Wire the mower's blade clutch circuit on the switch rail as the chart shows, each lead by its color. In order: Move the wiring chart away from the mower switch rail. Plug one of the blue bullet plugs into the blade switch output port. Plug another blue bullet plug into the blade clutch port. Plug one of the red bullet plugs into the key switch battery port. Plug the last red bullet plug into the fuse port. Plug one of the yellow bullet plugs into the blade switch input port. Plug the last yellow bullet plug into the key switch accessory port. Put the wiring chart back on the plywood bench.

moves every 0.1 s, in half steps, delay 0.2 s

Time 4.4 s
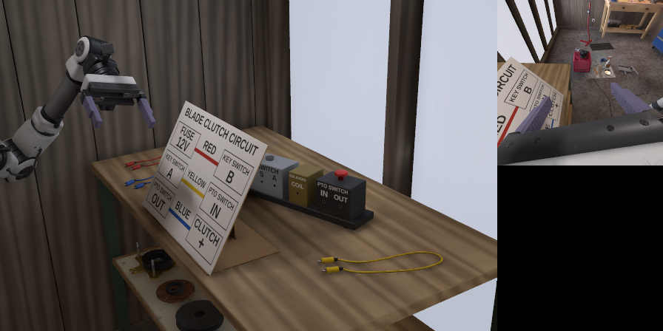C522 R431597547541551424422477442110e346635598

hold
B502501499
B508505496
B517510491
B526515486
B534519482
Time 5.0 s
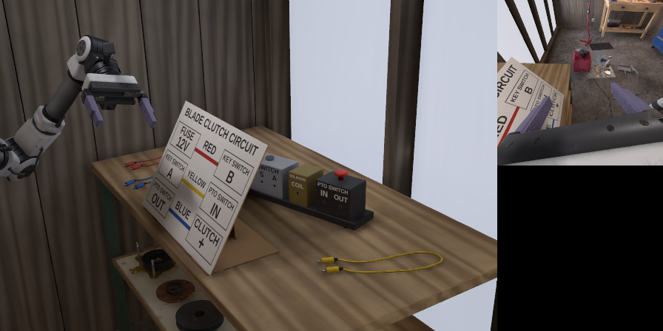C522 R432597549541551424421477443110e348635602

B541523478
B547527475
B552530472
B557532470
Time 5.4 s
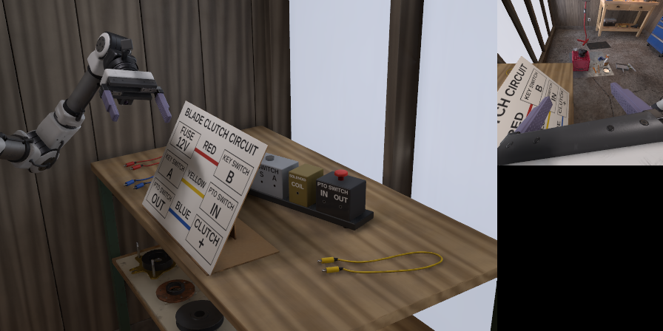C522 R439597557536551422418477447110e356635612

B560533469
B561534468
B561534468
B560533468
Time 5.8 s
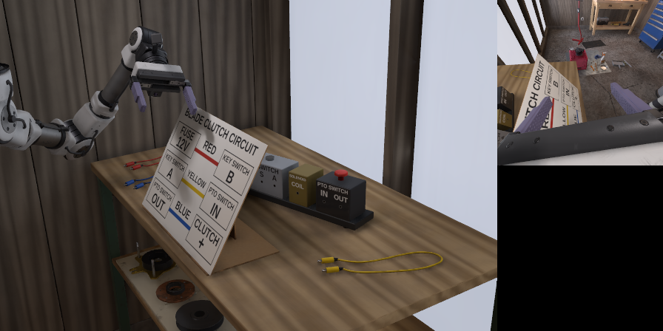C522 R454598574528551419413477456110e379635639

B558532469
B555531470
B551528473
B545525476
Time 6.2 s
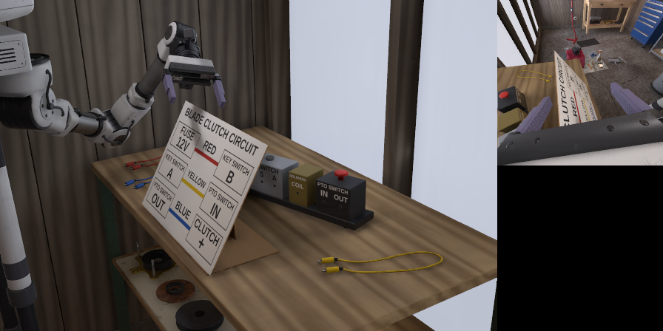C522 R467598586522551416410477463110e395635654

B538522480
B530518484
B522513488
B514508492
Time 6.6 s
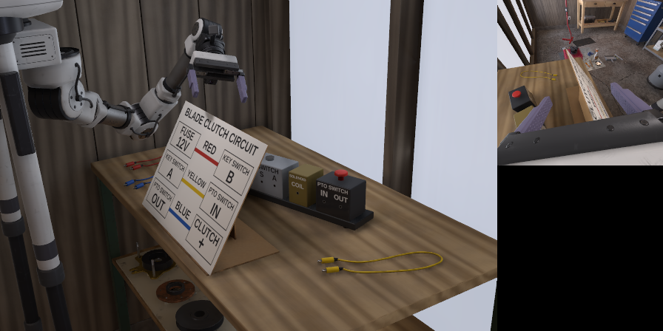C522 R480598595515550415408477470110e415635671

hold
hold
hold
R497500497503498509460 B501500500
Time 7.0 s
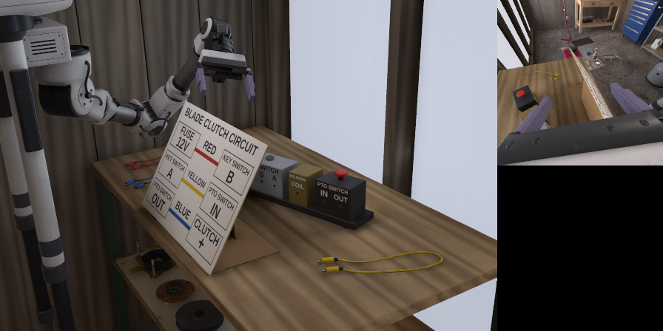C522 R482598597514550415407477471110e419635674

R495500494504496520460
R493500489506494527460
R490502486509494530500
R488508486511492531500
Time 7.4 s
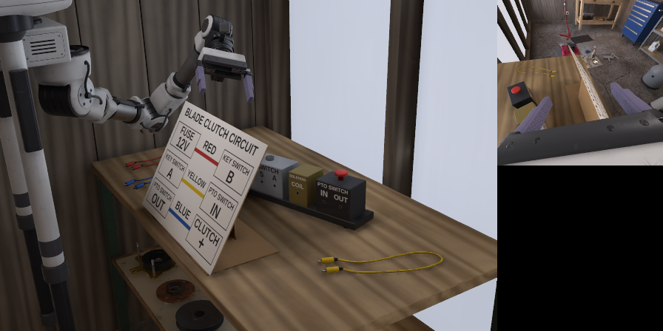C522 R481597596510554417411467468110e420631675

R490516486512492529461
R493524489509492524500
R495526494505494516500
R496518499504498508500
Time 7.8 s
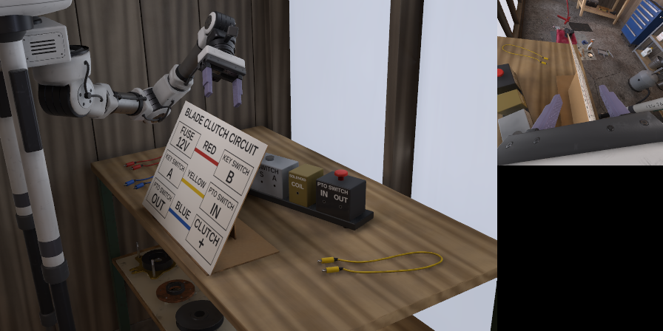C522 R479600593503562421421453461070e422625677

R498506499501500503500
hold
hold
hold
hold
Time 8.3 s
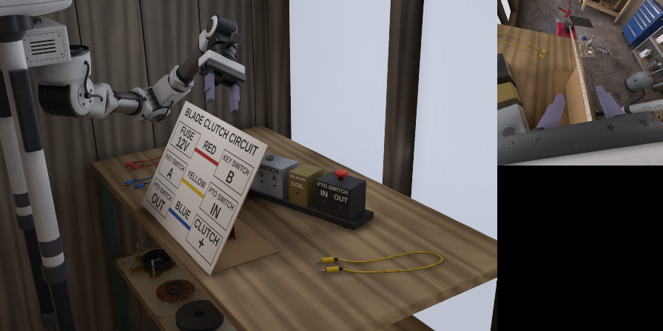C522 R479603592501563422424450458060e422625677

hold
R497518484
R493536468
R492544460
R490544459
R491540463
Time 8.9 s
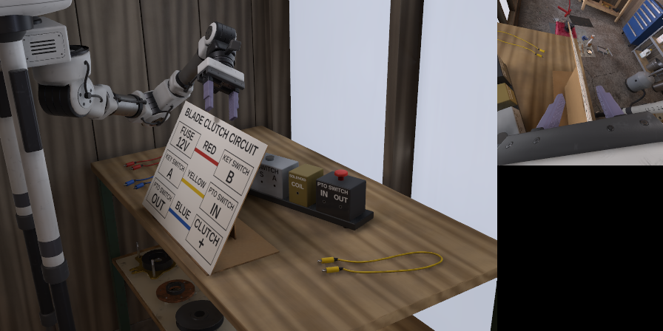C522 R478608588501563422424450458060e422627676

R493532470
R495520482
hold
hold
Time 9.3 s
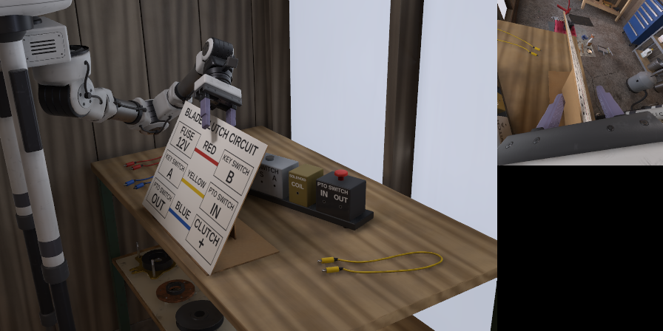C522 R476616581501563423424450458060e421633673

R500500500500500500460
R500500500500502500460
R500500500500502500460
hold
R500500500500500500460
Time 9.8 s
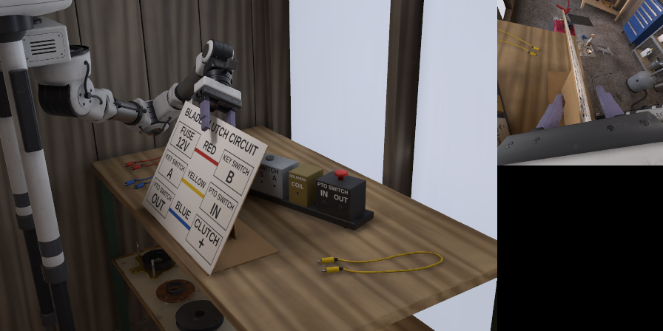C522 R476616581500563423424450459060e421634673

R500500500500498500460
hold
R500500500500500500500
hold
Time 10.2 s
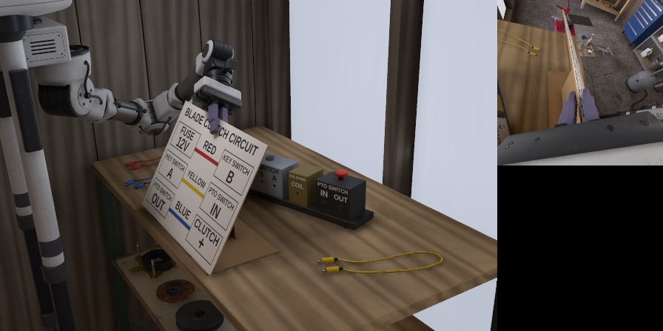C522 R476616581501563423424450458003e421634673

hold
R502466501
R501430503
R503404503
R506392506
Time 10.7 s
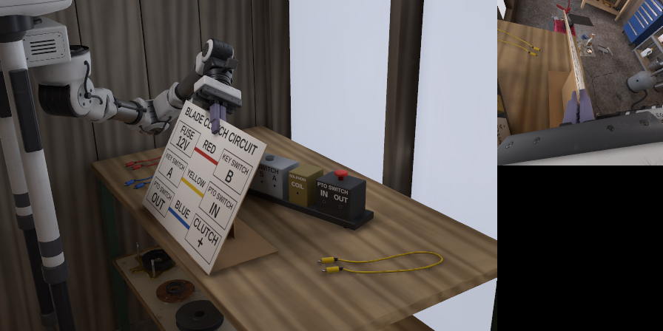C522 R476614581501563423424450458003e422632673

R514390515
R522392524
R532402537
R543414549500498500500e522442496
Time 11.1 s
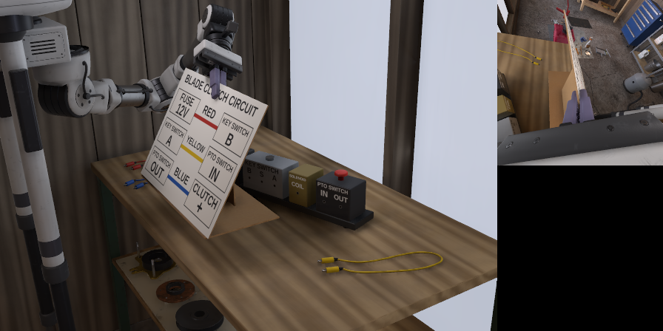C522 R478592582500564423424450458003e430615676

R557442566500494500500
R565470579498492499500
R570490589498488499500
R571498594500484500500
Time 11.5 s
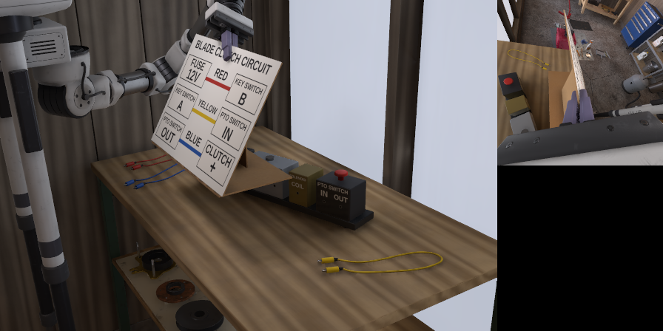C522 R486574592501564423425450457003e435602675

R571502594500482500500
R571504594500480500500
R571504594500478500500
R570502596500478500500
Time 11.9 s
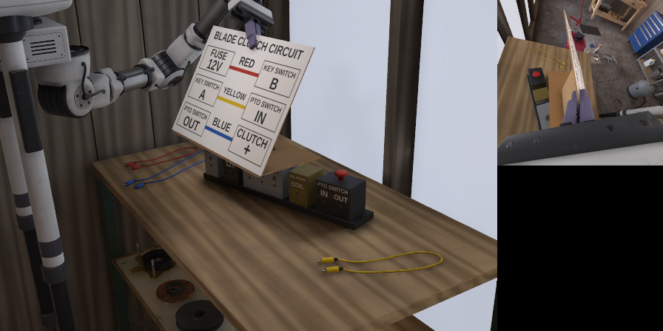C522 R503572614510563423430450450003e434597676

R570502596500480500500
R571502594500482500500
R572502592500484500500
R570504589502488501500
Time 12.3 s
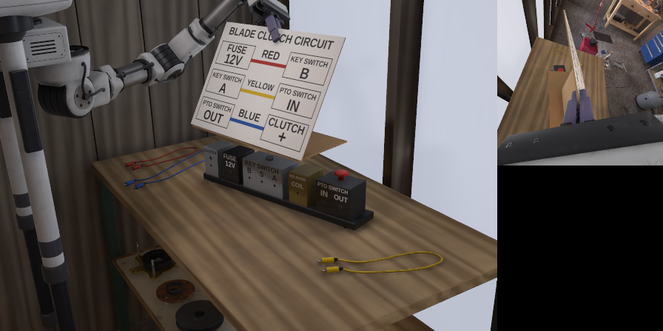C522 R516572632520563425437450441003e435593676

R563508579502492501500
R555512566
R549520557
R541550549
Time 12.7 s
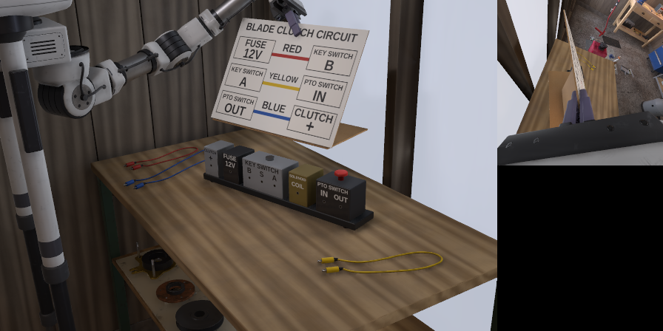C522 R530573650526563427442450436003e442583670

R532584537
R521608526
R509614511
R501614504
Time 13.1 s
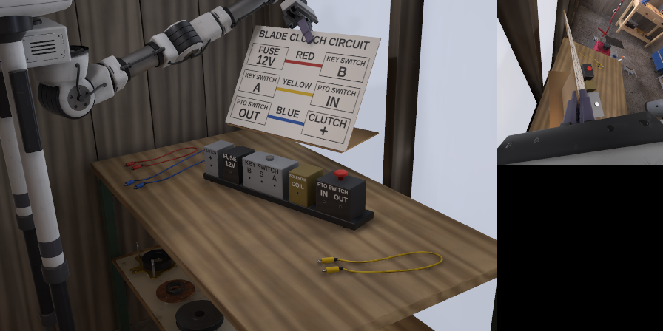C522 R539583660526563427442450436003e450577660

R498606499
R498584499
R498558499
R500536500
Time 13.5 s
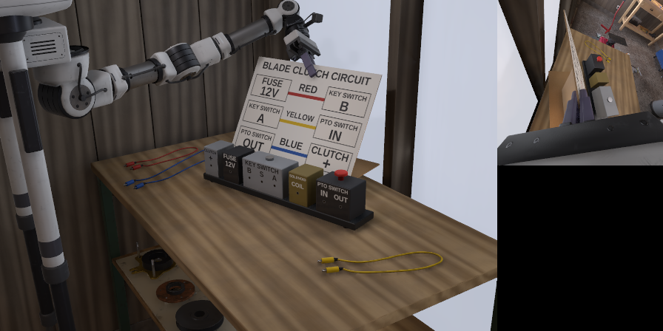C522 R541609661527564428442451435003e445597667

R498522499
R500510500
hold
R500502500
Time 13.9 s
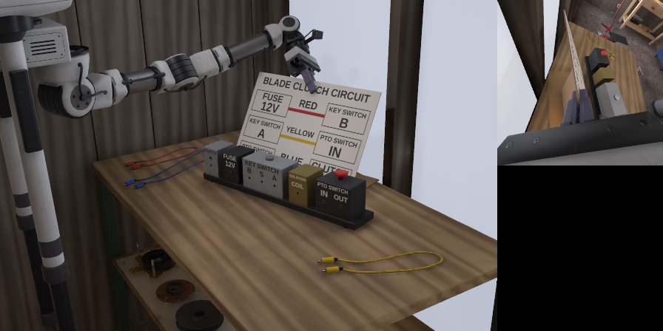C522 R541616661527563427442450435003e445600668

hold
hold
R500502500500500500537
hold
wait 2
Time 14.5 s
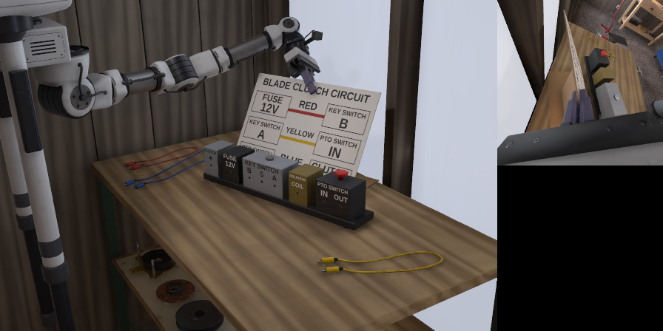C522 R540616662527563427442450436003e445600668

hold
hold
hold
hold
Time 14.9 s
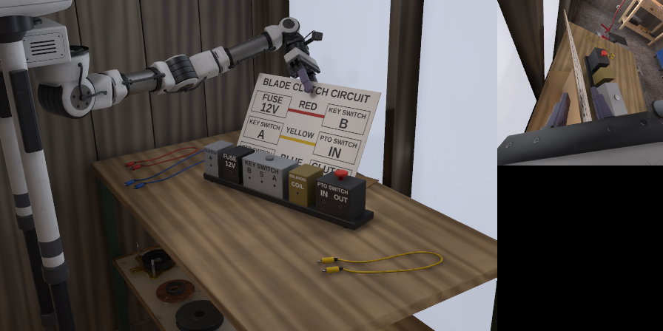C522 R540616662527563427442450436040e445600668

R505484504
R511456512
R509430511
R500418500502500501500
R491424489
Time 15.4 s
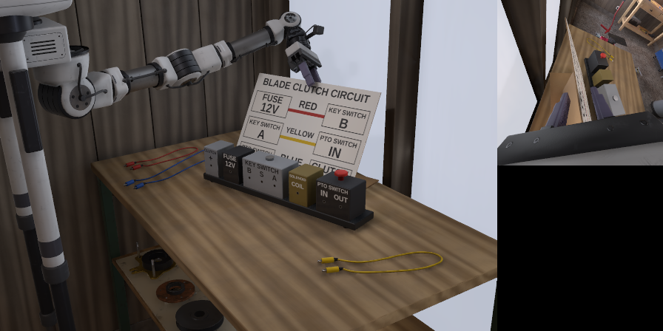C522 R542610663527563427442450436040e447596666

R485438483
R486460485
R492482491
hold
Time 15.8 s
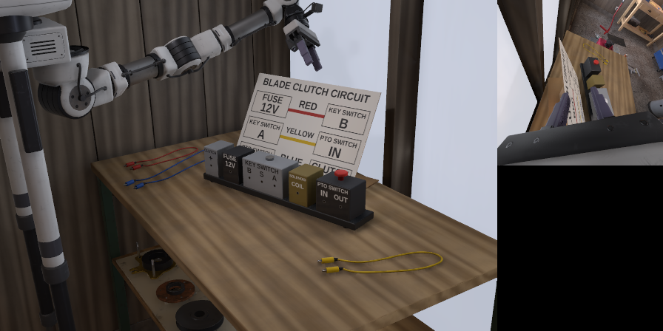C522 R540595661526564428442450435040e448587665

hold
hold
B496500500
B486500499
R498498499 B471500498
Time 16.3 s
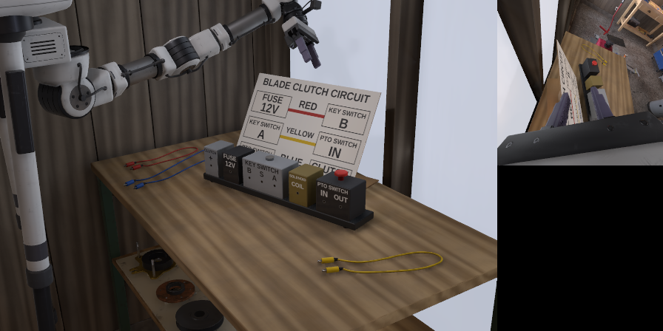C522 R539594660526563427442450435040e446587666

B456500498
B446500498
B441500498
B442500498
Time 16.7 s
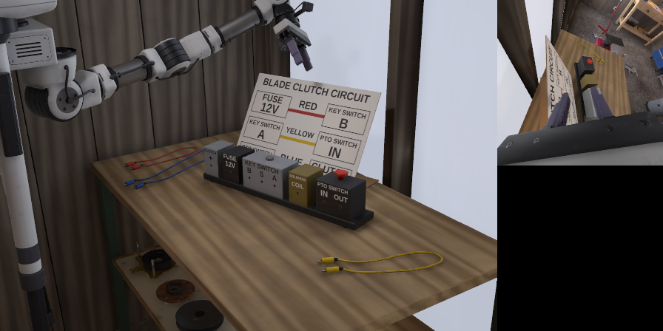C522 R530595654526563427442450436040e438587660

B446500498
B455500498
B468500498
B484500499
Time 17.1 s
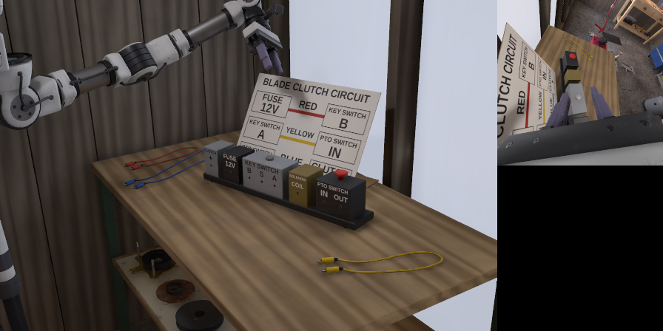C522 R509594640526563427441450436040e417587647

hold
hold
hold
hold
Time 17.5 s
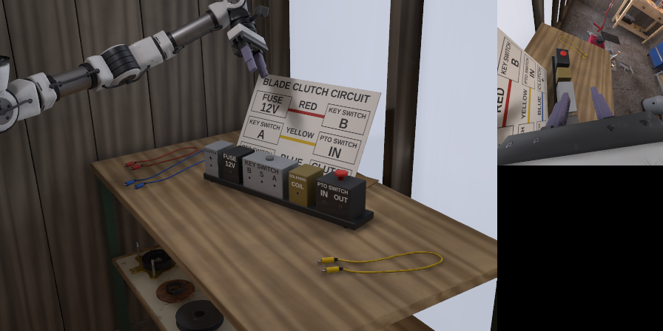C522 R502594635526564427441450436040e409587642

hold
hold
R498502501500502500494
R484504504502510494500
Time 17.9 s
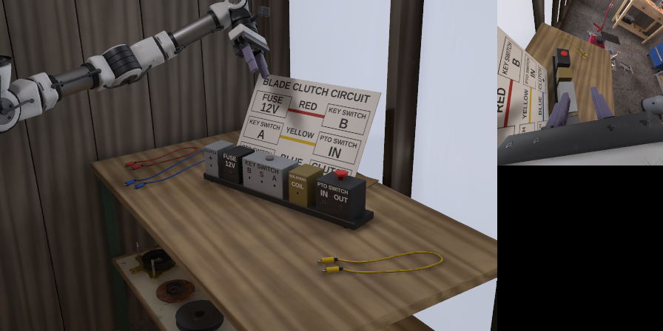C522 R502594635525563427441450436040e410587642

R466510509505520491500
R440522518506526487500
R418532523505532485500
R403540529505534485500e424536557
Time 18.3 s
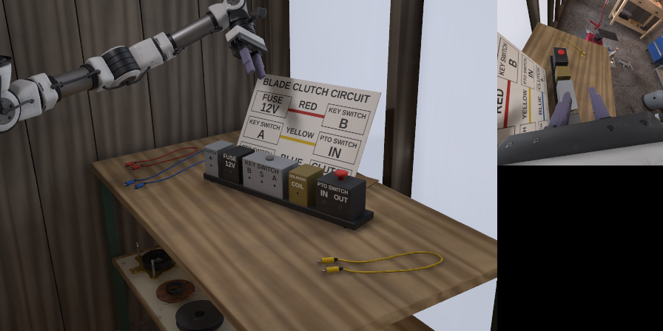C522 R499595636522564426435453440034e408589644

R400542528505532485500e411520559
R398544528504530487500e402508554
R398548528502530486500e405502546
R400550528502532486500e407494537
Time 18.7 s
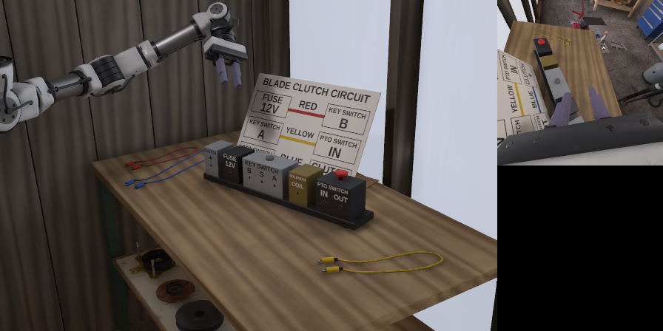C522 R480603642513565425418465455034e393596655

R402554527502530486500e415498531
R405554526500528487500e418500523
R405558526500528487500e423502519
R407560524500528487500
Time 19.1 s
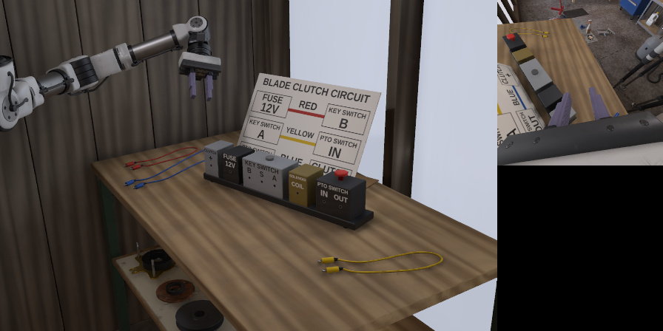C522 R459613647504566425407475473034e373596664

R410566523502528488500e428492510
R414570522502528488500e433480507
R416572521500526487500e441496503
R425580515500526487500e451510502
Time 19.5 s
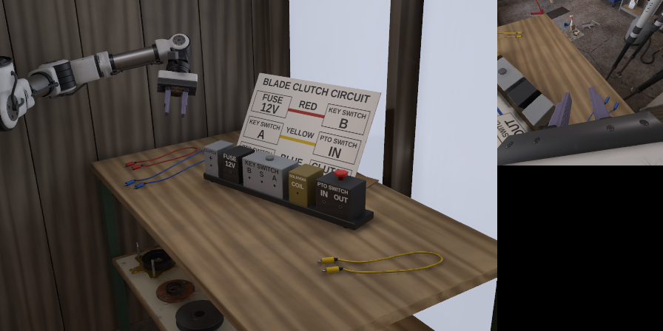C522 R440627653496567426401485492034e357597667

R434586511500524487500e458510500
R443594508499522489500e470530497
R455590505500520492500
R471582498500516494500
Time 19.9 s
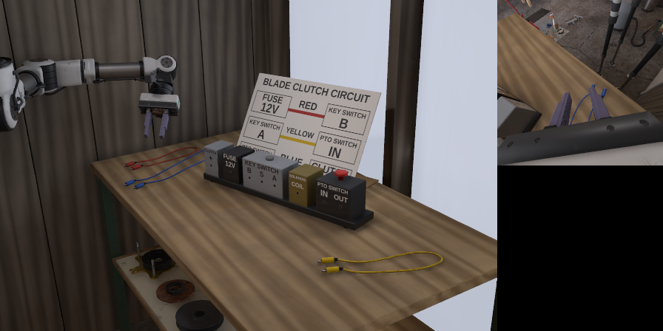C522 R424644656488568427401494511034e345598668

R487564496499510496500
R497532497501506498500
R498510499
hold
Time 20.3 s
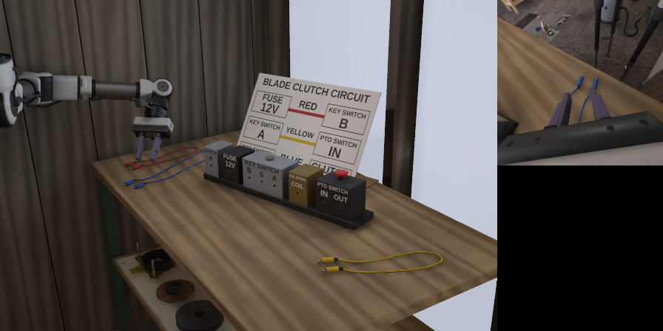C522 R417661656484568428402500522034e343606667

hold
hold
hold
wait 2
R496508478
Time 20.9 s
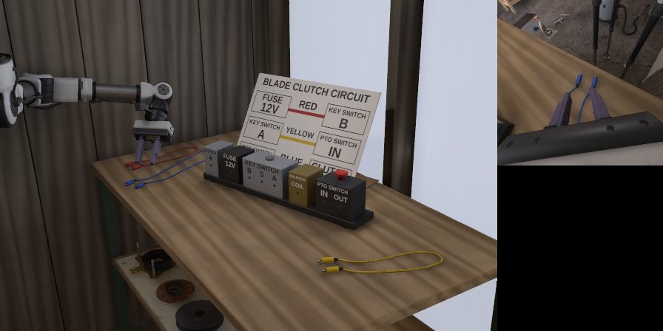C522 R417662656483568429403500523034e343607667

R491516453500498500500
R488522444
R488524448
R490528455
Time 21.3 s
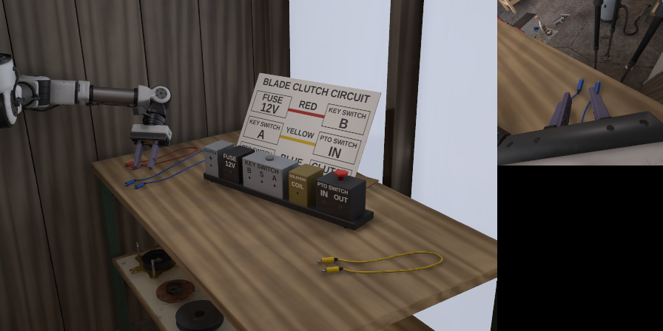C522 R415664650483568429403500522034e341608666

R493530469500498500500
R496528484
R499524496
R500514500
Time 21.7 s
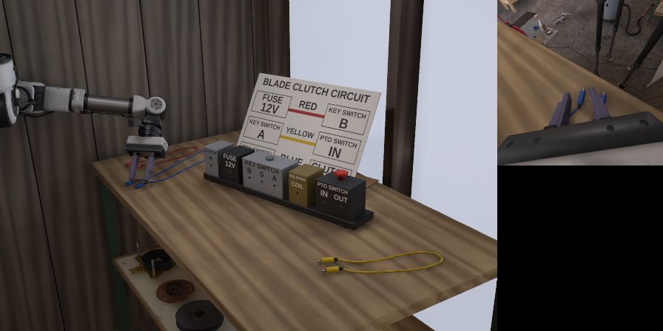C522 R413670642484568429402499521034e336612665

hold
R500500500
R500500500500500500466
hold
hold
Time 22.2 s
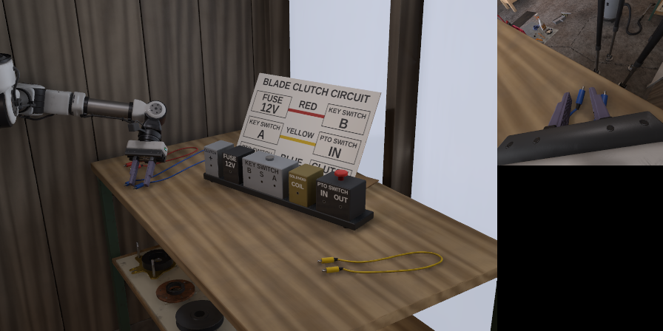C522 R413673642484568429402499521034e336614665

hold
hold
hold
hold
hold
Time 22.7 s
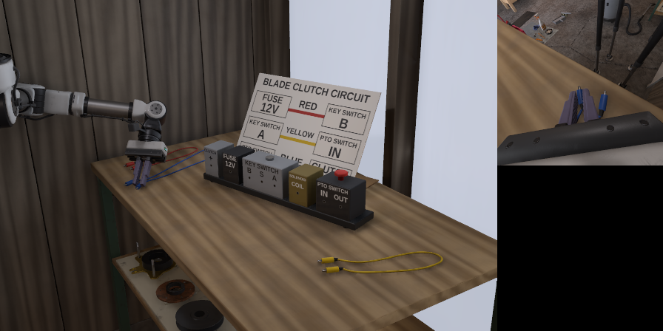C522 R413673642484568429402499521011e336614665

R502474501
R504450499500496500500
R512446493499484502500
R521456485497470503500
R536464477497464503500
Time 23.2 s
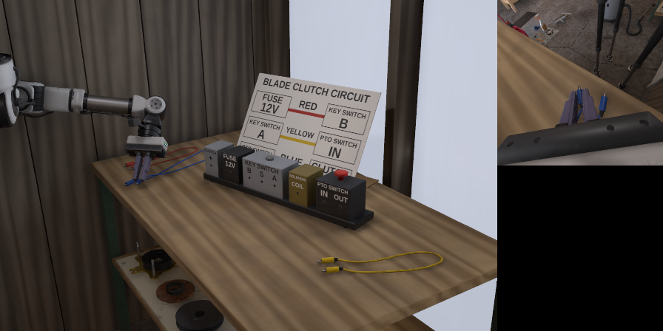C522 R414668642485568429402500520011e336611665

R546470472494462505500
R553476468493462504500
R557480463491462503500e496502499
R560482460491462503500
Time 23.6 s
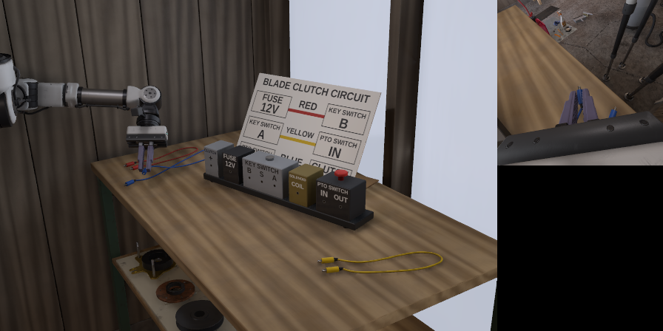C522 R421660637500567425400497497011e332610665

R563484458491462502500
R565488459489462501500
R567490459489462501500
R570490456489464501500
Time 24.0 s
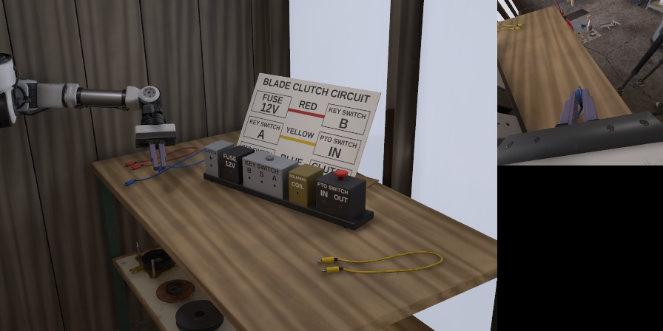C522 R433656629520562424405493470011e332610665

R572490457490464499500
R572494457490462499500
R574496455490462499500
R574496455492462500500
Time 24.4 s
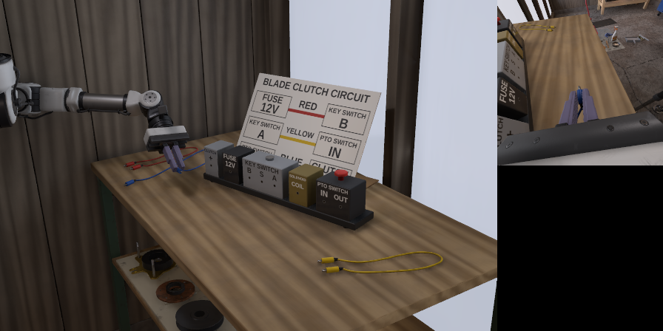C522 R448653620539556427416489446011e335613665

R574498455492460500500
R576498456494460498500e554440514
R573500457496462501500e579406514
R558502465496470501500e588386508
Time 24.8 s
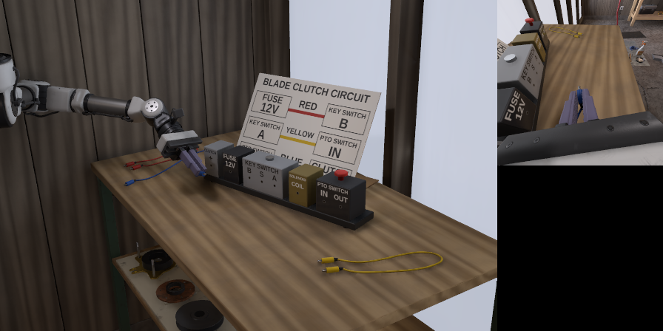C522 R464652611558551437434484426011e341611666

R544502473498476501500e592374492
R535502479499480502500e607346472
R534502477498482501500e626334444
R549502477499474502500e640350417
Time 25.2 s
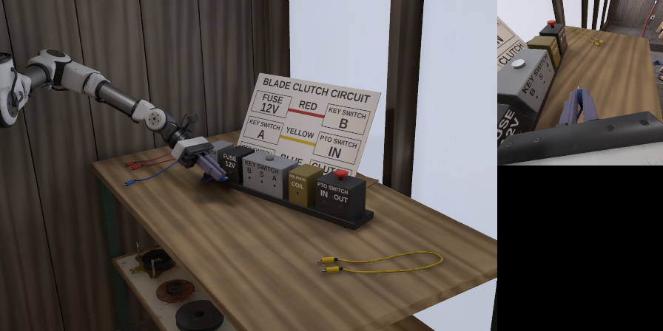C522 R477652603571550450453481414011e359589667

R564500469499468504500e638390404
R573504466500462506500e626426402
R574506462500460508500e610456406
R572508461500460508500e596474410
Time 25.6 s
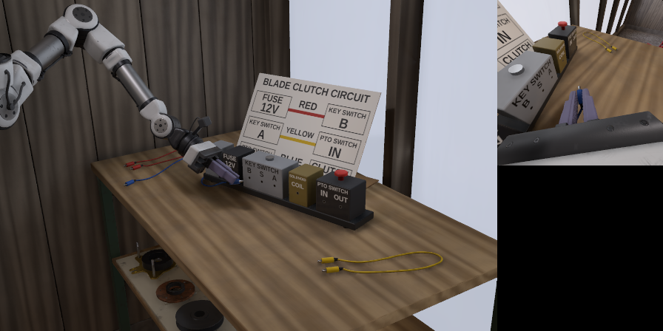C522 R487652596578550462469478408011e386560652

R571508459500462508500e587490413
R569510458499462510500e577500419
R570510456497462511500e569510425
R568512456497462510500e564526432
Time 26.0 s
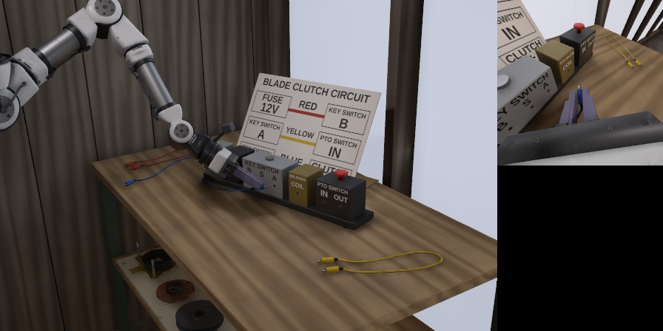C522 R503653588583553484497476403011e406554634

R566510455495462509500e558538440
R564512454495462509500e554550447
R563514456494464507500e552566453
R561514456494464505500e549578454
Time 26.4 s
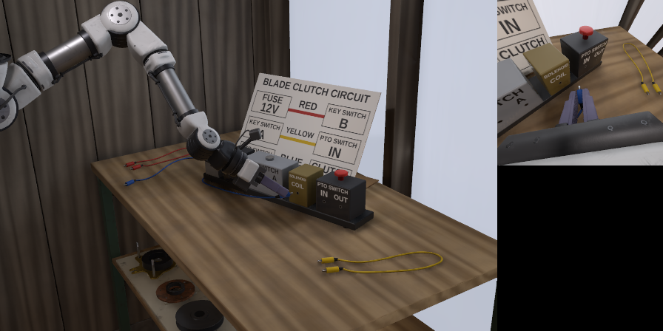C522 R517655579581559505525474407011e420559619

R559514457494462505500e542588456
R554514460495462503500e542592444
R550516465496464501500
R540514472496470499500
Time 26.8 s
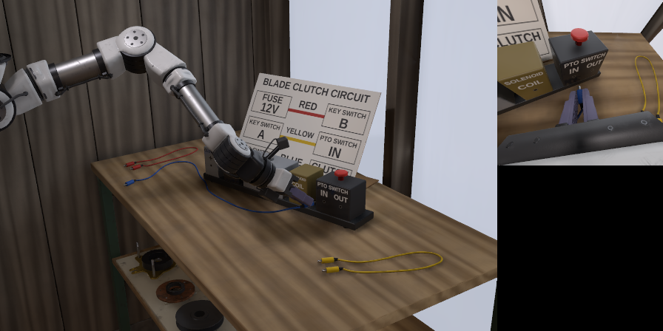C522 R530657570573563524551472419011e430574609

R527510479497476497500
R514506489499486498500
hold
R500500500
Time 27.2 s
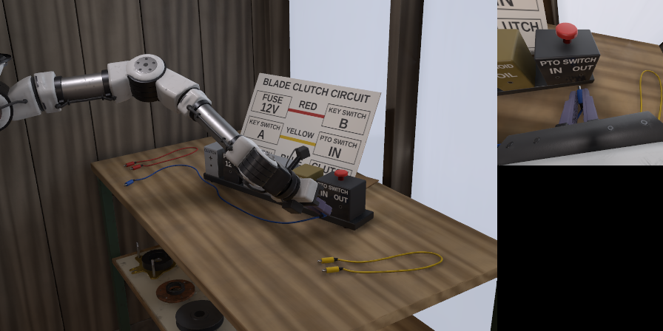C522 R538661564566565538568470434011e436587595

hold
hold
hold
hold
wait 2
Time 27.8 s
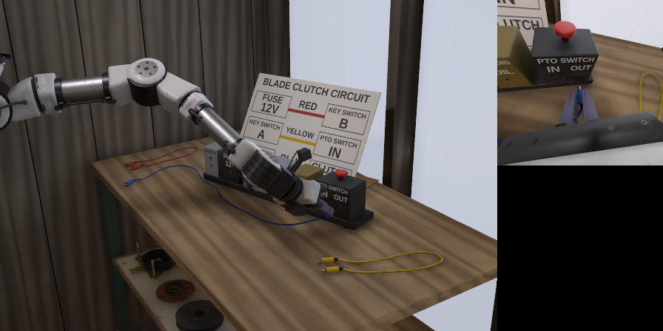C522 R539661564565565539570469435011e436588593

R502500501
hold
R502500499
hold
R500500500
hold
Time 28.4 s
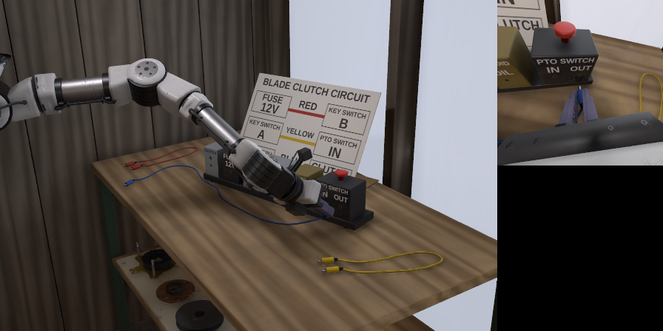C522 R539661563565565539570469435011e436588593

hold
hold
R514494510
R525488520
R525492520
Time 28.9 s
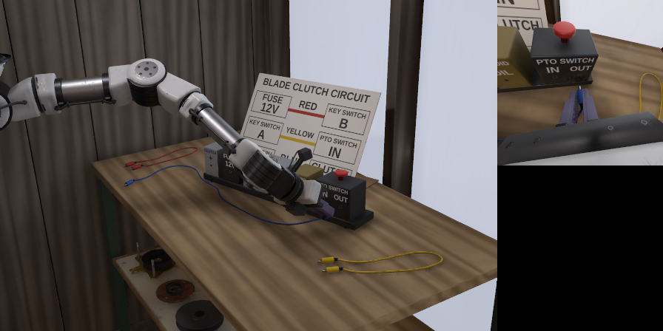C522 R539661564565565539570469435011e436588593

R518498518
R519500520501500498500
R525500526503498497500
R522500523
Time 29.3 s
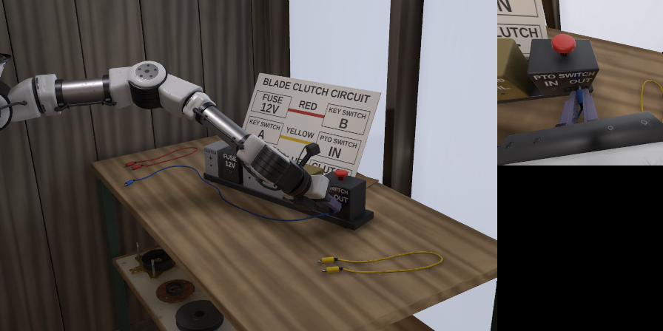C522 R544660568565565539570469435011e436590593

hold
hold
hold
R505498506501500496500
R498498499499502498500e501488502
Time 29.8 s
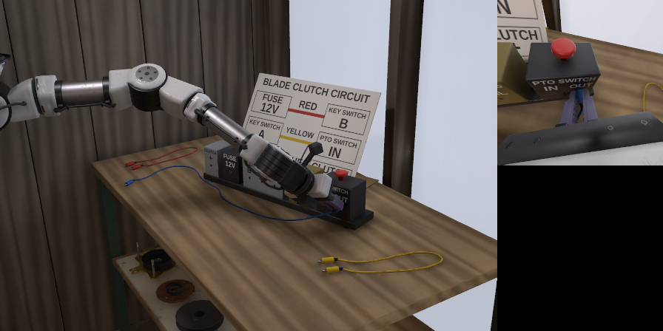C522 R545660569565565540570470435011e436591592

R496496499e499486504
R496496499500500500500e500494500
Re500500500
hold
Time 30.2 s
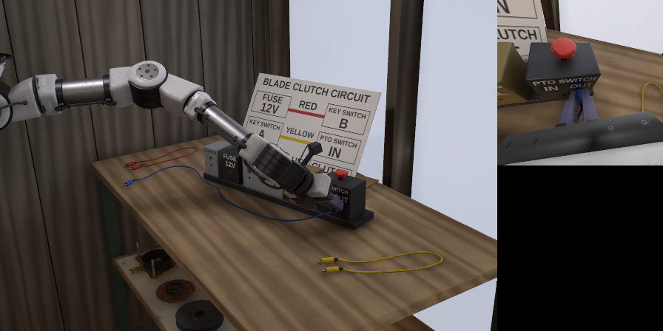C522 R545660569566565538569469435011e436589593

R498496499500498500520
hold
hold
R496496499
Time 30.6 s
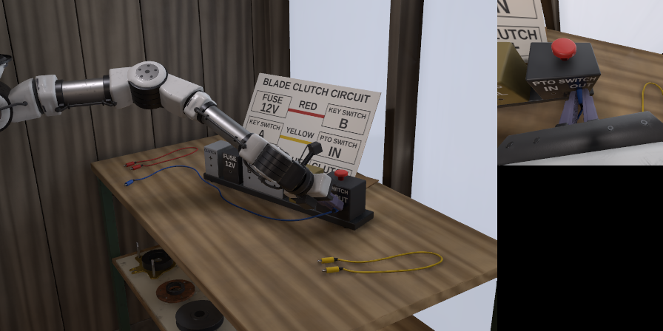C522 R545660569565565539570469435011e436589593

R496498499
hold
R498498499502500501504
R485480493
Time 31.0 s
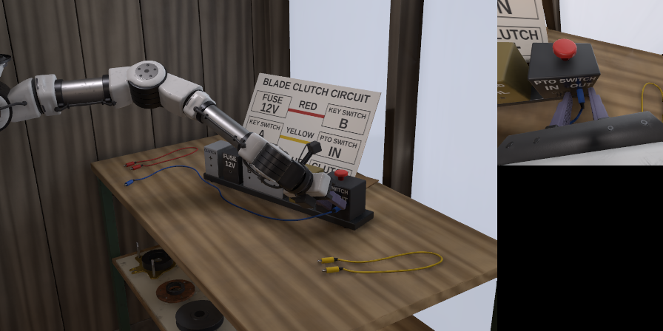C522 R545659569565565539570469436031e436589593

R471462487
R466454490500490500500
R467458498499480502500
R467464513501472504500
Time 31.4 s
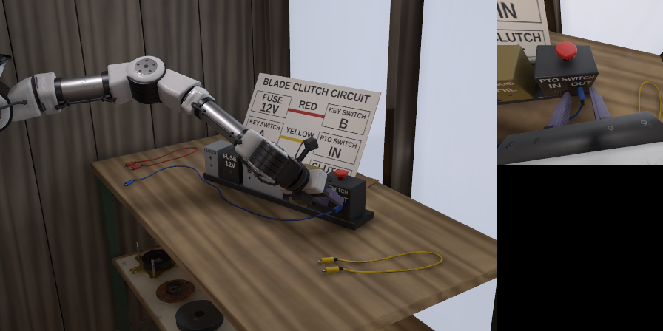C522 R542655567565565540570469435035e436585595

R461468526500464506500e500478487
R455476532500462508500e498480491
R449480537497462510500
R446486542495462509500
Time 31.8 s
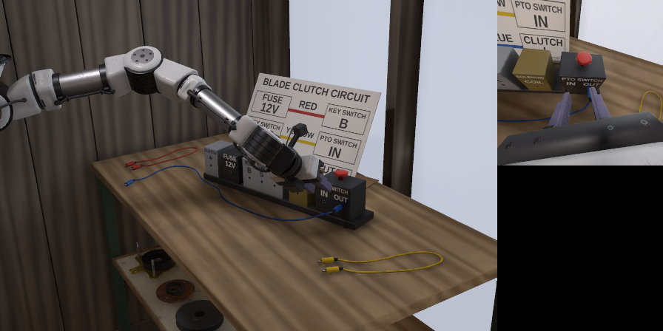C522 R534647570555566551582471450035e435580594

R445488544493462508500
R443492543491462510500
R441494543491462510500e492492525
R441496545489464509500e488488534
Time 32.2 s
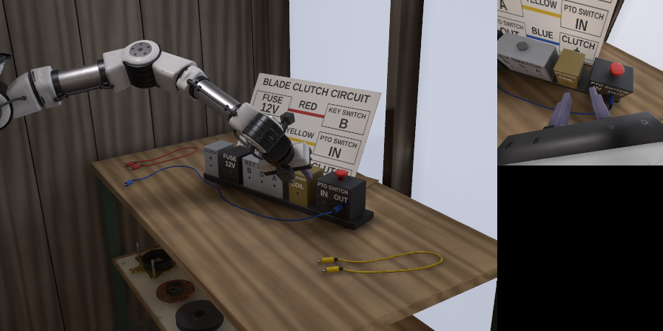C522 R523644578535571561594475475035e434577597

R440498547488464507500e488492540
R439498549488464507500e484492545
R440500547486464506500e481494549
R440500547486462504500e478496552
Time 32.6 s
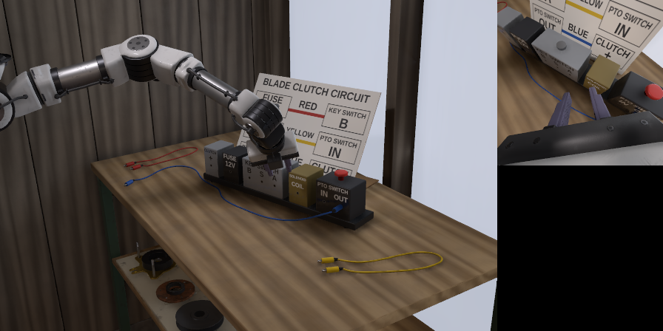C522 R510643587514578561598480502035e432575604

R437502548488462505500e473496555
R437502548489462503500e471494556
R435504549489462501500e468498559
R435504549489462501500e463496560
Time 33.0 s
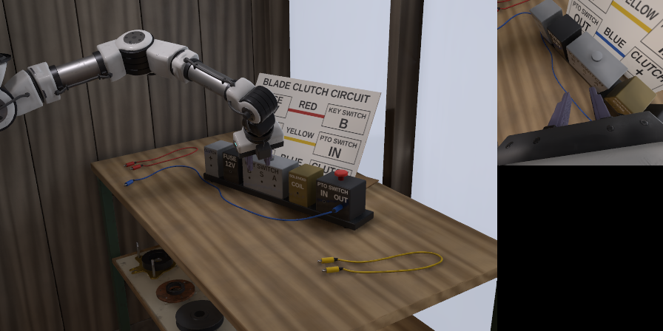C522 R497643597496584555594485530035e427574616

R434504551491462502500e462498557
R436504552493462502500e459496554
R434506551496462501500
R434506551499462502500
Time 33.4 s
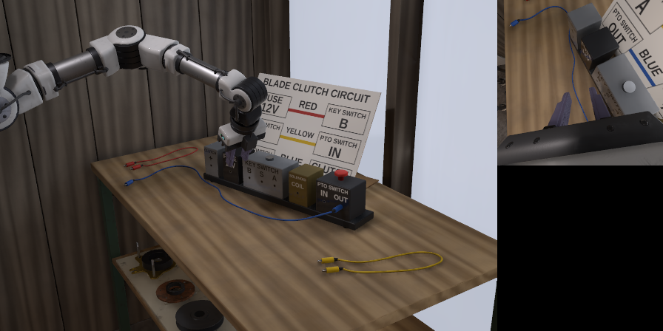C522 R484643608482587545582488556035e419573628

R434506551499462504500
R434508551500462506500e459496540
R436508552502462507500
R437508550503462509500
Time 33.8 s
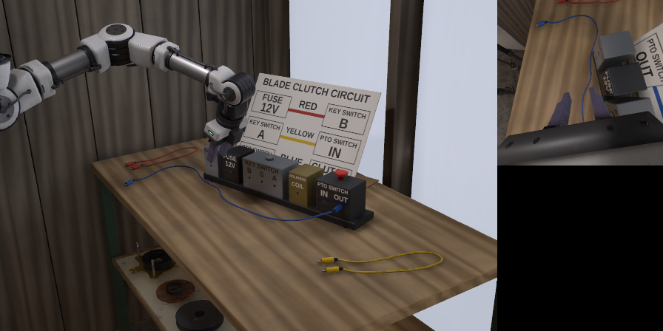C522 R470645619469588536564490576035e410573639

R437508550503462509500
R437508548503464511500e463496526
R438510546503464511500e468476515
R441510545502464513500e473484515
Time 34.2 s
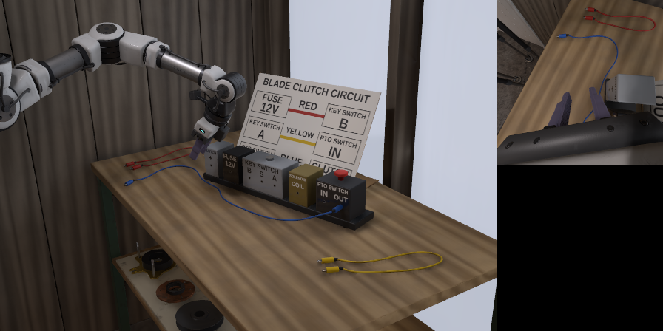C522 R455647632454585526537492592035e399573648

R441510543500464513500e468500522
R444512542498464514500e468512524
R444512542498464514500
R445512538498464514500
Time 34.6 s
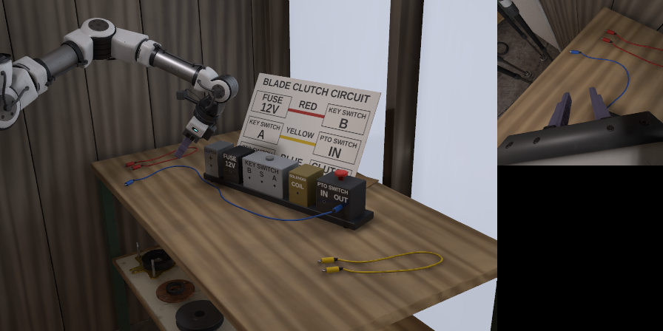C522 R442649641441580513512493599035e393572652

R447514536498464512500
R450516535497464511500
R451518531495462511500e465520521
R454520528495462509500e465518519
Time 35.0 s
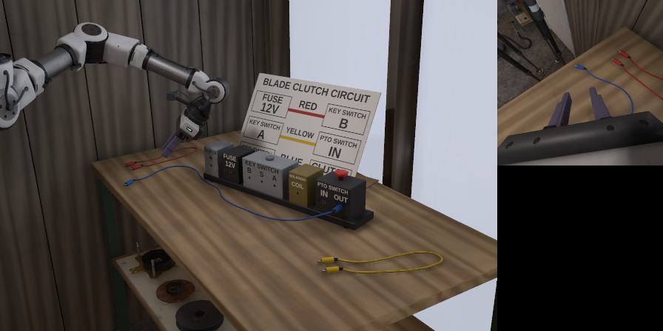C522 R432652648434575497489495599035e387575656

R456522527494464507500e461522519
R462526522494464505500e457524518
R468528515495464503500e462522516
R479526508496470501500
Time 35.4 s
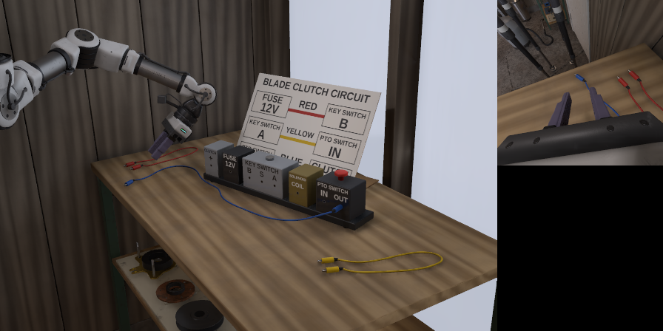C522 R422656655433570475463498593035e379579661

R487522502498478499500
R496512499501488498500
hold
R500500500500500500500
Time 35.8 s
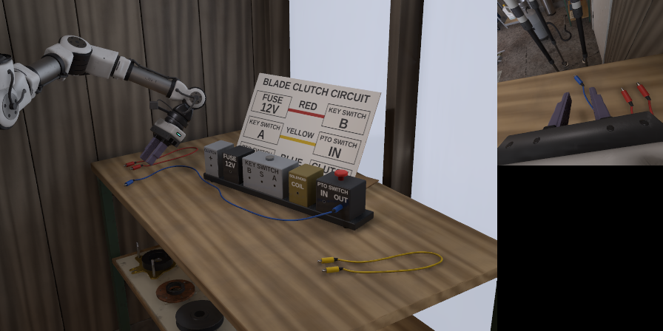C522 R417661657439568459443500582035e372584664

R500500500
hold
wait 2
R481508486
R462516472
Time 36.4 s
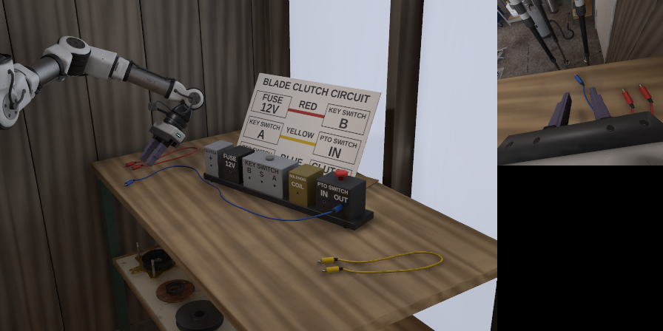C522 R417662657440568458442500581035e372584664

R454524465500498500500
R458526466e467498507
R466530473e475504505
R477530480e484508504
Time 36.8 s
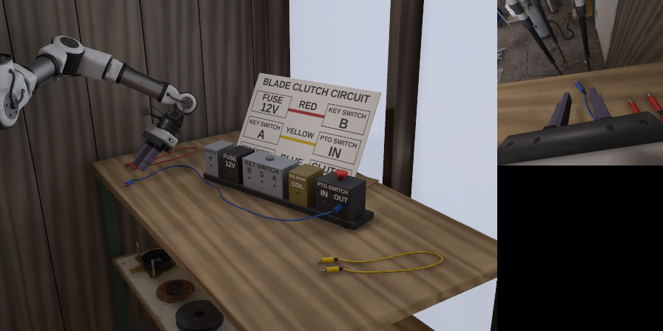C522 R411665653441568458442500581035e366584665

R486528490e493512502
R495524496e502512501
R500514500
hold
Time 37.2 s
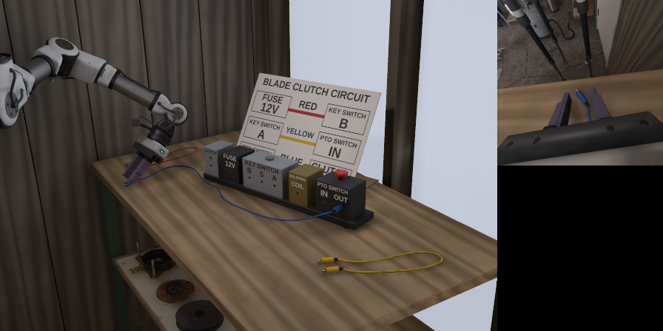C522 R405671648441568457441500581035e362585666

hold
R500500500500498500465
hold
hold
hold
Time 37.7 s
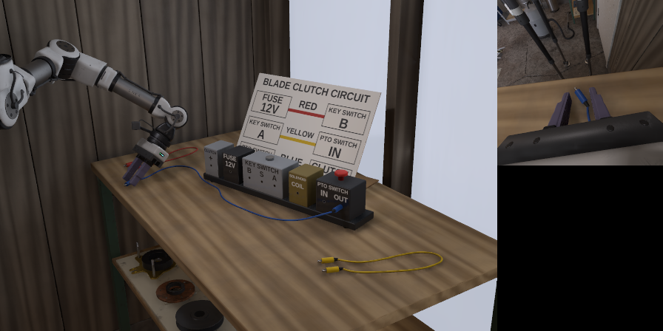C522 R405673648441568457441500581035e363586666

hold
hold
hold
hold
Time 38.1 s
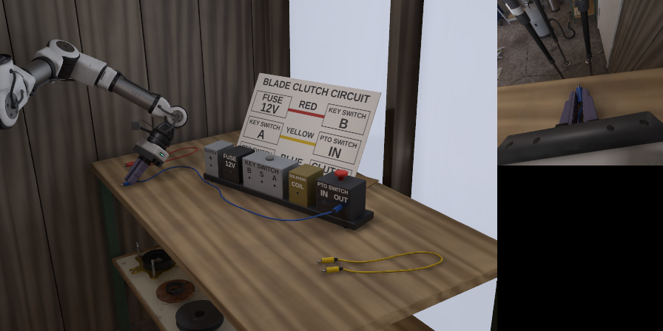C522 R405673648441568457441500580011e363586666

R500474500500502500500
R501446502500506500500
R501432502500516500500
R502434501498528499500e513454491
R506442500500536500500e524456489
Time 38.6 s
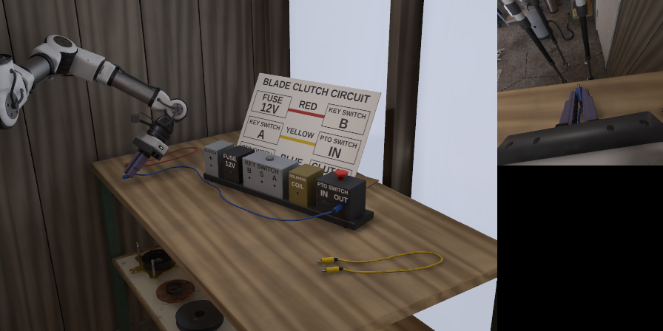C522 R405666648440568459443500582011e362583666

R508450500500538500500e529464488
R511460497499540502500e529472488
R513466498499540502500e529476488
R516472496500538500500e529480488
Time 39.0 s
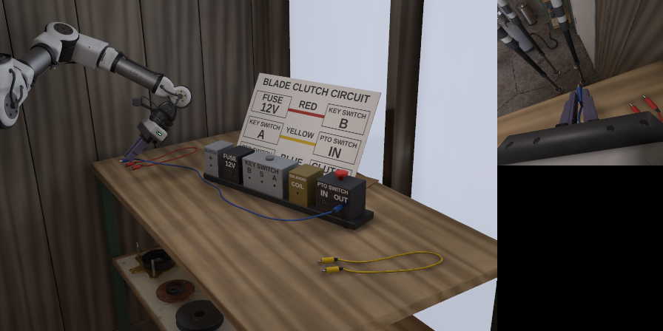C522 R407654648431568476466500594011e365574664

R516476496500538500500e527480487
R518480495500540500500
R518482495500538500500
R520484496500538500500
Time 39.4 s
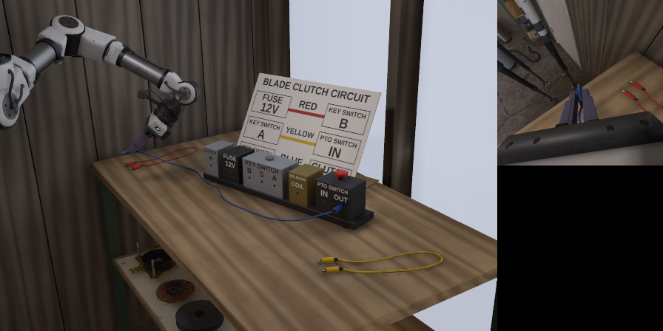C522 R410648647427568499499500600011e373569660

R520486496500538500500
R521490494500540500500e525486487
R523492494500540500500e523484486
R525494493500538500500e522490488
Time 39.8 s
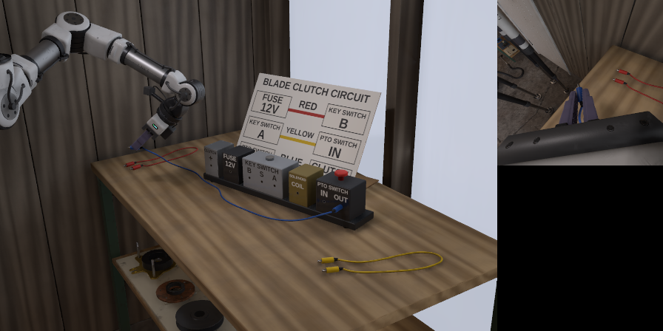C522 R414645646429568517523500597011e376567659

R525494493498538499500e521490487
R525496495498538499500
R525496495500538500500
R525498493500538500500
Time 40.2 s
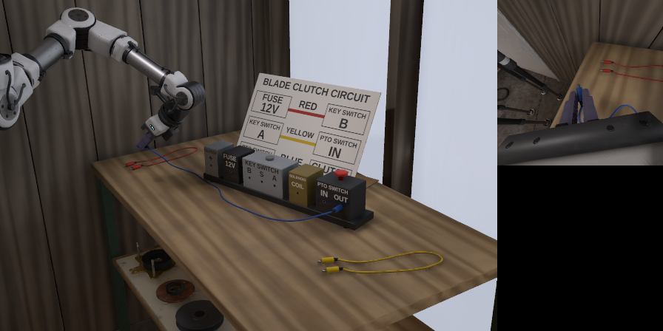C522 R420644645438568539553500585011e382564655

R528500492500540500500
R528502492500540500500e516490488
R528502492500538500500e514488489
R529504494500538500500e511490491
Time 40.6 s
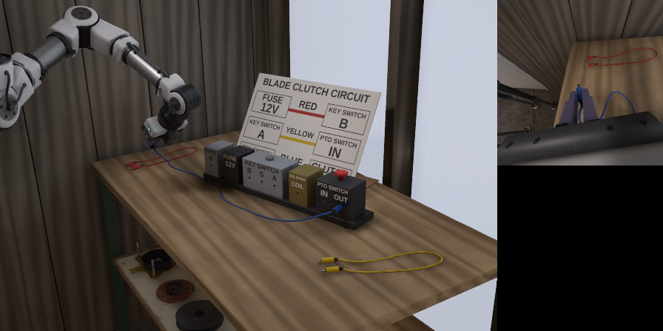C522 R425643643450568553573500568011e384563654

R530506492498538499500e509492492
R530506492498538499500
R530506492500540500500
R530508490500540500500
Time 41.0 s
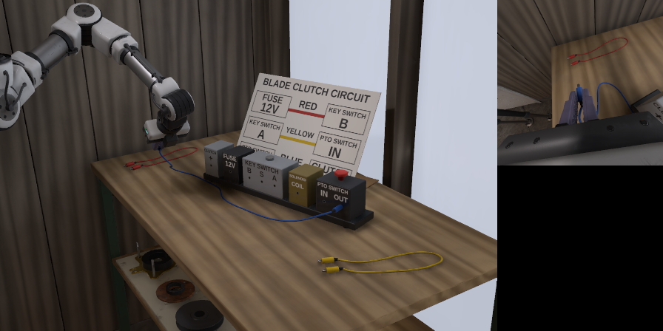C522 R431644641466568565589500546011e387561652

R530508490501538498500
R530510492499538498500
R530512492498540499500
R531512493500540500500e493514508
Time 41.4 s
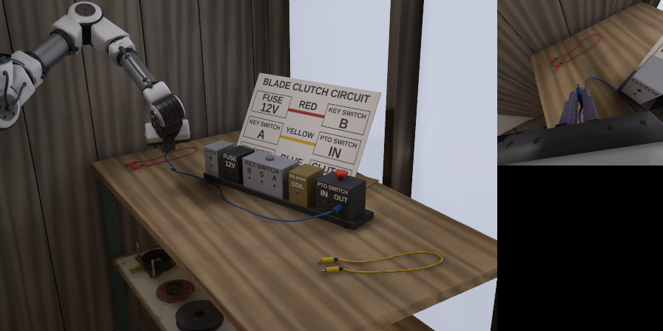C522 R437646640487568572598500518011e388560651

R532512491500538500500e492522514
R532516491498538499500e487524517
R531516493500540500500e481530521
R530518492500540500500e482526518
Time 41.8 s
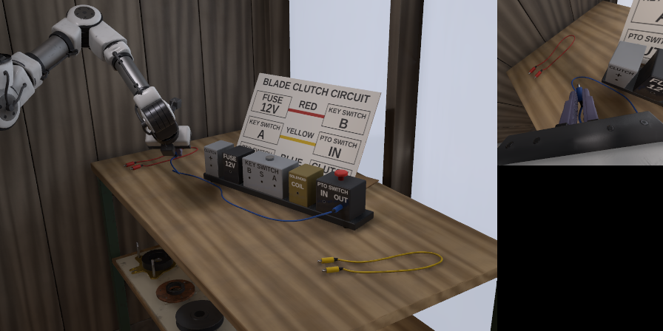C522 R444648638508568573599500490011e387562652

R531518493500538500500e483516514
R531520493498538499500e475526520
R530524497498540499500e468530522
R529526500499540498500
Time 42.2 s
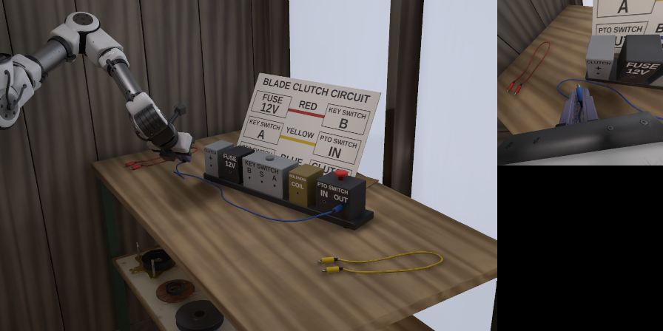C522 R451652636528568568592501462011e384567656

R527526502501538498500
R522524503500530500500
R517520505498522499500
R509512505498512499500
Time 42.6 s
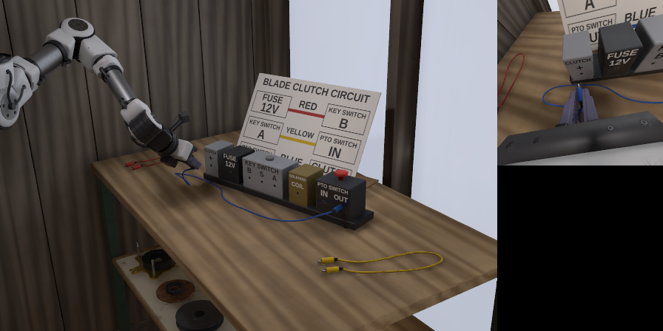C522 R457658637547568557577500436011e377571660

hold
R500500500
R500500500500500500500
hold
hold
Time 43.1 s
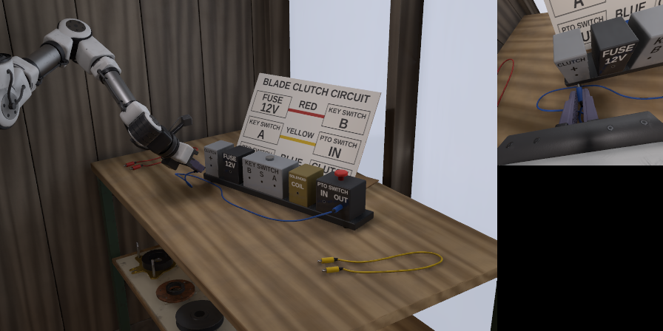C522 R459660637550568554573500432011e376572660

hold
R511502514
R522504525
R524504526
R518502518501502498500
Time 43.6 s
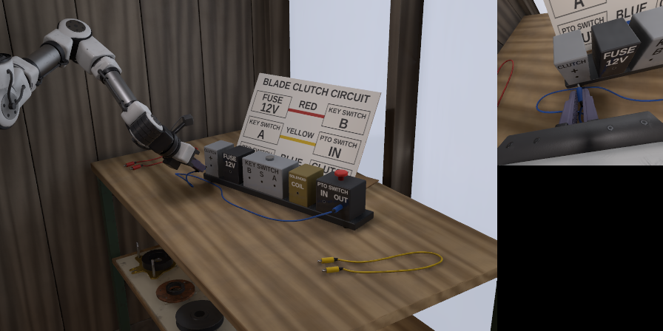C522 R461660640550568554573500432011e375572661

R519500520502502499500
R524502526503500497500
R522502523
R516502515503500497500
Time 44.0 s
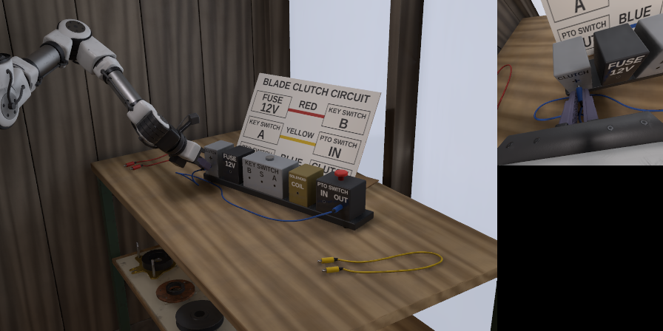C522 R463660643550568554573500432011e375572661

hold
hold
R507500506501500496500
R500498500501500498500
R499498498500500500500
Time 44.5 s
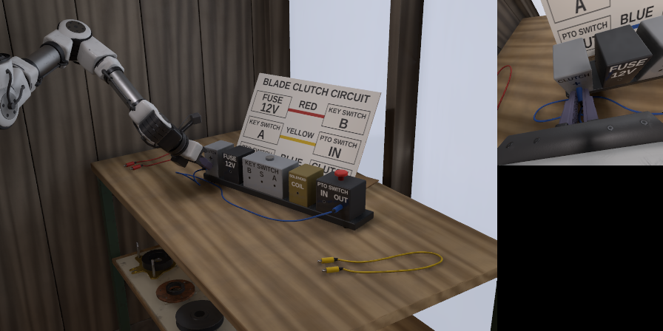C522 R464660643550568554573500432011e376573661

R499498498
hold
hold
R499498498500500500520
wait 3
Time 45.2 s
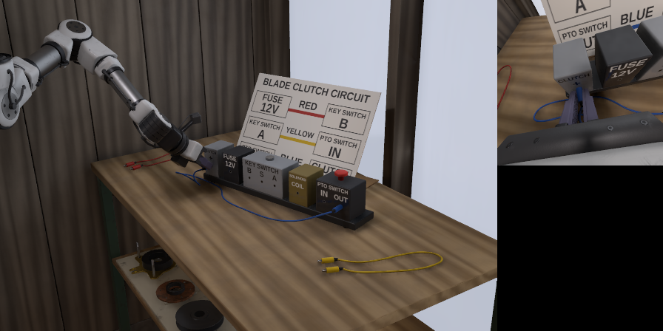C522 R464660643550568554573500432011e375572661

hold
hold
R493490494500500500504
R482468482
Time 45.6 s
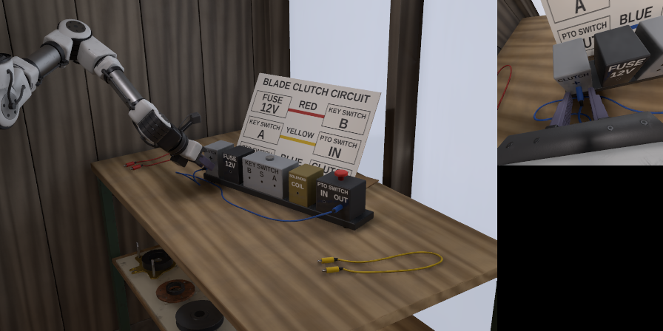C522 R464660643550568553573500432031e375572661

R477452479501494498500e480492504
R477450485502486501500e486502506
R480458498500474500500e502498499
R482462511500466500500
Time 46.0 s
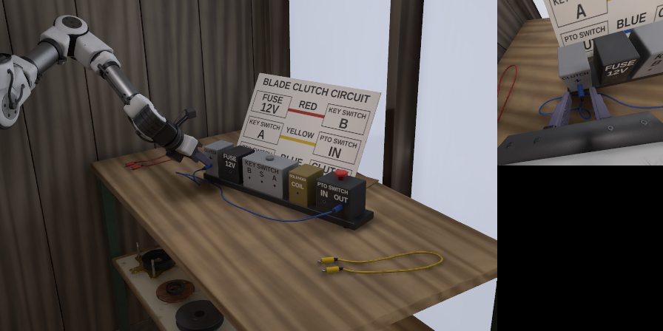C522 R461654640549568554574500433035e373570661

R480470517502462501500
R479476523502460501500
R478482525502460501500
R477486527500460500500
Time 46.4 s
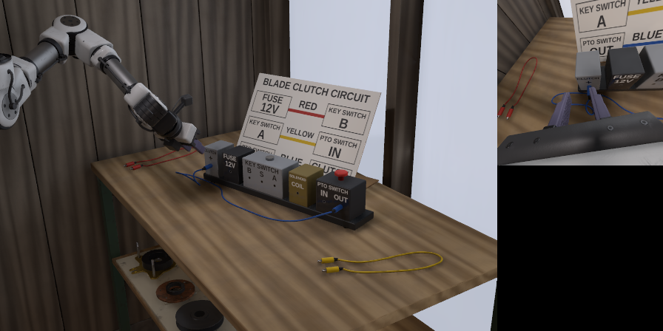C522 R456646641536568564587500451035e375569660

R477488529500460500500
R477490529502460501500e517488491
R477494529502460501500e518486489
R475494528502460501500
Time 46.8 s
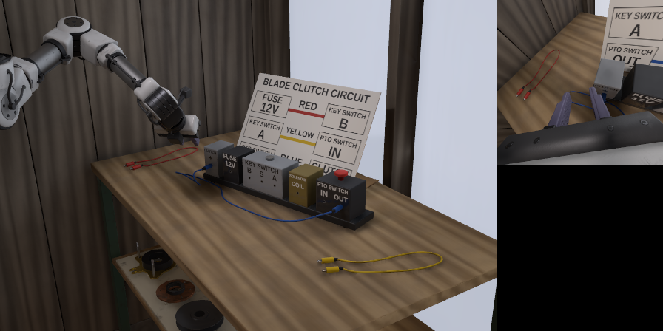C522 R451643648513568572598499482035e378569659

R474498530499460502500
R476498530500462500500
R476500530500462500500e507500498
R475502528502460501500e511488493
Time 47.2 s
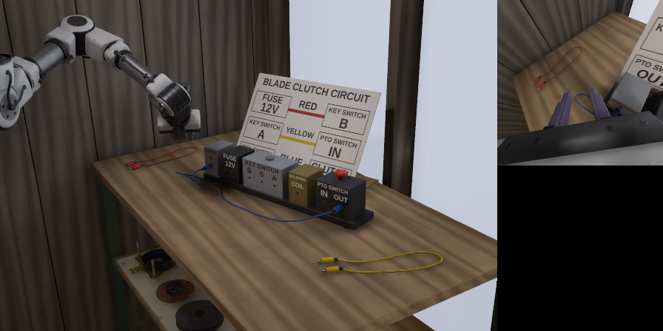C522 R446642653494568573600500508035e380569658

R475504528502460501500e514478488
R474504530500460500500e511488491
R476502530500460500500e504502499
R477506529500462500500e504508501
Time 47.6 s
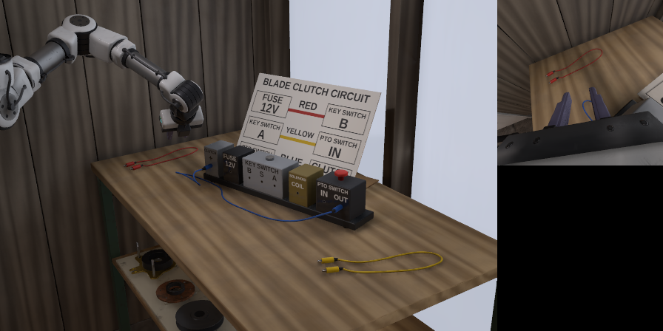C522 R441642659473568569593500536035e382568657

R477508527500462500500e508494494
R475508526502462501500e508494494
R477508527502460501500e504510501
R477510529500460500500e500520506
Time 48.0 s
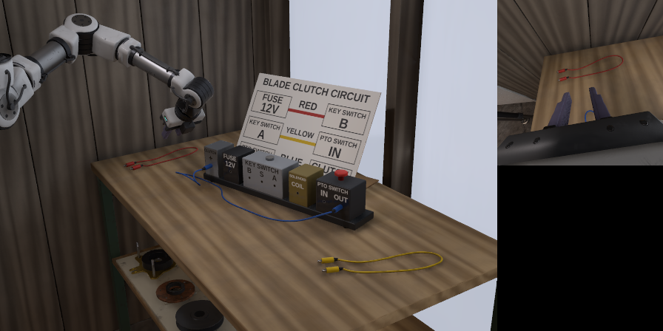C522 R436643665455568558579500561035e383568656

R477512527500460500500e503514503
R478514525500462500500e507502498
R478514525500462500500e509506498
R480514525500462500500
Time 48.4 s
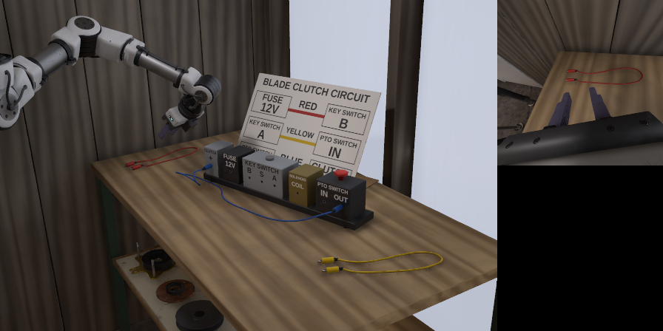C522 R431646671440568542557500582035e384570657

R480516523500460500500
R481516521500460500500
R479520521502462501500
R480520519502462501500
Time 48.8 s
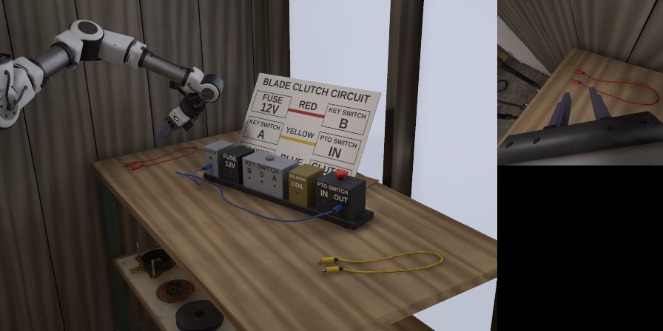C522 R427649676430568523532500595035e384573657

R482522518500462500500
R485524516500462500500e503532505
R483528514500460500500e501532504
R484532510500460500500e501536504
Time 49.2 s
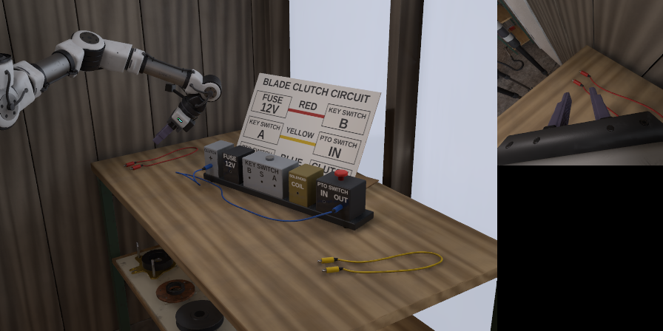C522 R423653680426568503503500600035e384581659

R486532506500466500500
R491528502500474500500
R494518500502482501500
R498508499
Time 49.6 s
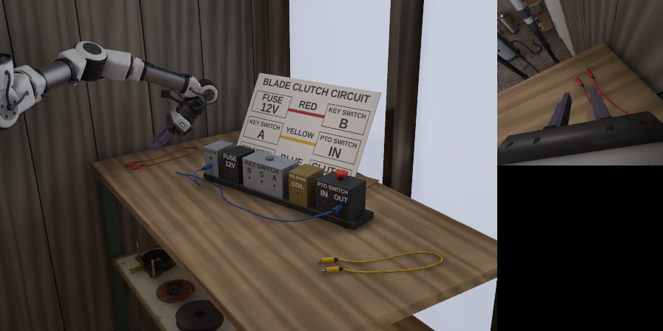C522 R419659683428567482475500597035e384588660

R500502500
hold
hold
hold
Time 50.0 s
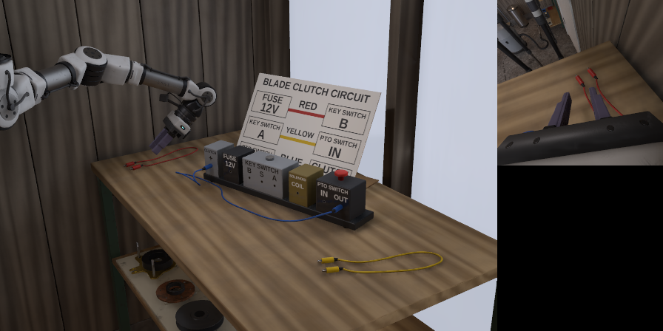C522 R419662683430567476468500595035e383591660

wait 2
R478508491498502499500
R457518485
R447524482500502500500
R449528483500504500500e454488513
R458532485500504500500
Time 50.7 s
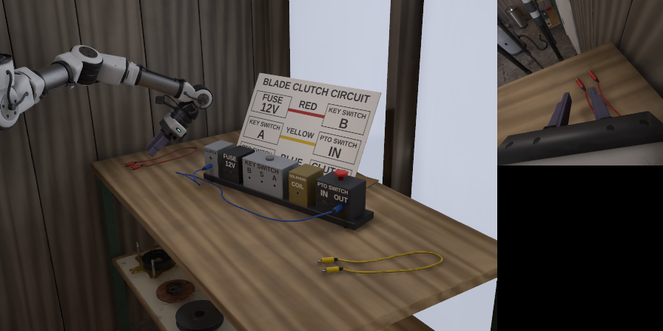C522 R414664681430567477469500595035e378590662

R471532491500504500500
R487528496
R496524499
R500514500
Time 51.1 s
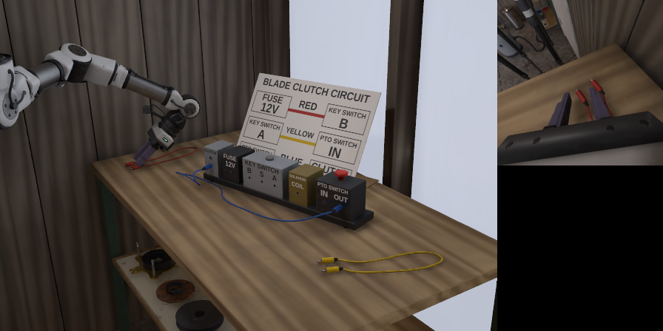C522 R405670678429567479472500596035e371589664

hold
R500502500
R500502500500500500465
hold
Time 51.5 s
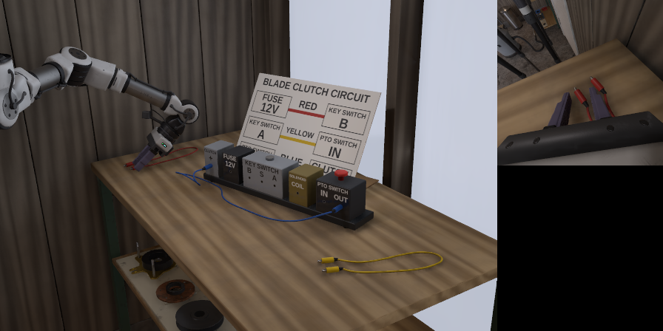C522 R405673678429567479472500596035e371591665

hold
hold
hold
hold
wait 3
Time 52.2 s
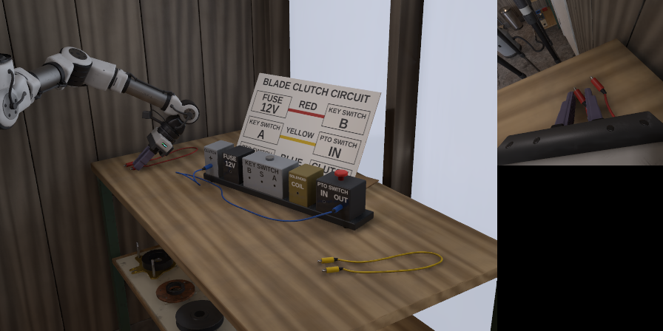C522 R405673678429567479472500596012e371591665

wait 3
R499476502
R500448500500504500500
R503430497500516500500e492446498
R509428492500528500500e502440494
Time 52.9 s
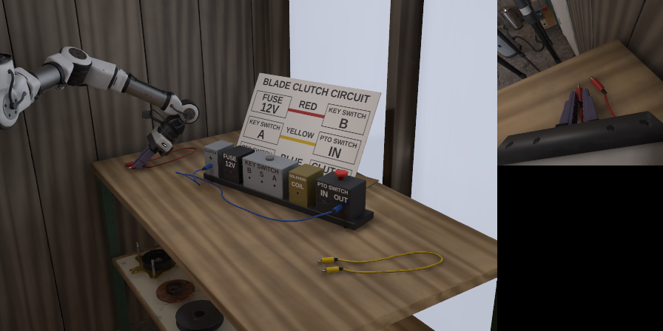C522 R405672678429567479472500596011e370591665

R517436486500536500500e507446492
R523448480498538501500e512454489
R526458475498538501500
R532464470500536500500
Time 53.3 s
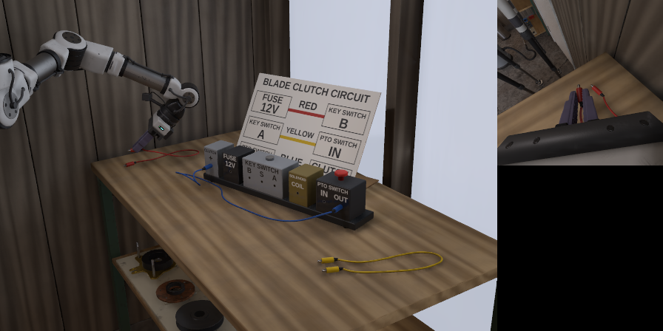C522 R407656676427568495493500600011e370577663

R533472468500536500500
R535476467500538500500
R538480465500538500500
R538482463500538500500e530476482
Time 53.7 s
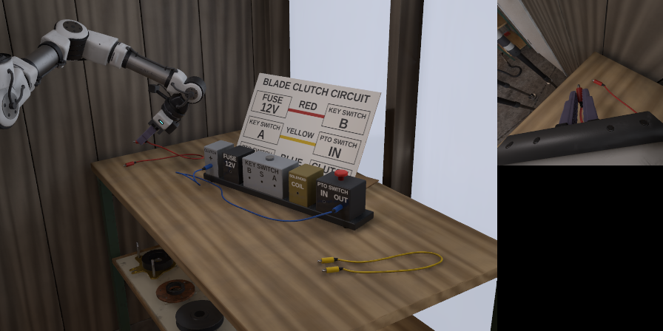C522 R413649670427567513517500598011e374572661

R538486463500538500500e530478482
R541488462500538500500e530484482
R543490461498538499500e532488483
R543494461498538499500e532490483
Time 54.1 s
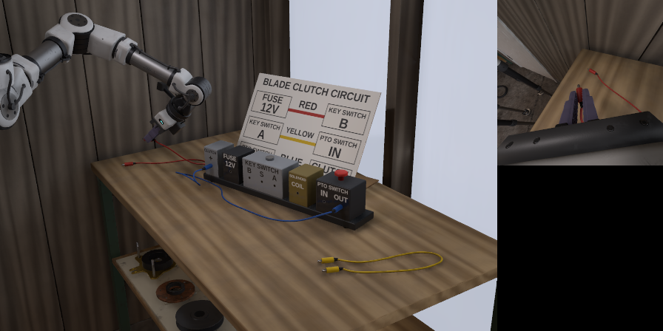C522 R422645662435567535548500588011e381566657

R546494459500538500500e533490481
R546496459500538500500e533494481
R546498459500538500500e531492480
R546500459500538500500
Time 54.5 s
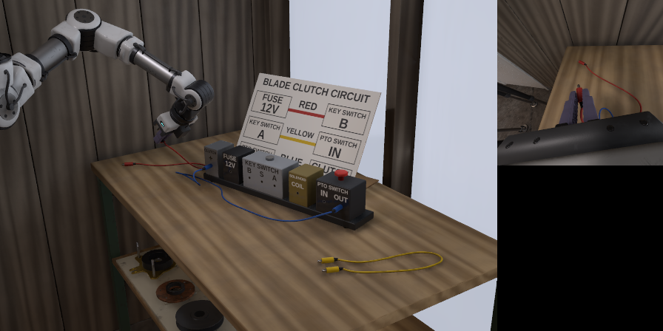C522 R432644653447567552570500571011e388565653

R546502458500538500500
R548504458498536499500
R548504458498538499500
R548506458500538500500e533494474
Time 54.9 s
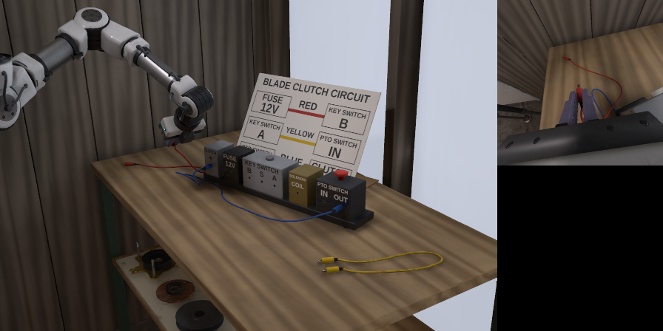C522 R440644645462567564586500552011e393564650

R548506458500538500500
R548508458500538500500
R548510458498538499500
R550512459498538499500
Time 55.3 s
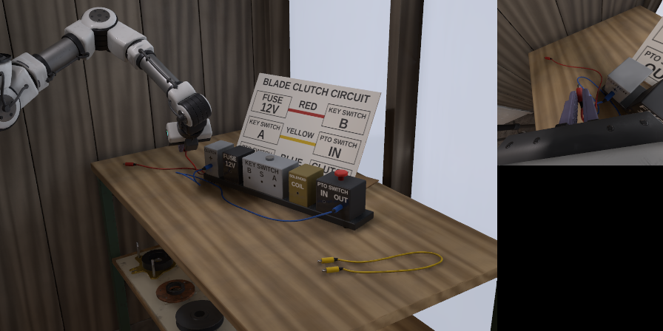C522 R450645636480567572596500526011e400563645

R550512459500538500500
R548512458501538498500e523498478
R548514460501538498500
R549516463498538499500
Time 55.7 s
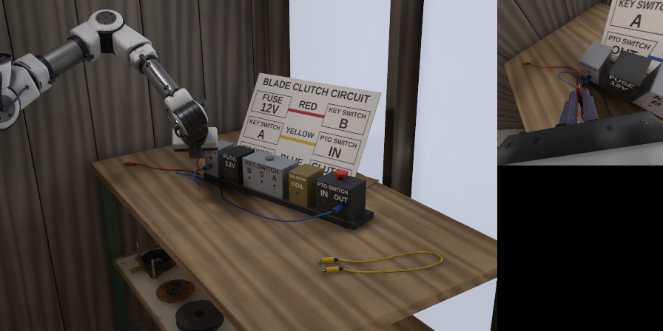C522 R461647627501567574600500499011e405565641

R548520464498538499500
R548520466500540500500e507530506
R545522468500540500500e503534511
R544524472498538499500e503522505
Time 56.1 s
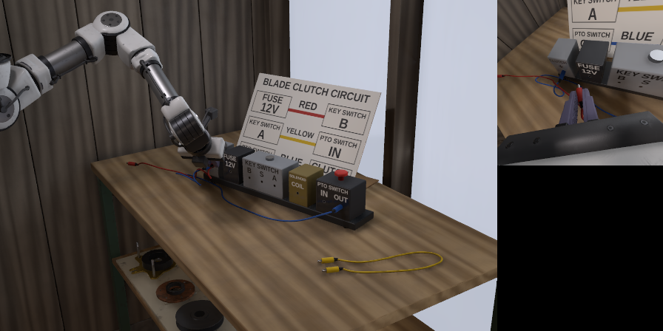C522 R471650619521567571596500471011e409566638

R542526477498538499500
R539528482500536500500
R530528492500530500500
R521524500498524499500
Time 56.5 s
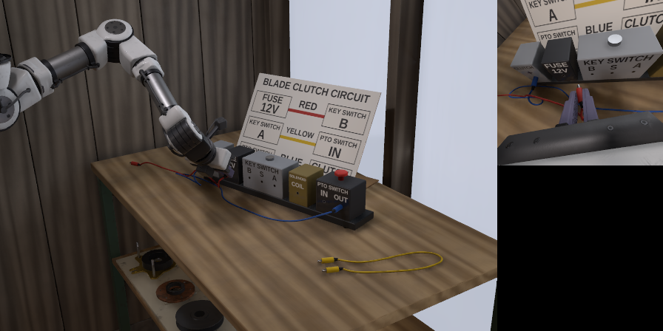C522 R481655613540567562584500445011e410571639

R511512503
hold
hold
hold
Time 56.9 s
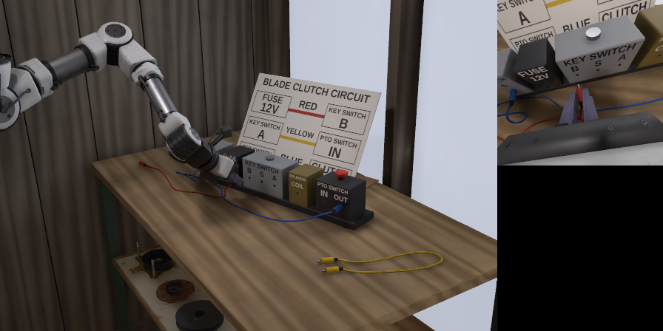C522 R486660612550567554573500432011e408573641

hold
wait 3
R513504512503500497500
R524506524506500495500
R524504524506502495500
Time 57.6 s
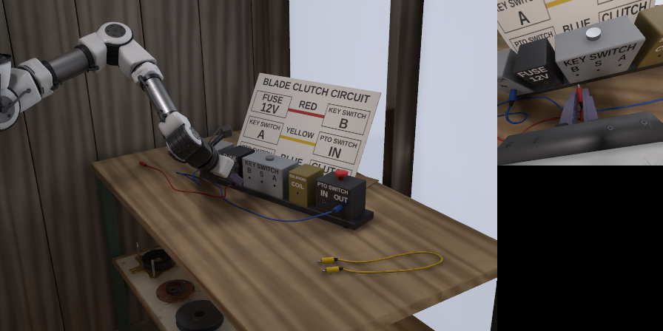C522 R486660612550567554573500432011e408573641

R520500518
R521500521
R524502526502500499500e503498497
R522504523503500497500
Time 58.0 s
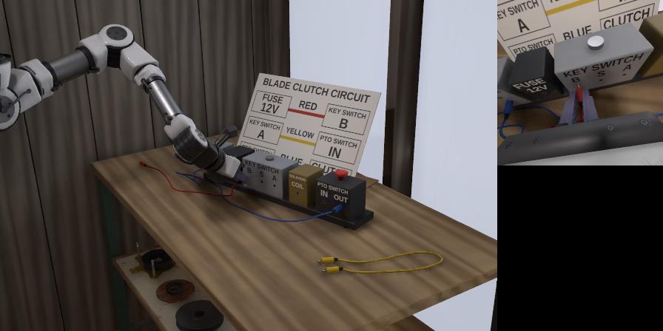C522 R490661617552565556573500432011e409574641

hold
hold
R507500506501500498500
R499500498498500499500
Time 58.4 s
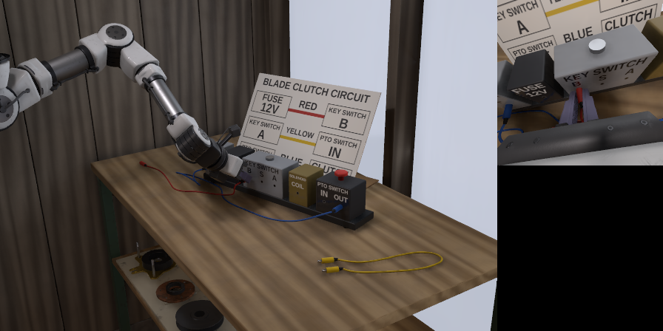C522 R491661618552565556573501432011e409574640

hold
R499500498
hold
hold
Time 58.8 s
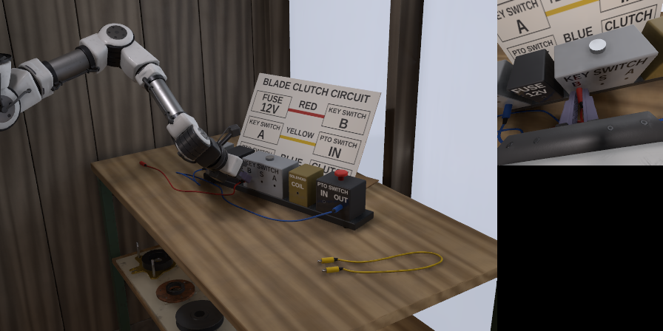C522 R491661618552565556573500432011e409574641

R499500498500500500520
hold
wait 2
R498498499
hold
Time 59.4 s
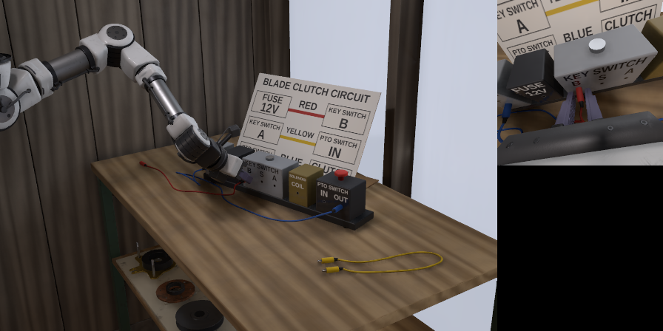C522 R491661618552565556573500432026e409574641

R495488494
R484470483
R475452480500496500500
R471442487500488500500e486480506
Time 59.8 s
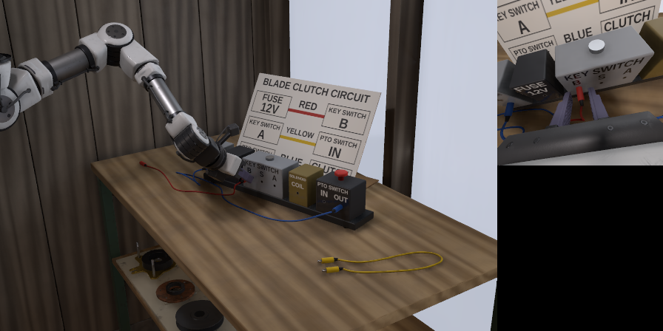C522 R490659617552565556573500432031e408573641

R463442506500478500500e481494515
R453452525499468502500
R443464543499464502500
R436474552502462501500
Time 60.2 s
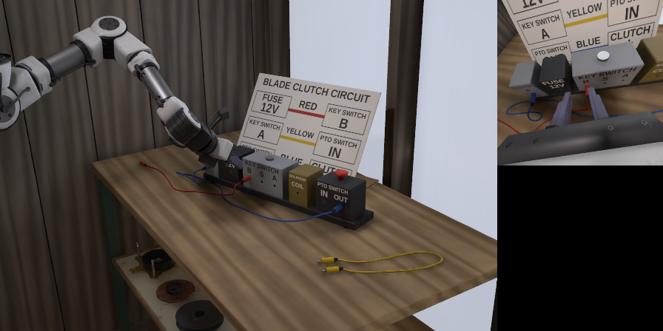C522 R483647616546565561580499440031e405569642

R432484559502462501500
R431492563500462500500
R430498567500462500500e461492524
R428502566500462500500e462494522
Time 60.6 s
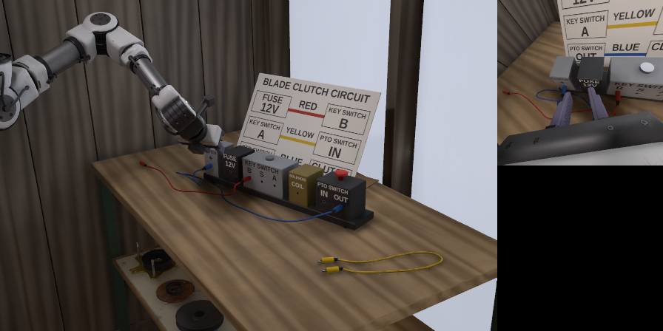C522 R469642627527565571593500464031e399567646

R428504566499462502500e459500525
R427510568499462502500e456504527
R427514568500462500500e458500523
R427518568500462500500e459494517
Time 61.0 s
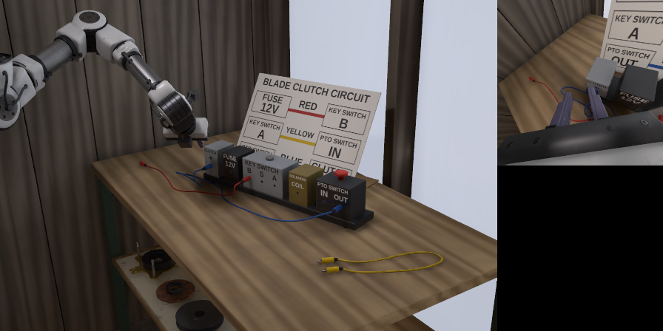C522 R454643641507566575600500491031e391566652

R428520566499462502500e459500519
R428522566499462502500e458508521
R430526565500462500500e458514521
R433532561500464500500e458518521
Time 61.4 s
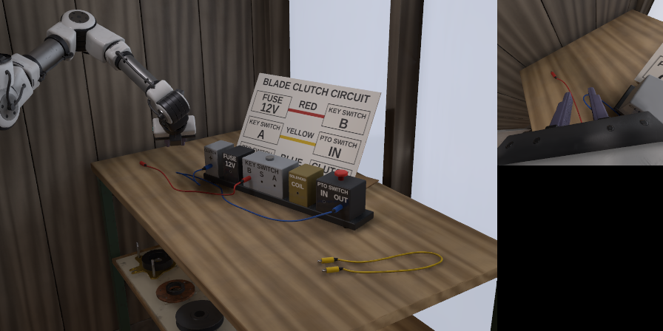C522 R439647656486566574598500519031e381566656

R438538559500464500500e465524519
R442544555500464500500
R451546544498468499500
R468542530500474500500
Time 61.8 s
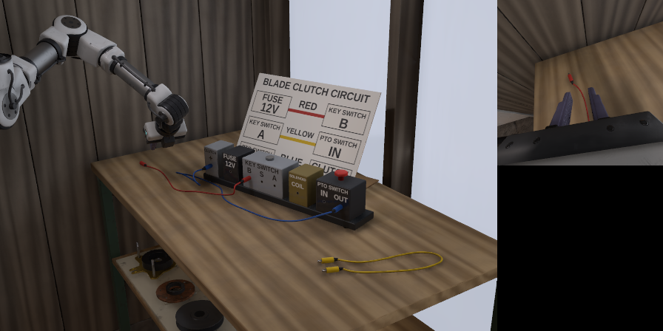C522 R425654669467566567590500545031e373569661

R483530516500484500500
R494514505500494500500
R498502501
hold
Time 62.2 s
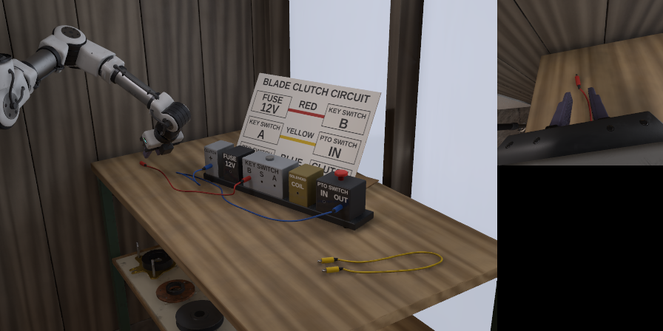C522 R419662675456567560581500559031e370576663

hold
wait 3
R487508517500498500500
R473516534
R466524542500498500500
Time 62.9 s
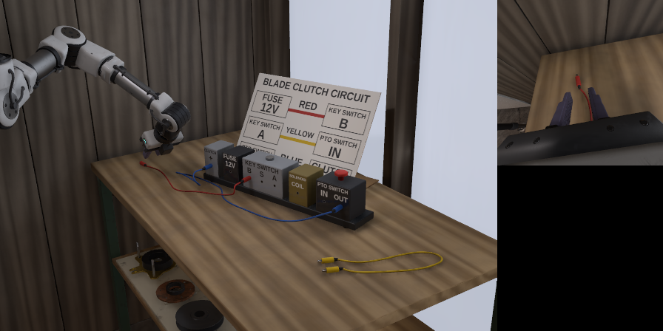C522 R419662675456567560581500559031e370577663

R467526540500498500500
R474530532500498500500e482508505
R481530521500498500500
R491528510
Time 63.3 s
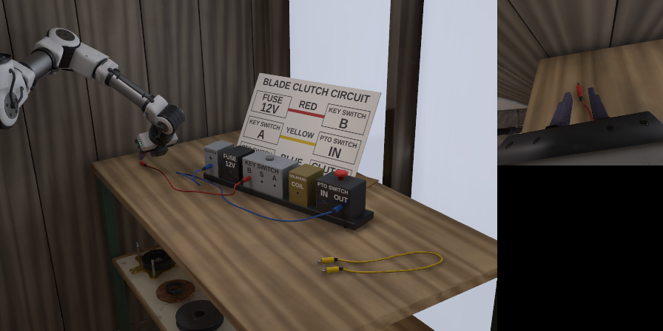C522 R412667684455567559580500560031e364579665

R497524503
hold
R501504498
hold
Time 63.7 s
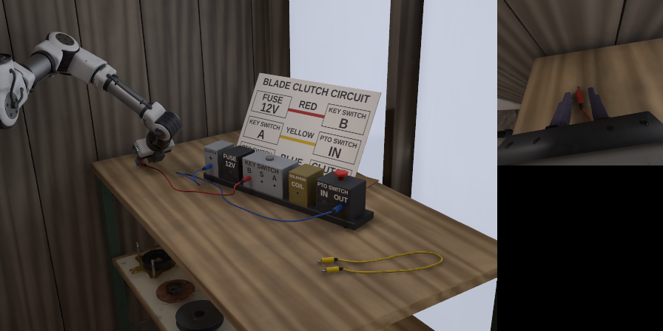C522 R410672686455567559579500561031e364582665

R500500500500500500469
hold
hold
hold
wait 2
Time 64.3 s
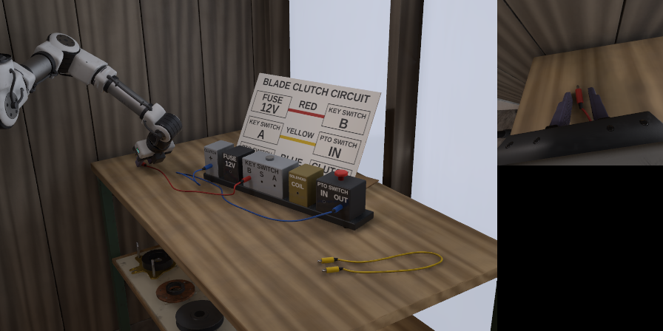C522 R410673686455567559579500561031e364582665

hold
hold
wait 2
R500474500
R502444501500502500500
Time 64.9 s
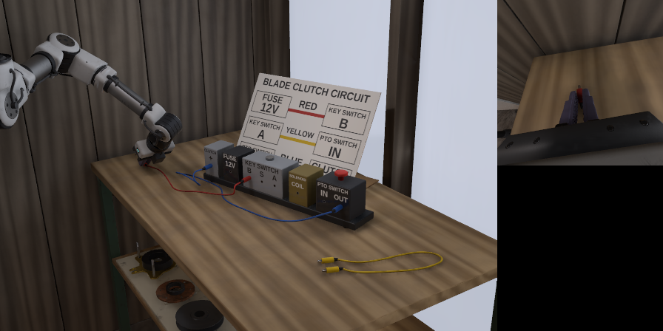C522 R410673686455567559579500561011e364582665

R506418495500508500500e484438491
R512408489500516500500
R525404474500524500500
R535408460500530500500
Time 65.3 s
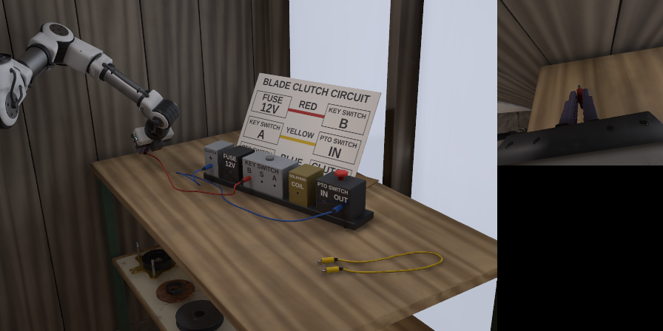C522 R411660685458567561582500557011e361574665

R545422449500536500500
R554440439500538500500e502480492
R559456434500538500500
R560470432500538500500
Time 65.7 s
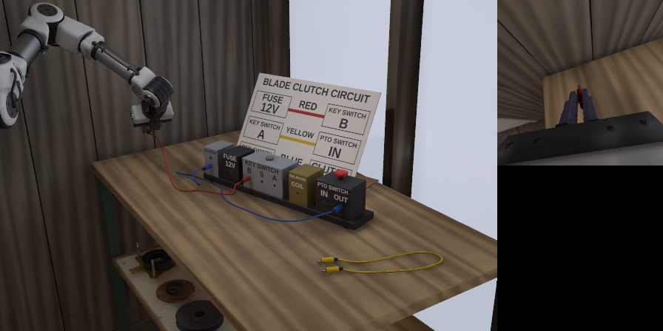C522 R419642676473567570593500536011e359561661

R563480429500538500500
R564488425500538500500
R566498426500538500500
R566504426500538500500
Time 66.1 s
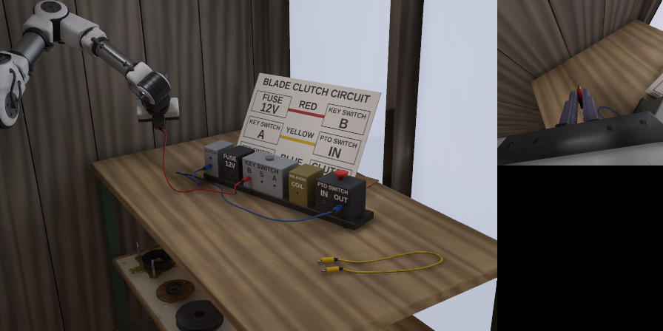C522 R432635661494566574600500509011e363559659

R566512426500538500500e549532498
R568518427498540499500e549540498
R569526431498540499500
R568530433500538500500
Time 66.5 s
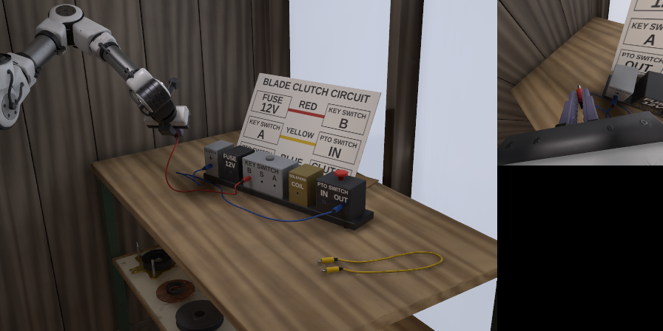C522 R446637645514566573598500481011e374562658

R568540435500538500500
R566548441498540499500
R564562453498540499500
R561568464499538498500e532532491
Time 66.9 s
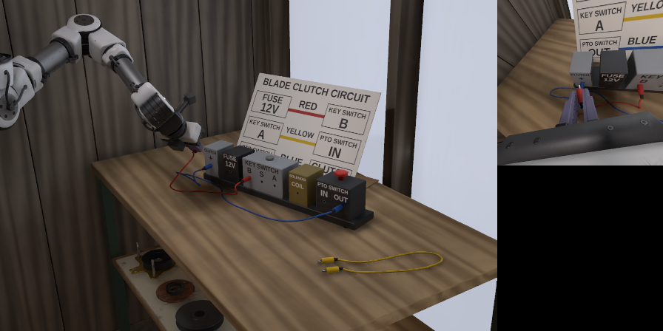C522 R460644630534567566589501454011e386568655

R548566481501530498500e522532496
R530554497500520500500e510528501
R514532502498510499500
hold
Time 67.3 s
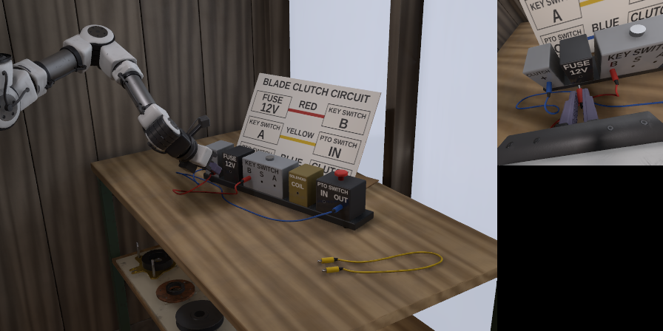C522 R472658624549566557575501434011e393575653

hold
hold
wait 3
R512500514
R521500527
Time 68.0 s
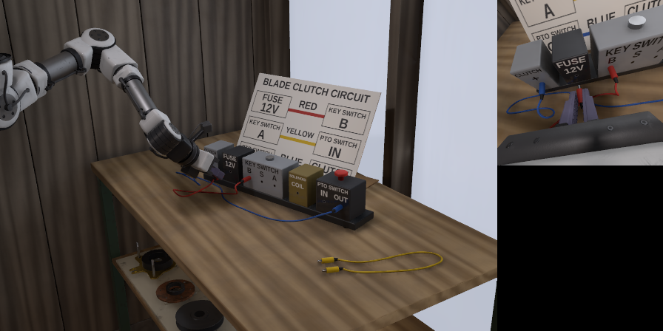C522 R473660624551566555573500432011e393578654

R521500527
R517498520
R519500520502500499500
R524502526
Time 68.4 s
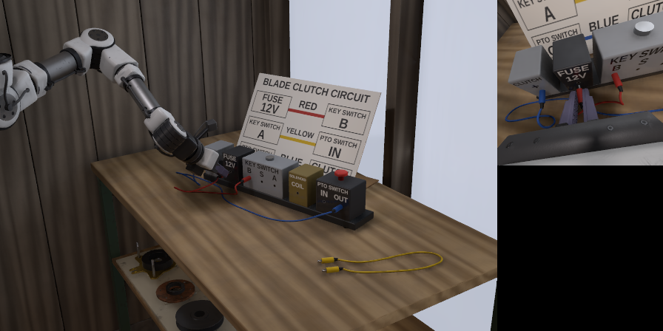C522 R476660628551567555573500432011e392578654

R522502523503500497500
R516502517
hold
hold
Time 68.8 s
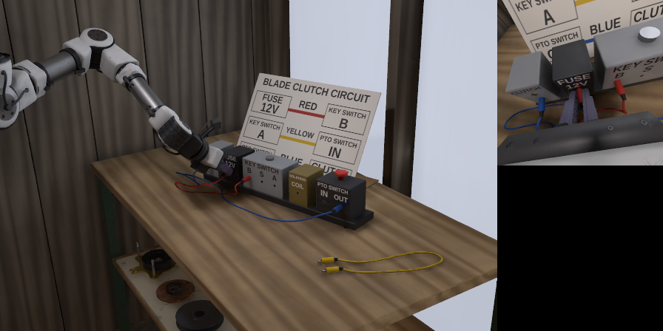C522 R478660631550567555573500432011e392578654

R506500508501500498500
R498498499
R496498499501500498500
hold
R498498499
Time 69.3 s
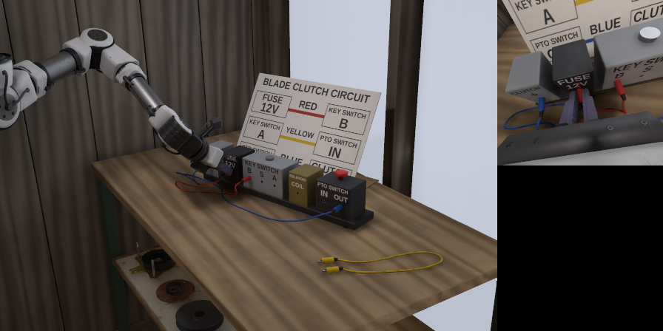C522 R478660631551567554573500432011e392578655

hold
R498498499500500500524
hold
hold
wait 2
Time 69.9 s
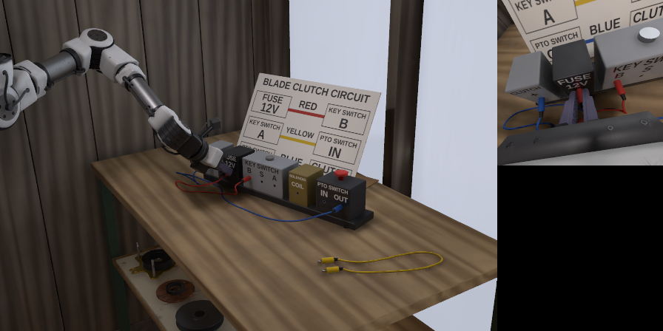C522 R478660631551567554573499431011e391578655

hold
R499498498
R489482488
R481462480
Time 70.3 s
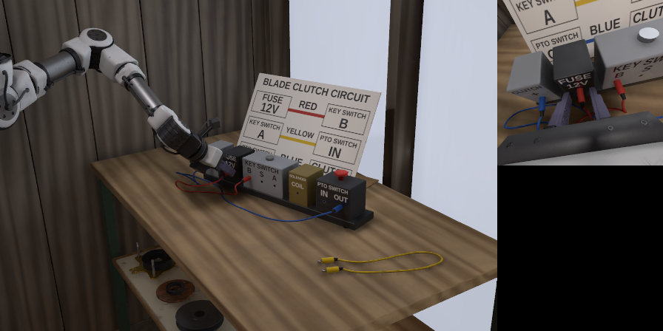C522 R478660630551567554573499432035e391578655

R479448479
R482438482e488452492
R492426491e481450494
R501416498e474476505
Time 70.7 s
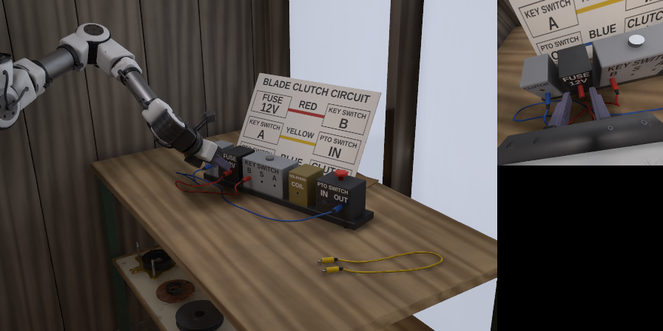C522 R475653627551567554573499431035e390573655

R505424504e474494511
R505444506e483504507
R503470503502500501500e492506506
hold
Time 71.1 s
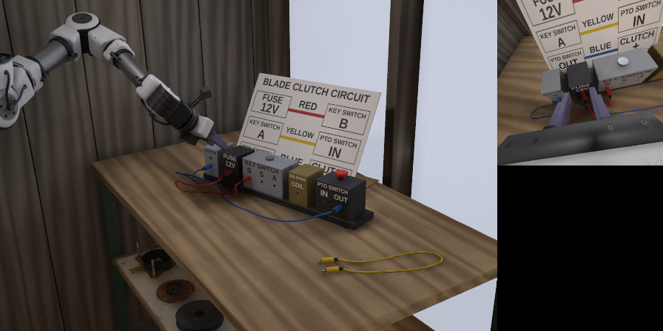C522 R474637626551567554573499432035e384567655

hold
hold
B501499500
B501497500
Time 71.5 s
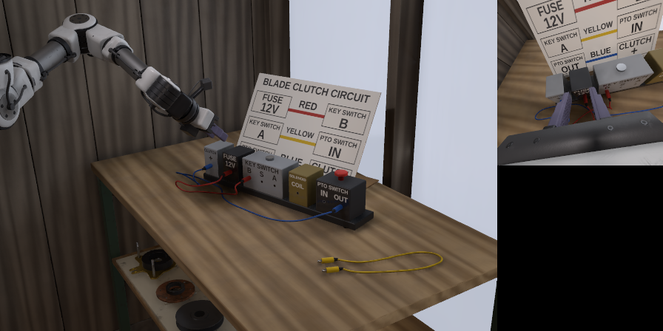C522 R474633626551567554573500432035e383568656

B502494500
B503490500
B504486500
B504483500
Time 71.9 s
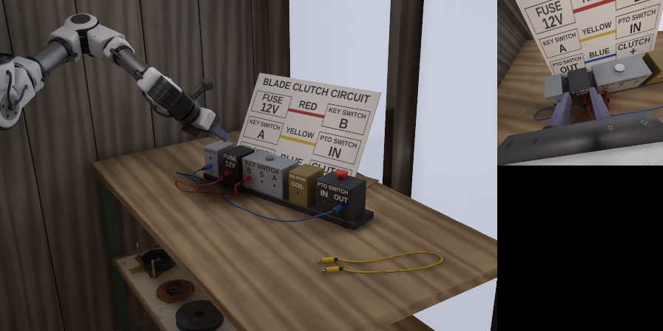C522 R476633625551567554573500432035e385568655

B505480500
B506477500
B507474500
B508471500
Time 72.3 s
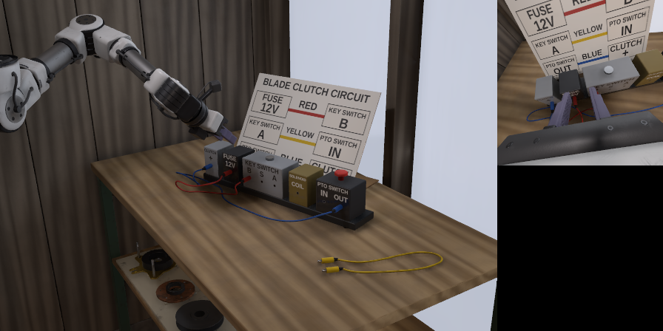C522 R481633620551567554573500432035e389568650

B509468500
B509466500
B509464500
B510461500
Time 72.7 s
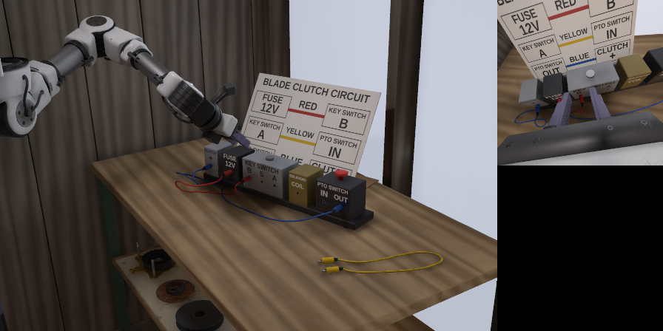C522 R490633610551567554573500432035e398568641

B511459500
B511458499
B511457499
B512456500
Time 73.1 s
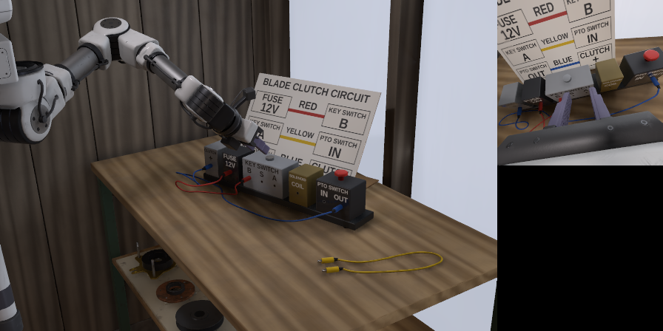C522 R504633596551567554573500431035e413568626

B512455500
B512454500
B512454500
B513454500
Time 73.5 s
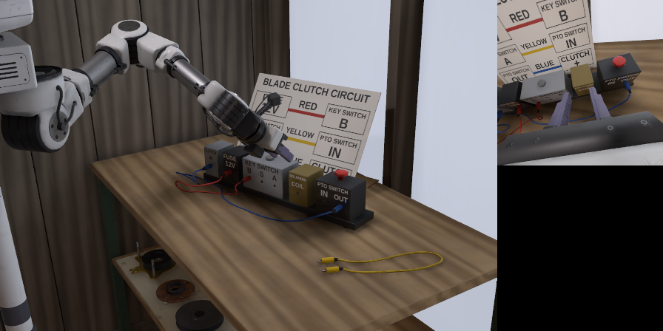C522 R516633583551567554573500431035e424568615

B513454500
B512455500
B511455500
B511456500
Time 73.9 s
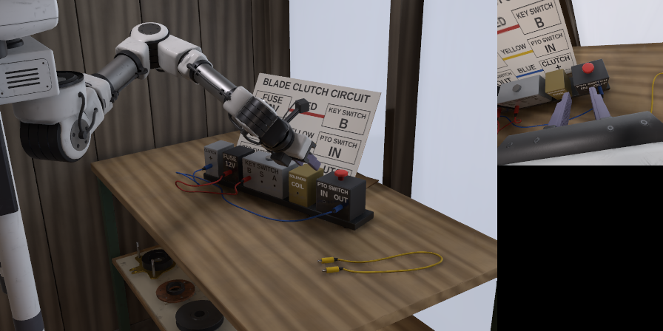C522 R531633569551567554573500431035e438568601

B511458500
B511459499
B511461499
B510463500
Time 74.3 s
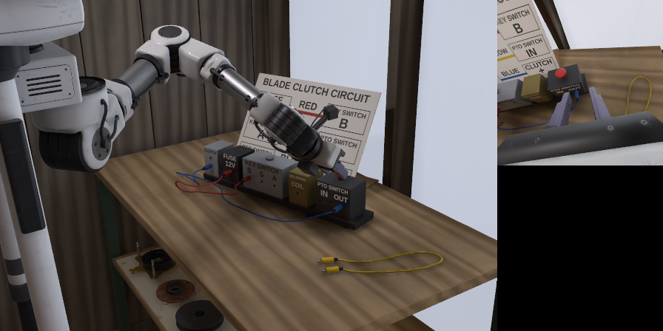C522 R546633554551567554573500431035e455568584

B509465500
B509467500
B508470500
B507473500
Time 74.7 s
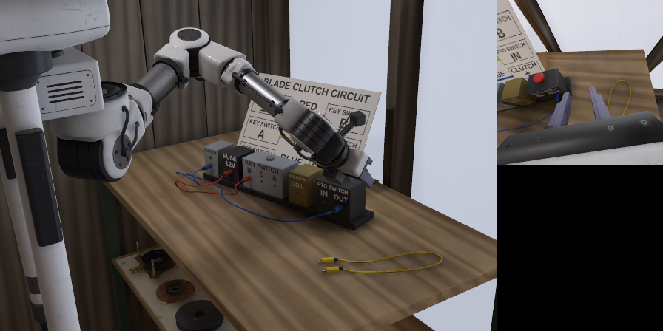C522 R555633544551567554573500431035e463568575

B506476500
B506479500
B505482500
B504485500
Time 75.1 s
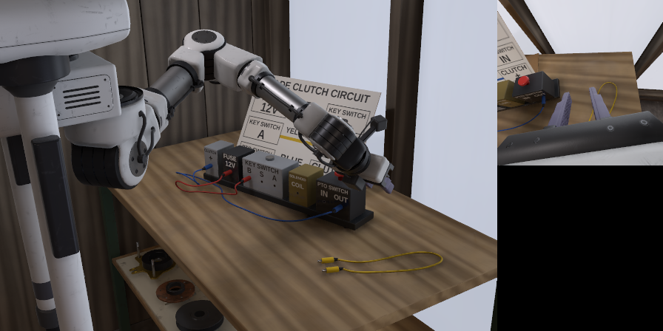C522 R563633535551567554573500431035e472568566

B503489500
B502493500
B501496500
hold
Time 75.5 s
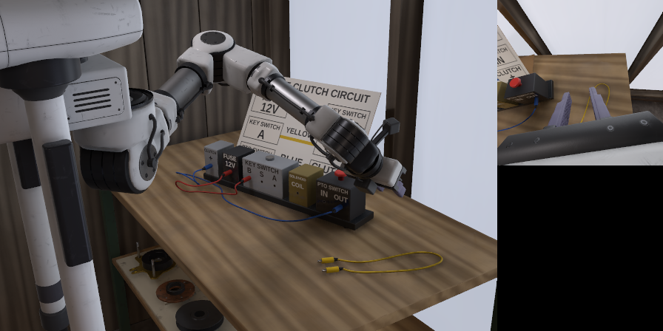C522 R568633531551567554573500431035e477568561

hold
hold
R498500501500488500500
R495502503500476500500
R495504503500468500500
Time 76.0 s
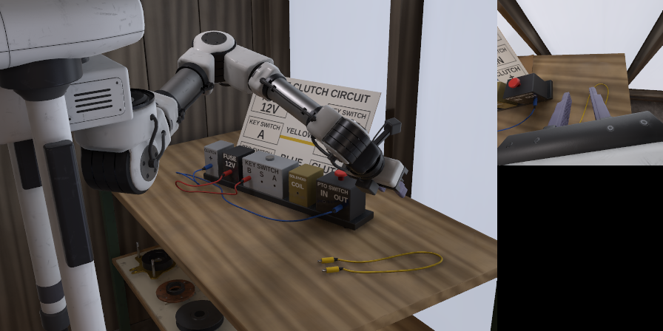C522 R568633531551567554573500431035e477568561

R493506504500464500500
R491508503502462501500
R489510503502462501500
R487510500500462500500
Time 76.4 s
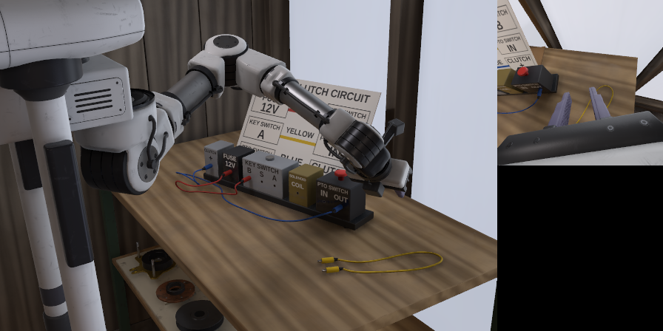C522 R567634531538567564586500448035e485570558

R487510500500462500500e537496473
R487510502500462500500e537482467
R487510500502460501500e536476465
R485512500500460500500e533484466
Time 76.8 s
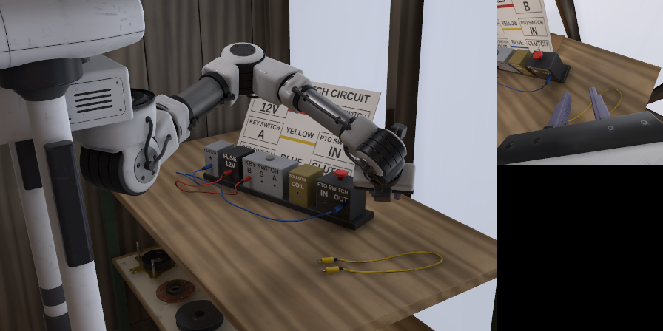C522 R564636532519567572597500474035e493572553

R487512500500462500500e531486467
R485512500500462500500e528488471
R486514498500462500500e526500476
R486516498500462500500e524498474
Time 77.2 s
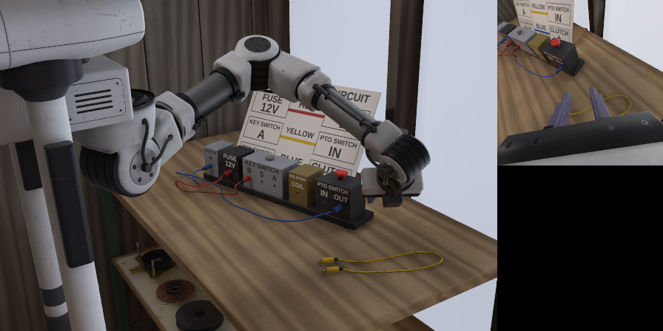C522 R561638532498567574600500503035e500568546

R486516498500462500500e521502477
R486516498500462500500e520506481
R487518496500462500500e521504479
R486518498500462500500e518506482
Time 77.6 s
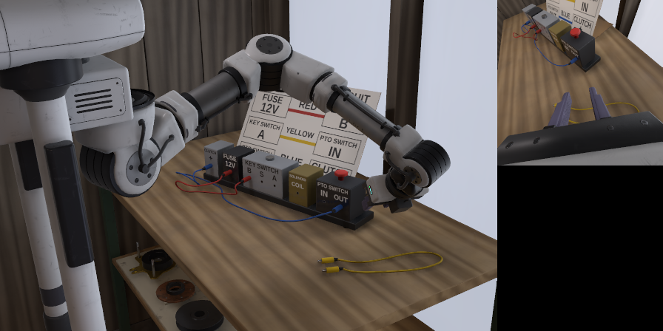C522 R558642531477567571595500531035e505568540

R485518495500462500500e514514489
R485520495500462500500e514510488
R485522495500462500500e512506487
R487524496500462500500e510518495
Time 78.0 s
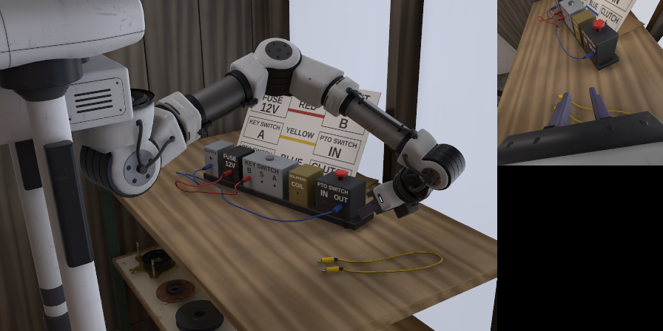C522 R555645530459567561583500556035e509570537

R487526494500462500500e508532502
R485528495500462500500e505532506
R485530495500462500500
R485534495500462500500
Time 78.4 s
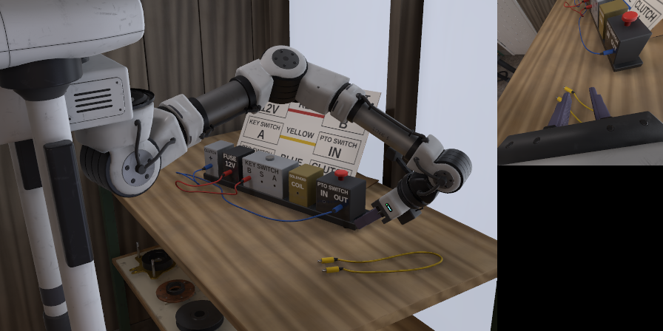C522 R552651529443567547564500577035e511574536

R485538494500464500500
R487536496501470498500
R490528499501478498500
R494516500500488500500
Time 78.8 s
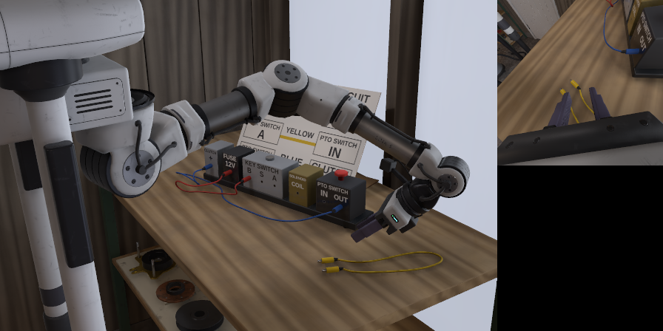C522 R549658528432567530540500592035e511581538

hold
hold
hold
hold
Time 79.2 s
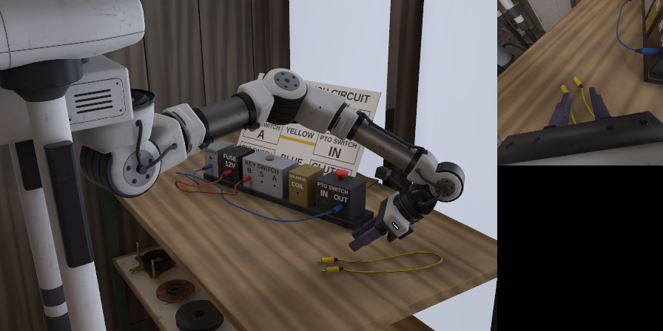C522 R548662528429567522530500595035e511585539

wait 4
R498500499
hold
hold
hold
R478508504e490494512
R456518508e476490526
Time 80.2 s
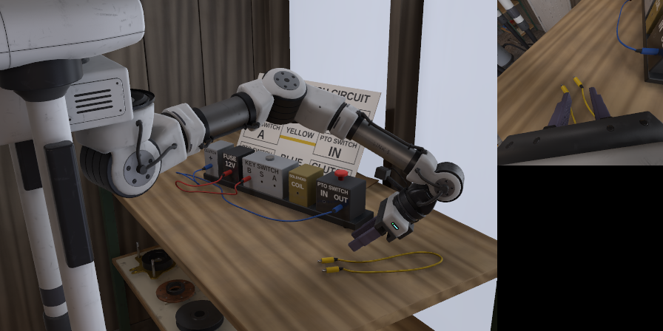C522 R548662528430567522530500595035e510584539

R445524511500498500500e469494533
R448526512e467498532
R458528508e479506523
R471530506e488508513
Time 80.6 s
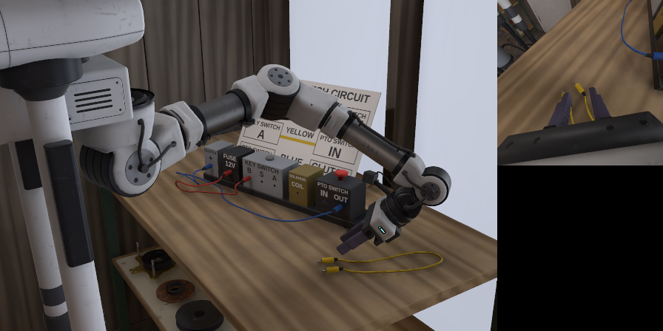C522 R539666530429567522530500596035e505583545

R485528502
R496524501
R500514500
hold
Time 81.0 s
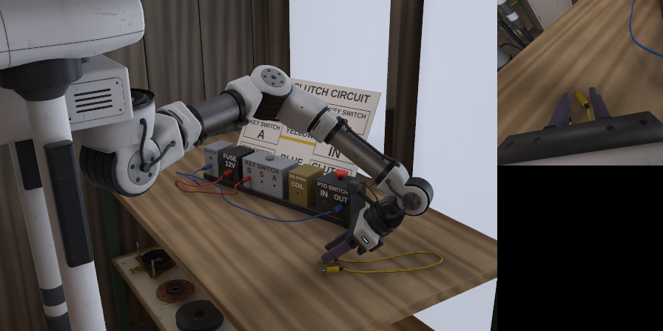C522 R534672531429567522529500596035e503586547

R500500500
R500500500500498500465
hold
hold
hold
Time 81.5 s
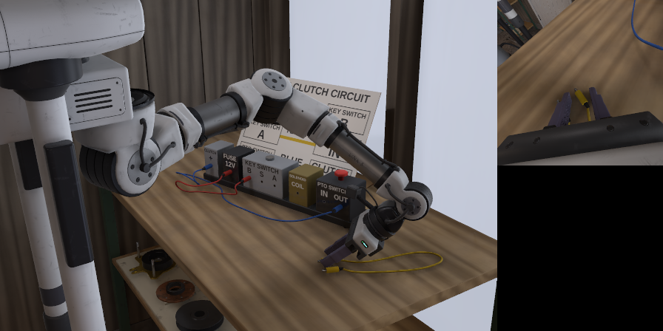C522 R534673531429567522529500596035e504586547

hold
hold
hold
hold
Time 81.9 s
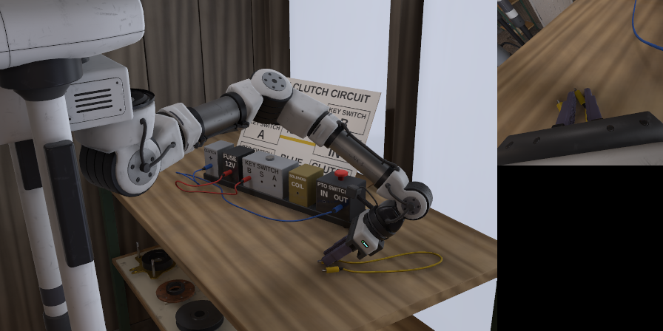C522 R534673531429567521529500596012e504586547

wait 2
R499476502500502500500
R501446502500504500500
R505424510500514500500e487442500
R507418519500526500500e488436497
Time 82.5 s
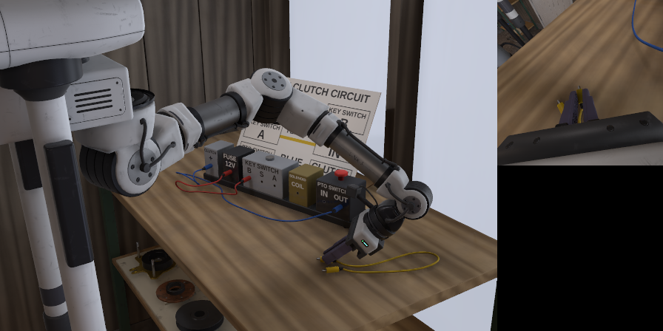C522 R534671531429567522529500596011e503585547

R507424525500534500500e487440496
R504438528499538502500e484446497
R500452529499538502500
R498460529500538500500
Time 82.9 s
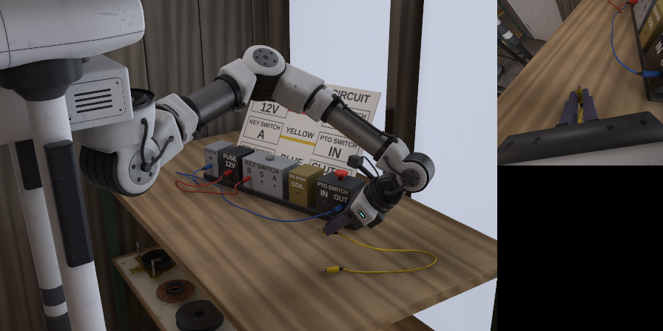C522 R535655534434568533545499589011e500573547

R496470528500538500500
R494476527500538500500
R494482527500536500500e472464504
R493484529500536500500e470462504
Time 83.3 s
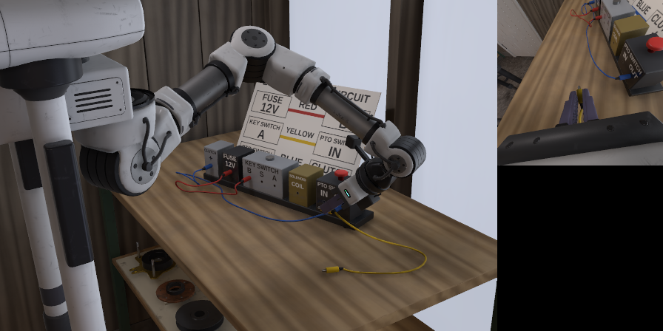C522 R534646541446567550568500573011e495564548

R492488527499538502500e465476513
R492492527499538502500e458498527
R494496527500538500500e456498529
R492500527500538500500e454502530
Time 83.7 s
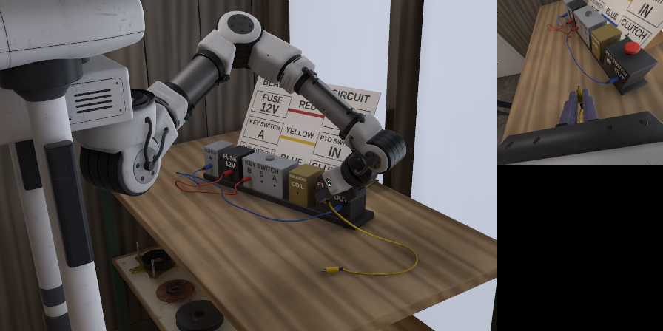C522 R533642547464567565587500549011e487557551

R493502525500538500500e449508533
R493506525498538499500e444516535
R493506525500538500500e442516533
R493508525500538500500e442508527
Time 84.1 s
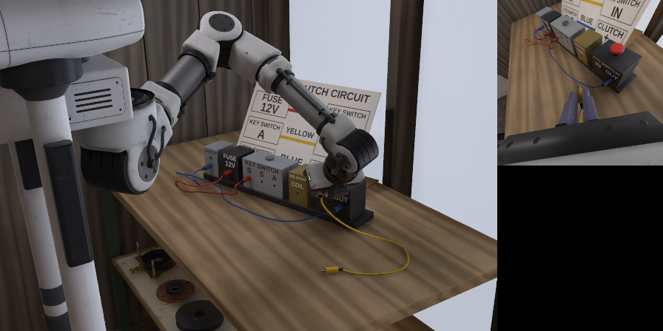C522 R531642552481567572597500526011e479558556

R495512524500538500500e437518529
R495514524499538498500e428534533
R495516524499538498500e422536531
R493516523500538500500e425520521
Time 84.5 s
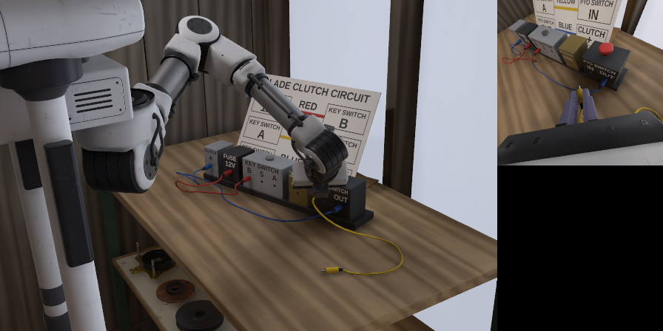C522 R530644558501567574600500498011e466561563

R496520522500538500500e423528519
R496524520500538500500e420530518
R498528522501538498500e426516509
R500530521499538498500
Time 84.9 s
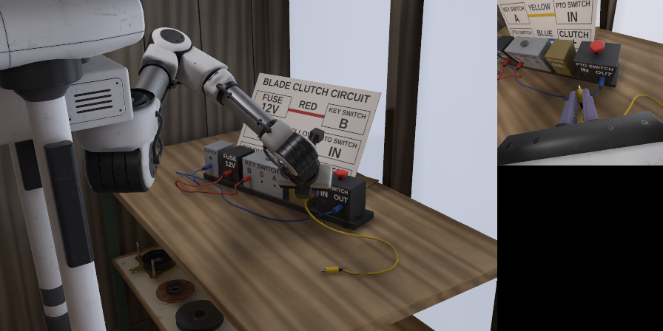C522 R529647563522567571596500470011e450568568

R502534521498538499500
R504538520500536500500
R508536517500530500500
R507530511498522499500
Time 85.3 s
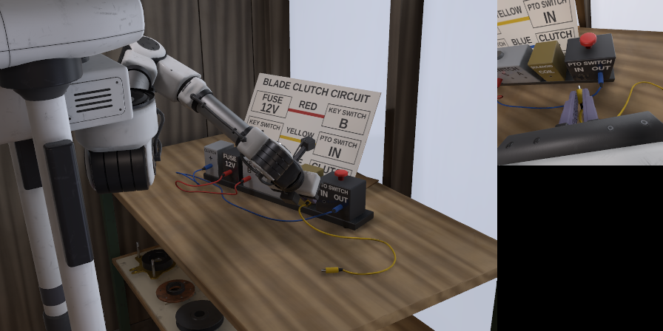C522 R529654568541567562584500445011e436570569

R505518506498512499500
R501506502500504500500
hold
R500500500
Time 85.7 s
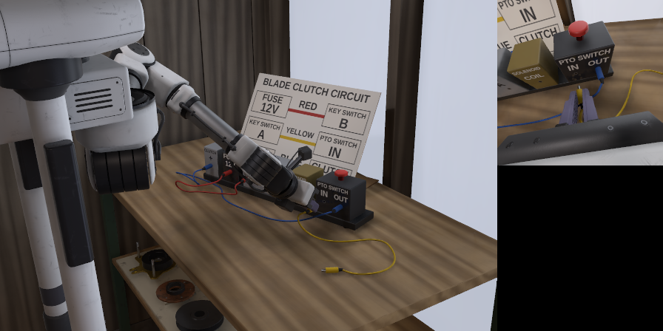C522 R530660570551567554573500432011e431572569

hold
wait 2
R505500510
R513500520
R516500524
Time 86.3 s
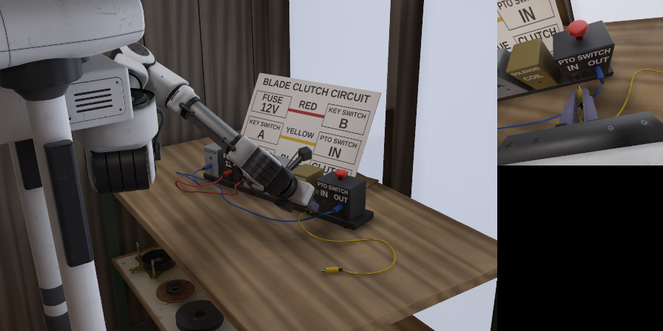C522 R530660571551567555573500432011e431572569

R517498522
R514498517
R514500515501500498500
R519502520
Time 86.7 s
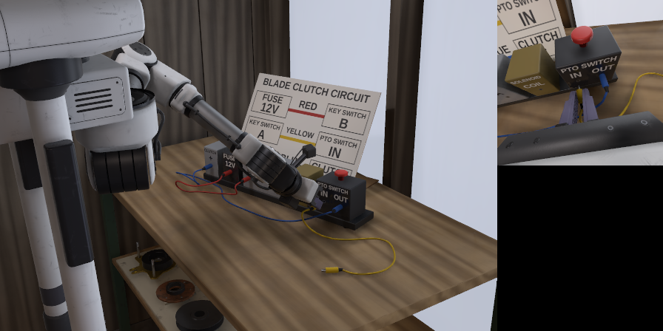C522 R533660575551567555573500432011e432572569

R521504527503500497500
R518504524
hold
hold
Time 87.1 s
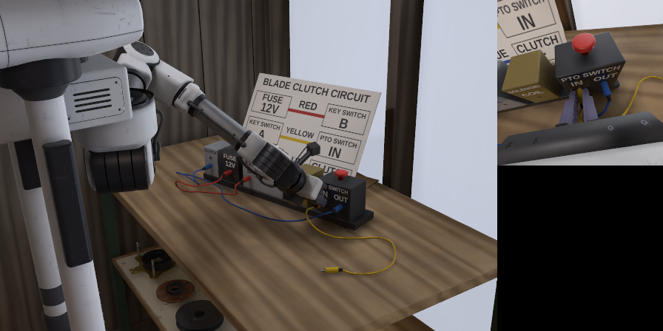C522 R537660578552566554573499432011e434573570

hold
R503500505502498501500
R496500499499498502500
R495500496
hold
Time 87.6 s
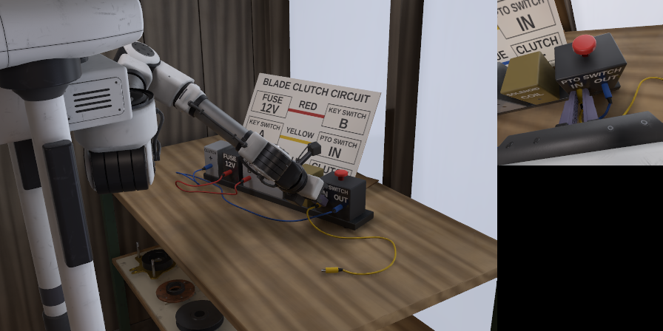C522 R537660578551567554573500432011e434573570

hold
R494500498500500500520
hold
hold
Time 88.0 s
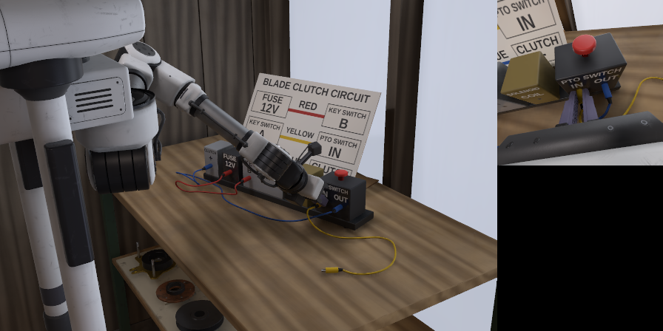C522 R537660578551567555573500432011e434572570

hold
hold
hold
R501500498
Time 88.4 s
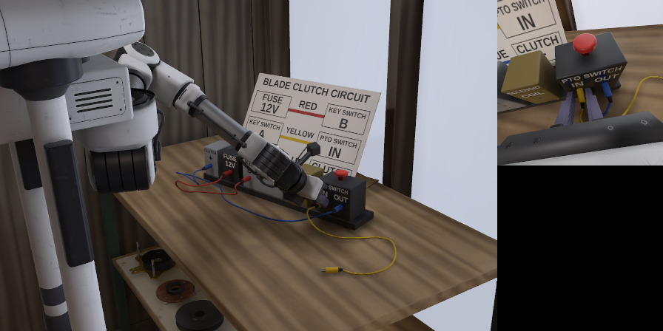C522 R536660578551566554573500432028e433573570

hold
R494488492500500500504
R482468482
R478452477500494500500e473486492
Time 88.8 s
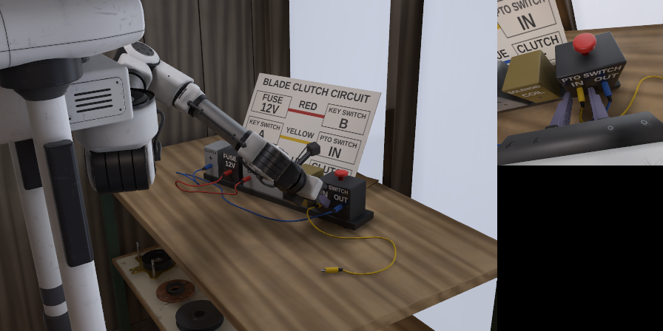C522 R536660577551567554573500432035e433572570

R482444476499484502500e485490495
R491450474499476502500
R498458472502468501500
R505466468500462500500
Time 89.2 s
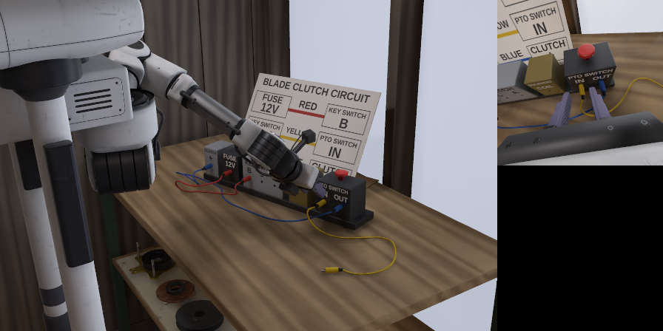C522 R532650573546567558578500438035e430569568

R509474463500460500500
R512482460501460502500
R514488458501460502500
R516492459500460500500e600504488
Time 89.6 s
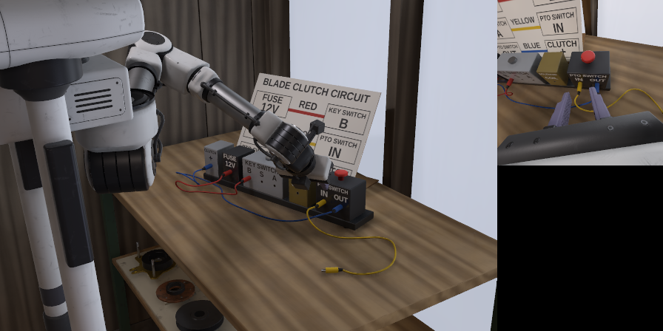C522 R533643565530567568592499461035e442567569

R517496457500462500500e597500481
R515498456502462501500e594510478
R516502455501462502500e592504471
R518504453500460500500e591486460
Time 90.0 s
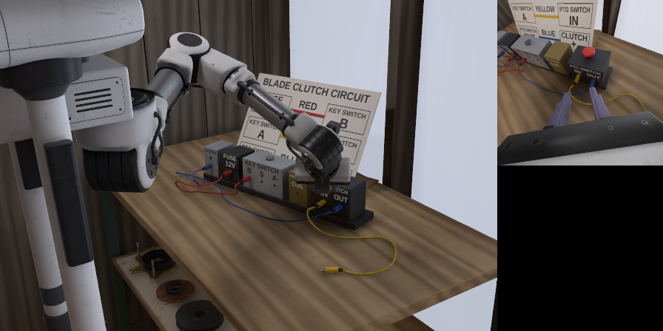C522 R536642554506567574600500492035e467570565

R518506453500460500500e586486457
R516508453500462500500e581490453
R516510453500462500500e572496455
R518512453500462500500e569496452
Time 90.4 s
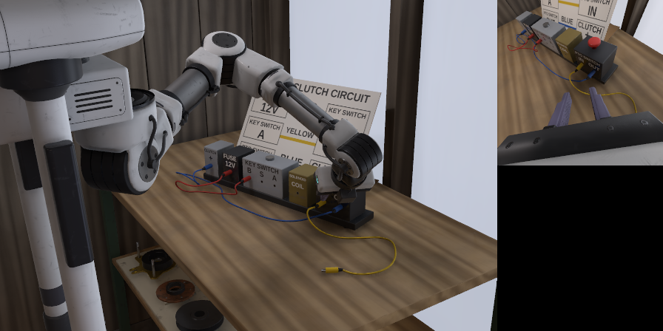C522 R539643546487567573599500517035e482568559

R518514453500462500500e564502452
R518516453500462500500e558500453
R516518455500462500500e552512457
R516520455500462500500e547516460
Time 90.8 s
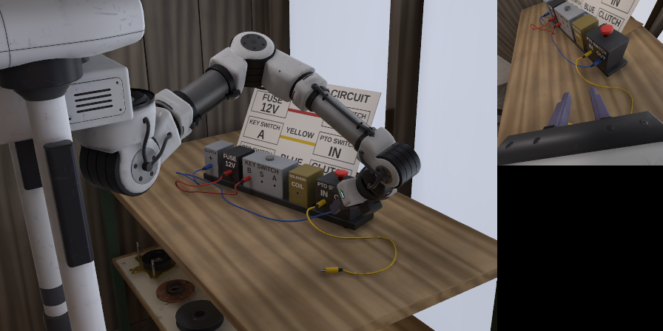C522 R543646535468567566590500544035e496567548

R516524455500460500500e544514459
R515526456500462500500e537522465
R513530458501462498500e530536476
R509534463500462500500e528532475
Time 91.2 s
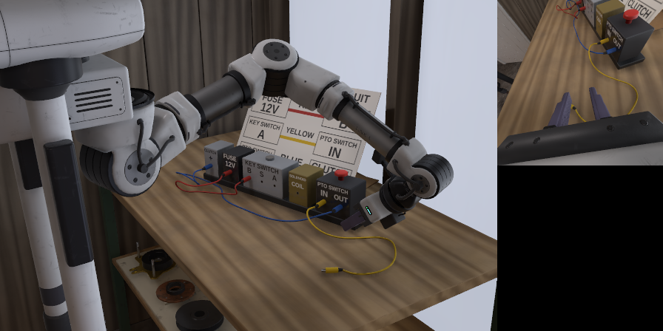C522 R547650525450567554573500568035e507570539

R505538468500462500500e524520474
R503538476499466498500e520522483
R498536485499474498500
R496526493500484500500
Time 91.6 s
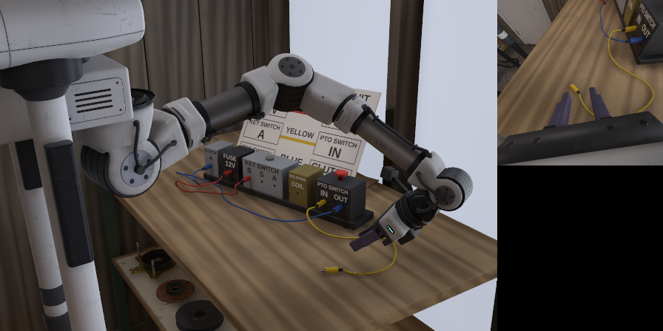C522 R548658518437568538552500586035e513576533

R497512497500492500500
hold
hold
hold
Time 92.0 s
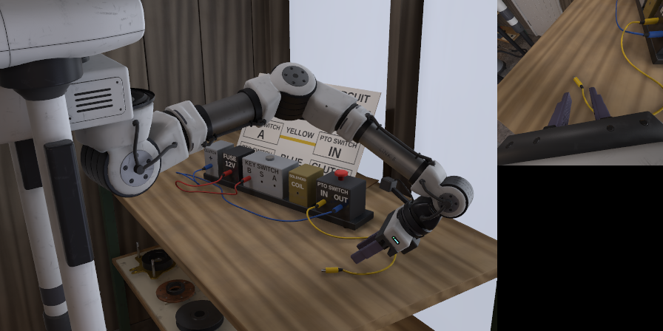C522 R548662516434568531542500591035e514580533

hold
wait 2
R479508506
R458518515
R449524518500498500500
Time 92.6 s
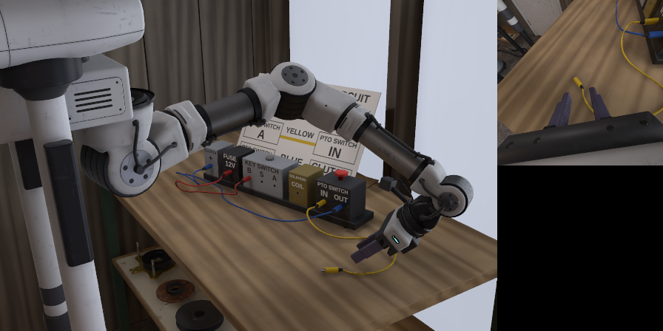C522 R547662516434568531542500591035e514580533

R453526517e477498527
R462530514e484500518
R474530509
R486528504
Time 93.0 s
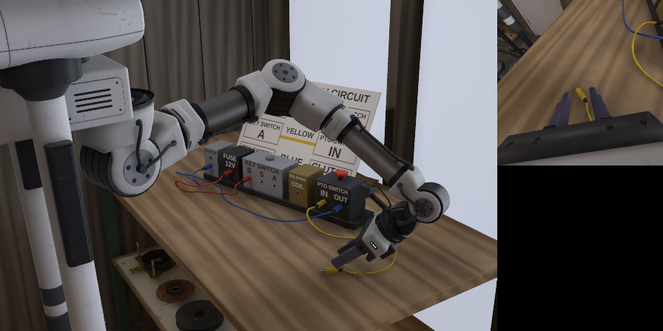C522 R537667520434568531542500591035e510580539

R496524501
R500514500
hold
hold
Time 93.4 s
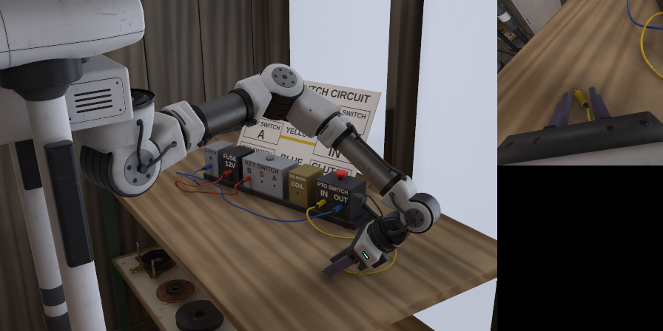C522 R535673521433568531542500591035e509582541

R500500500500498500465
hold
hold
hold
hold
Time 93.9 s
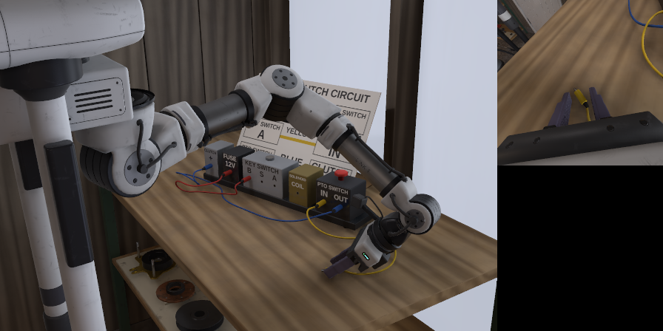C522 R535673521433568530541500591035e509583541

hold
hold
hold
hold
hold
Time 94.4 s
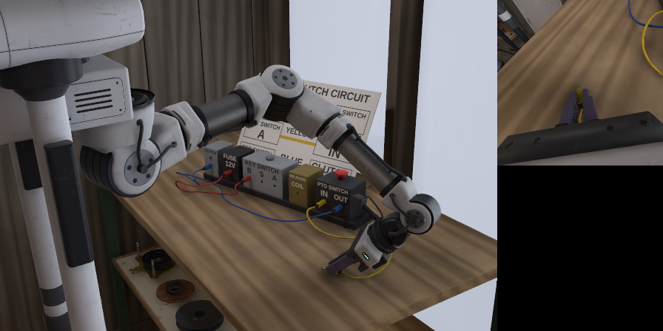C522 R535673521433568530541500591011e509583541

R501474502500502500500
R506446508500504500500
R517428526500512500500e487450502
R527424548499522502500e488444497
R524428566499530502500
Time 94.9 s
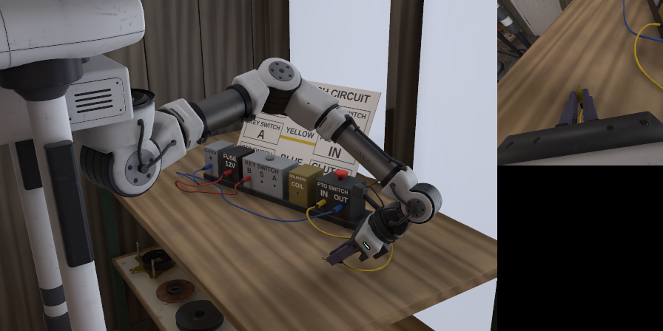C522 R537664523435568533545500589011e507577541

R513434575500536500500
R501446575500538500500
R493456573500538500500e458448517
R486468569500540500500e449456522
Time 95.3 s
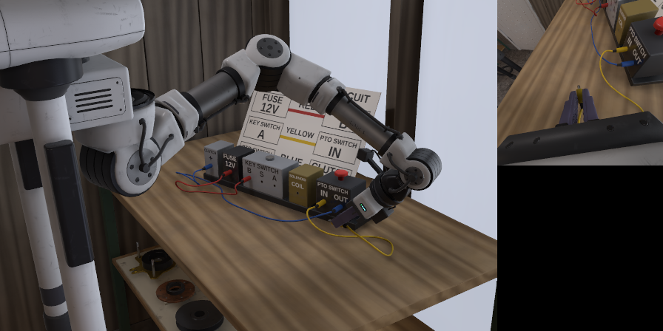C522 R540651536443568546563500578011e503568543

R480476567500540500500e439474536
R474482565500538500500e432488545
R472486565500538500500e426494547
R472490560500538500500e422496544
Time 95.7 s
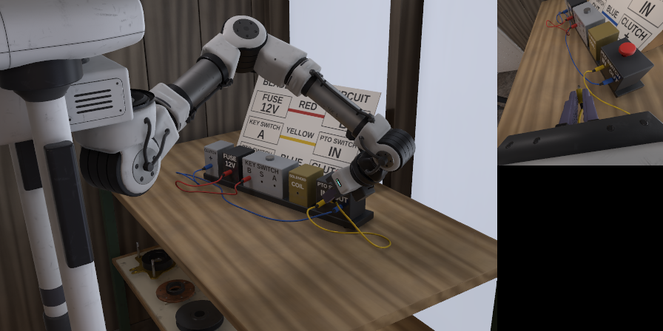C522 R536644553461568562584500554011e488559551

R468494559500538500500e413504545
R466498559500538500500e404516549
R464502556500538500500e400514541
R464504556500538500500e396514534
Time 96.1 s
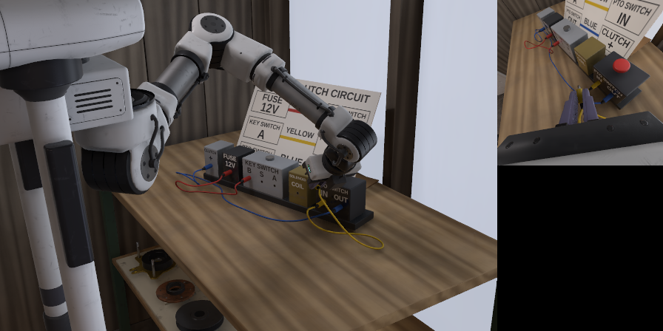C522 R530642564477568570595500531011e475559558

R463508554500540500500e386526533
R462510551498540499500e377538528
R460512549499538498500e371540518
R461514547501538498500e378524503
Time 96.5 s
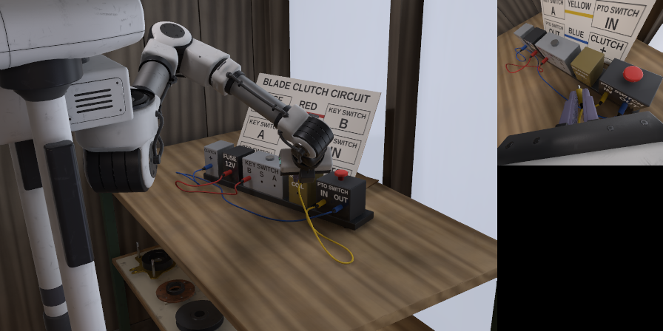C522 R522643577498568573600500503011e453563566

R462516545501538498500
R462522543500538500500
R461524540500540500500
R461528539498540499500
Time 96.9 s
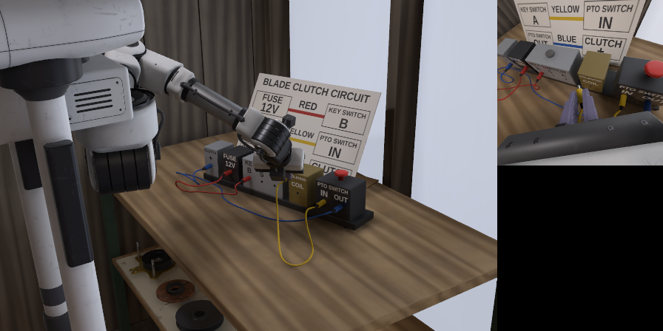C522 R514646587518568571597500475011e427568568

R463530535499538498500
R464536529501538498500
R470540522500536500500
R480538513498530499500
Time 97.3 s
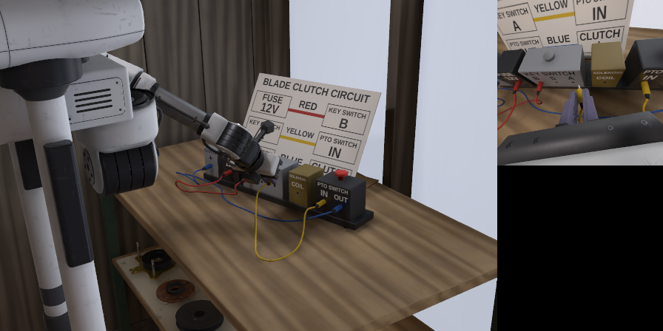C522 R506653595538567563586500449011e408568562

R488532505498524499500
R494520500
R498508499500504500500
hold
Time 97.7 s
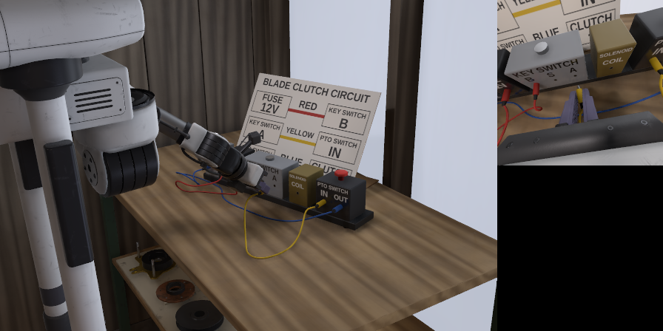C522 R502660598550568554574500432011e398570558

hold
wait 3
R503498509
R509498519
R512500524
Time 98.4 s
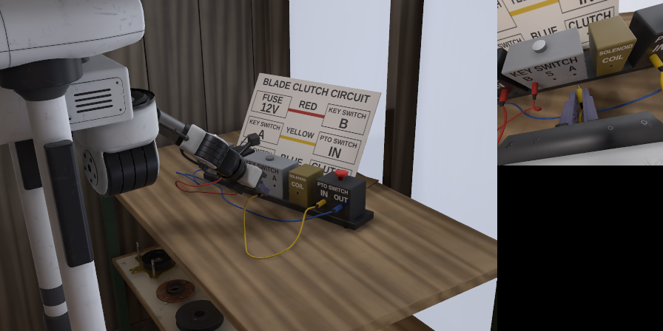C522 R502660598550568554573500432011e398571558

R513502520
R512500516
R512500514
R518502522
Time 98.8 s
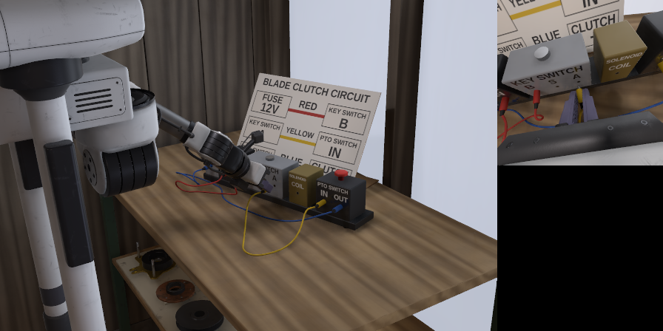C522 R504660602550568554573500432011e400570559

R524502526502500499500
R518502524
hold
hold
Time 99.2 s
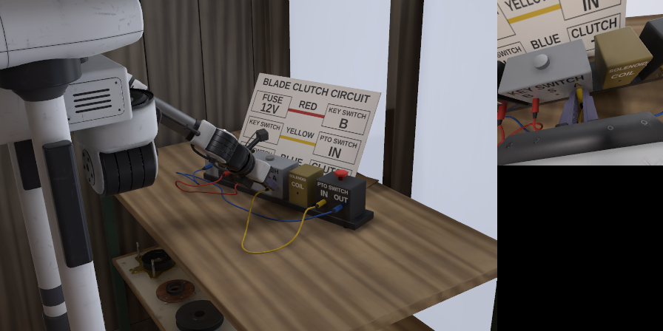C522 R507660605550568554573500432011e404570561

hold
R502500507502500499500
R494500498500500500500
hold
R494498498500498500500
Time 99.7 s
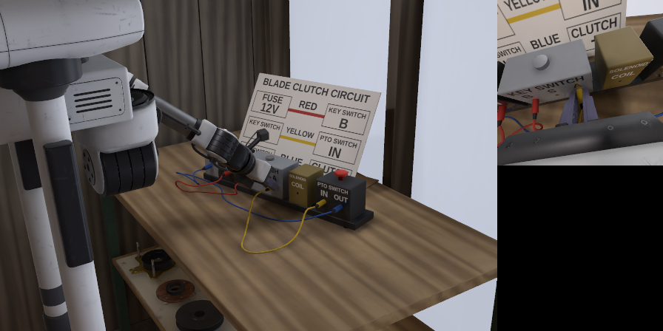C522 R507660605550568553573500432011e404570561

hold
hold
R494498498500498500520
hold
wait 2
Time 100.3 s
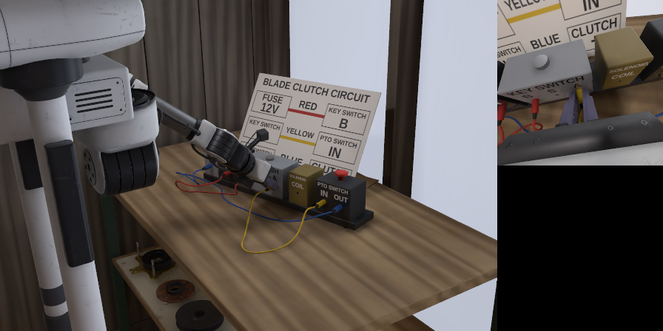C522 R507660605550568553573500432011e404570561

hold
hold
R494490492
R483468480e472486481
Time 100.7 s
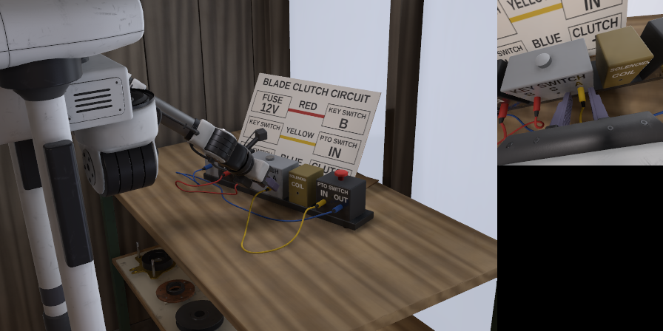C522 R506660605550568554574500432031e403569561

R480460475500506500500e460482473
R490468476501516498500
R505478476502526494500
R517482472503532489500
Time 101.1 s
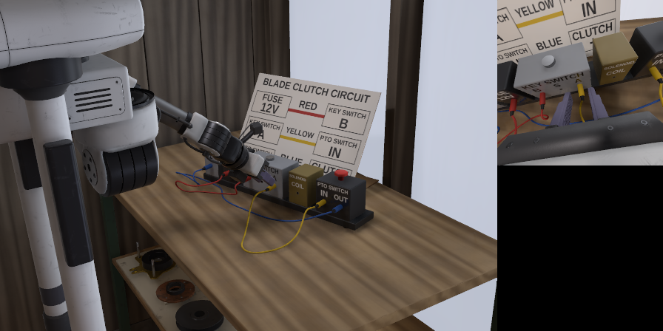C522 R503654601551568552571500430031e399567557

R525480464503534484500
R529476459502534480500
R534474456502534478500
R537472453503532476500
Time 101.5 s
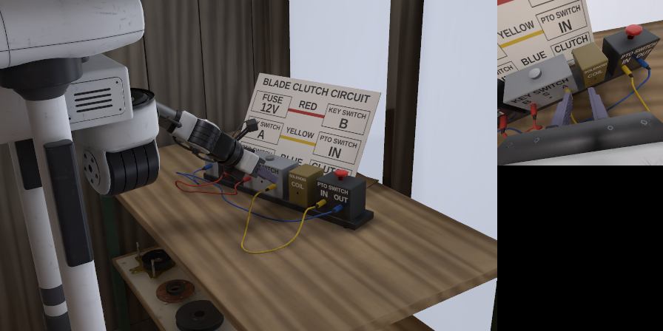C522 R507650594568562540553496416031e393566554

R540470449501532475500
R543470448497530474500
R547468447495530475500
R551466446492532477500
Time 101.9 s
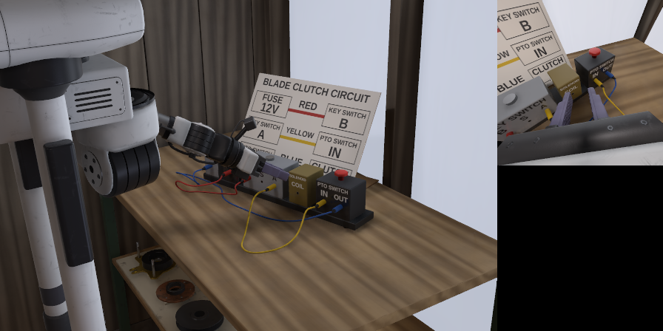C522 R515644584585548522531490405031e387574552

R556466444490534478524
R561466441489534482500
R568464439487534488500
R574464441485534494500
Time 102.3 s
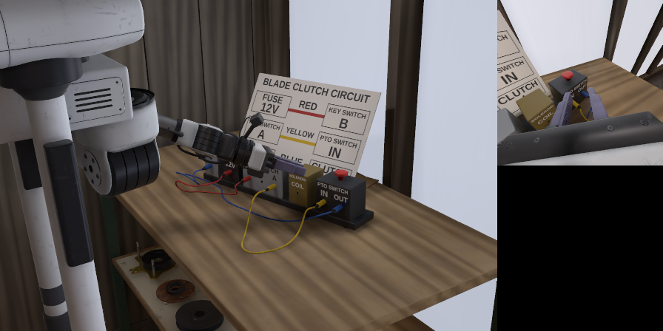C522 R526637572594534498505480402031e389581555

R578464442485536500500
R581464445488536507500e613432536
R584464450490534514500
R585464454492532519500
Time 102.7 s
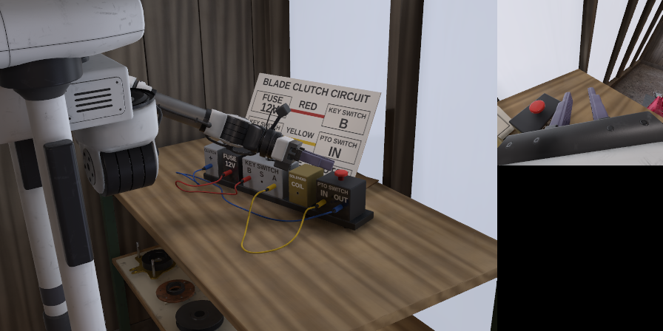C522 R542629559591530471479471407031e404577563

R583464460496532522500e629436503
R584464464499532523500e622458497
R582462470503530526500e614478494
R583460475505528526500e615492491
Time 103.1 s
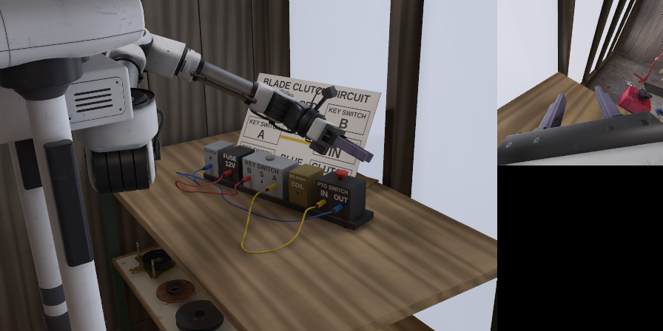C522 R561621549576540448462462416055e432561566

R581454480507528525500e619504487
R581450487507530525500e624518483
R577444494508528523500e626530477
R567442499506526521500
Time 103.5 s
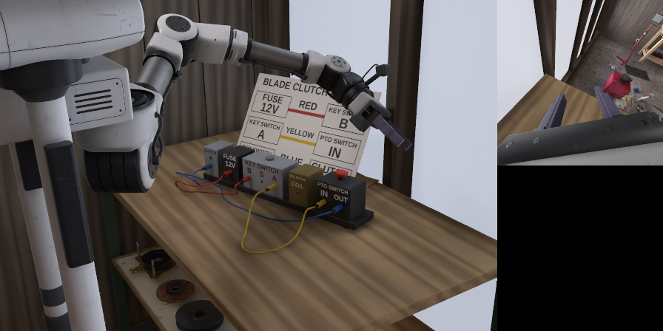C522 R578612543554554436452457424055e457559564

R557440504503524518500
R544442507500522513500
R529450507500516508500
R515472506499510504500
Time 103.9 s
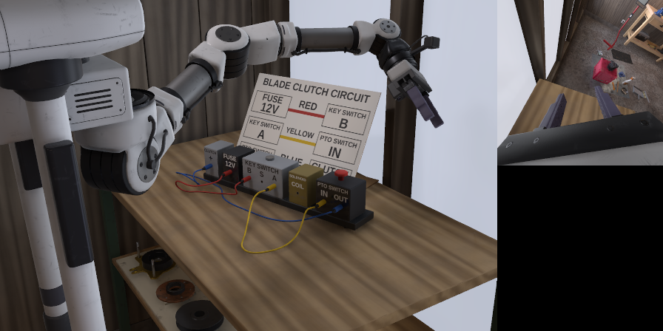C522 R591599543532563429445452432055e484564556

R503490503
hold
hold
hold
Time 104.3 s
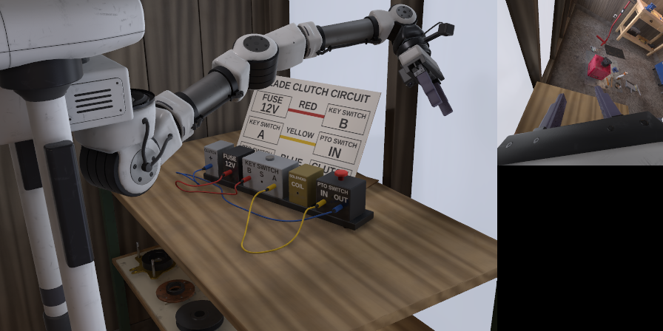C522 R594594544526563427442450436055e498568547

B500502500
B500505500
B501509500
B501512500
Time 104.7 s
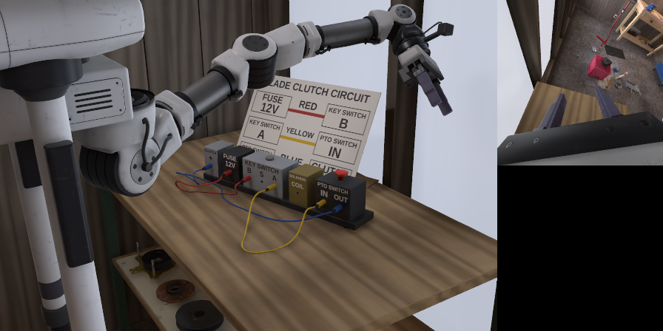C522 R593594544526563427442450436055e497568548

B501515500
B501519500
B502522500
B502525500
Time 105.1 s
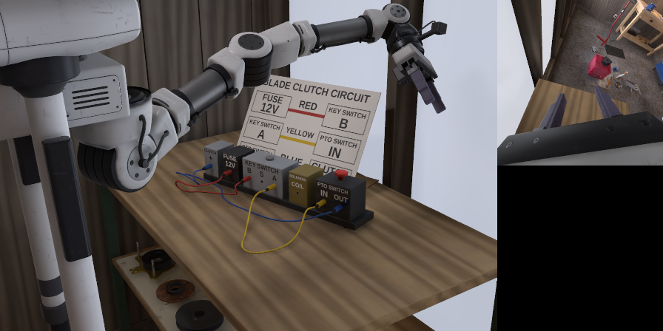C522 R591594550526563427442450436055e495568554

B502527500
B502530500
B502533500
B503536499
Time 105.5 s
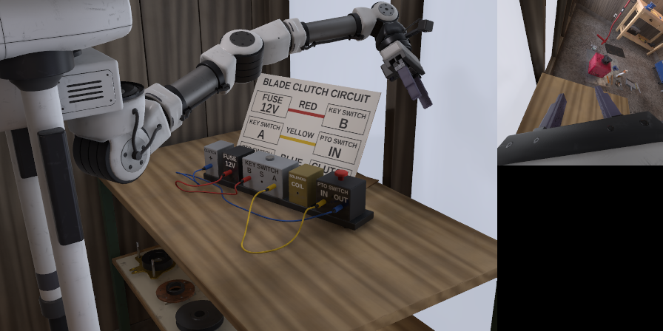C522 R586594561526563427442450436055e490568564

B503537499
B503539500
B503541500
B503543500
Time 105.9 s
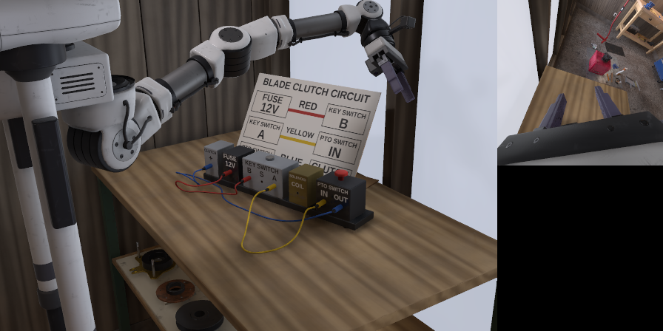C522 R580594573526563427442450436055e485568575

B503544500
B503545500
B503545499
B503546499
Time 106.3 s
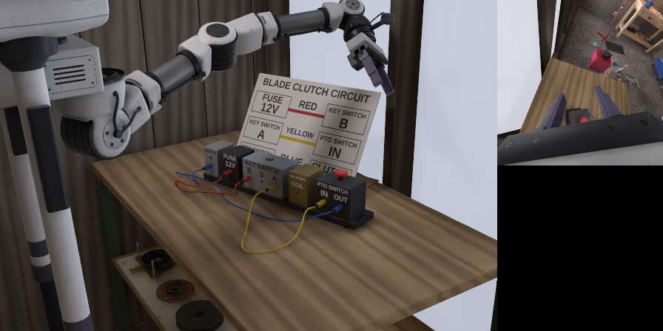C522 R571594592526563427442450436055e475568595

B503546500
B503546500
B504545500
B504545500
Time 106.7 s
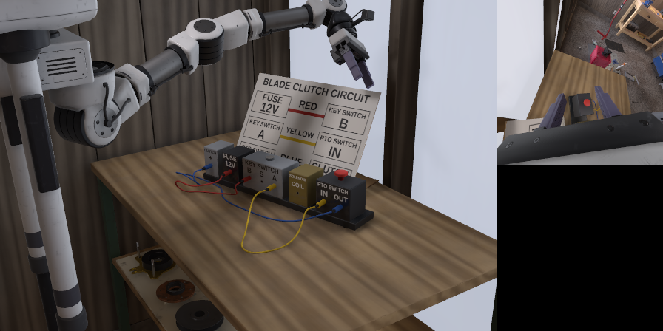C522 R564594607526563427442450436055e469568609

B503544500
B503544500
B503542500
B503540499
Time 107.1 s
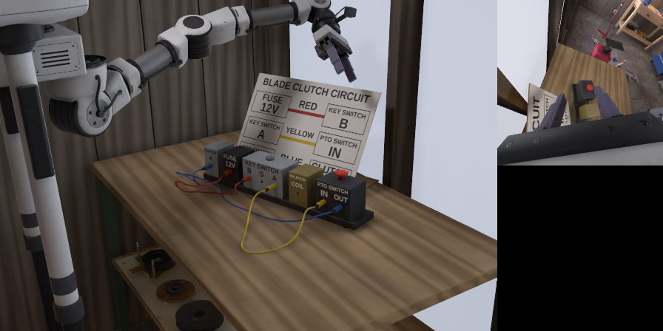C522 R556594624526563427442450436055e461568626

B503538499
B502537500
B502534500
B502532500
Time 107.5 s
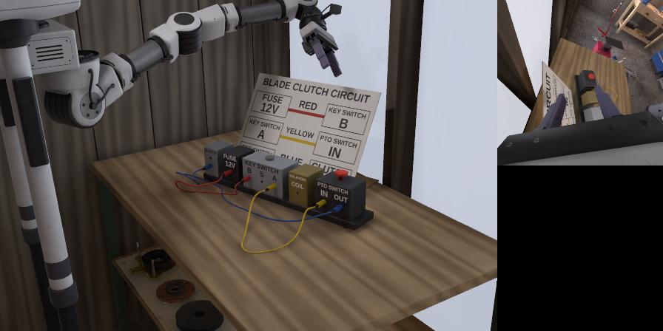C522 R548594641526563427442450436055e452568645

B502529500
B502526500
B502523500
B502521500
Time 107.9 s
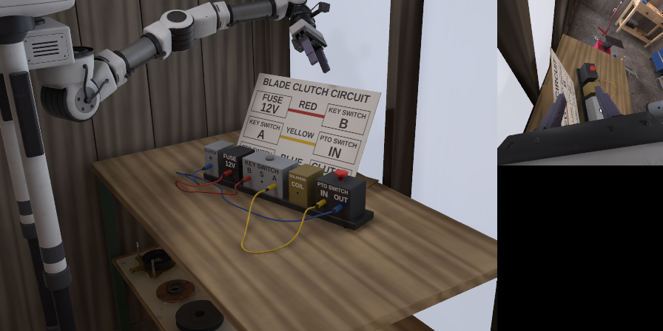C522 R543594651526563427442450436055e448568654

B501518500
B501514500
B501510500
B501507500
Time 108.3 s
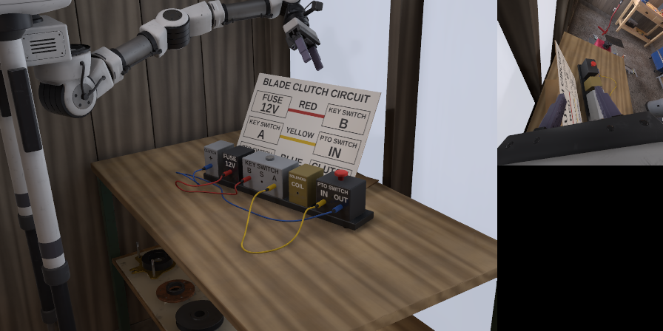C522 R540594659526563427442450436055e444568662

hold
hold
hold
hold
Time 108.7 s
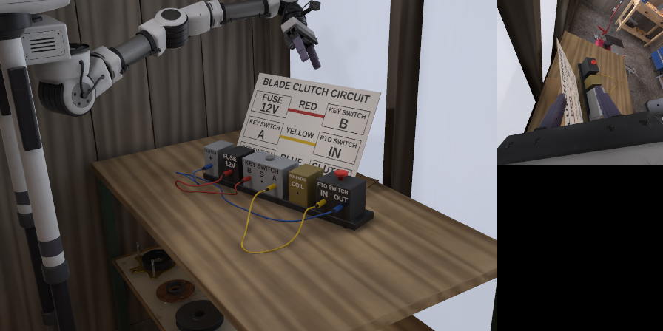C522 R539594661526563427442450436055e443568665

hold
R501504502
R508520507
R515540513
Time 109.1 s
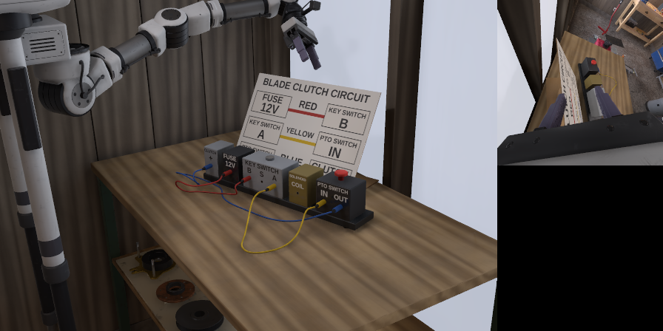C522 R539594661526563427442450436055e443568665

R517552513
R514556510
R506558502
R498558493502498501500
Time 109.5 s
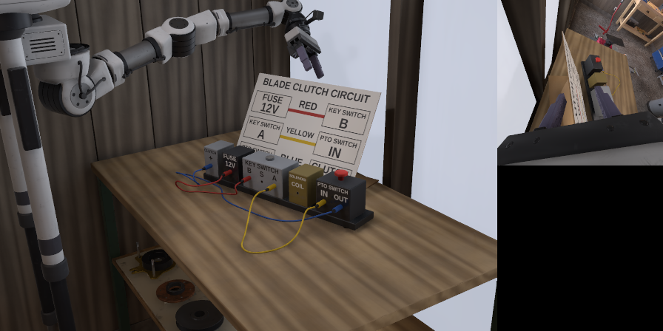C522 R542603664526563427442450436055e447574663

R491550489
R487540488
R492524491
R497508497
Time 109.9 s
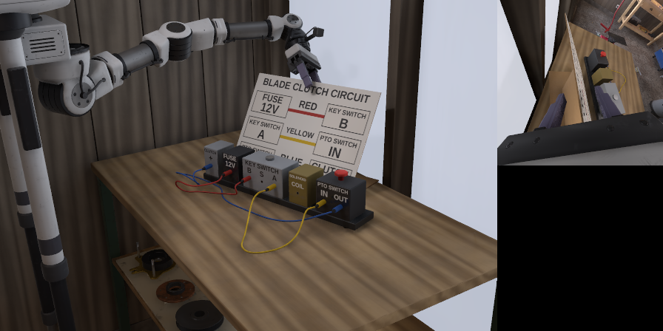C522 R541615662526564427442450435055e442577668

hold
R500500500500500500460
R500500500498500499460
R500500500498500499460
hold
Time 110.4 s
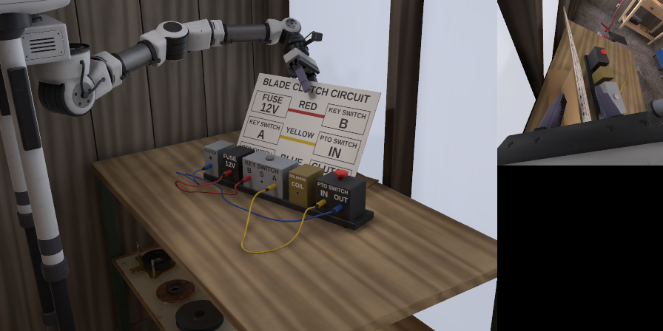C522 R540616661526564427442450435055e442577669

R500502500500500500460
R500502500500500500467
hold
hold
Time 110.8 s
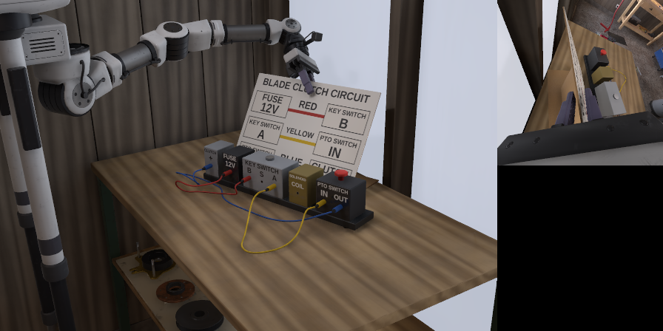C522 R540616661526564427442450436012e442577669

hold
hold
R502468501
R502434501
R502404501
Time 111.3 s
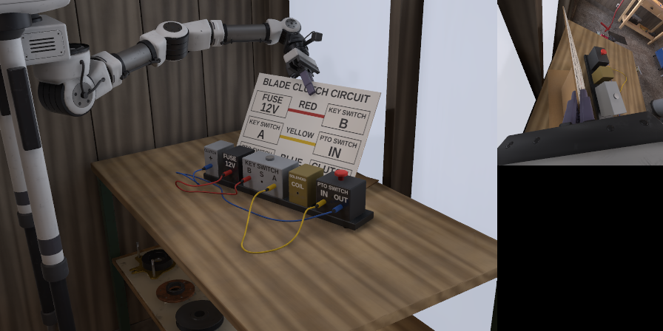C522 R540616662526564427442450436003e442577669

R501394498
R499390496
R495392490
R482398476e478440491
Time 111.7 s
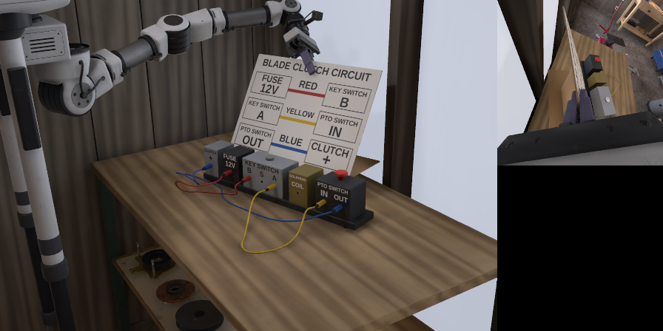C522 R540599662526564427442450436003e444571665

R469410462e444428513
R455444447e416440538
R446476434e406466550
R439494424500504500500e410488551
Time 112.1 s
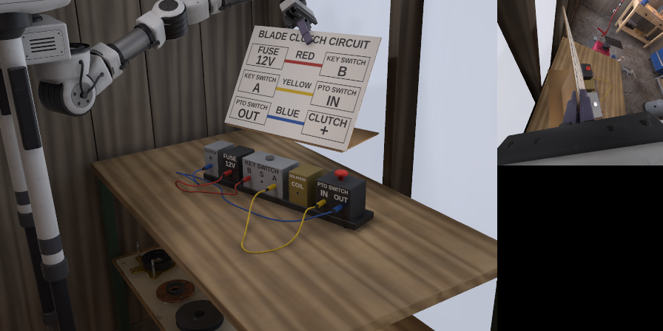C522 R536576655526563427442450436003e436556665

R435496416500508500500e424508546
R433498409498512499500e440524543
R433500408498512501500e458540538
R433498409498514501500e462534529
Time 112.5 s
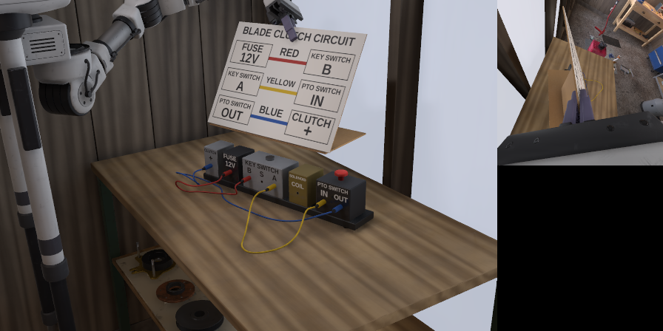C522 R523574639524564427440451437003e419556675

R435498410498514499500e468514518
R435498408498514499500
R433498408499514502500e480512511
R433498409500514500500e488520511
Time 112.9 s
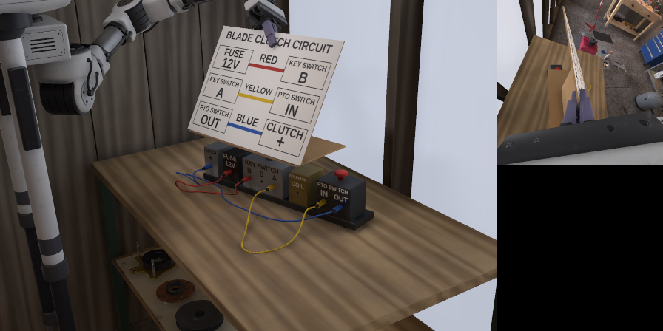C522 R511574622518564425435450442003e413560679

R434500412498514499500e490510507
R434500412498512499500
R432498411499508502500
R433512416499506502500
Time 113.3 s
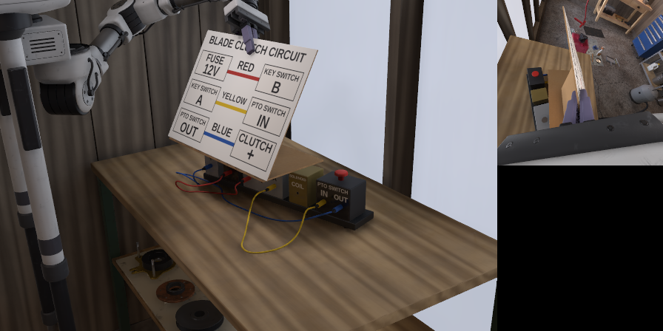C522 R497574603511564424430450449003e409562681

R438532421
R448558435
R458580450
R470590466e496518507
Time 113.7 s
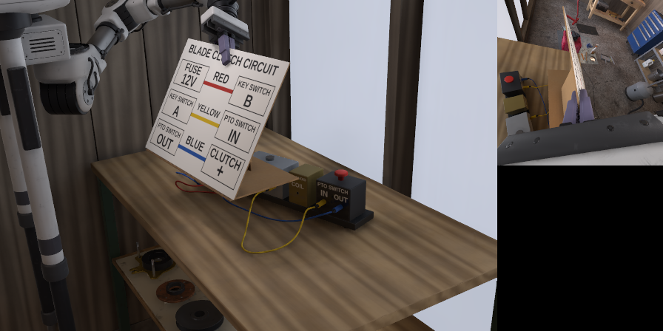C522 R483577585508564423428450452003e406560681

R481586480e498516506
R489572488
R495558494
R497550497
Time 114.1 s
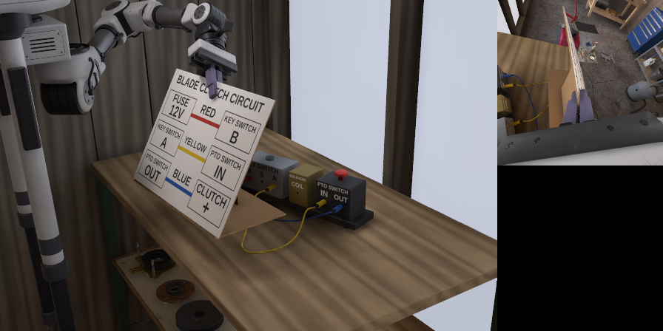C522 R476597576507563423428450452003e405565683

R498548499
R498544499
R500540500
R500532500
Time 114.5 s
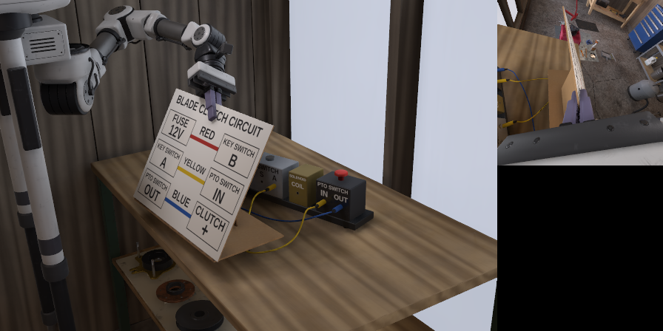C522 R476607576507564423428450452003e406567684

R498524501
R499514502
hold
hold
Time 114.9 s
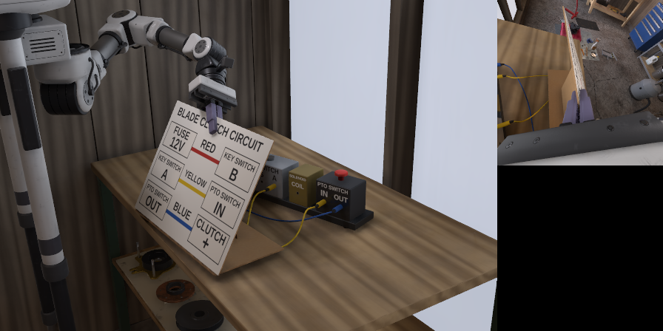C522 R475614576507564423428450452003e407570684

R500498500498500499532
hold
hold
hold
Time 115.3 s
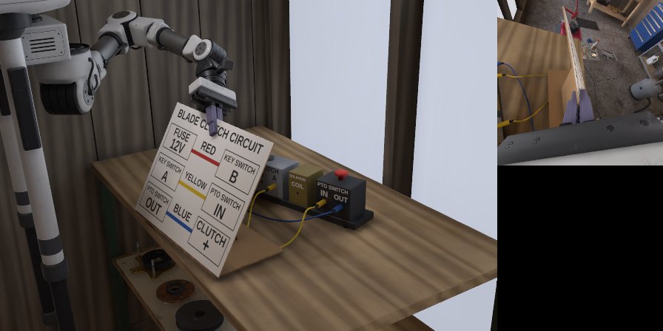C522 R476615576507563423428450452003e407570685

hold
hold
hold
R502490509
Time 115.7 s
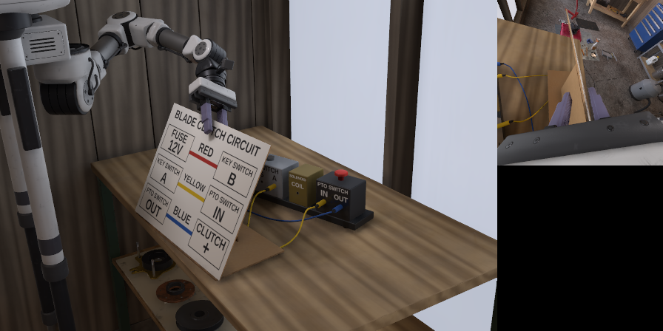C522 R476615576507563423428450452035e407571685

R503472524
R504460535
R503456538
R499458548
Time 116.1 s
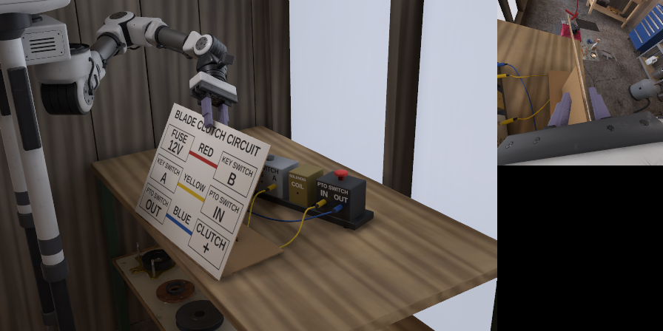C522 R476610580507563423428450452035e404571685

R489462559
R477470570
R464478579
R457484583e417518507
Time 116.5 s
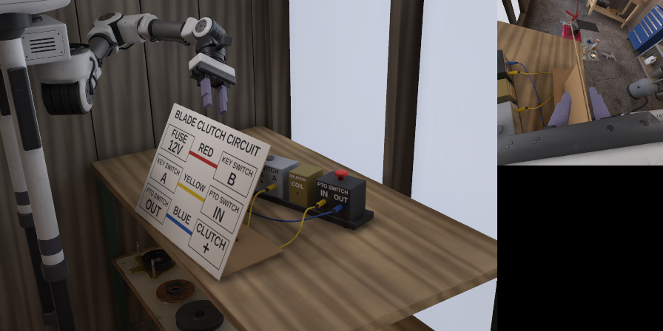C522 R475602590508563423428450452035e397571687

R452488584e418516501
R452492584
R453492582
R460492572
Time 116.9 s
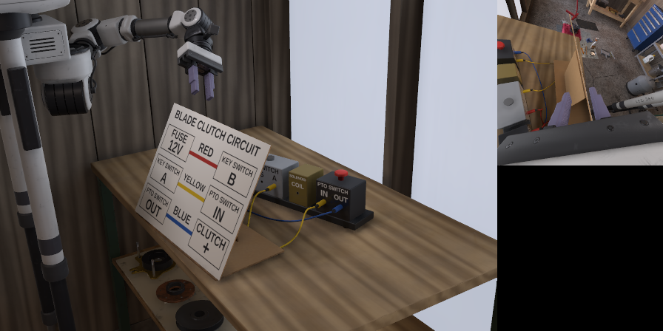C522 R465599608508563423428450452035e380575688

R470494554
R482496532
R498500501500500500500
hold
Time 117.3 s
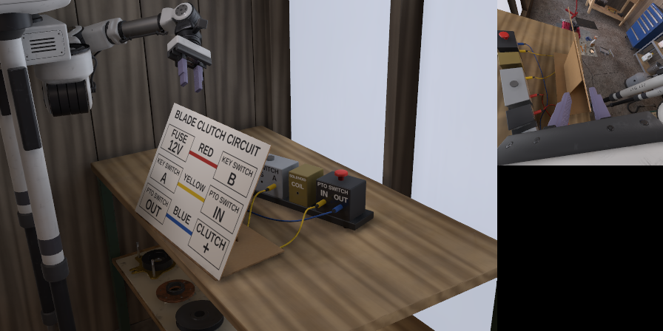C522 R459598621508563423428450452035e368580687

R499500502
hold
hold
hold
R502500494
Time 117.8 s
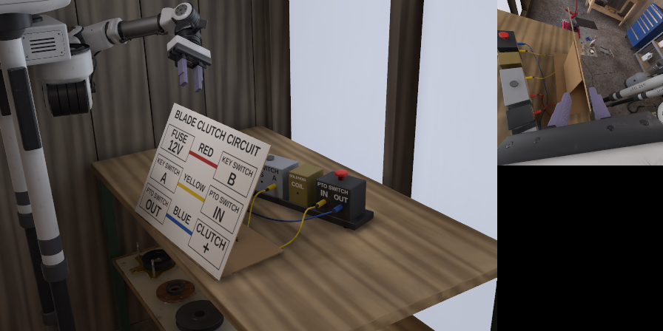C522 R458598621507563423428450452035e368580687

R505500489
R508500486
R507502490
hold
hold
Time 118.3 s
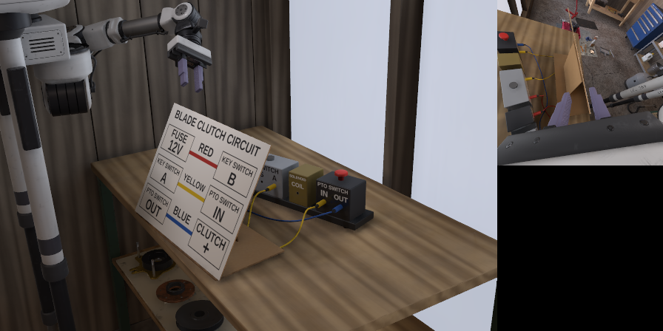C522 R459597619508563423428450452035e369579688

hold
R504500499
R523496499
R547494497
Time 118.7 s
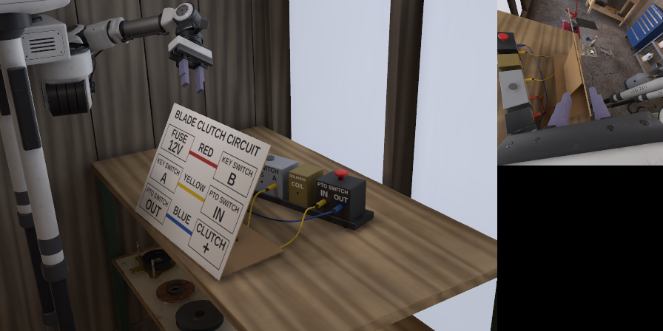C522 R460598618508563423428450452035e370579688

R559494497
R561492497
R557492498
R549494498
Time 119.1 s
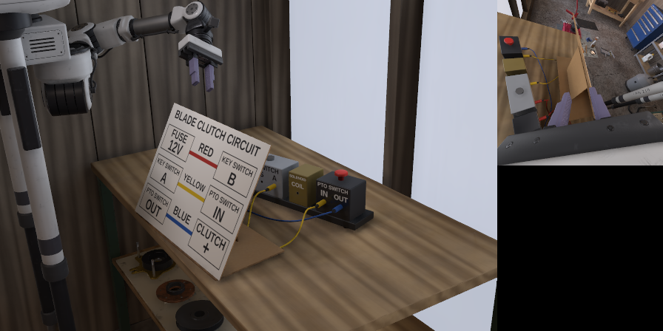C522 R469596618507563423428450452035e382577689

R528496498
R509498498
hold
hold
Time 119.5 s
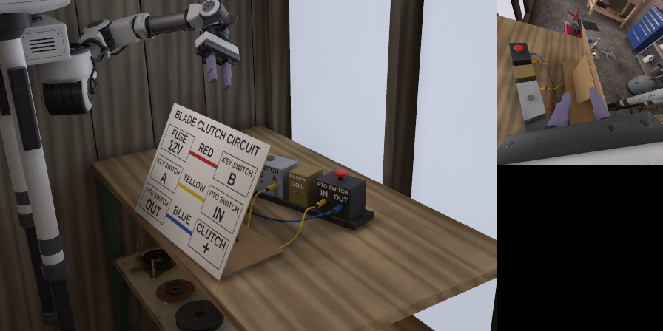C522 R478595617507563423428450452035e388576689

hold
hold
R500500500
hold
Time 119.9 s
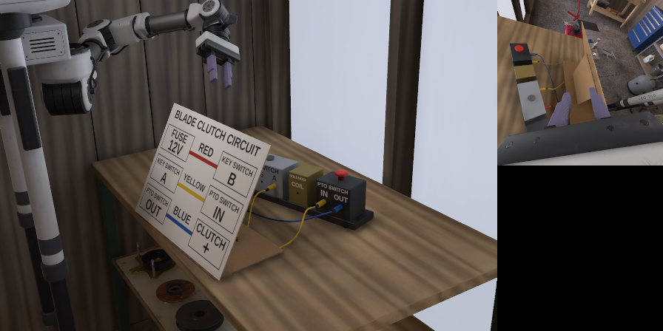C522 R478595617508563423428450452035e388576689

hold
hold
hold
hold
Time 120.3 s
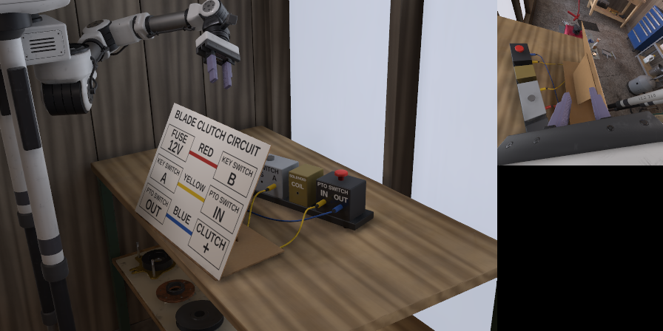C522 R478595617508563423428450452035e388576689

hold
hold
hold
hold
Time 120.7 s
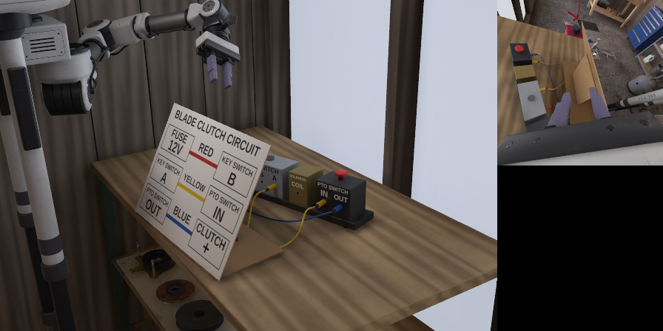C522 R478595617508563423428450452035e388576689

done
